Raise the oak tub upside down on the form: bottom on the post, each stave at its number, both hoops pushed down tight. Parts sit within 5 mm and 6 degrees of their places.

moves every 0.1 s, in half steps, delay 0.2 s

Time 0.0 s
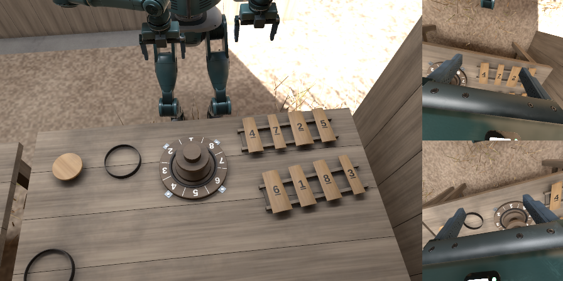C561 R463710447500600500600500506110e393666471 L538707464499600499600501507110e589650519

hold
B504501500
B513503502
B525506503
B538508505
B548511506
B556513507
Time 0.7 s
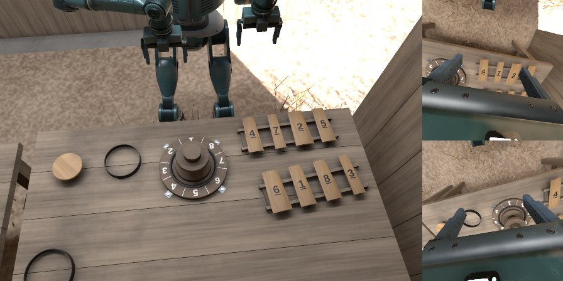C561 R466710440501600499600500507110e394666466 L540707458500600499600500507110e591650514

B560514507
B563514508
B563514508
B558513507
B552512506
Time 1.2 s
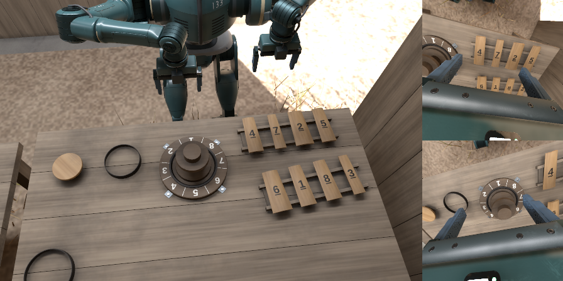C561 R480710405500600500600500510110e408666428 L553707426500600499599501510110e603650482

B543510506
B533507505
B521505503
hold
hold
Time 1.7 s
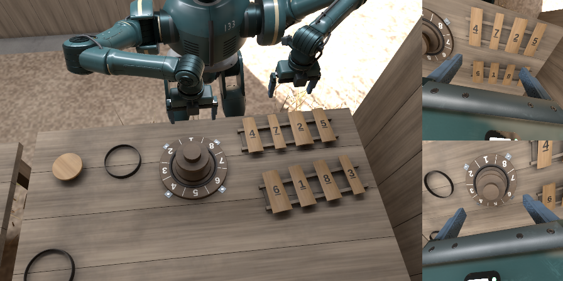C561 R489710384500600500599500512110e417666405 L562707406499600500599501512110e611650464

hold
hold
hold
hold
hold
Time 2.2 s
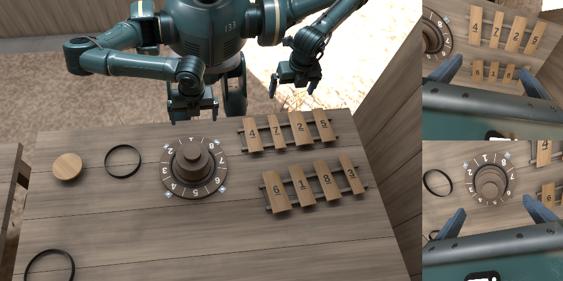C561 R489710385500600500599500511110e417666405 L562707406500600499599501512110e611650464

hold
L503500500
L510498499499498501500
L518496496497494500500
L528496494496490501500e510504518
L540496494494488503500e513506527
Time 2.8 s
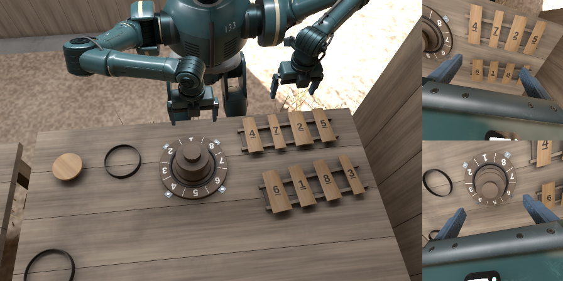C561 R489710385500600500599500512110e417666405 L563707406499600499599501513110e611651464

L548494494494486503500e518512533
L558496496494482503500e521516535
L565498497493480504500e524520541
L572500499492478506500e527526547
L575504501490478507500e528534545
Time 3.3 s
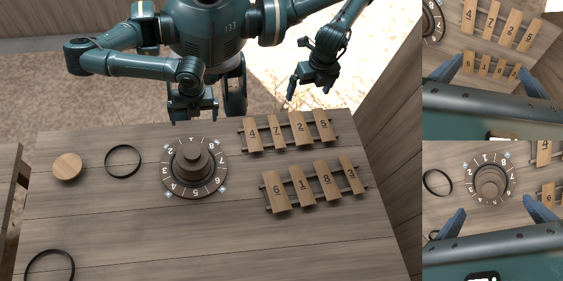C561 R489710384500600500599500512110e417666405 L576706405497600493596505527110e616653471

L578510504492478508500e530540547
L579518508493478510500e528546545
L578528510494478511500e528554542
L574538508496478513500e528562537
L566548507497480514500e528568531
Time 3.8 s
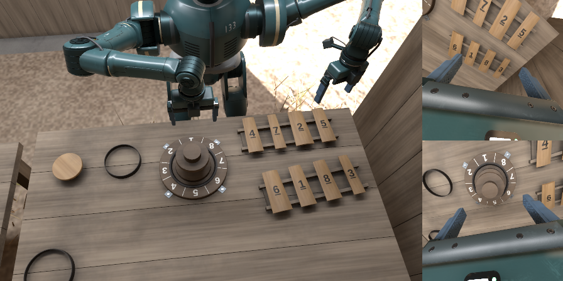C561 R489710385501600500599500512110e417666405 L596709406490598484588516545110e623663484

L555558507497484517500e525574523
L541566501500488517500e524582513
L527576496500492517500
L511582489503496517500e516580493
L494584480503500517500e514582477
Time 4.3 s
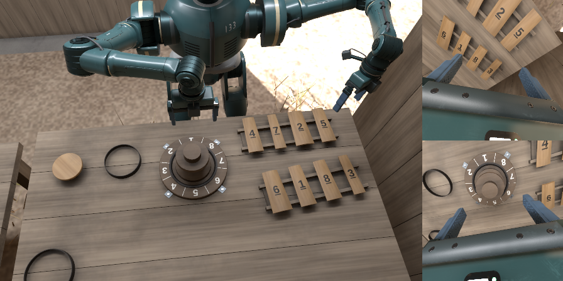C561 R489710385501600500599500512110e417666405 L611724407478595480577530557110e631683491

L477584475504506516500e508584466
L463578466504510513500e504578453
L452572460504512510500e499564445
L445560453504516507500e493554434
L441552452506518506500e489542426
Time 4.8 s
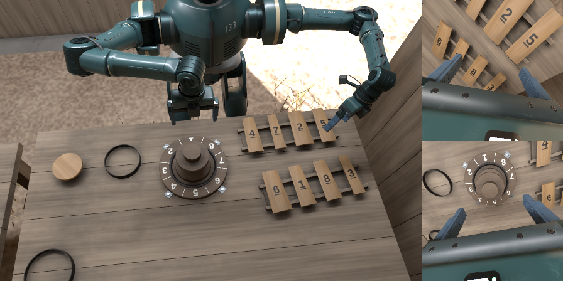C561 R489710385500600500599500512110e417665405 L606745400463592485574539555110e633705484

L439542451504518504500e486528426
L441530449503516500500e483516426
L443520449503516497500e480504424
L450512451503516494500e479492428
L456508453501516490500e476484428
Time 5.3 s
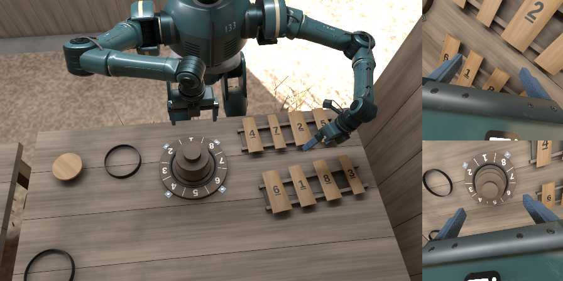C561 R489710385500600500599500512110e417666405 L590757387459591495581539544110e630715465

L463502458501516487500e475474432
L470498459501514484500e473468436
L477492460500512483500e472464441
L483490463499512482500e472462446
L492486466497510480500e475460458
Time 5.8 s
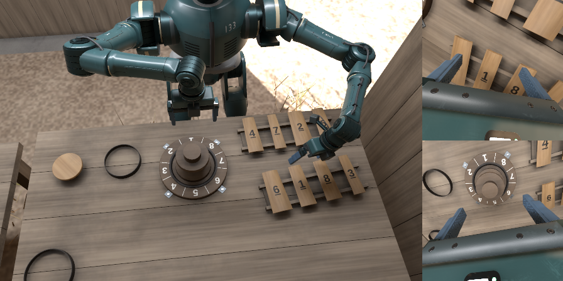C561 R489710385500600500599500512110e417665405 L580757374471596502591527531110e622708443

L497482469497508480500e477460463
L500480472497506480500e476458470
L503482475499506482500e477464475
L506480477497504483500e480464480
L507482482497502486500e482468482
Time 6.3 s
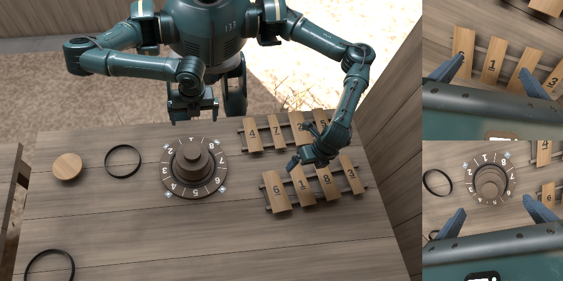C561 R489710384500600500599500511110e417666405 L579753365489599502597510524110e615698433

L507484484497502489500e487474490
L506488489499502490500e489480492
L504492493499502493500
L501494496499500496500
L501498499
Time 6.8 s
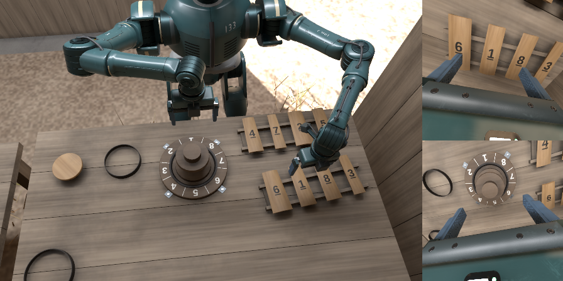C561 R489710385500600500599500512110e417665405 L580749362499600501598501522110e612692430

hold
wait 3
R503500500
R506502500500502497500
R510504501503504494500
R514506503503504492500
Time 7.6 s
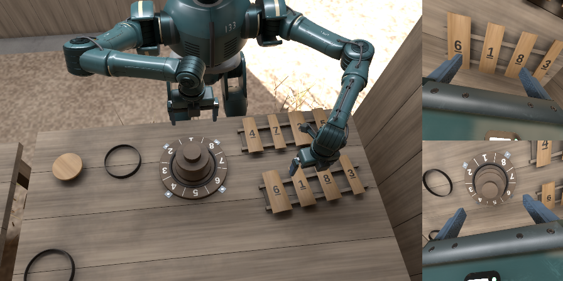C561 R489710385500600500599500511110e417666405 L581749362500600500598500522110e612691430

R521508504503506489500
R527510504504508487500
R533510507504510484500
R538510507507512482500
R542510508508514480500
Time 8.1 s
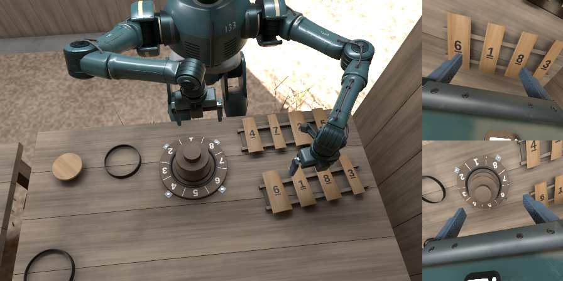C561 R494712385509600502599491506110e417668404 L581749362500600500598500522110e612691430

R547508510510516476500
R551506511513518473500
R555504513514522472500
R558502513518524470500
R562496514521524467500
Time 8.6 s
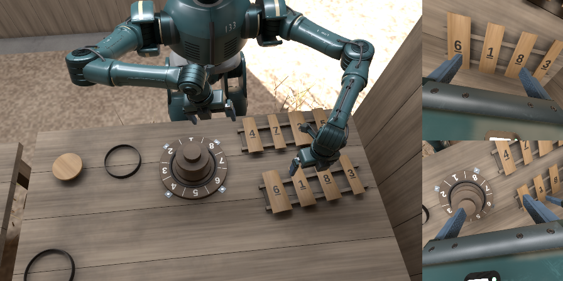C561 R507714388532594509595469489110e417674401 L581749362500600500598500522110e612691430

R562492514525526466500
R564486516528528466500
R564480513533530465500
R564472510537530460500e497546489
R559466506540532460500e497550489
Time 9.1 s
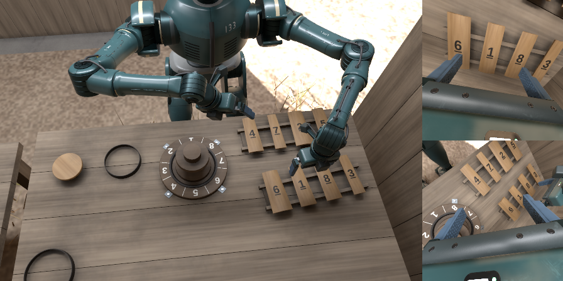C561 R522713392558580516578451462110e417680399 L581749362500600500598500522110e612691430

R557460503545532460500
R552452499552532459500
R545448492557534458500
R535442482559534458500e499552496
R525438472564532456500
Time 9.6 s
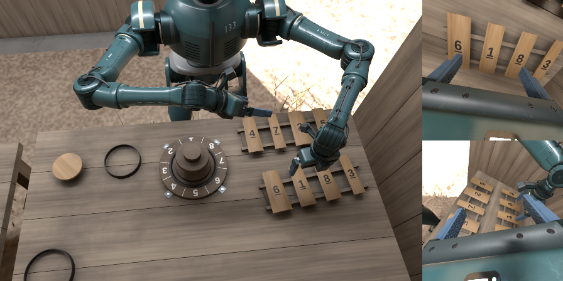C561 R539701393589541520538456419110e417694396 L581749362500600500598500522110e612691430

R516438462569530453500
R504438453572530450500
R490442442574528449500
R475446432576528446500
R462456422579526443500e499566510
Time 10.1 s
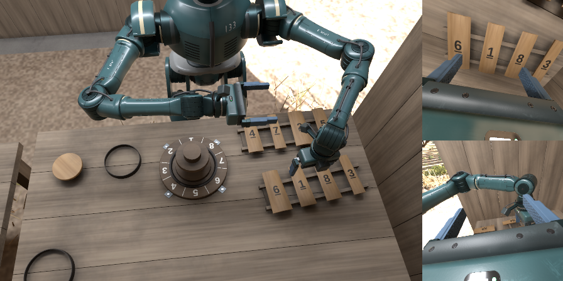C561 R544687385600497505505501400110e416705396 L581749362500600500598500522110e612691430

R446468415582524441500e499564513
R432480409581522436500e499564516
R418498407579524435500e496562518
R405516405578524431500e496560521
R391534408575526425500e494560525
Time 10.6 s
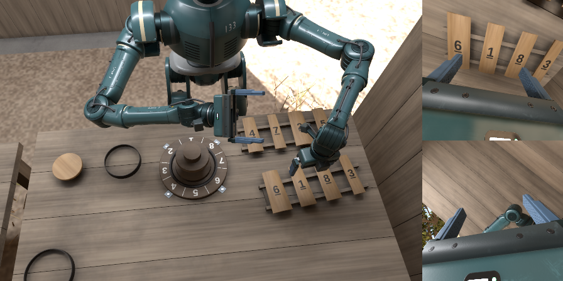C561 R532676363584458465504568427110e415721399 L581749362500600500598500522110e612691430

R380550414569528422500e497558528
R366568422565532421500e497558531
R353576435557540421500e499558533
R336576449545550421500e504556533
R315560465531564426500e511556534
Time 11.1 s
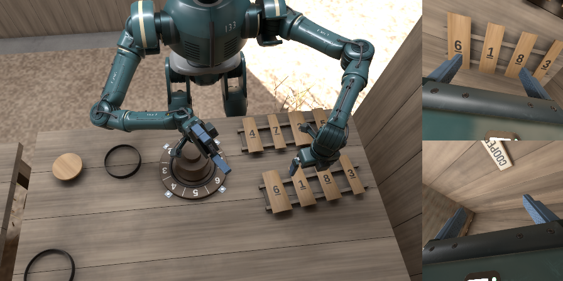C561 R501687340536456418549584476110e413737406 L581749362500600500598500522110e612691430

R294530483516578442500e521552530
R288492503504586467500e533544521
R299466520503588492500e540534511
R309458535508588506500e545524503
R319466551520586511500e547518499
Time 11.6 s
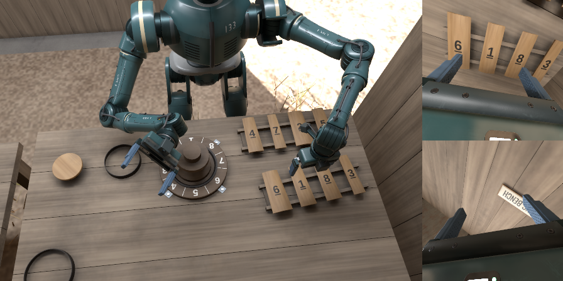C561 R451699332461475411571553454110e417750414 L581749362500600500598500522110e612691430

R327482565533586507500e548514497
R337500575544584501500e549508493
R350514582555578496500e548502489
R368526586564570487500e548494483
R385534586569562476500e548484477
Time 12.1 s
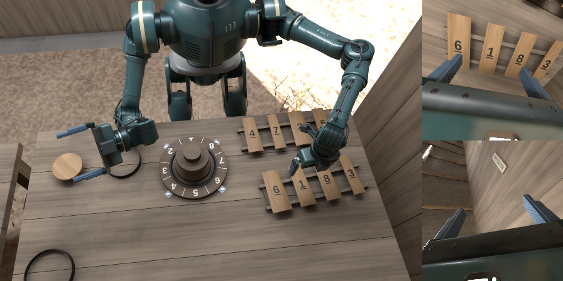C561 R403694346409487460520570432110e428755415 L581749362500600500598500522110e612691430

R404538582571550466500e548472472
R417536578566540459500e545462466
R426534571557530455500e538454462
R432530565545522452500e530446459
R435524565531518455500e521440459
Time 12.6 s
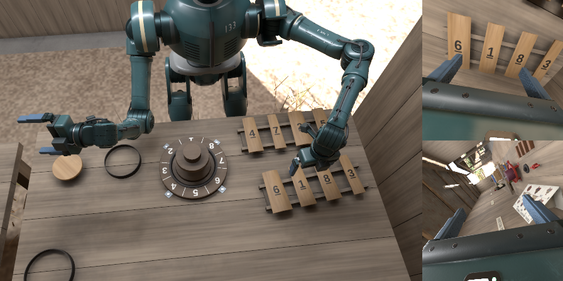C561 R374703368402518511516596477110e440751409 L581749362500600500598500522110e612691430

R438522562518514459500e513436462
R441522559507512462500e507432465
R445526558500512463500e501428467
R449530554496510465500e499426470
R459538547493508467500e497428475
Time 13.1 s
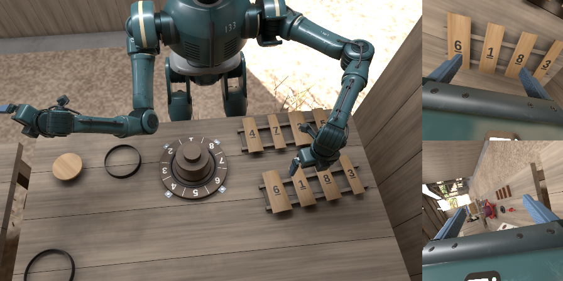C561 R355712387422553534554584495110e444731397 L581749362500600500598500522110e612691430

R469544540492504469500e497430480
R477550531492502469500e496432484
R487554524492500469500e496432487
R497556514492498469500e496432490
R506556506490496470500e497438494
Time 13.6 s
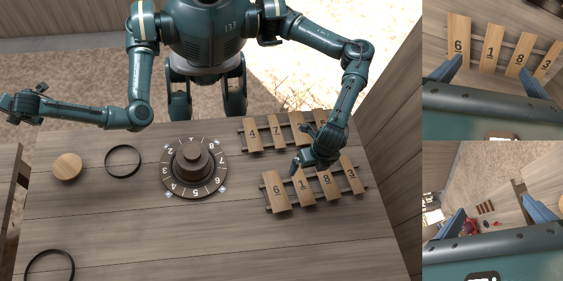C561 R347722397441574534575565487110e443716393 L581749362500600500598500522110e612691430

R513556499490494470500e496440496
R518554493492492472500e497440500
R524552484490490473500e496446501
R528546480490490476500e494450503
R531542477492490477500e497448506
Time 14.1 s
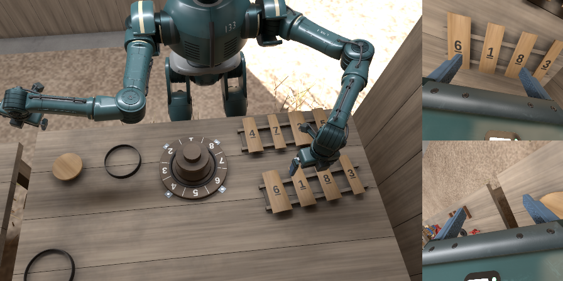C561 R349739398465591524591539487110e442697392 L581749362500600500598500522110e612691430

R533538473490488479500e499452507
R535532470492486480500e499458507
R537528472490488482500e499462507
R537526472492488483500e497464508
R535520470492488486500e497466508
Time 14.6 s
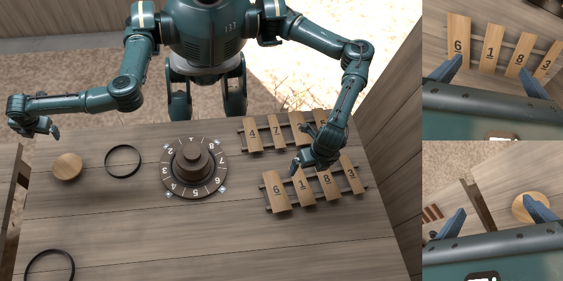C561 R357748392481597514598520495110e442687393 L581749362500600500598500522110e612691430

R535516470492488486500e497470508
R533512473493490487500e497472508
R528510477493490490500e497474508
R525508477494492492500e499480507
R523506480496492493500e500484506
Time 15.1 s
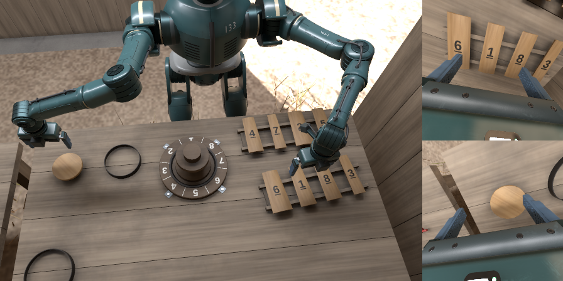C561 R367753384493600506600507504110e441678395 L581749362500600500598500522110e612691430

R520504483496494493500e499486504
R516502487496496496500e499488504
R511504492497496497500
R507502496
R503500497499500499500
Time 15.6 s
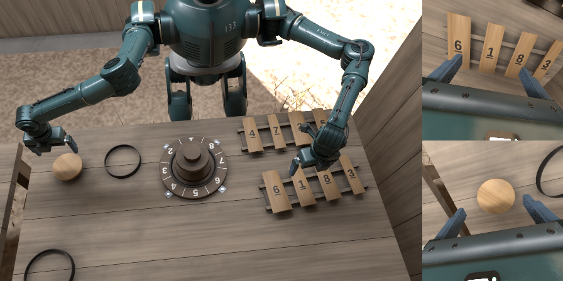C561 R372755379499600501599501510110e441674397 L581749362500600500598500522110e612691430

hold
hold
R499512501 L500506500500500500460
R500528503 L500514500500500500460
R500554503 L500528500500500500462
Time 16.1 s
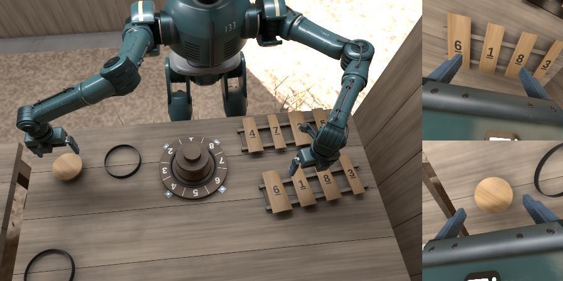C561 R373755378500600500599500511110e441674397 L581749362500600500598500522110e612691430

R499572504 L500538500
R499574504e482534490 L500544500
R499564501e484528493 L500542500
R500548497 L500530500
R500536492 L500520500
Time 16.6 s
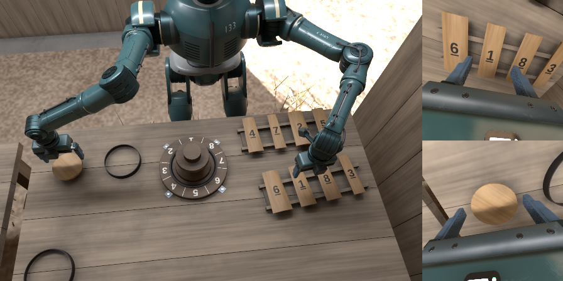C561 R373771379500600500599500511110e437682394 L581758361500600500598500522068e612696429

R503520483
R503508477 L500502500
R503502480 L500500500
R501500487500498500485
R500500494
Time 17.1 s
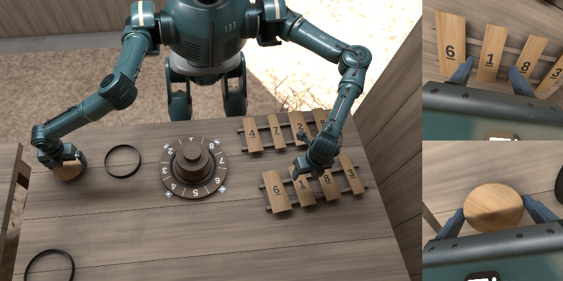C561 R374778376500600500599500511110e437686393 L581761361500600500598500522068e612697429

R499500499500500500500
R500500500
R500500500e496494501
Re484474507
Re467458513
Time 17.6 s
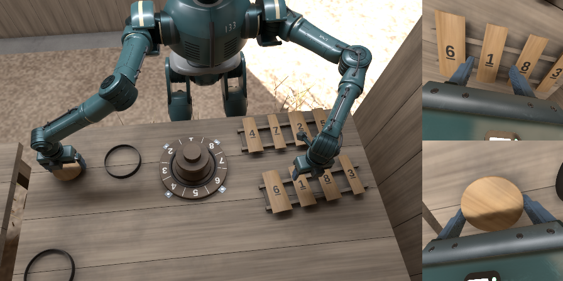C561 R374778374500600500599500512104e437687393 L581761361500600500598500522068e612697429

R500502500e462452518
R501502501e459454521
Re458458523
Re458464523
R500496500e463468523
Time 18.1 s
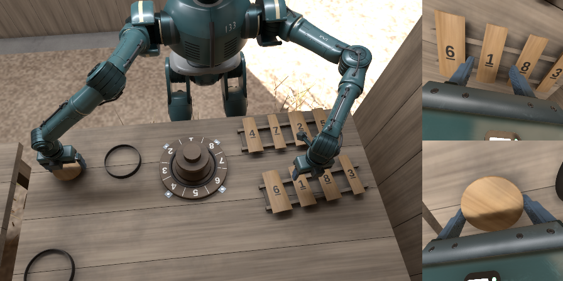C561 R374778374500600500599500512104e429677397 L581761362500600500598500522068e612697429

R500484500e479472518
R503460500e501466516
R507436501e520458514
R525426500e538452516
R557432500e559450517
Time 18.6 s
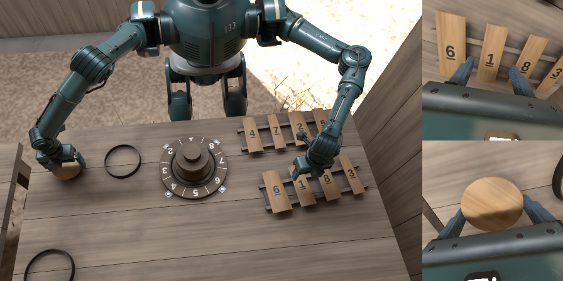C561 R374774374500600500599500512104e422668402 L581761361500600500598500522068e612697429

R586444501e579450520
R609454501e591454523
R623462501501500499500e599460528
R626464501e603466533
R626466501e602474540
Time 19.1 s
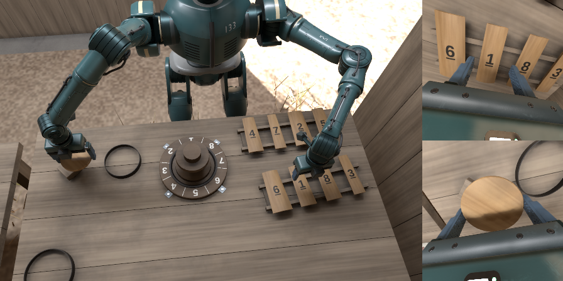C561 R391757375499600499599501512104e440655407 L581761362500600500598500522068e612697429

R627466503e600480547
R626466501e598486552
R609470501e575486549
R561484501
hold
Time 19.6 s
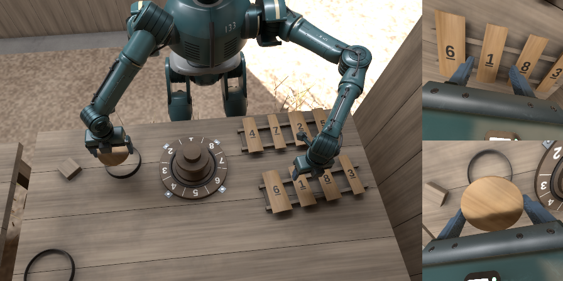C561 R428747376499600500599501512104e471648422 L581761362500600500598500522068e612697429

hold
R499500499
hold
hold
hold
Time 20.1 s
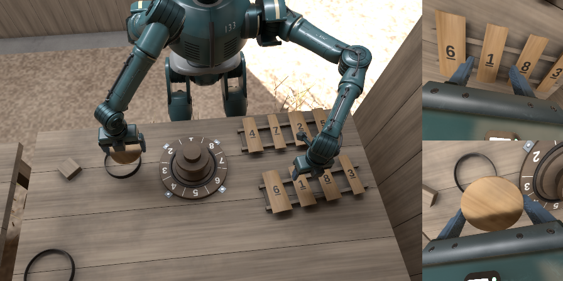C561 R433746376500600500599500512104e472647423 L581761361500600500598500522068e612697429

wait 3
R500486497
R499468493
R494442486e492478520
R492422480e487474524
R490420482e492480520
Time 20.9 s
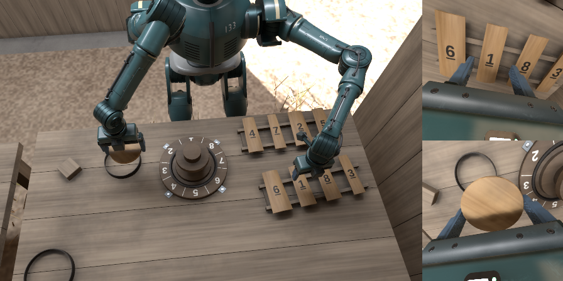C561 R432743376500600500599500512104e472647424 L581761361500600500598500522068e612697429

R493432484e496488516
R494456489
R497482494
hold
hold
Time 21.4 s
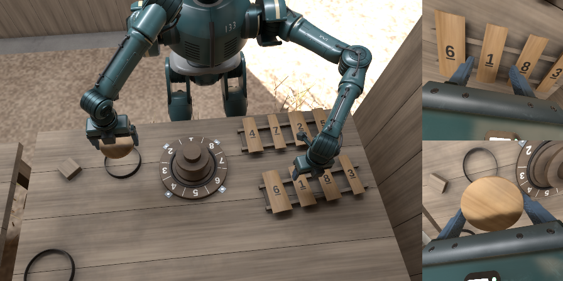C561 R431725371500600500599500512104e470642428 L581761362500600500598500522068e612697429

hold
R501502487497500500500
R506506469
R510514439494500500500
R511520412490500499500
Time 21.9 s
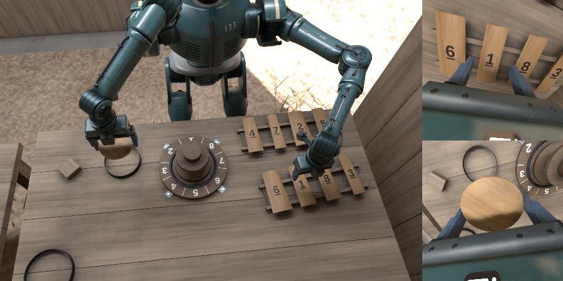C561 R431725369500600499599500512104e470642428 L581761362500600500598500522068e612697429

R516524391487500499500e492550438
R517526376487500499500e494568429
R518530371486500500500e489578429
R517530370484500499500e482586434
R518526374484500499500e475592435
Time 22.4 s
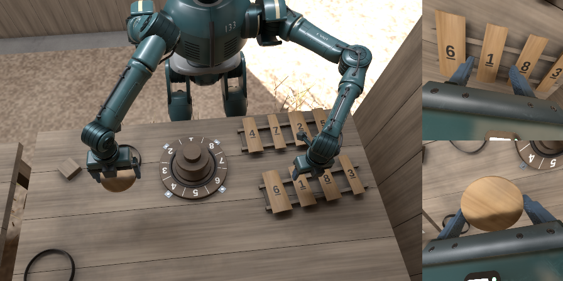C561 R435731343501600491599500512104e468654414 L581761361500600500598500522068e612696429

R517522384486500500500e463588443
R514518409489500500500e460576455
R508514438493500499500e462560470
R506508466
R503502486497500500500
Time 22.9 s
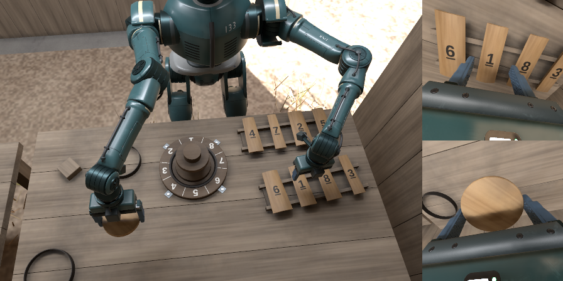C561 R440737313502598480599500512104e458680396 L581761361500600500598500522068e612697429

hold
hold
hold
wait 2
Re511518497
Re517528497
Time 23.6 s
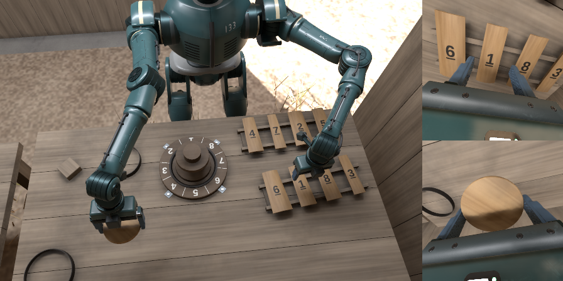C561 R440738311502598479599500512104e457681396 L581761361500600500598500522068e612697429

Re514528497
Re510528496
R500498500e508530497
Re506530497
Re501530496
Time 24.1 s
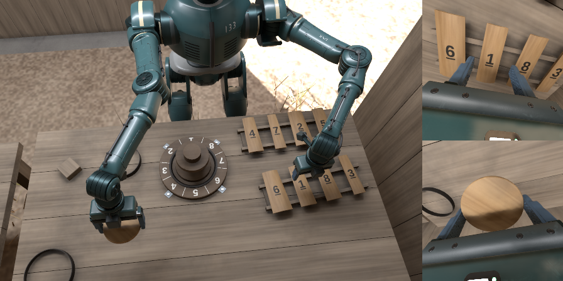C561 R440738311502598479599500512104e460687395 L581761361500600500598500522068e612697429

Re501532499
R499498499e497532497
Re497530497
Re493526499
R500500500497500500500e492538497 Le500500500
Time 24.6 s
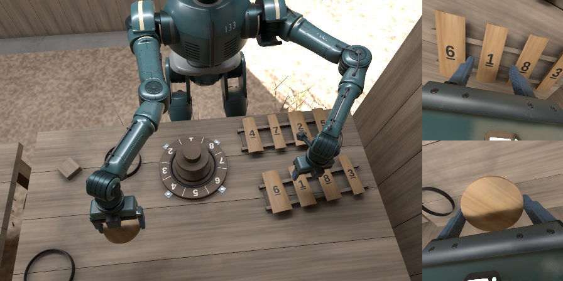C561 R440737311502598480599500512104e460696394 L581761361500600500598500522068e612696429

R501500499e490536499 Le499498499
Re486528497 Le499498501
R500498500500500500500e484524499
Re480526497
Re479524499
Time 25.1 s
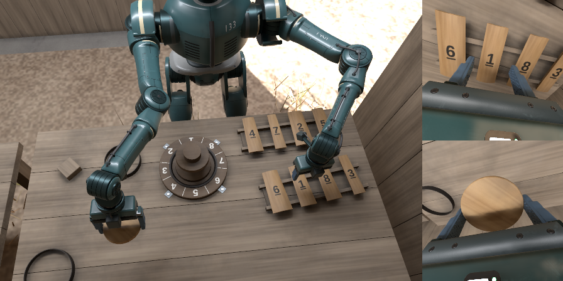C561 R440737311502598479599500511104e458703393 L580761361500600500598500522068e612695429

R500498500e477522500
Re476520499
R501500499e473516499
Re473512499
Re473514501
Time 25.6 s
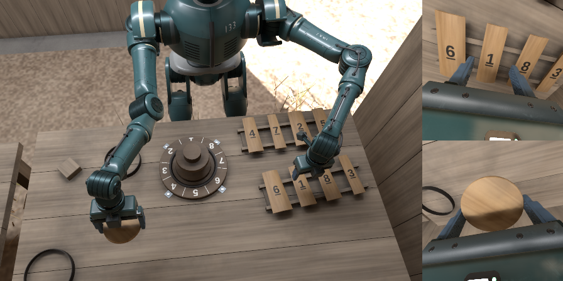C561 R440738312502598479599500511104e452709392 L581761362500600500598500522068e612696429

Re473512501
R500500500e473510501
R503500500500498500500
hold
hold
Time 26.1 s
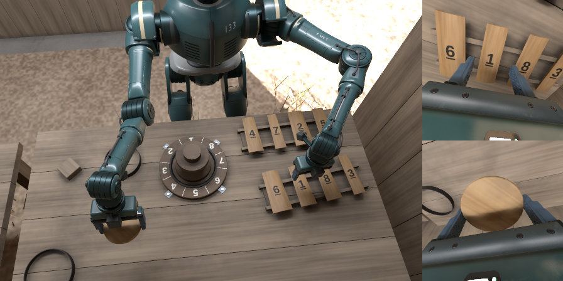C561 R440738311502598479599500511104e445712392 L581761361500600500598500522068e612696429

hold
hold
Re486502500
Re476504501
Re472502500
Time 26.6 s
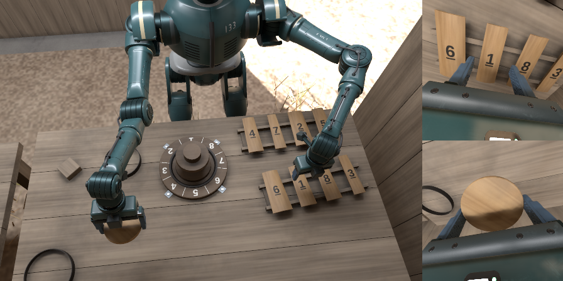C561 R440738311502598479599501512104e444713392 L581761361500600500598500522068e612696429

Re470500501
Re470498501
Re470496501
R500500500e469494503
Re472492503
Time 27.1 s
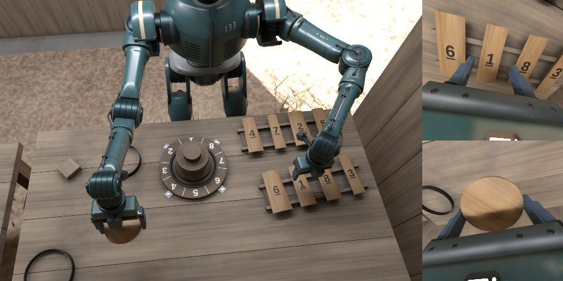C561 R440738311502598479599501512104e437713392 L581761361500600500598500522068e612696429

Re475490503
R501500501e473488501
Re476488501
R500500500e479484501
Re477480503
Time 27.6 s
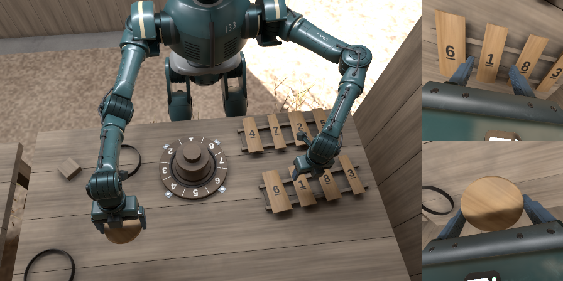C561 R440738312502598479599501511104e430710393 L581761361500600500598500522068e612696429

R500500500e477480503
Re480480503
Re482478504
R500500500e482476504
R501502501501498499500e486476503
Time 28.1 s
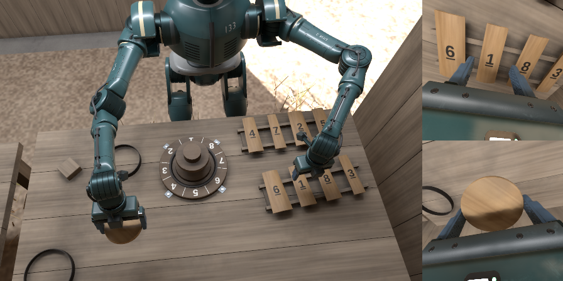C561 R440738311502598479599501511104e423704394 L581761361500600500598500522068e612696429

Re489474503 Le499498499
Re492474503 Le499498499
R499500501e490476504
Re493474501
R500500500e494472506
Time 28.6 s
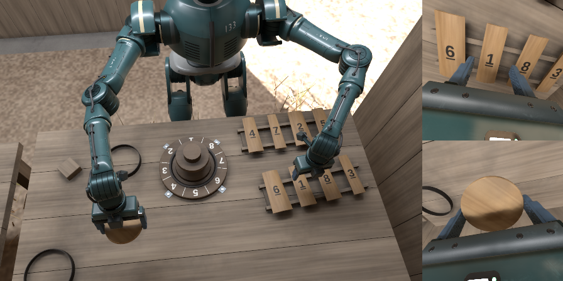C561 R440738311502598479599500512104e421699394 L581761361500600500598500522068e612696429

Re497470506
R506500508
R513496518503500500500
R525496540506500500500
R540496559506500500500
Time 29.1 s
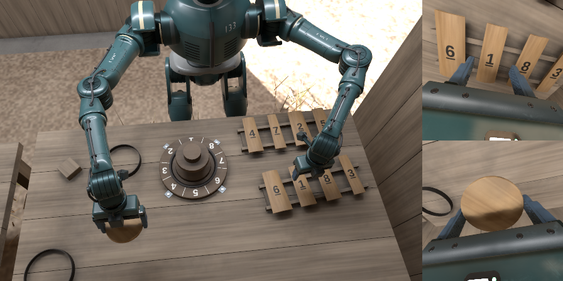C561 R441738313502598480599500512104e418693396 L581761361500600500598500522068e612696429

R552496578507500501500e456492518
R559494588508500500500e463486520
R565496593508500500500
R565500593511500500500
R566500595511500500500
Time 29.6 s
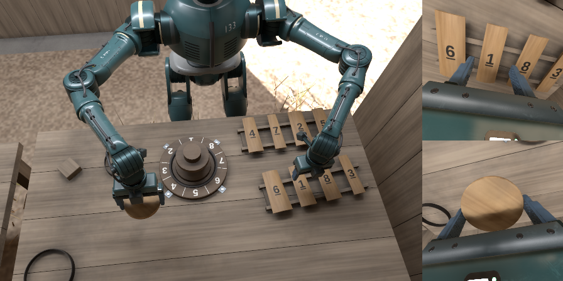C561 R455737333502599485599500512104e408690401 L581761362500600500598500522068e612696429

R565502593510500501500
R565504593508500500500
R565506593508500500500e511494494
R564508592510500501500e516492493
R565510591510500501500e521496490
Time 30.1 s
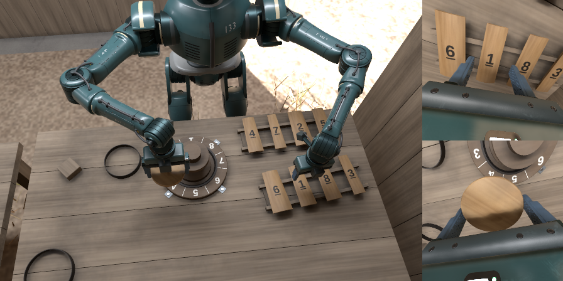C561 R471737356501600492599500512104e407690401 L581761361500600500598500522068e612696429

R555512578508500500500e521500490
R544510561507500499500
R528506540
R516502521
hold
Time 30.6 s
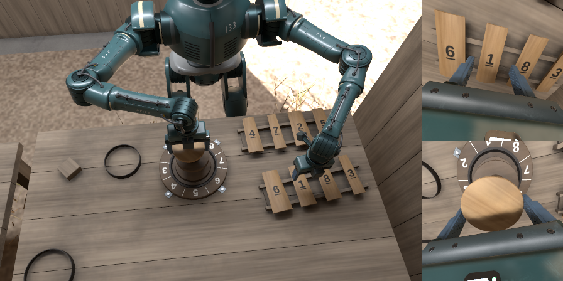C561 R485740377500600500599500512104e412689398 L581761362500600500598500522068e612696429

R501500501
hold
hold
R500506500 L500508494
R500514500501500501500 L501520490
R501526499 L501536482
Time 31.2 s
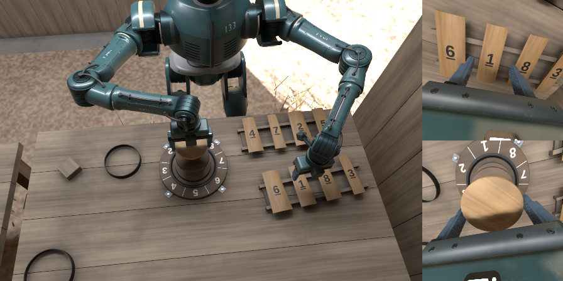C561 R486740378501600500599499512104e413689398 L581761361500600500598500522068e612696429

R501536499 L503548475
R500538500 L503550477
R500532500 L501546484500498500500
R501522501 L501536493
R501514501 L500528497
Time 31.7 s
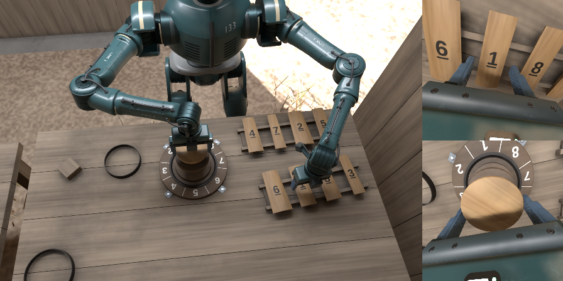C561 R486749378500600501599500512104e413694398 L581773356500600500597500522068e607702425

L500518500
R500502500500500500510 L500508500500500500476
hold
hold
hold
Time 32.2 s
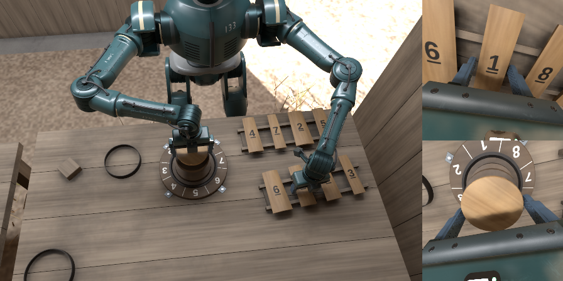C561 R486751378500600500599500512110e413695397 L581777356500600500597500523058e607704424

R499498501 L500498500
R499490501 L500490500
R500478500 L500478500
R501456499 L497458500
R506440497499502496500 L492442500501496504500
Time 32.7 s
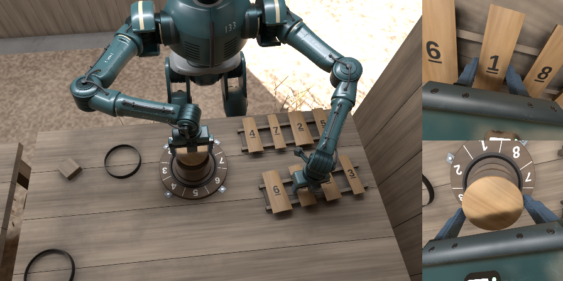C561 R486749378500600501599500511110e413694398 L581775356500600500597500523052e607704424

R524436490494512483500e494472506 L475432500506484511500e493470496
R547440479489522469460 L455432500511472517500
R572450467483532449460 L438436500516462524500
R588462460483538435460 L426442500520456528500
R595466459486540426460 L419448501525452528500
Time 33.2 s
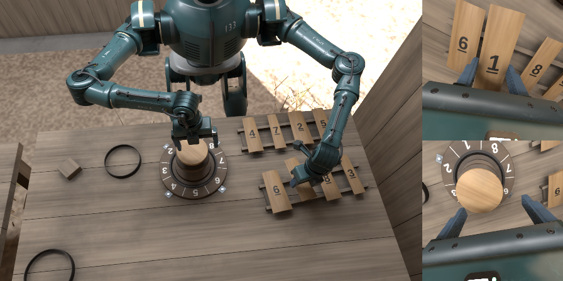C561 R493734375516598494599484501101e412689399 L574760356490599505593507537052e606698424

R593468460490538425460 L417454501528452528500
R578474467494530435460e489536503 L418464503531454528500
R558482476499520451460e494532500 L419472501535454527500e466506477
R534492486499512470500 L422482501535458524500
R516498493499506484500 L429488500534462520500
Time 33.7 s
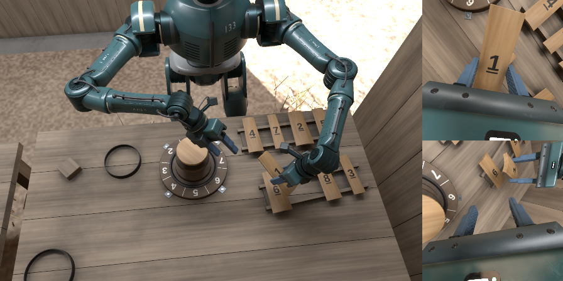C561 R516726365564572473568430476056e408697399 L553748356460590518565514575052e599698418

L445496501528472517500
R501500499 L460500500521480513500
L480500500511490506500
L492500500504496501500
hold
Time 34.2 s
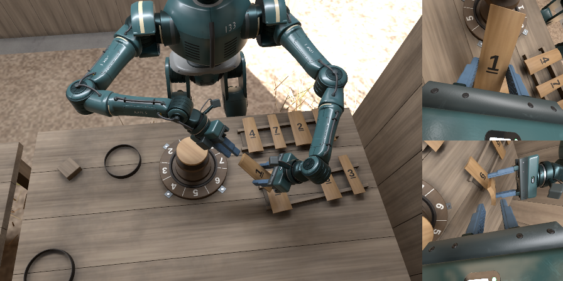C561 R519725364570564470559423474030e408701399 L538746356441576526540500591052e592702414

hold
hold
R507506499
R514512494
R525522489501500499500
R533528487
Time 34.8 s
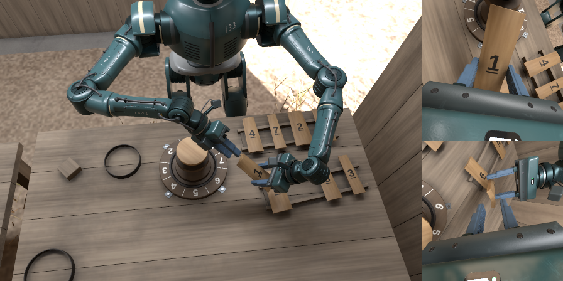C561 R520726364570564470559424474030e408701399 L537746356440576526540500592052e592703414

R530526487500500497500
R523518489500500497470
R511510494
hold
hold
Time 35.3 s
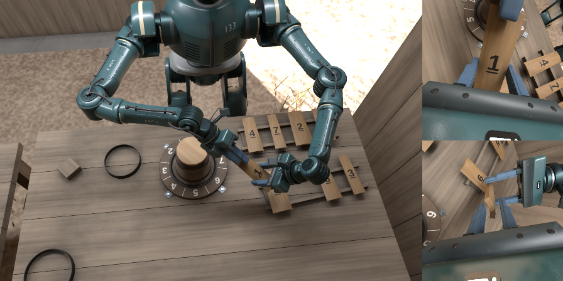C561 R527732360571563470558423474019e415705396 L537746356440576526540500592052e592702414

hold
hold
L500500500500500500512
hold
hold
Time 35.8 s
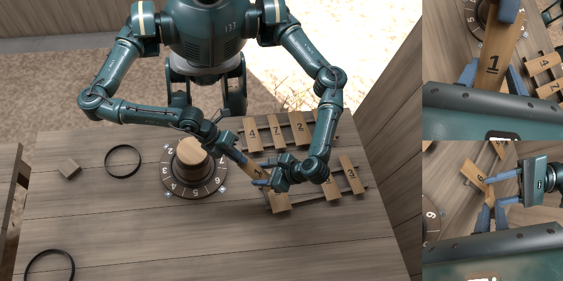C561 R527732360571563470558423473010e415705396 L537746356440576526539500592052e592702414

hold
L501500501
L504494499
R501498501500498500500 L510488496500500500517
R503500511500492503500 L520478494500502500500
R503500525501484507500 L530474501496504499500
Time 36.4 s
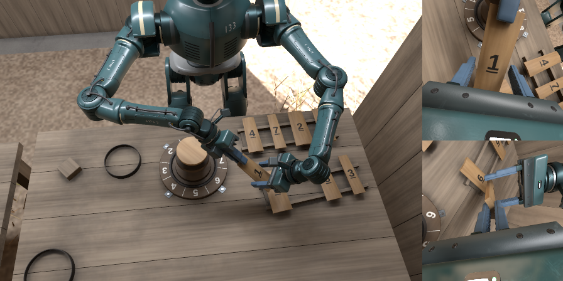C561 R527732360571564470558423474010e415705396 L538745356440576526539500592064e592702414

R499502549506470514500 L541480524489510494500
R494504571506454523500 L551490551480518492500e571478542
R484506586503440531500 L559502574473528487500e588476565
R472510591501434538500 L564514589470532484500
R455512585499430541500 L564522598470536482500
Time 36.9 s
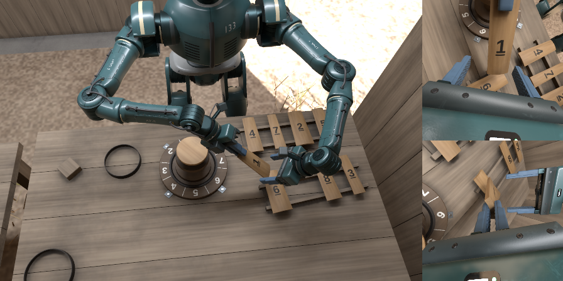C561 R526733370569571488570430486010e416703396 L547741361445580524547506588081e600698419

R445512575493430541500 L564524598472538480500
R435512562487430538500e514470497 L564526598475538480500
R429514551482430535500e508466500 L565528596476538479500
R426514537477428531500 L564532595477540477500
R426514525475426528500 L564536595480540477500
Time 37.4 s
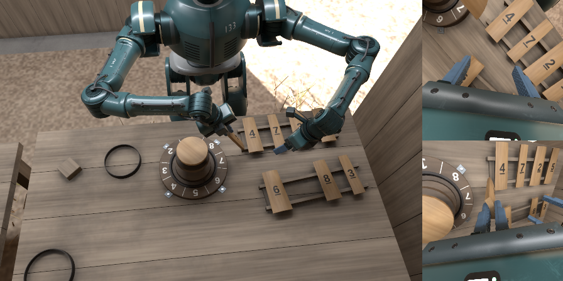C561 R512736393533593518581463545010e421696395 L565747388468594514576517562081e625697447

R428512516475424523500 L564538595483540477500
R432510508477422517500 L562538591486540477500
R436510504482422510500 L554536579487536479500
R442508501487426504500 L542530565492528483500
R455504500493438501500e463504514 L528520545496518487500
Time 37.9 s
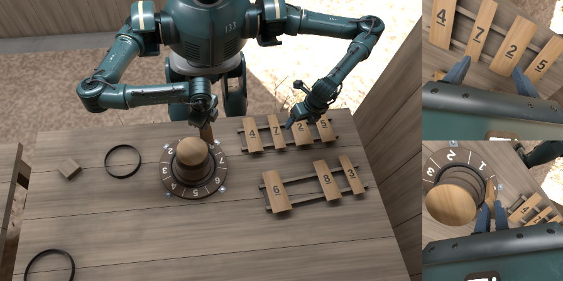C561 R494739398503600507535492593010e416693397 L582757413492600503596507528081e633701473

R467502499497452500500e470500513 L517512525499510493500
R482502499500472500500 L508506508500504497500
R492500500500488500500
R499500501500496500500 L500500500
R500500500 L500500500500500500500
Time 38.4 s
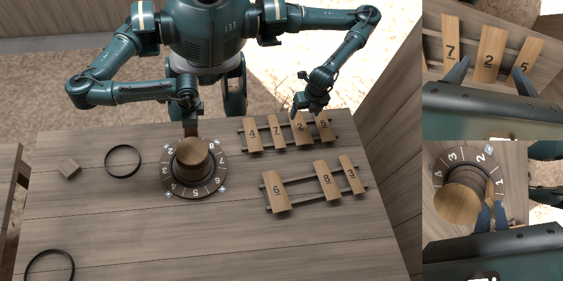C561 R485740398500600503492497600010e409694399 L588761421500600500599500516081e633702481

hold
hold
R500496506500502500500 L500508494
R500494508501504501500 L500518489
R500494506 L499534479
R501496499503502500500 L497546472
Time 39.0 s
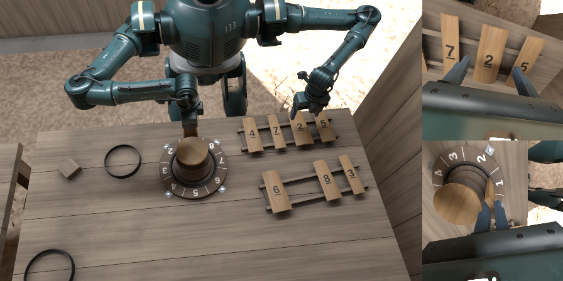C561 R484740398500600503491497600010e409694399 L588761421500600500599500516081e633702480

R501500484 L499550473
R501506476503502500500 L499546479
R501516479503500500500 L500538489
R503522486506500500500 L500530497
R501520490506500500500 L500518500
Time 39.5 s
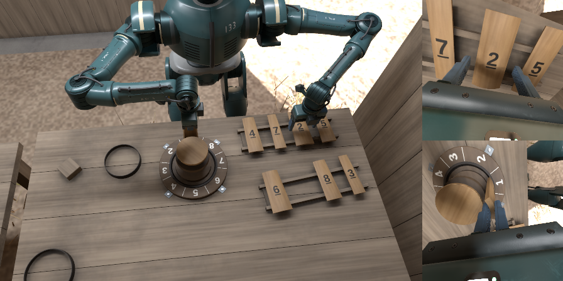C561 R484740396500600505493495600010e410694399 L587773415500600501599500516081e633703473

R500514492506500500500 L500510500
R500506494
R501502499504500501516 L500500500500500500475
R500502500
R500502500
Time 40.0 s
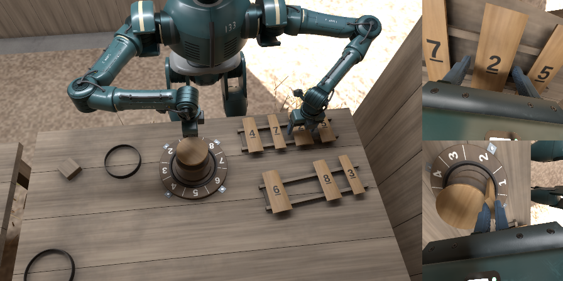C561 R485744393500600509493491599010e410697398 L587777414500600500599500516081e633704472

hold
hold
hold
R500498500 L500498500
R499492499 L500490500
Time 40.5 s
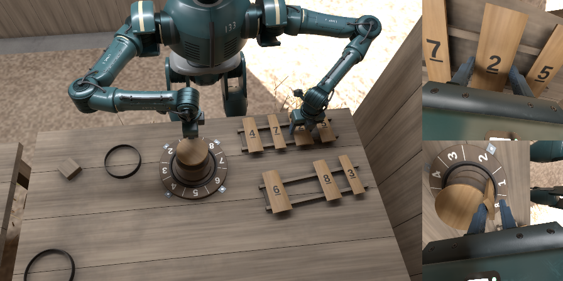C561 R485744393499599510493490599026e411697398 L587777414500600500599500516065e633704472

R500484497500500500504 L499478499
R503472494499504499500 L497460497500498500500
R507460493497510497500 L493444493500496503500e501484499
R517458483494528492500 L477438475504488510500e496480473
R528466475493548484500 L459440453508478514500e487482445
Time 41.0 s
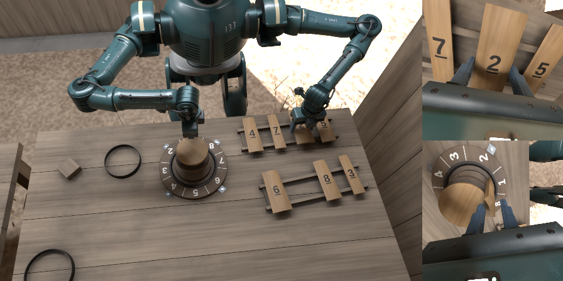C561 R485741393500600510494490599030e411696398 L587772414500600500599500516065e633704472

R540474466493568476500 L443446435513468518500e482486422
R548476460493582470500 L432450424516460521500e473484411
R549478459497586466500 L426454418518458524500e466482409
R549482459504586462500e489504506 L426460415520460525500e460490409
R549486459510584459500e487508504 L426466415523460523500e453496414
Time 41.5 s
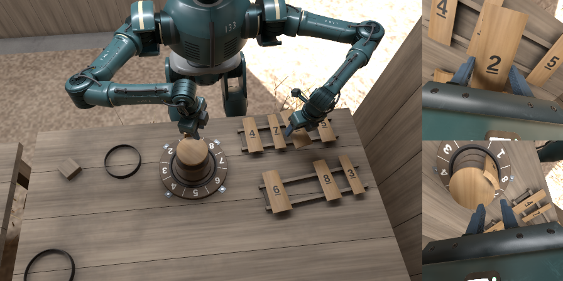C561 R493732386519598500540492591030e410693399 L576757401485599507592511539065e629699457

R549486459513582456500e492512503 L425472417524460521500
R551488460518578453500 L424476415527460521500
R551488460524574450500 L426482415528460520500
R548490460528572449500 L426488415530462518500
R545492463528566449500 L431494419531464517500
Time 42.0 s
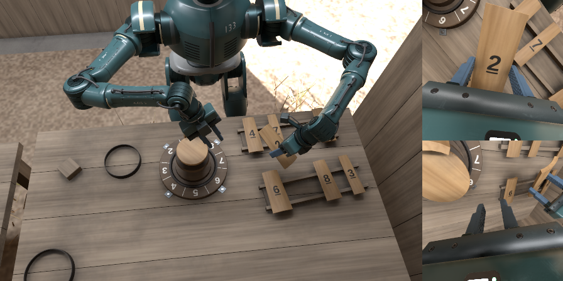C561 R508727374551584482584456531030e408697400 L553747376458589519564514575065e612698429

R540494469527554453500 L441498432527470516500
R530496476524540462500 L456502448520478511500
R518496484516524476500 L476502467511488506500
R510498493507512490500e497502500 L489502486506494503500
R504500499503504497500 Le496496496
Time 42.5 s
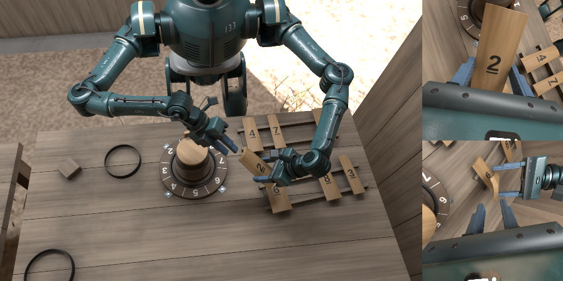C561 R518726366569567471564426480030e408704399 L539746359441577526542502591065e596702416

hold
L501498499
hold
L500500500
R506504497
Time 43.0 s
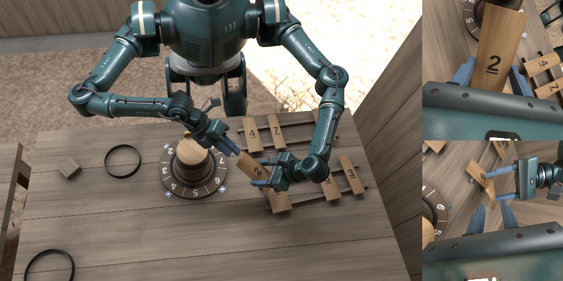C561 R519725365570565470559424474030e408704399 L537746357440575526539500592065e593702415

R513512493500500497500
R525522489
R531528486
R530526487
R524520490500498497470
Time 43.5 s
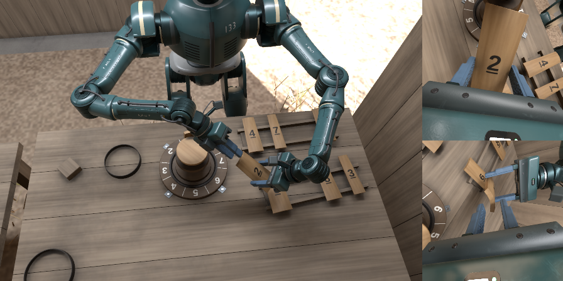C561 R522728363571564470558423474030e411706398 L537746357440575526540500592065e593702415

R514512494
R503506497500500500500
R500500500
hold
hold
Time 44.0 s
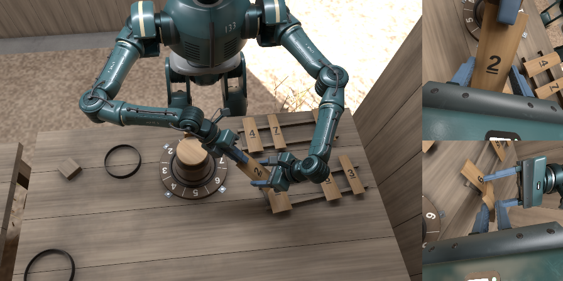C561 R527732361572563471558423475011e415709397 L537746357440575526540500592065e593702415

L500500500501502499512
hold
hold
hold
hold
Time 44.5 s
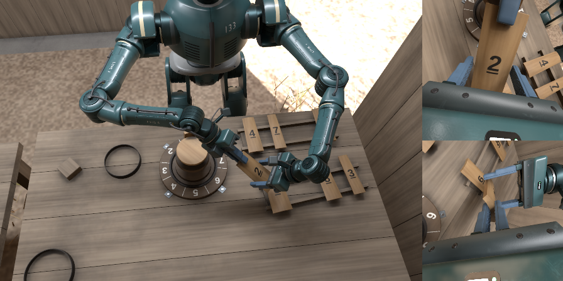C561 R527732361571563470558423475010e415708396 L537746357440576526540500592077e593702414

L504494499
R499500501 L511488497500500500478
R500500511501494501500 L523478494
R503500525503484506500 L535472493496502499500
R500502548504468516500 L558480499489510494500
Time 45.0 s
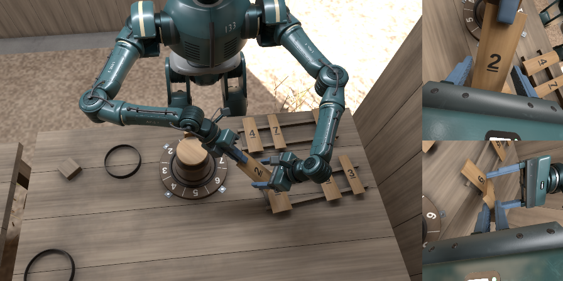C561 R527732362571564471558423475010e415708397 L539744357440576526540500592071e593702414

R494504571504454524500 L582492508482518490500
R482504586503442531500 L602506517473526487500e552486533
R470506592503434537500 L613514523470532484500e558484541
R456506586497430540500 L619520525470536482500e557488545
R445508575493428541500 L619526525472536480500e555494549
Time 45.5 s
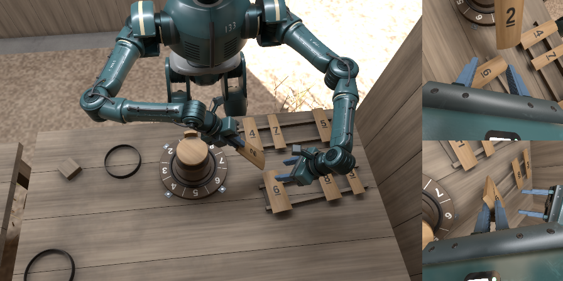C561 R524733378563578499578437499010e417705396 L559742358450584521554511584055e600698419

R434508564487428538500 L619528525473538482500e551500548
R429508551483428537500 L617528524475538480500e545500545
R425510538477428534500 L617532524477538477500e541502547
R428510527475426528500 L616534523479540479500e537504545
R428510516476424521500 L617538524482540479500e534508545
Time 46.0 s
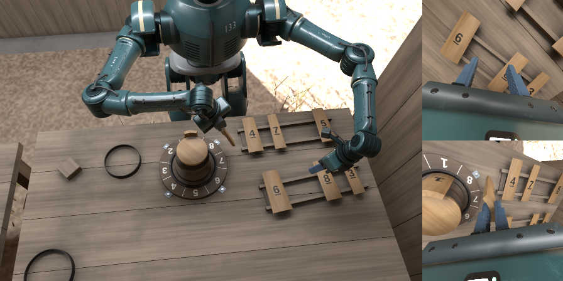C561 R509736396525595518576469558010e421698394 L591749365472595512581517557055e614697432

R429508508477422517500 L615540524483538477500e531506545
R434508504482420510500 L603538521486536477500
R438508503487418504500 L588532517489530480500
R441510500494416500500 L561524513494522486500
R443508494497416500500 L535514507497512492500
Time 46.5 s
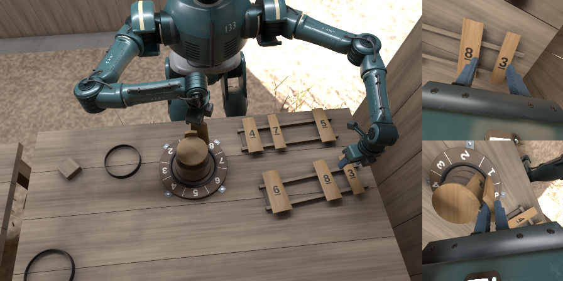C561 R490738399501600505520495598010e416695396 L620759371494600502597505524055e623698444

R445506487500416500500 L516506504499506496500
R446506480500416500500e456506524
R453504473500418500500
R460502469500426500500
R470502473500442500500
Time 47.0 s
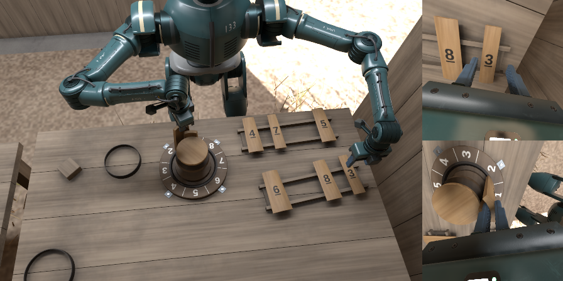C561 R475740396499600502446497584010e403699402 L627761373500600500599500515055e625700447

R482500479500458500500
R492500489500478500500
R499500496500492500500
R500500500
hold
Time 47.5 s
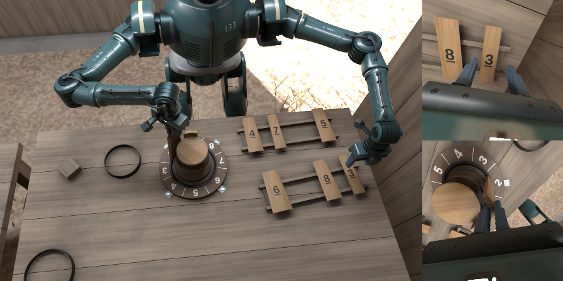C561 R470740390498600502418497557010e398700405 L627762373500600501599500515055e625700447

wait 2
R506500497 L500508494500498500500
R510500493500502503500 L500520489500496500500
R513506490501504504500 L500536480500494500500
R513512490501504504500 L501546473500492500500
R513518493501502504500 L500550475500492500500
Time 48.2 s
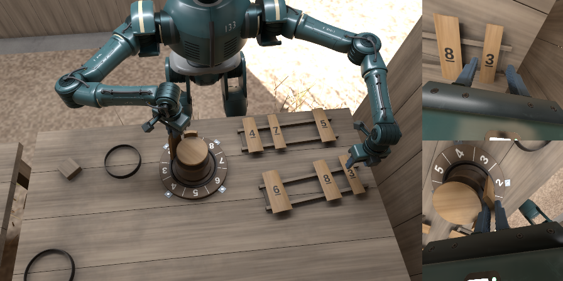C561 R471740390497600502418497557010e400700404 L627763371500600501599500517055e624700446

R508520494503500506500 L499546482499494499500
R506514497504500504500e513498493 L499536490
R504506499504500504500e511488494 L500526497
R503504500e506482497 L501516501
R500504500501500501516e503484500 L500510500500500500476
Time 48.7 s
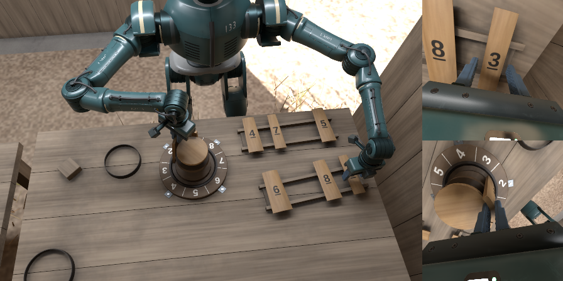C561 R474744388493600504419492558010e404701401 L627775366500600500598500522055e620705440

Le499496496
R499504501
hold
hold
hold
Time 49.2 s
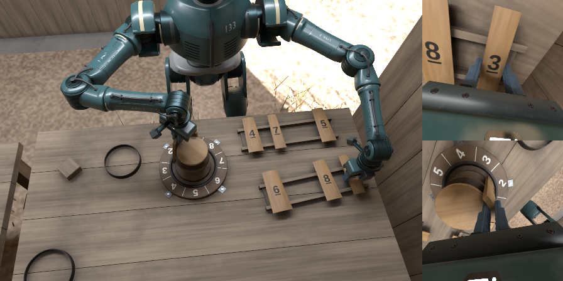C561 R474744387492600505419491558010e405697401 L627777366501600500598499522040e620706439

L500498500
R501492499 L500490500
R501484499500500500504 L500478500
R506470497499498499500 L496460499500498503500
R514458492497498494500 L487444499501496504500
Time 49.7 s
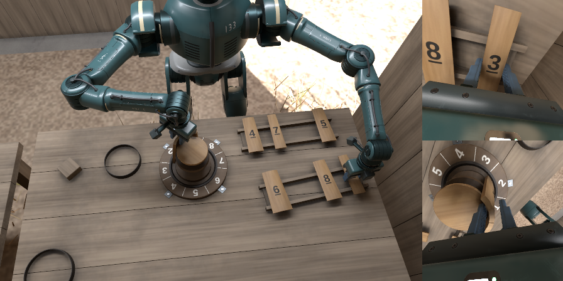C561 R474744387492600505419490558026e405697401 L627777366500600500598500522039e620706439

R541454479490496479500 L463438497504488507500
R568456466483492463500 L435442494507480513500
R592462453476488448500 L405446490511472517500
R606466445470486439500 L387452489516468521500e476482470
R615470442465484436500 L380456487517466523500e472480466
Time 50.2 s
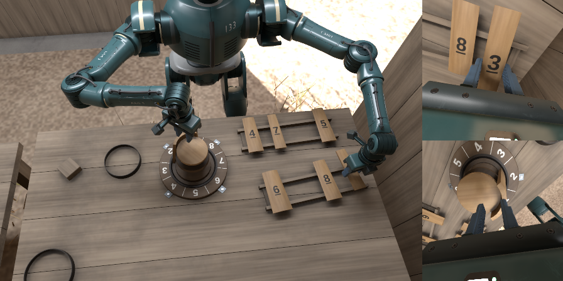C561 R482734383506600498417506555030e407695400 L619763365494600502595505530039e620701439

R615474442462486436500 L378460489517464523500
R600480450466488443500 L378464489520464523500
R581486459470490453500e507542499 L376468489523464523500
R552494473480494469500e503526500 L377474487524464521500
R530498487489498480500e501518501 L376478489525466520500
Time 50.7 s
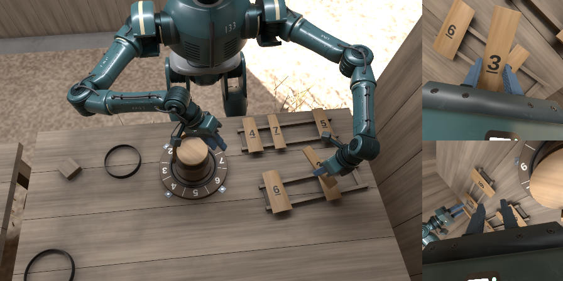C561 R511726369558578475430563534030e408705399 L588752362472595512579515560039e613698430

R513500496 L376484489527466518500
L377488487527468518500
L385494487527470516500
L401496489525474514500
L428498493518482510500e466508477
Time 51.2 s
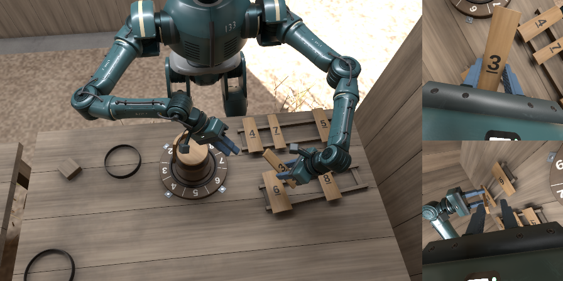C561 R518725365570564470441577526030e409709399 L554746359451584522553509584039e601700420

L453500496513488507500e477500486
L477498497e489498494
Le499500499
L500500500
hold
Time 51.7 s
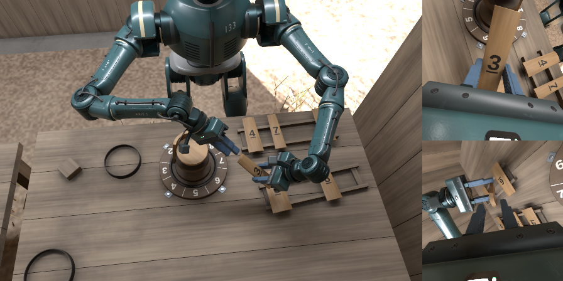C561 R518725365570564470441577526030e409709399 L537746357441576526540499592039e593702414

R501500499
R506506497
R513512496
R524524490501500499500
R531530486
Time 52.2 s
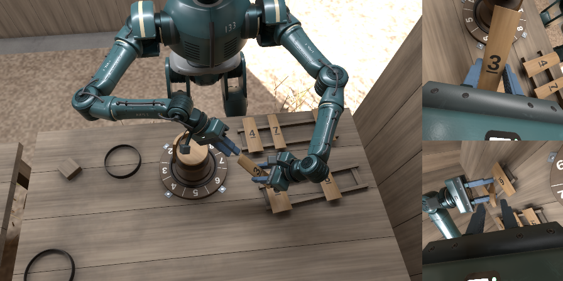C561 R519726365570564470441576526030e409709399 L537746357441576526540500592039e593702414

R528528489500500497500
R520520492500500497470
R510510496
hold
hold
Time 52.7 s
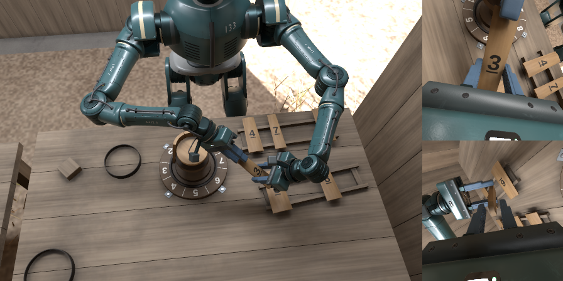C561 R526732362571563470442577526023e415713397 L537746357441576526540500592039e593702414

hold
hold
L500500500500500500513
hold
hold
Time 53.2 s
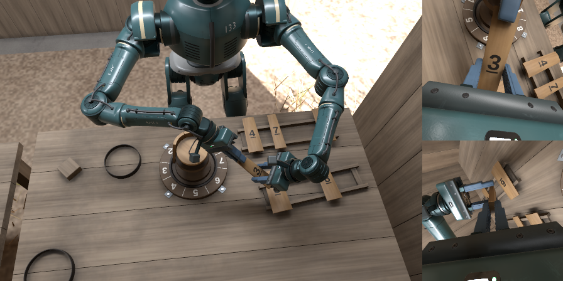C561 R526732362571563470443577526010e415713397 L537746357441576526540500592039e593702414

hold
hold
L504494499
L510488496500500500516
R494500492501506504500 L517478494497502500500
R483502480504516507500 L523472500496504499500
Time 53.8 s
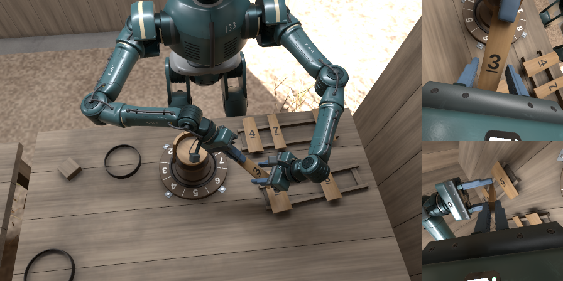C561 R526732362571563470442577526010e415713397 L538745357441576526540500592052e593702414

R463502466507532513500 L520480523487512493500
R445502456511548520500 L513492549477522489500
R426504458520558525500 L506508574470532484500
R414506462527566527500 L501518589466538483500
R407508475531570525500 L499526598466542480500e557482551
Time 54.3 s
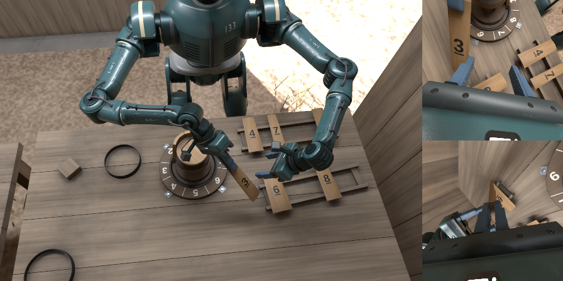C561 R517733354553574458444568548010e416709396 L542741363448582523551508586068e599698418

R407508489534570523500e510468496 L499530598467544479500
R411508504537570517500e504474499 L497534596472546477500
R417510516538572513500e504480499 L497536596476546476500
R425512527538574507500e496494501 L499542595477546475500
R434510535535574501500e487500504 L499542592479546476500e506504508
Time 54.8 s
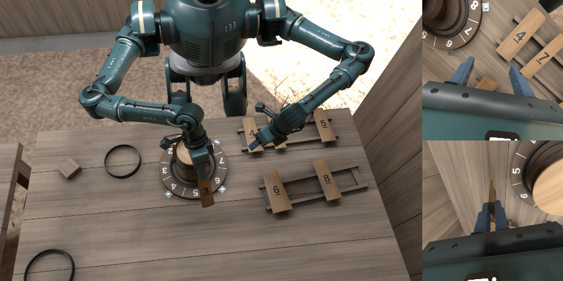C561 R490736351507594468485533593010e418700395 L542750391476596511584515551068e614693432

R442512541533576496500e479508507 L499542583484542476500
R446510542527578493500e465494513 L499538572489536480500e493502493
R452510542518580493500e456490518 L499526552493526484500e493500490
R458510542511582494500e453500521 L500516534496516490500
R462508544507584496500e455504523 L499508516499508496500
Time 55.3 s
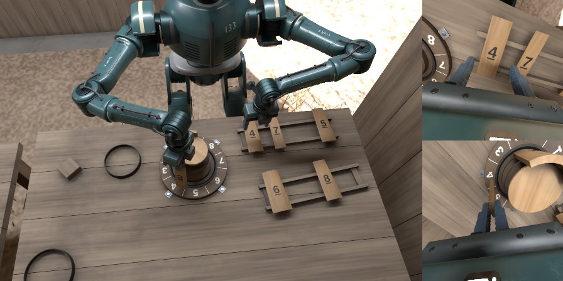C561 R476738361497600493546508588010e413700397 L541760410496600501598503519068e614693432

R466508545503584497500
R473506544500574500500
R483504540500562500500
R490502530500546500500
R494500517500528500500
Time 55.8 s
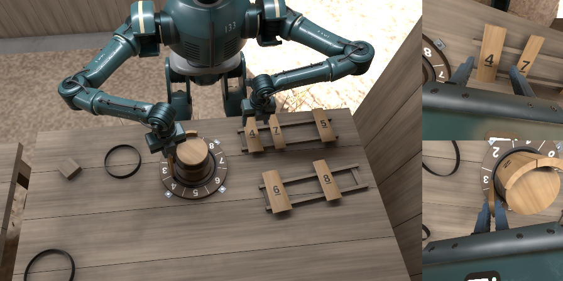C561 R467740372498600498593503536010e402701403 L541761413500600500599500514068e613694431

R499500507501512501500
hold
R500500500500500500500
hold
L500502500
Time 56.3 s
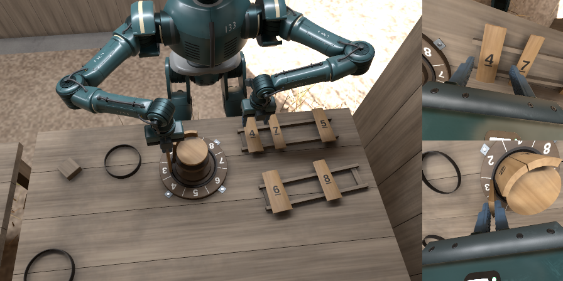C561 R466740375497600500598503519010e400701404 L541761413500600500599500514068e613694431

R507500499 L501510496
R516500499501500501500 L500520489
R520504497 L497534480500498500500
R520510497500500503500 L497546475
R516518499499500504500 L499550476500498500500
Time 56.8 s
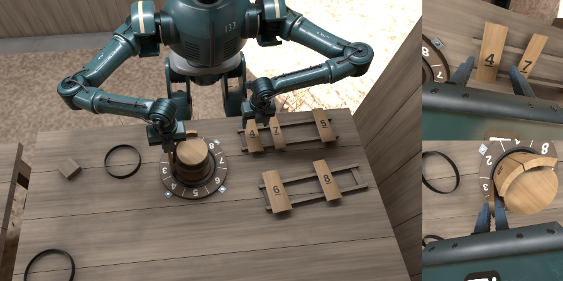C561 R468740375497600500598503519010e401701403 L541764412500600500599500514068e613695431

R511520503500500506500 L500546483
R507514501500500506500e513496493 L500538492
R507510501499500504500e511486494 L500528497
R503510500500500503500e504482499 L499518499
R500508500501500501516e500490500 L499510499500500500476
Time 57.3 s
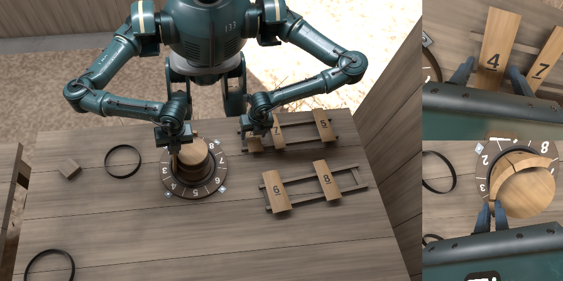C561 R472743375492600499598508519010e405701401 L541776407500600500599500515068e611701428

R499508499e500498500
Re500502500
R500502500
hold
hold
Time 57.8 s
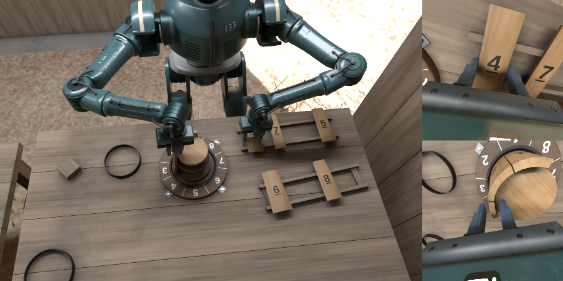C561 R472745375491600499598509519026e406699400 L541777407500600500599500515052e610702427

R500498500
R500492500 L500490500
R501484501499500499504 L500478500
R506472500499498499500 L500460497500498500500
R510462499500492497500 L499444490501494501500
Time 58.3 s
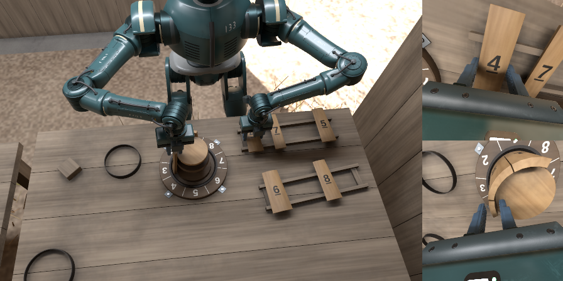C561 R472743375491600499598509518026e406699400 L541776407500600500599500515052e611702428

R520460494499472490500 L499436473506484508500
R534466492496450484500 L496434453508474517500
R545474489490430479500e500494500 L496438434514462523500e506482508
R552480487486418477500 L494442421520456525500
R554482486480412477500 L492448415523454525500
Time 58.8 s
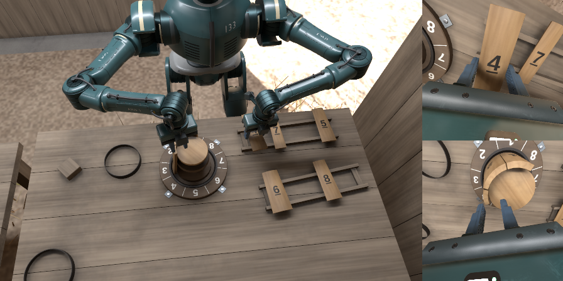C561 R479734374503600494587500550030e407696400 L540759398488599506594509534052e612696430

R555484484475412477500 L492456415524454524500
R555486484469412480500 L493464414527452524500
R555486484465416482500 L494472412530454524500
R557486486462416484500 L493478411531456523500
R557488486456418487500e499516499 L493484414534458520500
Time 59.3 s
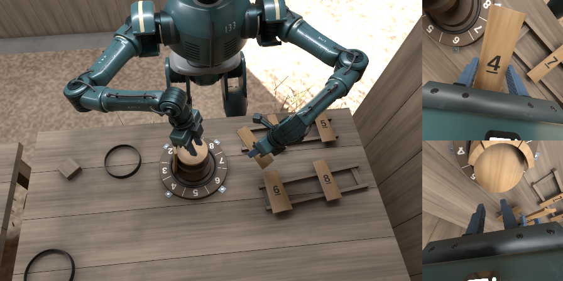C561 R492730370528595485532506595030e407699400 L538748377464592517570515569052e608697426

R555490487451422487500e500512500 L496492425531462517500
R555490487446422489500 L499498439527470513500e446512466
R554490486442426490500 L500500460517482508500
R552490487439430490500 L499500479510490504500
R547494490441440494500 L500502492
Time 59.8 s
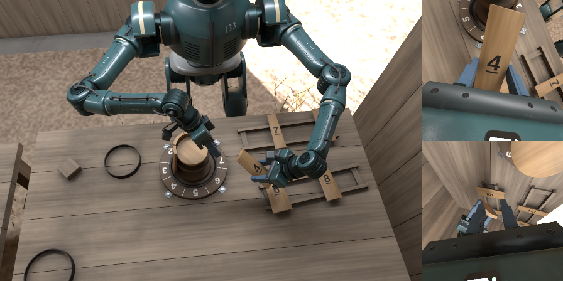C561 R507726367554581476465547581030e408703400 L537745358442578526542502591052e595702416

R541494490446450497500
R530496493460464497500
R518498496475478497500
R508500497487490499500
hold
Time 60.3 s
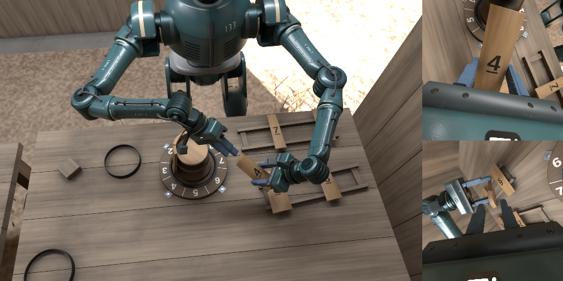C561 R518725364570565470442576529030e409709399 L537745356441576526540500592052e591702414

hold
hold
R506504497
R513512496
R524524493501502499500
R531530489
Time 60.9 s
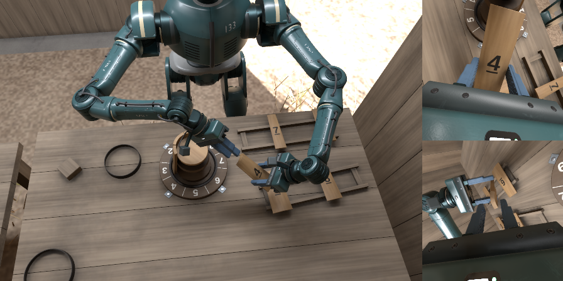C561 R519726364571564470441577525030e409709399 L537745356441576526540500592052e592702414

R530530490
R521520493500500497470
R510510496
hold
hold
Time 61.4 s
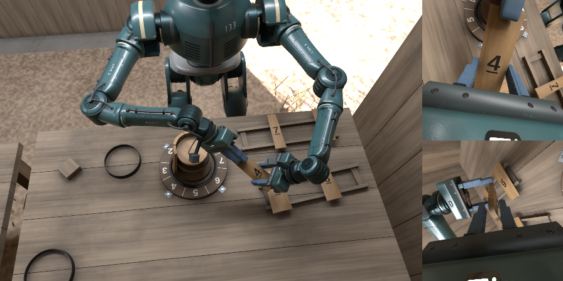C561 R526732361572563470443578526021e415713397 L537745356441576526540500592052e592702414

hold
hold
L500500500500500500512
hold
R500500500
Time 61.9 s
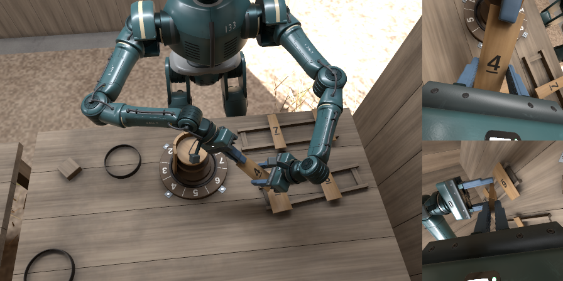C561 R526732361572563470443578526010e415713397 L537745356441576526540499592053e591702414

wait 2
L503494497
R499500499500502500500 L510488496500500500504
R493500490501508504500 L520478494497500500500
R484500482504516507500 L533472499496502499500
R465502467507530513500 L548478520490508496500
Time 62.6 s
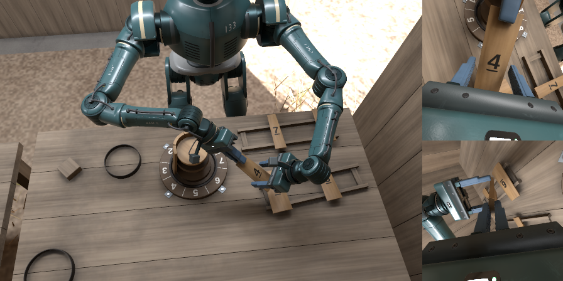C561 R526732361571563469443578527010e415713397 L538744356441576526540499592067e591702414

R445506456513546521500 L562490545482516493500
R426506455520558525500 L575502569475524489500e592482566
R414508462527566527500 L582512585472528486500
R407512475531570525500 L583518589472530483500
R408512490537570523500e511466494 L583520589472530483500
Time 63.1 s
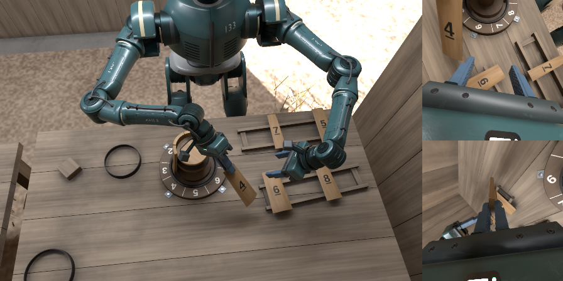C561 R515733352549576457445565553010e417708396 L552740364448583522550509586068e605698423

R414514504540570517500e508474497 L583522589475532483500
R418514517541570513500e504486499 L586524589476532482500
R424516528538572507500e496494501 L585526588477534480500
R432512534535574501500 L582528588477534480500
R441512540533576496500 L583530589479534479500
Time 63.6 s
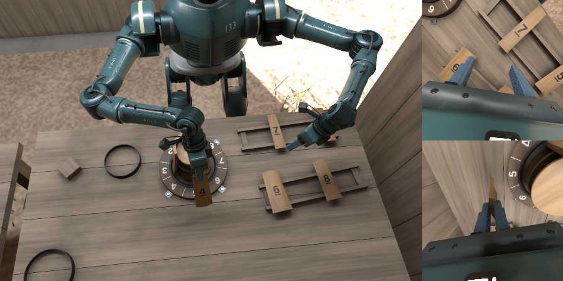C561 R491737351507595469485531594010e419701395 L574746388467594511574519565068e626697449

R449510542527574493500 L585532588482534479500
R459508535518566493500e467502513 L583534586484534479500
R469506525510554496500e465488516 L579534585486532477500
R480502517504536499500e475486511 L574532576487530479500
R490500510501520499500 L564530566490526482500
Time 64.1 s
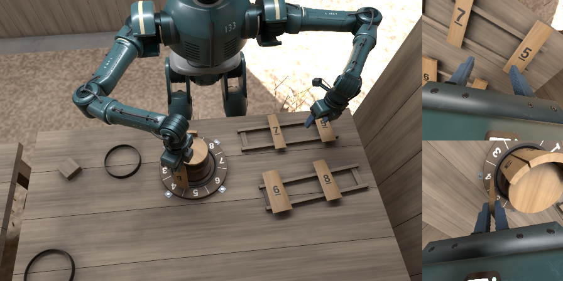C561 R476740360499600495549505587010e412702398 L597754411487599499593513535068e633701481

R497500503500508500500 L544522547494518486500
L527514530497512492500e489508542
R500500500500500500500 L513506513e496506518
Le499504504
hold
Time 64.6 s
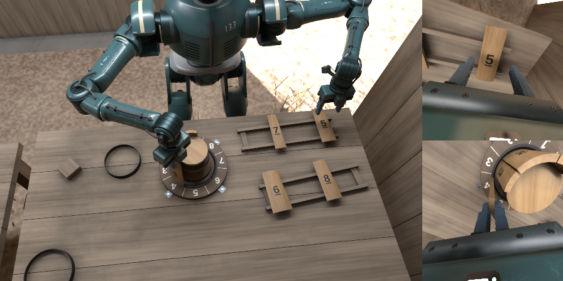C561 R473740363499600497564503577010e408701399 L611761426501600492599501515068e631703503

hold
R504500504 L499506493499500499500
R510500510500500503500 L499516484496500499500
R513504516 L497532475493498499500
R516508518499498504500 L497544466490498499500
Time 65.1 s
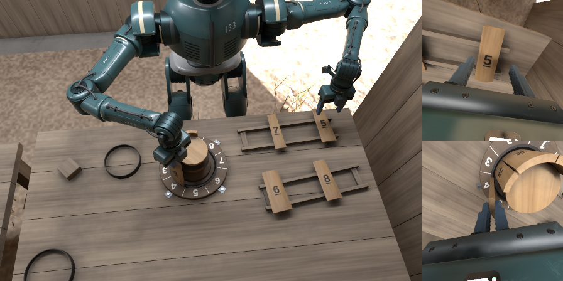C561 R473740363499600497564503577010e408701399 L611762426501600491599500514068e631703504

R511516514497498503500 L496548467490498499500
R508520508497500503500 L497546475492498500500
R506516506497500503500 L497538483494500500500
R506510506496500504500 L499530493
L500520500
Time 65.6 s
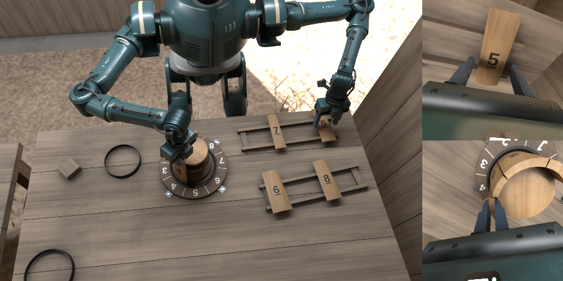C561 R476743367496600495563506577010e410702398 L610774418502599484599500516068e632703498

R501508501499500501516 L500512500500500500475
hold
hold
hold
L500498500
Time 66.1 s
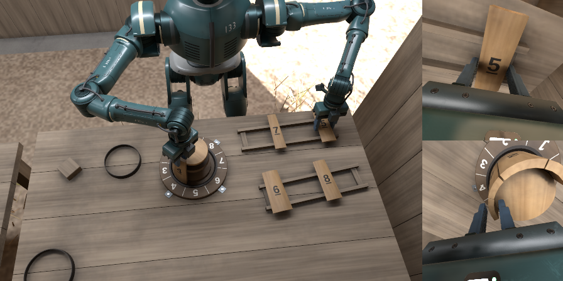C561 R477745367494600493563509577026e411702398 L610778418502599483599500516052e632703496

R500492500 L500490500
R501484501500500500504 L500478500
R504470501500498497500 L497460497500498500500
R510460501499492496500 L492446492501496501500
R523458500496472490500e499478501 L470440476504490507500
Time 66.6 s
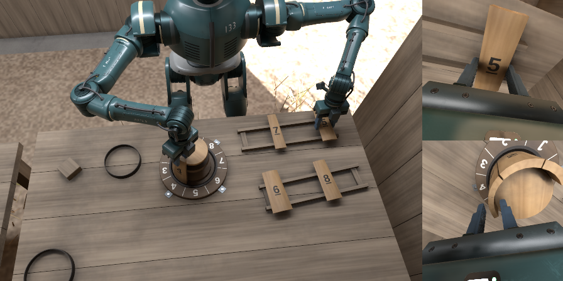C561 R477742368494600493563509577030e411702398 L610774418502599483599500516052e632703497

R538464499492450483500 L449442458507482513500
R552470496487432476500 L431450439511474517500
R562476494482420473500 L417456428514468520500
R566478493472416475500 L409458424516466521500
R566480493466418475500e494512500 L408462425518466521500e479476380
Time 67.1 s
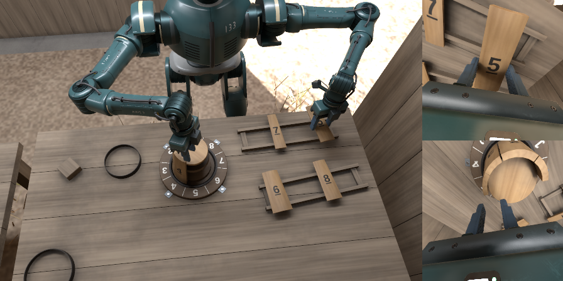C561 R487732367513598487528509595030e411699398 L598759408494599489594509532052e633702485

R566482493460420477500e494520503 L408466425520466520500
R565484492453422479500e494526503 L408468422518466518500
R565486494449424480500 L408474422521466518500
R564486496445428482500 L408476422523466517500
R558488496443436486500 L407482421523466517500e434492400
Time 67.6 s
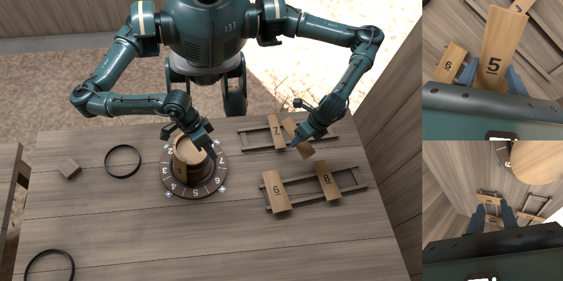C561 R506727365550583475459549577030e410705399 L571749385476597504575516564052e624697447

R549492496448448487500 L405486422524466516500e428494411
R538496499459462490500 L407490424525466514500e418504412
R525498497472476494500 L411494425524468513500e415508424
R513498499486488497500 L425498436521474510500
L442502451517480508500
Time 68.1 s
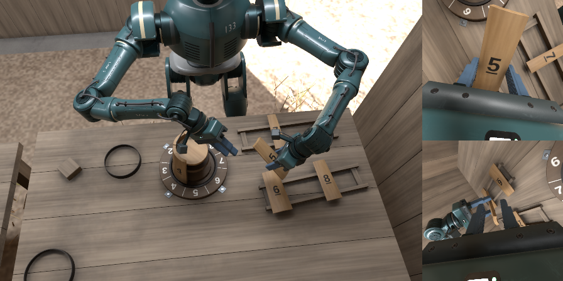C561 R518725364569566470442575530030e410711399 L548745366461591516552508585052e608697426

L466502469511488506500
L484502484506494503500
hold
L499500499
hold
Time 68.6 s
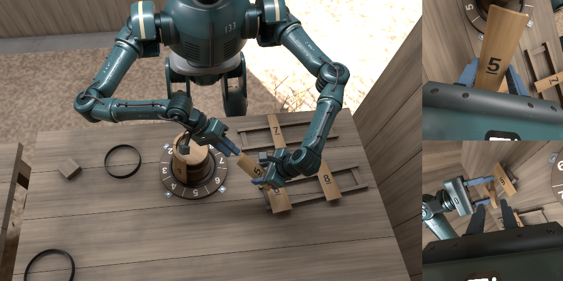C561 R519725364571564470441577525030e410712399 L537745357454586521540499592052e593699414

hold
R506506497
R513512496
R525522492501500499500
R534530489500502497500
R530530490
R521522493501502499470
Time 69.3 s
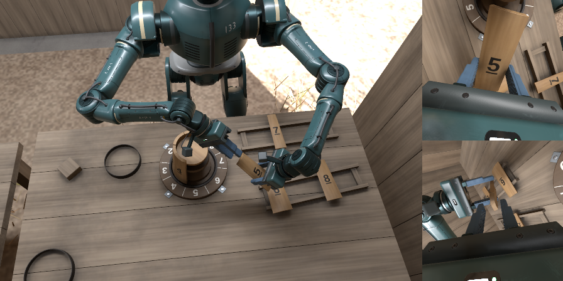C561 R522728363571564470442577526030e414714398 L537745357454586521540500592052e592699414

R513510496
R504504499500500500500
hold
hold
hold
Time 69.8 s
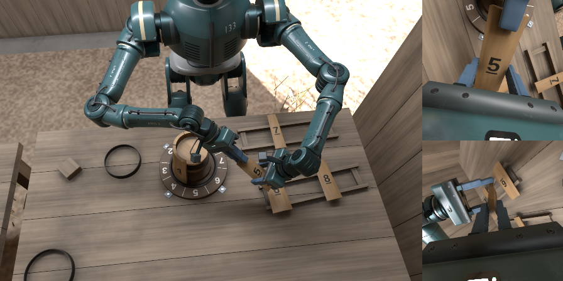C561 R527732362571563470443577527012e417716397 L537745357454586521540500592052e592699414

L500500500499498499512
hold
hold
hold
L501498499
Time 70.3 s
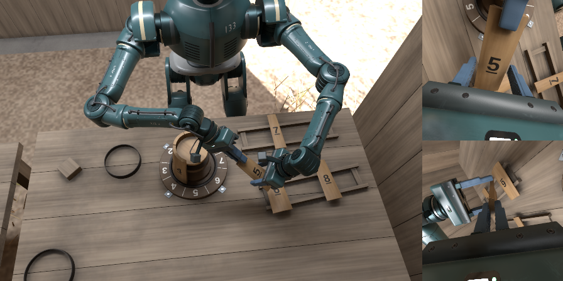C561 R526733362571563470443577527010e416716397 L537745357454587520540499592064e593699414

L504494499
R499500499 L508486497500500500517
R493500493501506504500 L514474494500502500500
R480502486506514511500 L520470492496506499500
R460504477513526521500 L525480494487516496500
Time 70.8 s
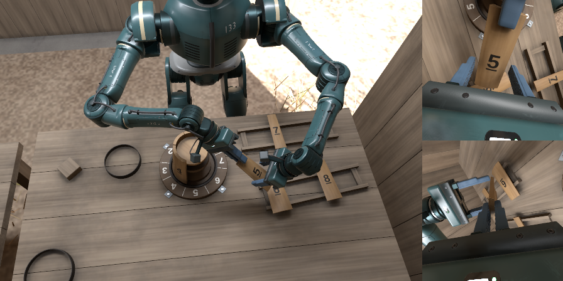C561 R526733361571564469443577527010e416716397 L539743356454587520540500592070e593698415

R442508470520538531500 L531496497479530490500
R426512475528548540500 L531514500473542484500
R415516483537554542500 L533530501472550480500e513490510
R412518494542556540500 L534542503470552479500e516494507
R417520507544558535500 L534546503473554479500e518498513
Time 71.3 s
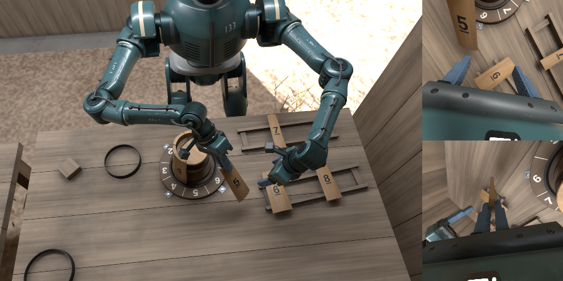C561 R512735356540585465439553559010e419708395 L546742355467593515562510578081e594695416

R425518516545560528500 L534552503477554477500
R432516517542562520500 L533556501479554476500
R446512514530554510500 L525552503484546479500
R462508510517542506500e486498503 L521544504490536482500
R479504504507526501500 L514530503494524489500
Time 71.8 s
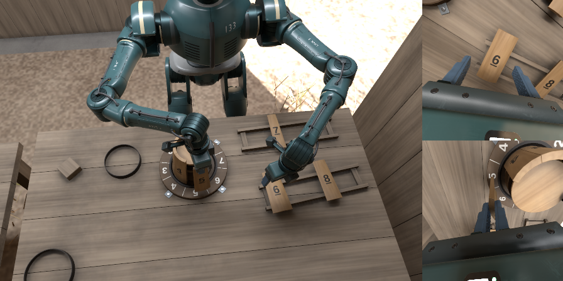C561 R492739358504600492475509596010e424702394 L555755356492600504593506536081e598696418

R492500500503512500500 L508516500497512494500
R499500499500504500500 L503506500499504499500
hold
L500500500
hold
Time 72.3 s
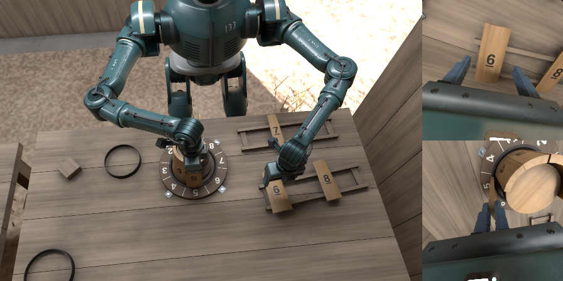C561 R488740359501600497491503600010e422702394 L557761356500600500598500521081e599697418

R500500503
R500500508 L500508494
R500500514499498501500 L501520490
R500504520 L501536482
R499510521497498500500 L504546476499498499500
R499518518494498500500 L503550477
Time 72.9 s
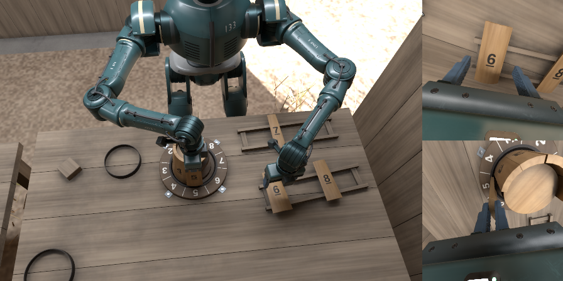C561 R488740360501600496491504599010e421702394 L557763355499600500598500522081e598698418

R499522513494498500500 L501546484
R500516508494500500500 L501538493
R501510507496500499500 L500528497
R500506506497500500500 L500516500
R500506503500500500516 L500506500500500500475
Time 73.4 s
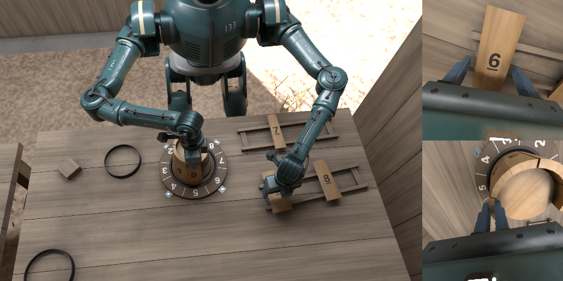C561 R488744364501600491489509599010e418704395 L558775350500600500597500523081e594705415

L500502500
hold
L500500500
hold
hold
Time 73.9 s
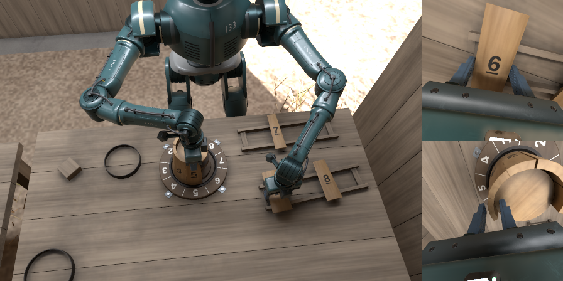C561 R488745365501599490489510599026e417705396 L558777350500600500597500523065e593706415

R500498500 L500498500
R501492501 L500490500
R501484501499500499504 L500478500
R503470503499498499500 L499458499501498501500e504474501
R506458503499492496500e500480500 L496442501501494504500e506470500
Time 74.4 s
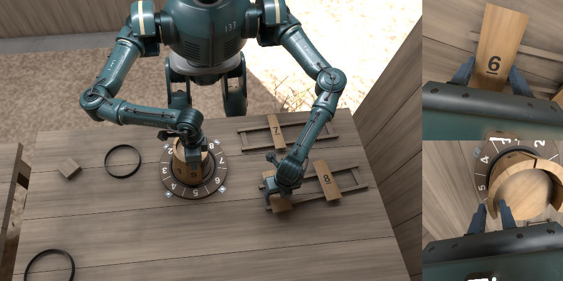C561 R488744365501599490489510599026e417704396 L558776350500600500597500523065e594706415

R524452501493476484500e493482501 L487432504506484511500e504474501
R544454501486458475500e486494503 L479428507510472518500e503476500
R561464499476442467500e483510506 L469434511517460525500e501482501
R572466496466432460500 L462438513523452528500
R576470497458428460500 L459446513527450530500
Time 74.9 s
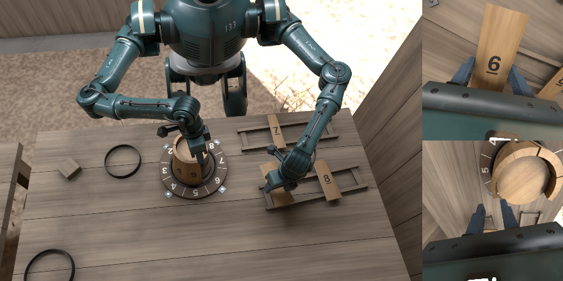C561 R494733366518597485470520593030e416701396 L555759351490599504592508537065e595699416

R575474499452432463500 L459454513530452530500
R569482499449440466500 L459466516534452528500
R559486500450452470500 L459474513537454528500
R542490500462466479500 L463484511537458523500
R528494500476478487500 L469492511534464520500
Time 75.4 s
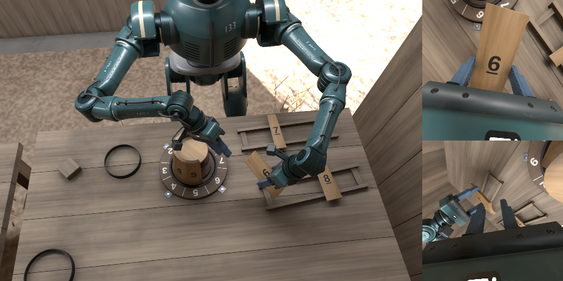C561 R514726365561574472440566545030e412710398 L544747355458589519562513577065e594699415

R514498500487490493500 L476498510525474514500
L484500504517484508500
L492500503508494506500
L496500501503498503500
L500500500
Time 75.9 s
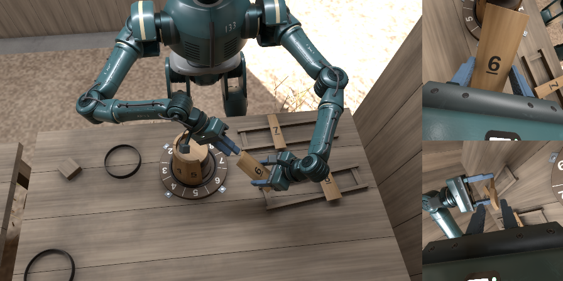C561 R519725365571563469442577525030e411715399 L537746357441576526540500592065e593704415

hold
R500502500
R507506499
R514512497
R525522492503502500500
R530530487
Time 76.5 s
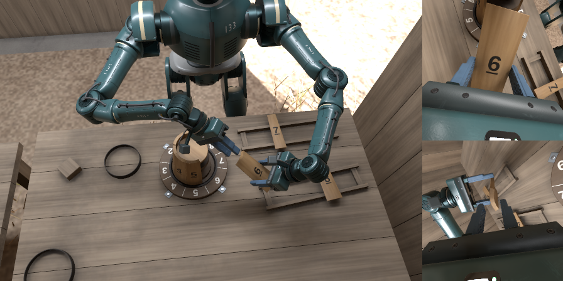C561 R519725365571564469442577525030e411715399 L537746357440576526539500592065e593704415

R528528489
R521520490500500500470
R511510497
R504504499
hold
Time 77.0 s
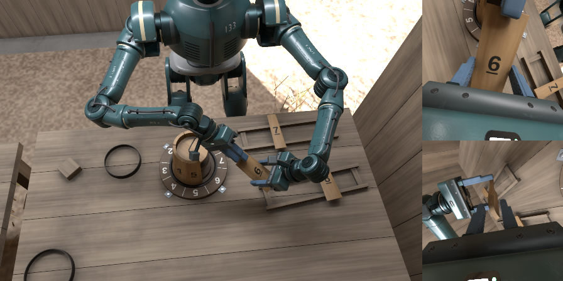C561 R526732362571564470442577527025e417718397 L537746357440576526540500592065e593704415

hold
hold
L500500500500500500512
hold
hold
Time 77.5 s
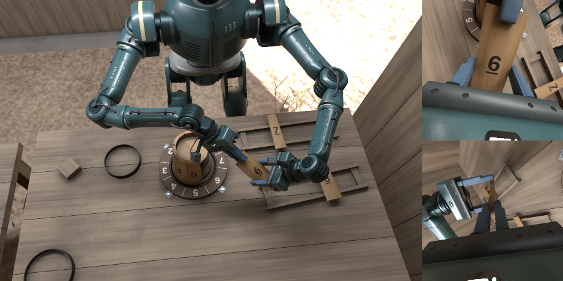C561 R526732362571564470442577527010e417718397 L537746357440576526540500592065e593704415

hold
L501498499
L506494497
R499500501 L510488496500500500478
R490500501503502506500 L518478496499502499500
R480502500508504517500e500492497 L527472501494504497500e511476506
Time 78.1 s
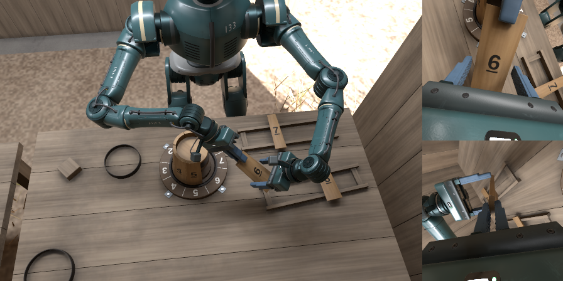C561 R526732362570564470442577527010e418718397 L538745357440576526540500592076e593704415

R465508504516508535500e513454487 L530480524486512494500
R449516511524510549500 L531494551479520490500
R434520516530512561500 L534508576472530486500
R426524520534512565500 L534518591467538482500
R431522521533512561500 L534526599467542479500
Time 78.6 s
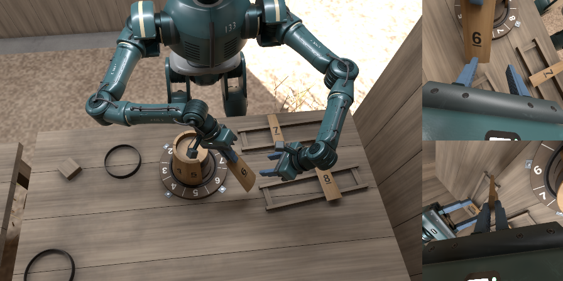C561 R515735364542588479422547542010e422707394 L546741366450584522553510584055e605699423

R445520518528512548500 L533530598469542477500e561490566
R463514511520510531500 L533534598472544477500e552494564
R480508503510508516500 L533536598475544477500e545498562
R492504500504504507500 L533540598477544477500e538500561
Re500498500 L533542595480544475500
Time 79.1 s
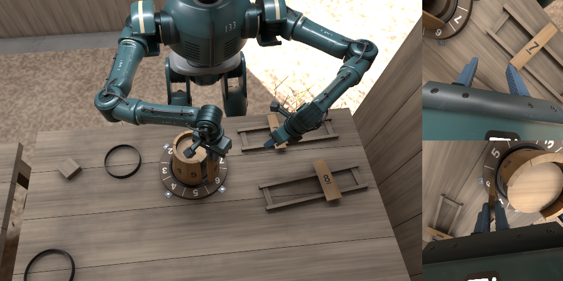C561 R503740368505600497417506555010e430701392 L554749389473595512581516557055e618698437

L530542589484542476500e523508545
L524538578487538479500
L520532559492528483500
L514518537494518489500
L507510518500508494500
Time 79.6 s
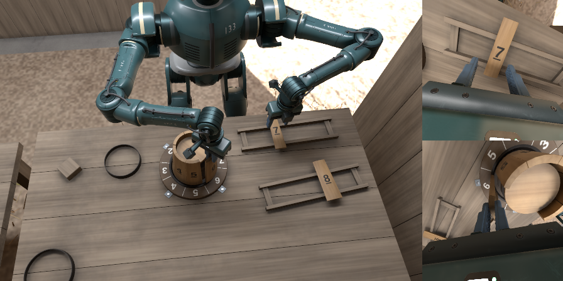C561 R503740368503600498417504556010e431701392 L562760412496600501598504521055e627699451

hold
hold
hold
R494500506 L500510497
R489502508499500499500 L501520490
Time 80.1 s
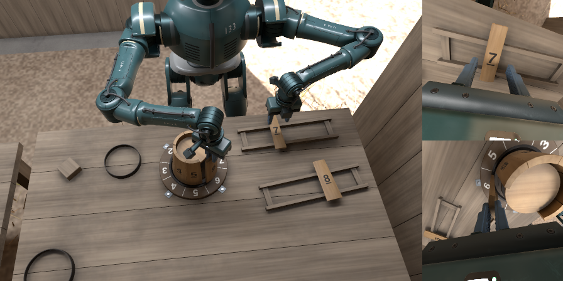C561 R503740368504600498417504556010e431701392 L563761416500600500599500516055e628700454

R484504513 L503536483
R482508516499500499500 L504548479
R484516513497500497500 L504552482
R490522507497500494500 L503546486
R493518504499500496500 L501538493
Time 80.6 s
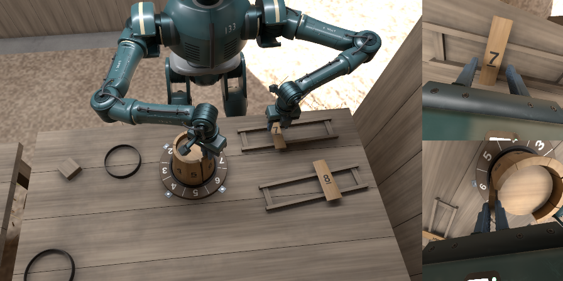C561 R499741371505600496417506556010e426702393 L564770412500600501599500516055e627703452

R494510506500500497500 L500528497
R496510504499500499500 L500516497
R496510504500500500516 L501508499500500500476
hold
hold
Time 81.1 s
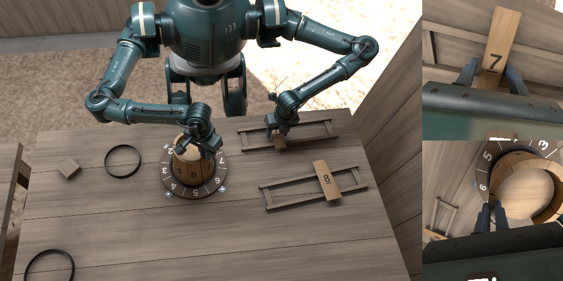C561 R498744371509599493417512555010e421705394 L564778410500600501599500516055e626706450

hold
hold
hold
hold
hold
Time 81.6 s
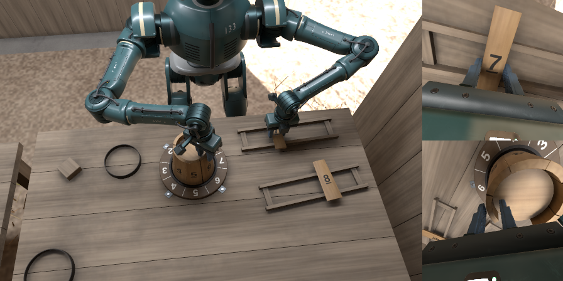C561 R497745372509599494418511556026e421705394 L564778411500600501599500516040e626706450

R500498500 L500498500
R500492500 L500490500
R500484500500500500504 L499478499
R501470501500500497500 L497460497
R506456500497498492500 L494444492500496503500
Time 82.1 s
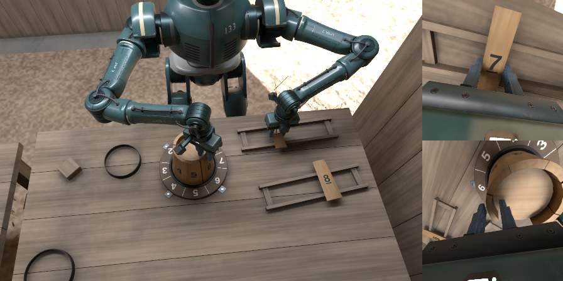C561 R497744372509599494418511556026e421705394 L564776411500600501599500516039e626706450

R524446493489494475500e494492500 L486436475504486510500e496472490
R545444486479488456500e470502507 L477436452510474516500
R565450480469484441500 L466440432514464520500
R575458476463482432500 L459444422517458523500
R569470479466484438500 L456450417520454525500
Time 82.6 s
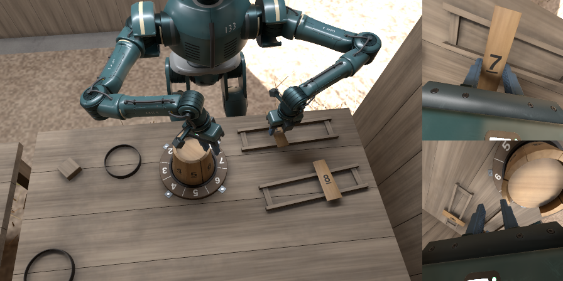C561 R506730369538591482421542545030e416704396 L559760401489599506594508533039e624700445

R552482484470488451500 L456456414523454525500
R531492492480494469500 L456464414527454524500e455498441
R516496496490498484500 L455470412528456523500e448500439
R507500499497498494500 L455476412530456521500e441506438
Re501504499 L458484412531458520500e436512442
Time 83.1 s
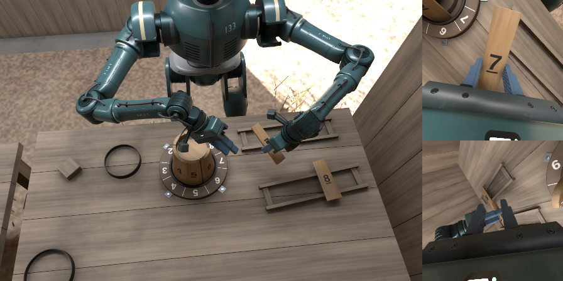C561 R518725366570565469441576526030e411714399 L548749381465592517572515568039e615700433

L463490421531462517500
R499500501 L467496434528468514500
L476498453520478511500
L486502472511488506500
L494502486504494501500
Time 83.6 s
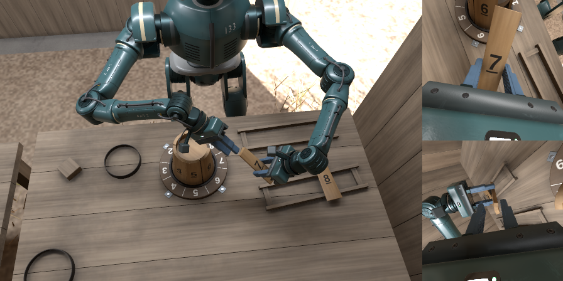C561 R518725366571564470441577525030e410715399 L537745360442578526542501591039e596703416

R500500500 L499500496
hold
hold
R506506497
R513514496
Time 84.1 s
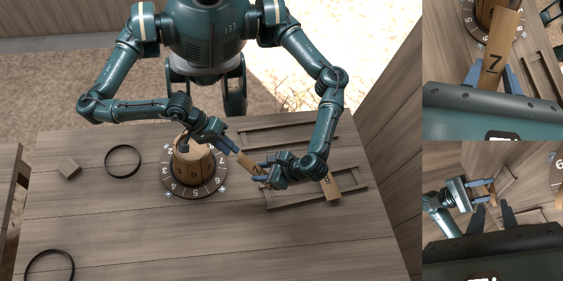C561 R518725366571564470441577525030e410715399 L537745358441577526540500592039e594704415

R524524493500500497500
R531530489
R528528489500502497500
R520520494501502499470
R508510497
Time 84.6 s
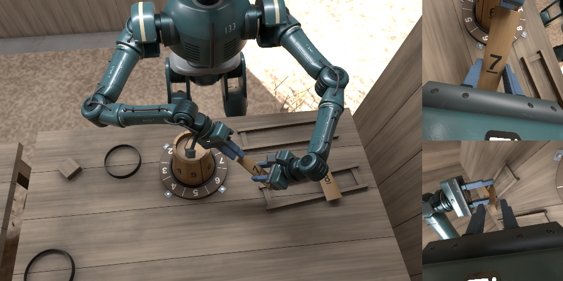C561 R524730364571563470442578526030e414718398 L537745358441577526540500592039e594704415

hold
R500500500
hold
hold
L500500500500500500513
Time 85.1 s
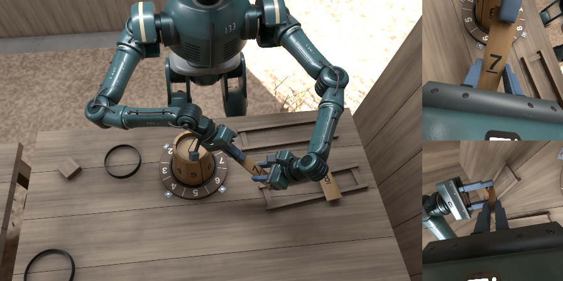C561 R525732363572563469443578526010e416719398 L537745358441577526540500592039e594704415

hold
R500500500
hold
L501498499
L506494497
R499500501500498500500 L510488496500500500516
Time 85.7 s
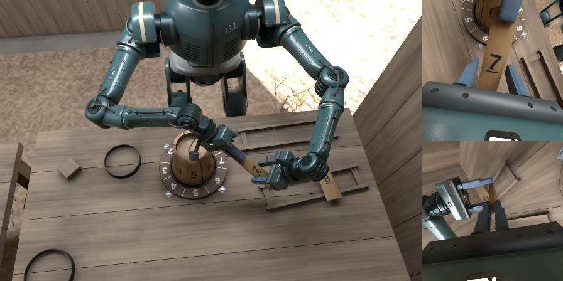C561 R525732363571563470443578527010e416719398 L537745358441577526540500592052e594704415

R497500508503494506500 L521478493
R492502517506490514500 L534472492496504499500
R480506534510482530500 L554480497487512493500
R467512547513474547500 L574494506477522489500
R455516554514466559500 L591510514470530484500e547478530
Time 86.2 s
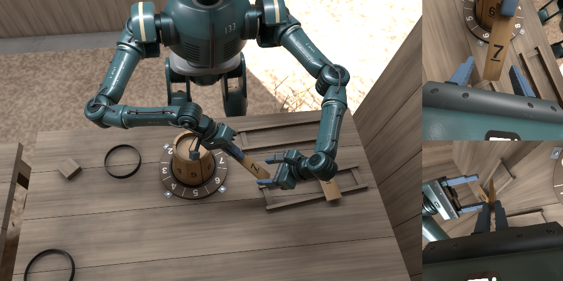C561 R524733366568569475436572525010e416718397 L543741356442578525542502591068e594702415

R446520554513462566500 L600522518466536480500e555484538
R439524550507460569500 L605530520466540477500e554492540
R442522541503458565500 L605534520469544475500e551496545
R455518531500460548500 L605538520472544475500e547498544
R469510523499466530500 L603540518475544475500
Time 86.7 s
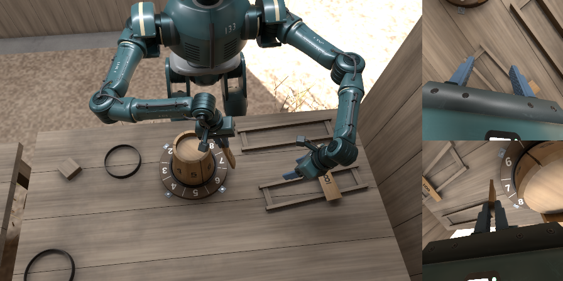C561 R511738379524597498403524503010e425705393 L568745361464592516569515571068e606698423

R483508514499480516500 L603546518479544473500
R494502506500490506500 L599546517482542473500
L585544517486536477500
L568536514489530480500
L544524507493520487500
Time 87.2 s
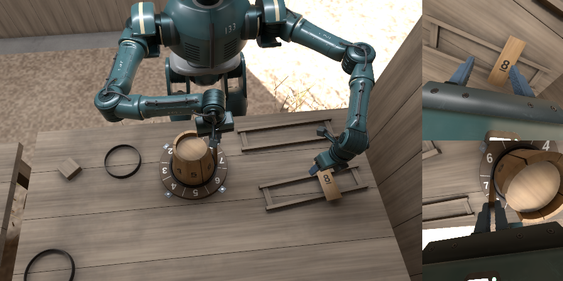C561 R505740384504600500402504481010e430700393 L595757365491600504593507535068e617699435

L523512503496510493500
L508504500
hold
L500500500
hold
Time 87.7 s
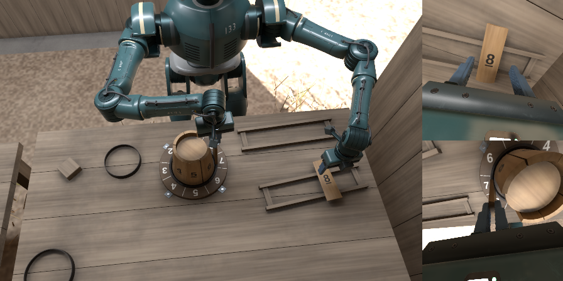C561 R505740384504600501402504481010e430701393 L604761367500600500597500523068e621701440

L500502500
R494500500 L500508497
R486502497 L501518490e493498490
R479508496500498497500 L500534480
R477512497500498494500 L501546473
R483518497 L501550476
R489522497501500496500 L500546483
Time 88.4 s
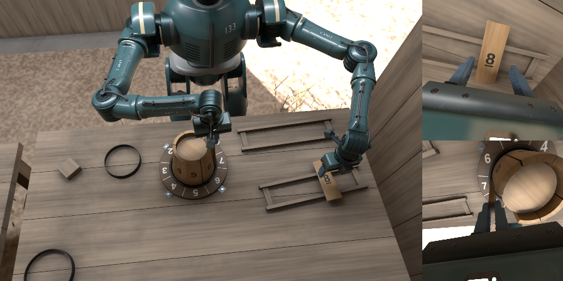C561 R502741383506600500402505481010e425702393 L604767364500600500597500523068e618703436

R493518499501500496500 L500538492
R492516500501500496500 L500528497
L501516499
R496516501501502499516 L501508499500500500476
hold
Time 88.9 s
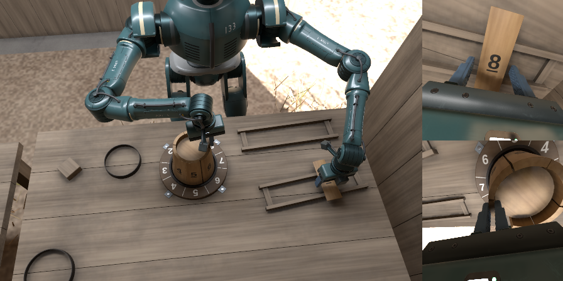C561 R500743382511599501403511480010e421704394 L604777361500600500597500523068e616707434

L499502499
hold
R500498500
hold
R500498500 L500498500
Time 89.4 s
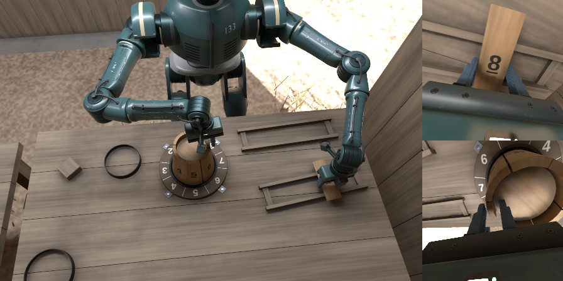C561 R499745383511599501402511481026e420706395 L604777361500600500597500523052e616707434

R500492500 L500490500
R500484500500500500504 L500478500
R499470499500502500500 L497458500
R497460497500510500500 L489444500501496501500
R501460496500530494500 L467436499506486508500
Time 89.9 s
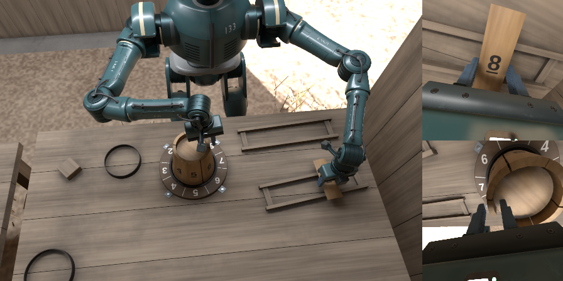C561 R499743382511599501402511481030e420705395 L604774361500600500597500523052e616706434

R508468492501552490500 L441436497508476517500e486474486
R513478487506572486500e487488504 L414438496513468521500
R514484486507586482500e487496504 L400444496518462524500
R516486484510590479500e487502504 L393450494521458527500
R517488486514590477500e487504504 L390458494523458525500
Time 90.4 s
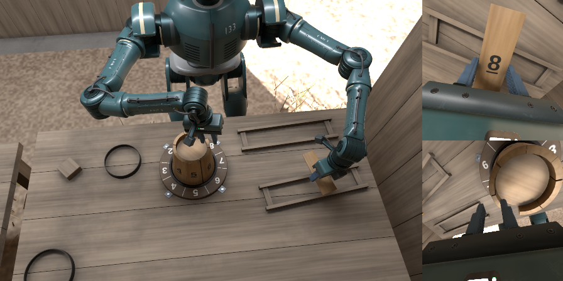C561 R501734380519598498405519524030e419701395 L589758360487599506590510542052e614700431

R517488486516590476500 L388464496525458525500
R517488486518590476500 L387470497530458524500
R517488486521588473500 L388476496531458523500
R517488486525586472500 L390482494533460521500
R517490486527584470500 L400490496531466520500
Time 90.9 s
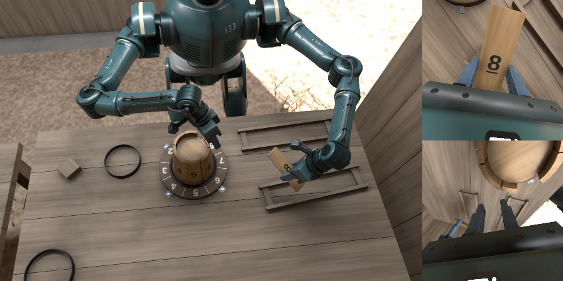C561 R505731376534593489460525588030e416702396 L560748359460590518564513576052e604700422

R517490486528584469500e487508504 L414494496528472517500e463512477
R517492486533584467500e486508506 L439498496520480511500
R516490484537582466500 L463498497511488506500
R517490486538580465500 L484500499506494503500
R518492487540576463500
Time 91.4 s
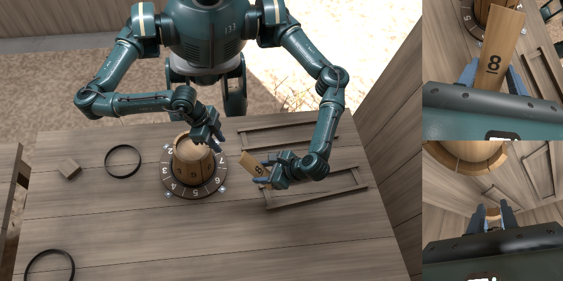C561 R510728373549585481538498592030e413704397 L537745358442577526541501591052e594703415

R517494486542574460500 L500500500
R516494484545574460500
R517494486548570460500
R517494489549568459500
R514496489547562462500e494524506
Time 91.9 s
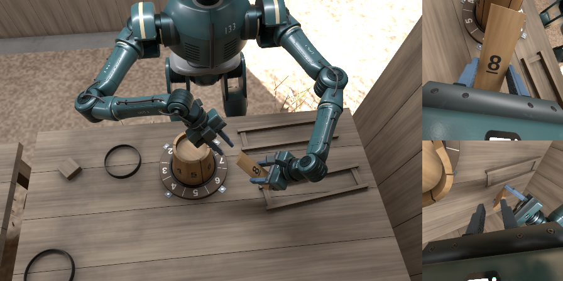C561 R514726369561575475577449538030e411711398 L536745358441576526540499592052e593704415

R511496489542554463500e497520506
R510498490534540472500
R508500494523526480500
R504500499511512492500
hold
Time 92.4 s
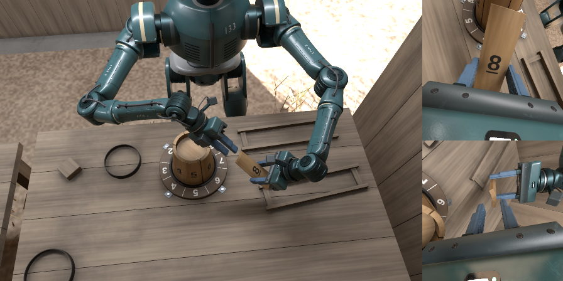C561 R517725366570565470561424479030e411717400 L536745358441576526540499592052e593704415

R499498499500500500500
hold
R500500500
hold
R504504499
R510508496
R520516492500502497500
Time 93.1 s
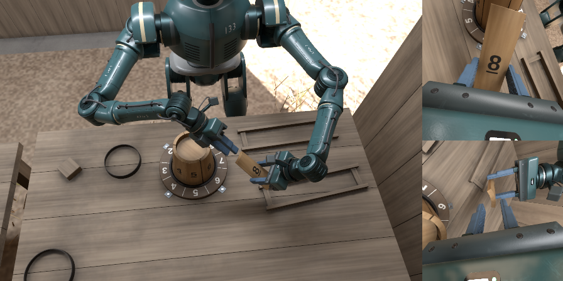C561 R518725366571564470559423475030e411718400 L536745358441576526540499592052e593704415

R530526487
R533530484
R528524486500502500500
R517514492500502500470
R507506499
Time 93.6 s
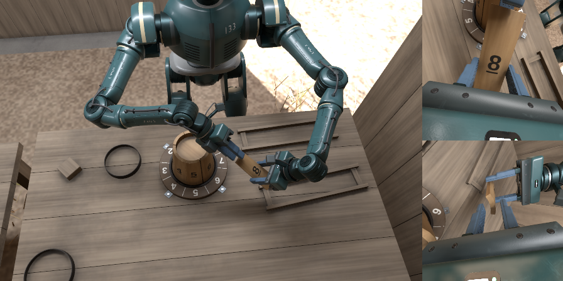C561 R524731363571563469557422474030e417721398 L536745358441576526540499592052e593704415

R501502499
hold
hold
R500500500499500499500
L501500501500500500512
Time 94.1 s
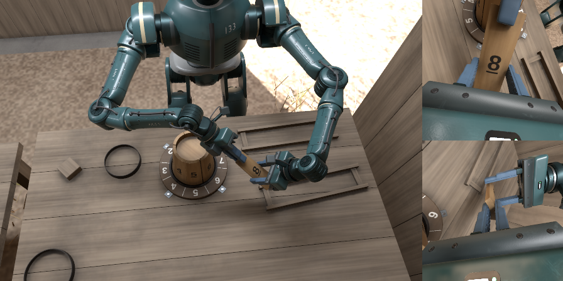C561 R526732362571563469557422473011e418722398 L536745358441576526540500592052e593704415

hold
hold
hold
L501498499
L506492497
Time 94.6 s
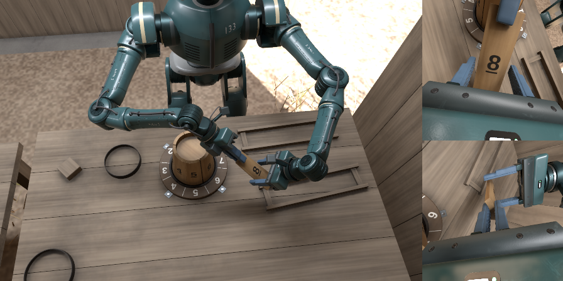C561 R526732362571563468557422474010e418722398 L536745358441576525539500592064e594704415

R500500506501496501500 L514482494500502500506
R500500517503490506500 L523472492499504501500
R496502535504480516500 L527468493492510503500
R490506558507466527500 L528472500480520506500
R479510572507452538500 L531478506470532507500
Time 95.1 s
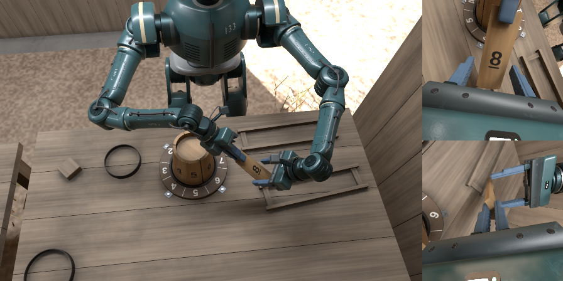C561 R526732363571564471559423475010e418722398 L539742357441576526541500591070e593702415

R465514578507444547500 L531484511462542510500
R453516575503440551500 L530486513459548510500
R443518568496438552500 L531490514459550510500
R436518555490436552500 L530490516459550510500
R432518545484434549500e516458493 L530492516459550510500e530496521
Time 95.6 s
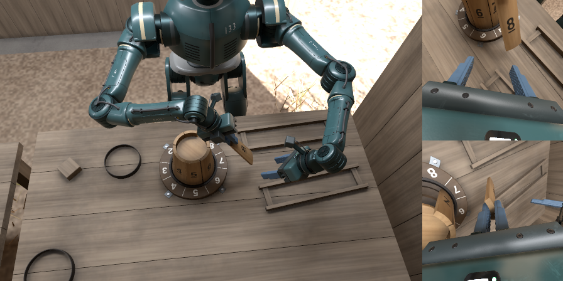C561 R519735381549587502587451505010e422713395 L547736358443579522565528570070e599701418

R436514535482434541500 L530492516460550508500
R442512527483434531500 L528492514459550507500
R455508520489442520500e489472503 L530494513459550507500
R470506516493458510500e484468504 L531496514459552507500
R484502510497476503500 L530496516460552506500
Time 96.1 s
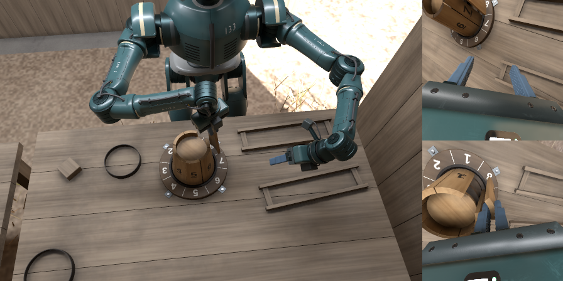C561 R502740393508600504579491561010e425704393 L555734362446582517584551519070e607701424

R493500504500490500500 L528496514462552504500
L530500513462554504500
L530498513462554504500
L530500516463554503500
L530502516463554503500
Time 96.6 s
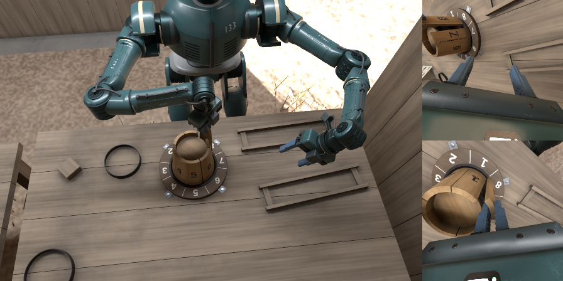C561 R498740395503600502564496577010e422700394 L563733366449585511576551460070e613702430

L530502516463554503500
L531502514463554500500
L531504514463554500500
L528504514463554500500
L527506513466552500500
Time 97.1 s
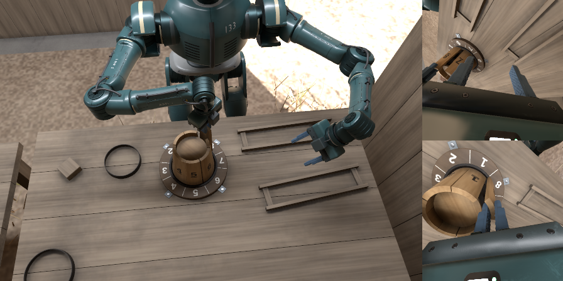C561 R498740395503600502564496577010e422700394 L571733370452587507543530415070e618704436

L523506511470544499500
L517504508479532499500e513494518
L511502506487520499500e507494510
R500500500 L507500501494510500500
L501500501499504499500
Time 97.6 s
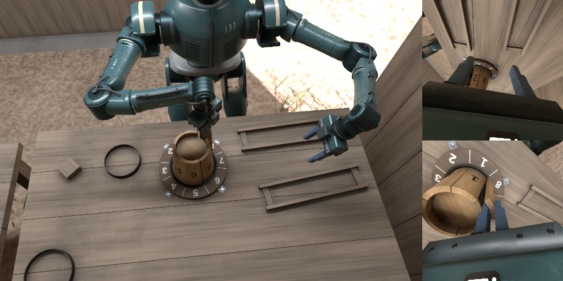C561 R498740395503600502564496577010e422701394 L578735373454589501503503400070e622706443

hold
L500500500500500500500
hold
hold
R499500493
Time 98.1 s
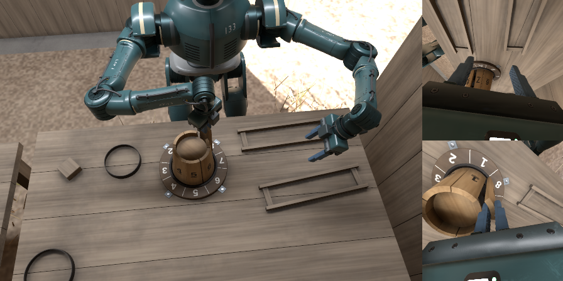C561 R498740395503600502564496577010e422701394 L579735374455589501498500400070e623705443

R494500486501502499500
R493506482503504497500
R492510480503504497500
R493518484503502497500
R496522490504500496500
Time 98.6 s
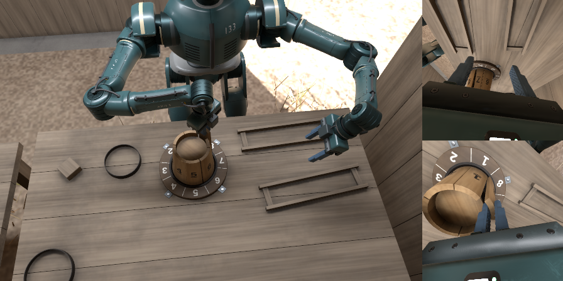C561 R497741392505600504565494575010e420702395 L579735374455589501498500400070e623706443

R496516493504500496500
R496508496504500496500
R497506497
R499504499501500499516
R500504500
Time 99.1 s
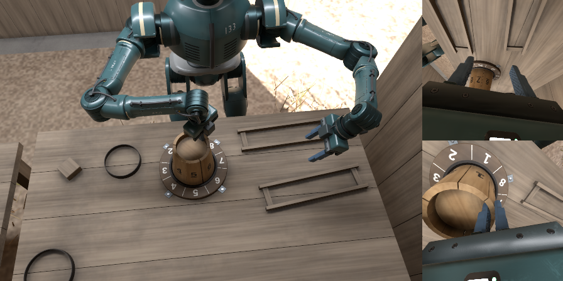C561 R495744390508599507566490575010e418705395 L579735374455589501498500400070e623705443

hold
hold
hold
R500492500
R499484499
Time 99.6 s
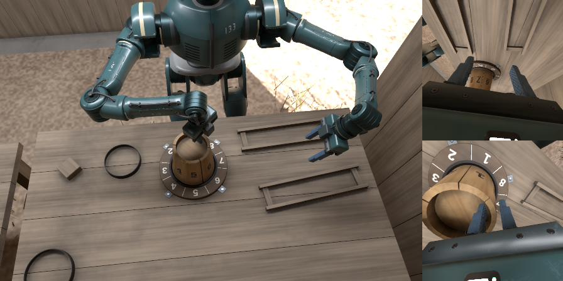C561 R495745390508599508565489575026e417705396 L579735374455589501498500400070e623706443

R494472494499502501500e497478500
R486464489499504501503
R463466472496514504500
R438478452493524510500
R414490434489534511500
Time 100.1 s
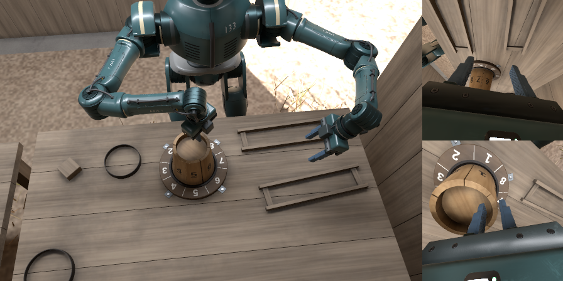C561 R493739388508600506567490573029e415701396 L579735374455589501498500400070e623705443

R401496424486538514500
R394498419483540514500
R395502418482542513500
R394510419482542510500e455498528
R395516421482540510500e463496525
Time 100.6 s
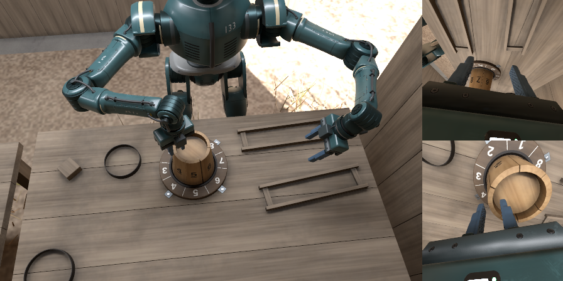C561 R469736369497600493588506547029e402699403 L579735374455589501498500400070e623705443

R398526421479538510500
R400536422477538508500
R401542424477538506500
R401542424476538504500
R401542421475538503500
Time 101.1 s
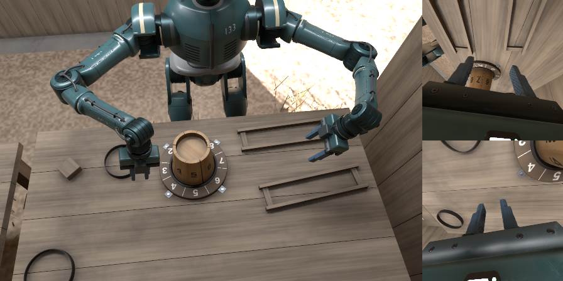C561 R444742349485597481597518514029e395700408 L579735373455589501498500400070e623706443

R402542422475536503500e492512506
R401540424473534501500
R402538422472534500500
R405540425473534499500
R415536429475530500500
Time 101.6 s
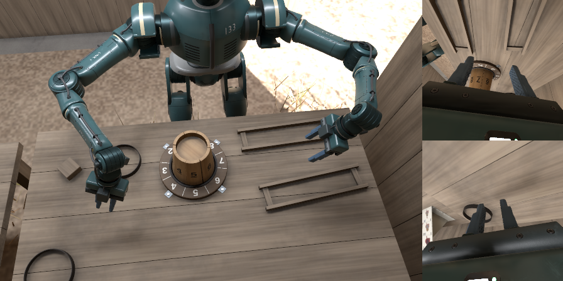C561 R417753329473591467595519476029e391705411 L579735373455589501498500400070e623706443

R432528443477524500500
R455520460484516499500
R475510477490508499500
R493504490
R500502497497500500500
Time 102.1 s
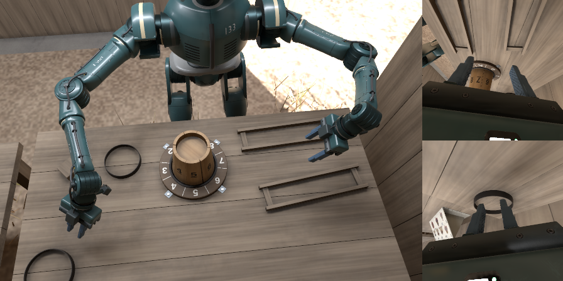C561 R395761312464583458585511449029e395711408 L579735374455589501498500400070e623706443

hold
hold
hold
B499499500
B499495502
B498490504
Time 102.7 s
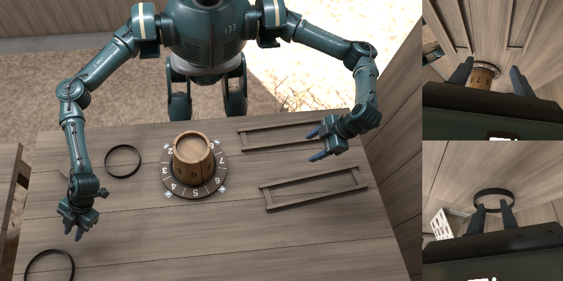C561 R395762311464582456585510449029e395711408 L579735374455589501498500400070e623706443

L497500500 B498484506
R500500500 B497479507
B497475509
B496472510
B496468512
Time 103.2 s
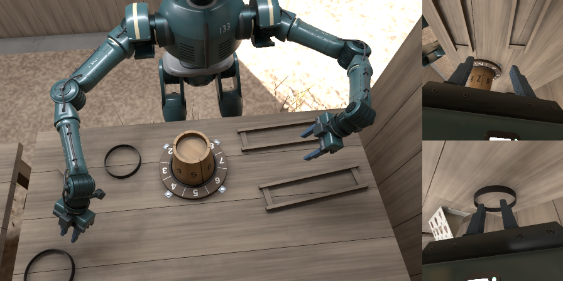C561 R391761310465582456586510450029e389711407 L574735375454589500500500400070e617706445

B495466513
B495464513
B495463513
B495463513
B495464513
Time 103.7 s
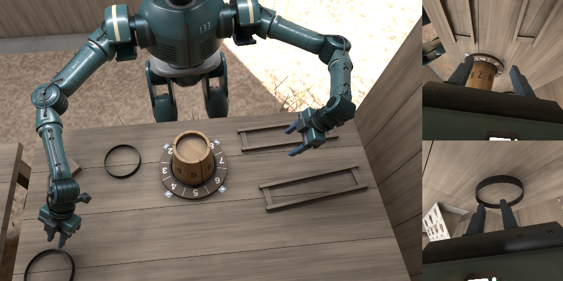C561 R382762306467583454588510454029e376711402 L562735379455589498504500400070e601706451

B495465513
B495467512
B496470511
B497475509
B497479508
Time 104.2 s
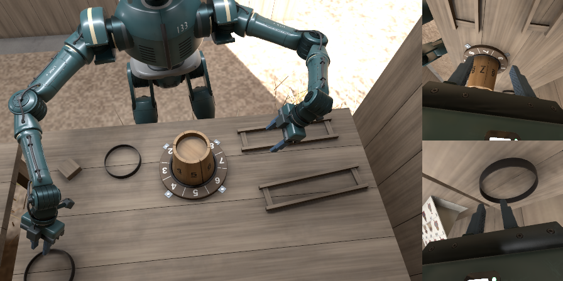C561 R371762301469583453590510458029e361711397 L547735382455589496509500400070e584706456

B497483506
B498488505
B499493503
hold
hold
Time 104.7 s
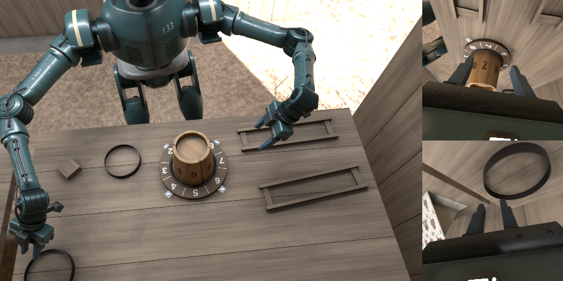C561 R366762297471583452591510461029e353711393 L539735384455589495512500401070e574706459

hold
hold
hold
R496510499500500500495
R489522497
R479540493
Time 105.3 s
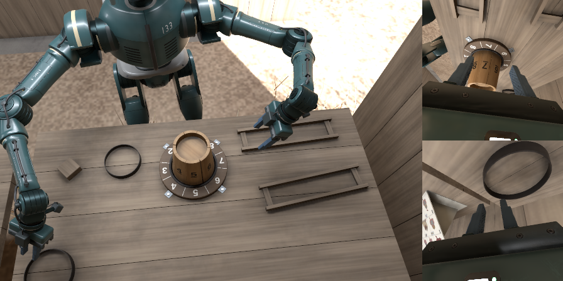C561 R366762297471583452591510461029e352711393 L539735384455589495512500401070e573706459

R472554492
R472558492
R476552490
R486540489
R493530490
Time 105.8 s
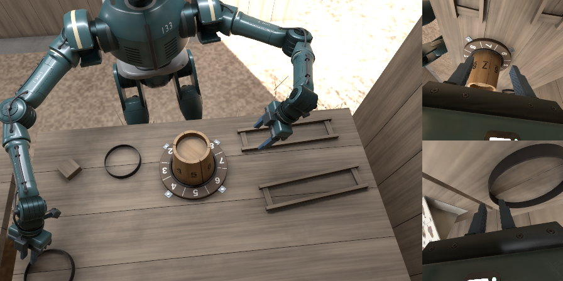C561 R360773295470583452591510461024e353715393 L539735384455589495512500401070e573706459

R494520494
R497510497500500500476
hold
hold
R500500500
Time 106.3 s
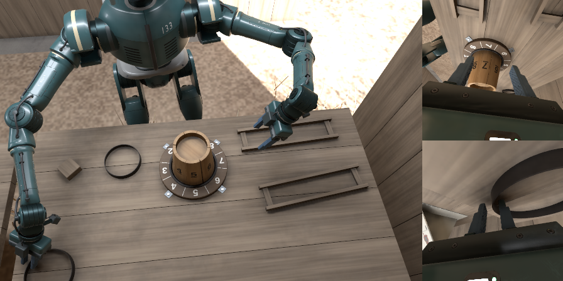C561 R358780293471583452591510461021e357719392 L539735384455589495512500401070e573706459

hold
hold
R500498500
R500490500
R500476500
R504454501
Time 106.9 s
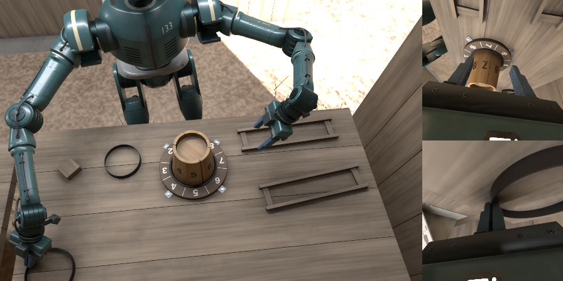C561 R358780293470583452591510461003e357719392 L539735384455589495512500401070e573706459

R511438508500498500500
R531438523500496500500e470466510
R551444540501494499500
R574454557501490499500
R588458565501488499500
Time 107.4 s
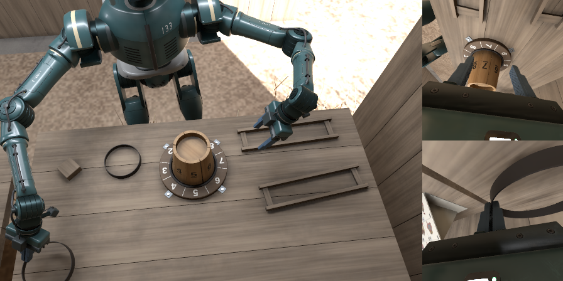C561 R364765298472583451593510463003e350712394 L539735384455589495512500401070e573706459

R592460569501488499500
R593460571501488499500 L500500500500500500460
R593462571501488499500e496482501 L496502499500500500460
R595462569501488499500 L489506500500500500460
R595460569501488499500 L476512499500500500460
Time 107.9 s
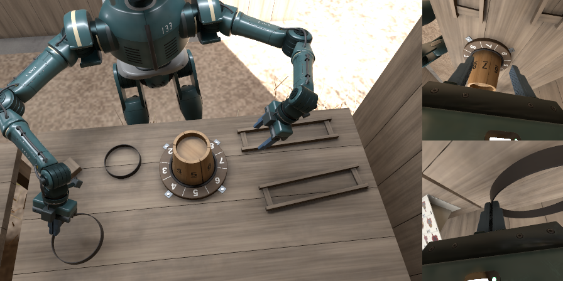C561 R385755315477583449596510473003e346709397 L539735384455589495512500401065e573706459

R595460569501486499500 L463518497
R593462568501486499500 L451524496
R595460569501488499500 L442528496
R595460569501488499500e542480475 L438530494e493508487
R595460569499486499500e549478473 L436530496e490508482
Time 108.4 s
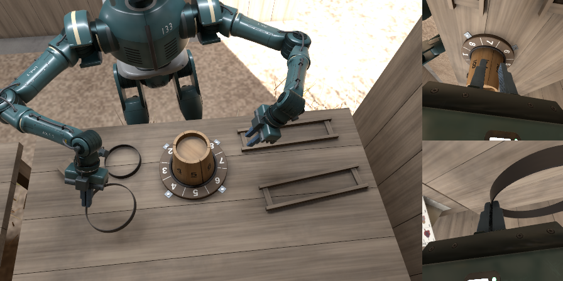C561 R410745333483583448598510485003e349706394 L530739383455589495512500401021e572708457

R593460571499486499500e555478473 L439528496e490508482
R592462569500488500500e561482473 L445528496
R593468568500488500500e571474475 L456522496
R596478571499486499500e575446482 L466516497
R595488572499486499500e581442487 L482508499
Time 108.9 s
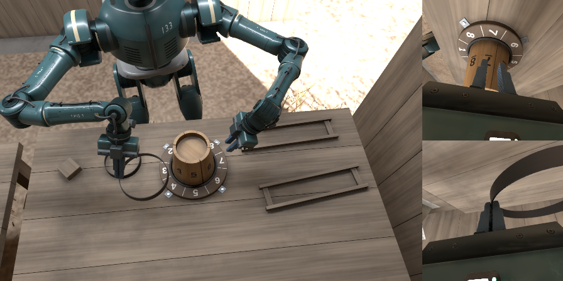C561 R434735352490583446599510496003e363701387 L514747382455589495512500401021e570710452

R595494572500488500500e586442493 L492504500
R591500568500488500500e588458497
R581500561499488499500e579476500 L500500500
R559500545500492497500e558476504
R541498530500494497500e542472508
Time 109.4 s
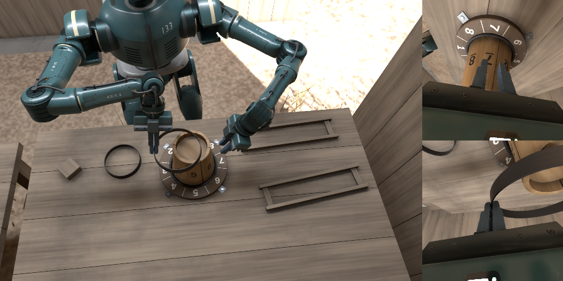C561 R459733371496583444599511508003e386687384 L510749381455589495512500401021e569712451

R520498514e521480507
hold
R500500500
hold
L500500500500500500480
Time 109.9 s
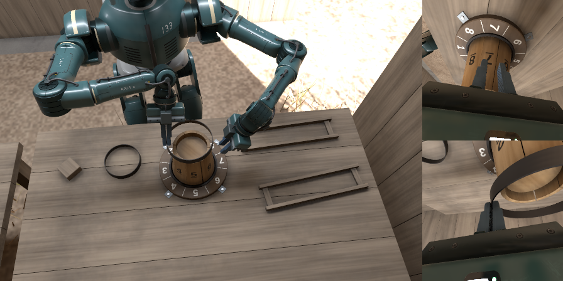C561 R467733377498582443599510512003e396682385 L510749381455589495512500401021e569712451

R500504500500502500500 L496504499
R499512499 L490510499
R499526499500504500500 L482520499
R499536499500508500500 L476524499
R497542500500506497500 L476522499
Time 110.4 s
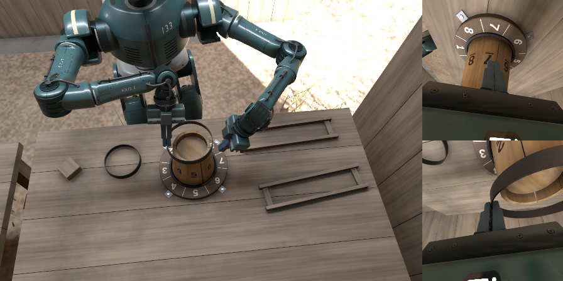C561 R467736377497583444599510510003e396684385 L508751381455589495512500401000e568713450

R497546500501504493500 L479514499
R497550500501502490500 L484508499
R500548500500500489500 L490504499
R499540501500500489500 L496502499
R499530501501500490500e490514499
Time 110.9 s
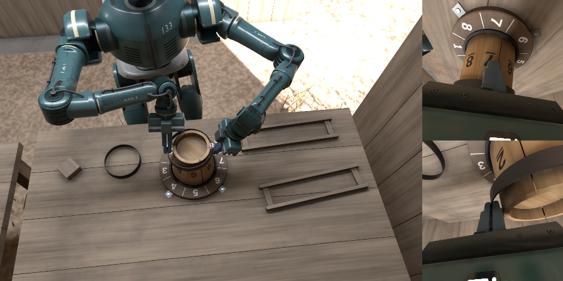C561 R466747376499583444600505506003e396690383 L504754380455589495512500401000e567714448

R499518499
R500506500500500500510
R500500500500500500506
R501498501
R501490504
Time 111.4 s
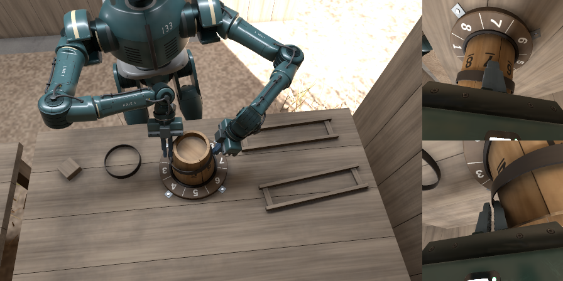C561 R465753376502583444600501506011e394694383 L504755380455589495512500401000e567714448

R499478507
R487466507
R470458504500500500520 L494500500
R452452500 L494506500
R438452497501500501500 L496514501
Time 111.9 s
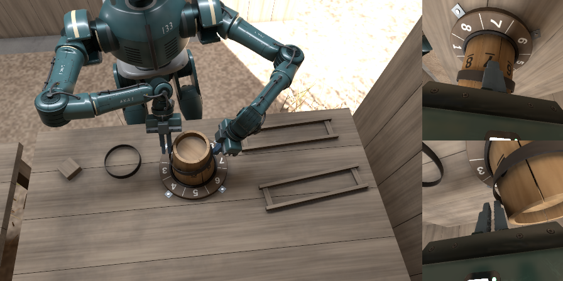C561 R464747377503583444600500506008e393692383 L504755380455589495512500401000e567714448

R425466501510500504500 L499528501
R417486507517500506500e412490517 L499542501
R402522513524498507500 L500552500
R390550517527498510500 L501556501
R384564520531498511500 L501556501
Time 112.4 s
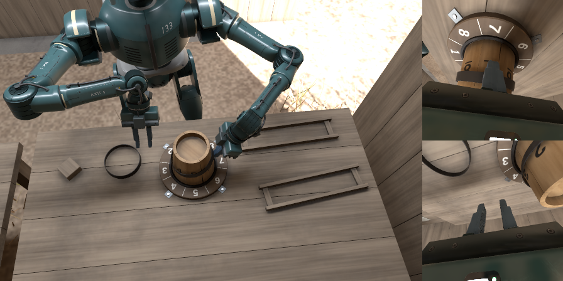C561 R445739378502587451600502507028e374687386 L504761380455589494512500401000e567717448

R385564521530498510500 L503552503500500500540
R398558520527498507500 L510536501500500500540
R412550517524498507500 L516514501500500500540
R438536511517500506500 L523478500499500499540e510482510
R462522507510500504500 L523452503500500500540e511474508
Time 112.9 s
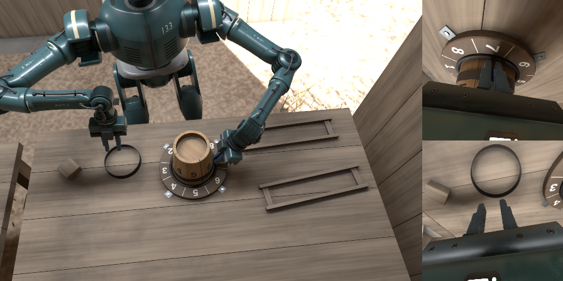C561 R414756383494597477599508511028e342699400 L507772381455589495512500401017e567722450

R483510503 L521428501500500500540e510468504
L517416500500500500536e507468501
L514412500e506464500
L511424503
L510442501
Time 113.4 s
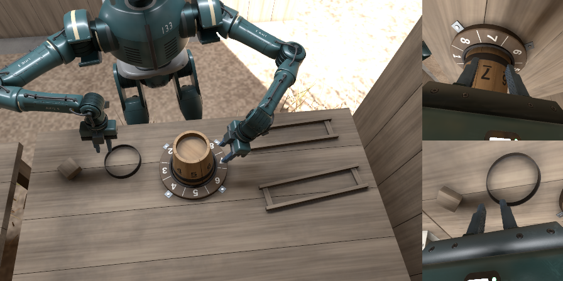C561 R409759384493598481599510512028e338700403 L511756381455589494512500401057e569715452

L506462500
L503480500
R500500500
hold
hold
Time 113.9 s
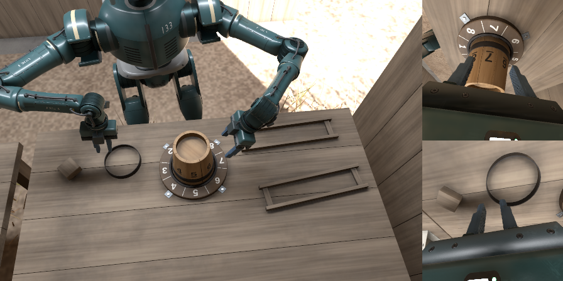C561 R409759384493598481599510512028e338700403 L513744382455589494512500401071e569710452

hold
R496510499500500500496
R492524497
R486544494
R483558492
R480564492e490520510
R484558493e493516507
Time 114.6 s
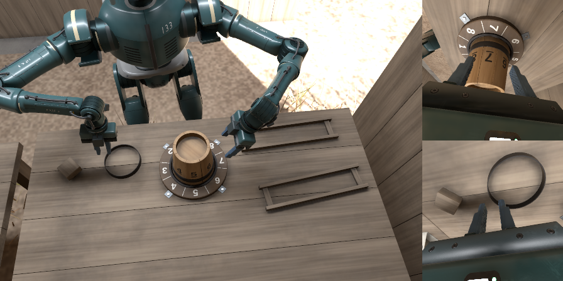C561 R407766383492598481599510512024e337704404 L513744382455589494512500401071e569710452

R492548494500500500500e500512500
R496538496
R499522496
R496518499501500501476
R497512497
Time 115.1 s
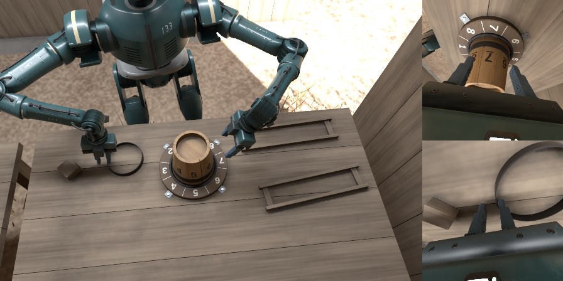C561 R404778382493598481599510512024e336706405 L513745382455589494512500401071e569710452

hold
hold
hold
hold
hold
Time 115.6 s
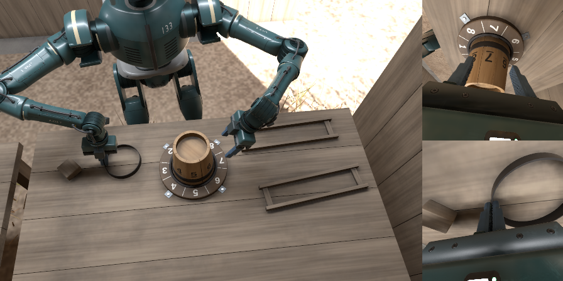C561 R404780382492598482599510512003e336707404 L513744382455589494512500401071e569710452

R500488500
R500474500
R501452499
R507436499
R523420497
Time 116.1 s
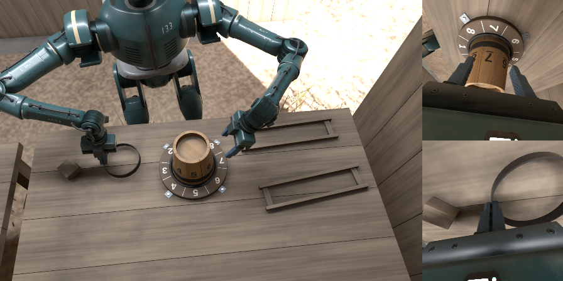C561 R404777381492598482599510512003e336706405 L513744382455589494512500401071e569710452

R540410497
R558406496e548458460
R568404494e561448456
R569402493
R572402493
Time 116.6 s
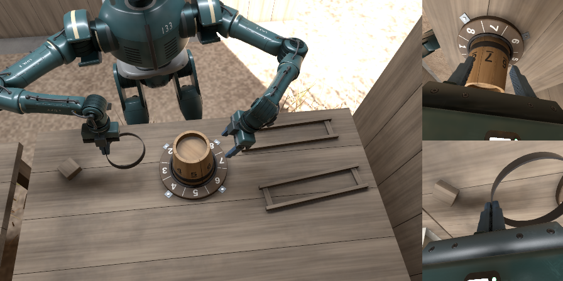C561 R414754381492598482599510512003e341698400 L513744382455589494512500401071e569710452

R581416493
R593434492499502499500
R606464490
R613490489e610478472
R617500490
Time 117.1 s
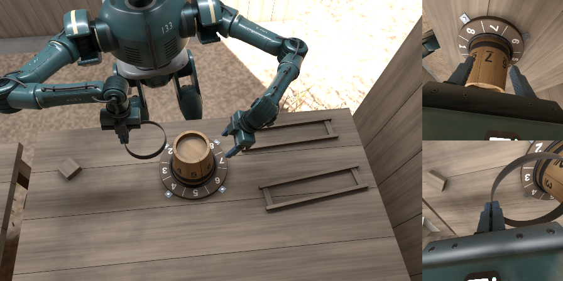C561 R436732379492598482599510511003e362686390 L513745382455589495512500401071e569710452

R615500490499498499500
R596502492
R574502492
R545502494
R521500499
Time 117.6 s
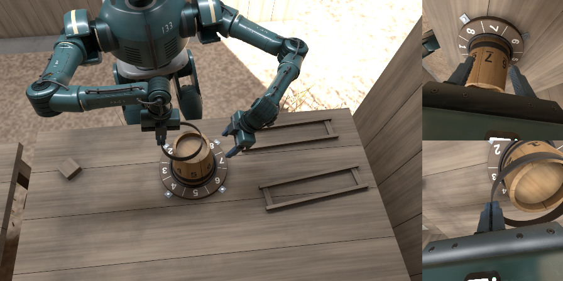C561 R464732377492598482599511512003e391682385 L513745382455589494512500401071e569710452

R507500499
hold
hold
hold
R500504500
R501512501
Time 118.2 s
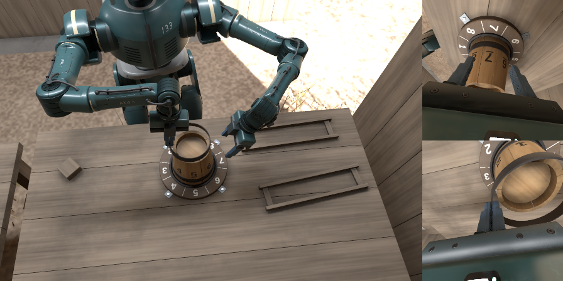C561 R469732377492598482599510512003e398683385 L513745382455589494512500401071e569710452

R504522501
R506528500501500501500
R506524500501500507500
R504516501500500514500
R504508501497500520500e542492508
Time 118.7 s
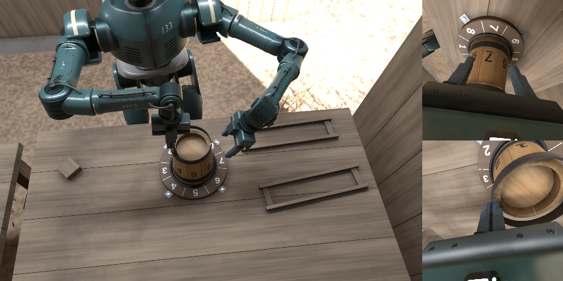C561 R470737377491598482599511512003e399685385 L513745382455589494512500401071e569710452

R503504500497500523500e545488511
R503500500499500516500
R500500500499500507510
R500500500500500503507
R500500500
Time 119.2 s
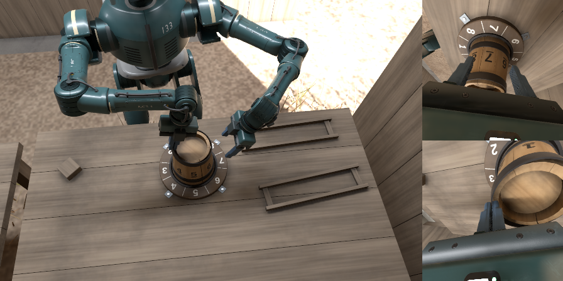C561 R471739377475595481596527512003e408684387 L513745382455589494512500401071e569710452

hold
hold
R500496500
R500490500500500500540e500482506
R500480500500496500540 L497498500
R500474500503490497540 L492494500
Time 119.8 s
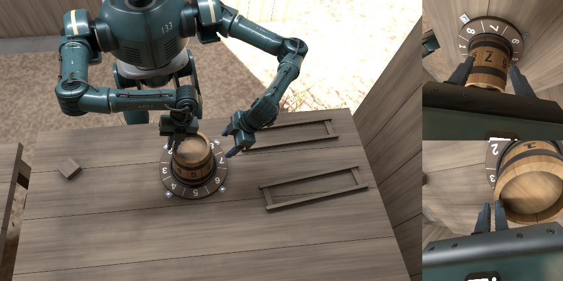C561 R470739377475595481595528512010e409684387 L513745382455589494512500401071e569710452

R500476500511474492540 L480488497
R499482499517452486540 L473482496
R499490499518432479533 L467478496
R500496500520420475500 L467478496
R501500501516414470500e428532487 L475482497
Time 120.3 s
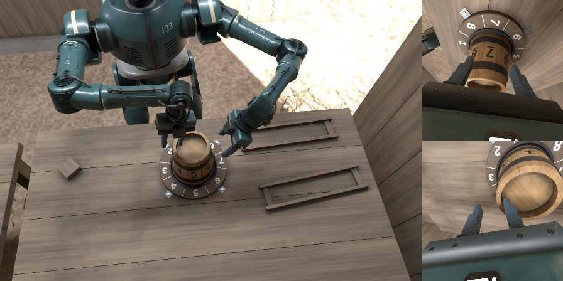C561 R470733377484597484592521532046e404681386 L510742381455589494512500401071e568710450

R503502500510412467500 L483490500
R501504501503412466500 L492494500
R500506500496414465500
R500508500490422465500
R500508500489432469500e451542504
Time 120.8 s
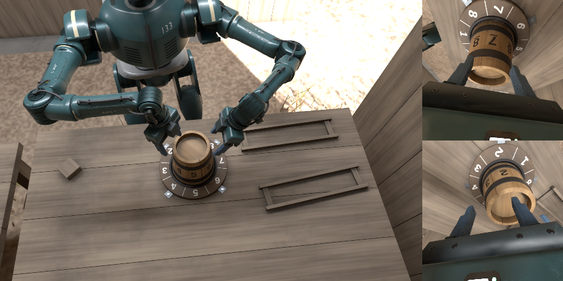C561 R471733377520598496544495590070e385691383 L504738381455589495512500401071e566708446

R500506500490450476500e463526506
R501504501492468483500
hold
R500500500500496497500
hold
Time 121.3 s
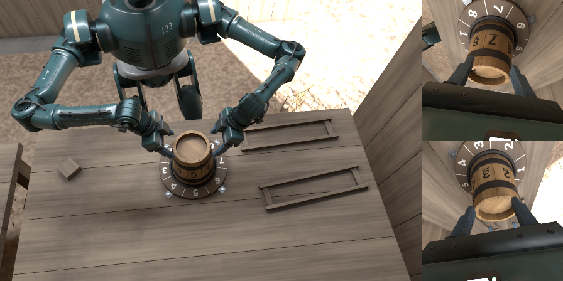C561 R471734377545589505489500599070e373701384 L504738381455589495512500401071e566708446

R500500500500500500500
R500502500 L500502500
R499506501 L497504500
R497514500 L496508499
R496526501 L492512500e500498500
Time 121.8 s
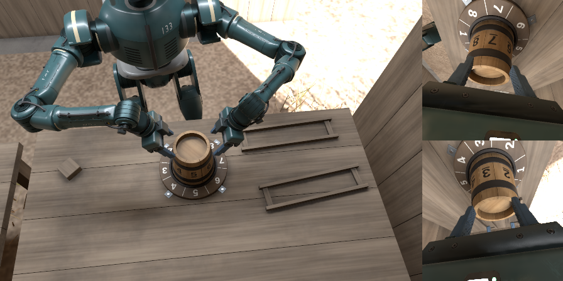C561 R471734377545589505488500599070e373701384 L504738380455589494512500401071e566708446

R494534503 L489516500
R499530504 L486516500
R506524503 L484514499
R508518503 L487512499
R507516501 L492514497
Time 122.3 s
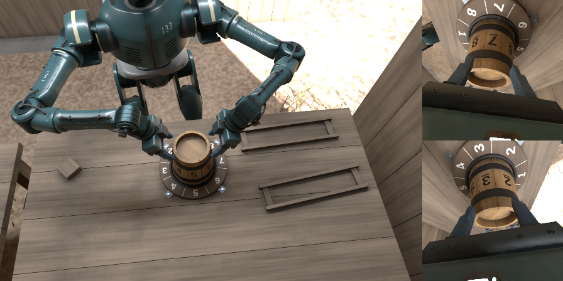C561 R470741377545589505488500599070e371705385 L501742380455589494512500401071e566709445

R504516501 L496518499
R504520501 L499524499
R503520503 L499526499
R503516503 L499522499
R496508504 L503512500
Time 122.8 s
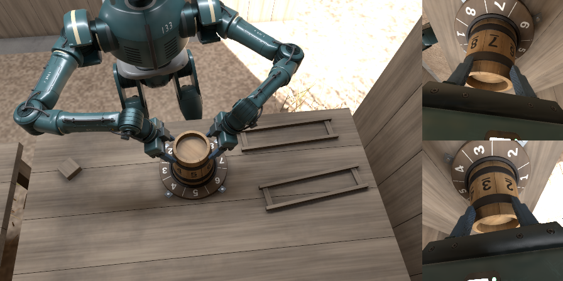C561 R471746377545589504489500599070e372707385 L500745380455589495511500401071e565711445

R489506503 L508506500
R484518501 L516520501
R482536499 L518536501
R489558497 L514560500
R494572500 L506572500
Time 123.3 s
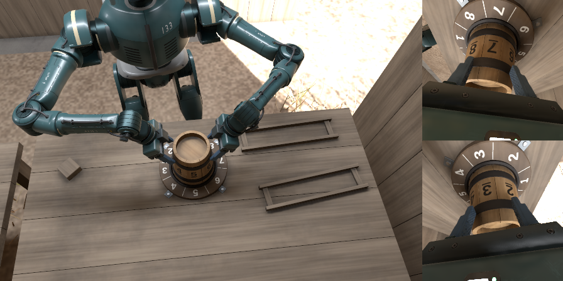C561 R469748378545589505489500599070e370709385 L502748380455589495511500401071e566712446

R501564501 L497564500
R507546501 L493544499e497512500
R508530500 L493530499e496504496
R506522500 L494522500
R504518501 L496520501
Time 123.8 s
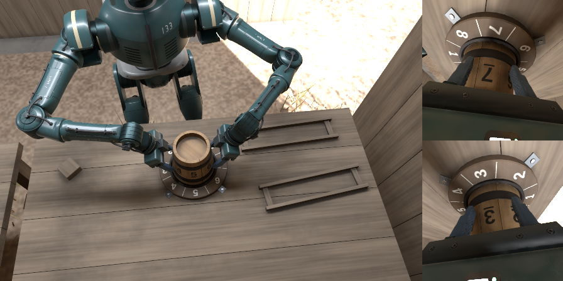C561 R468764377545589505488500599070e368716386 L503764380455589495512500401071e566718448

R503516503 L496516499500500500500
R503510506
hold
hold
R497498503 L500498500
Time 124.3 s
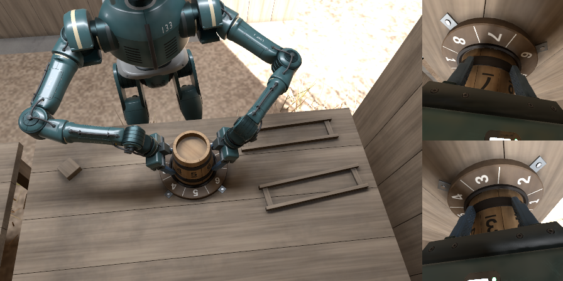C561 R468768377545589504489501599071e369718387 L503768380455589495512500401071e566719448

R489488503503498500539 L508488500500500500539
R477468500 L523468503
R465448496 L535446504
R456428496e460458508 L545426506
R449410494 L551412506
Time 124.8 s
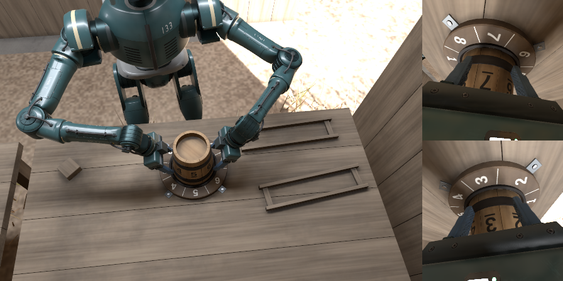C561 R465764377545589505489500599084e365715388 L506764381455589495511500401085e568717450

R446402494 L554404506
R448406493 L554404506e511460514
R453418493 L547416504e508464511
R462432496 L540432503e504470504
R475454497 L527456501e501484501
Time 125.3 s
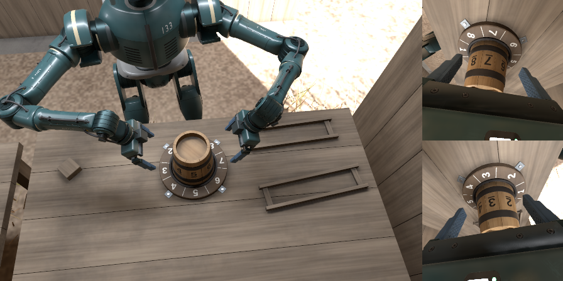C561 R452742376545589505488500599110e355706391 L518742382455589495512500401110e570709453

R486474497 L516474501e501488501
R494490500
hold
hold
hold
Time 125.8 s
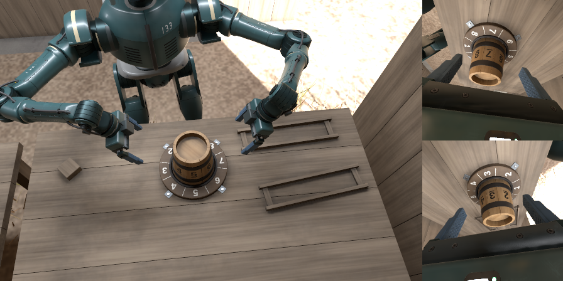C561 R446731375545589506488500599110e351702393 L525731383455589495511500401110e571704454

L500500500
hold
hold
hold
hold
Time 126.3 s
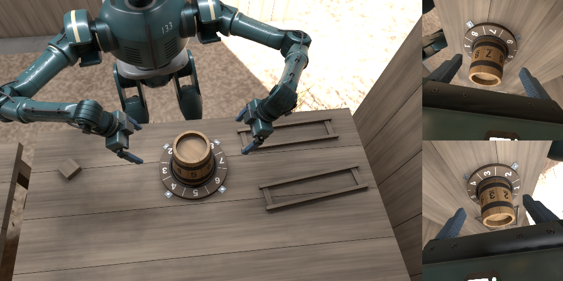C561 R446731375545589506488500599110e351702393 L525731383455589495511500401110e571704454

hold
hold
hold
hold
hold
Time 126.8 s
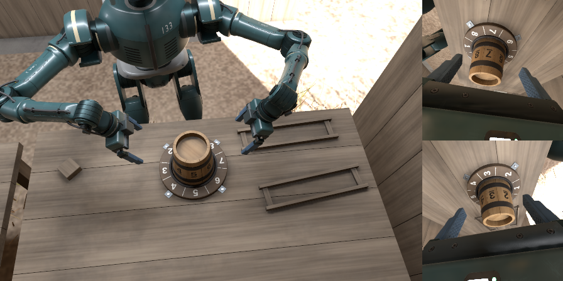C561 R446731375545589506488500599110e351702393 L525731383455589495511500401110e571704454

done
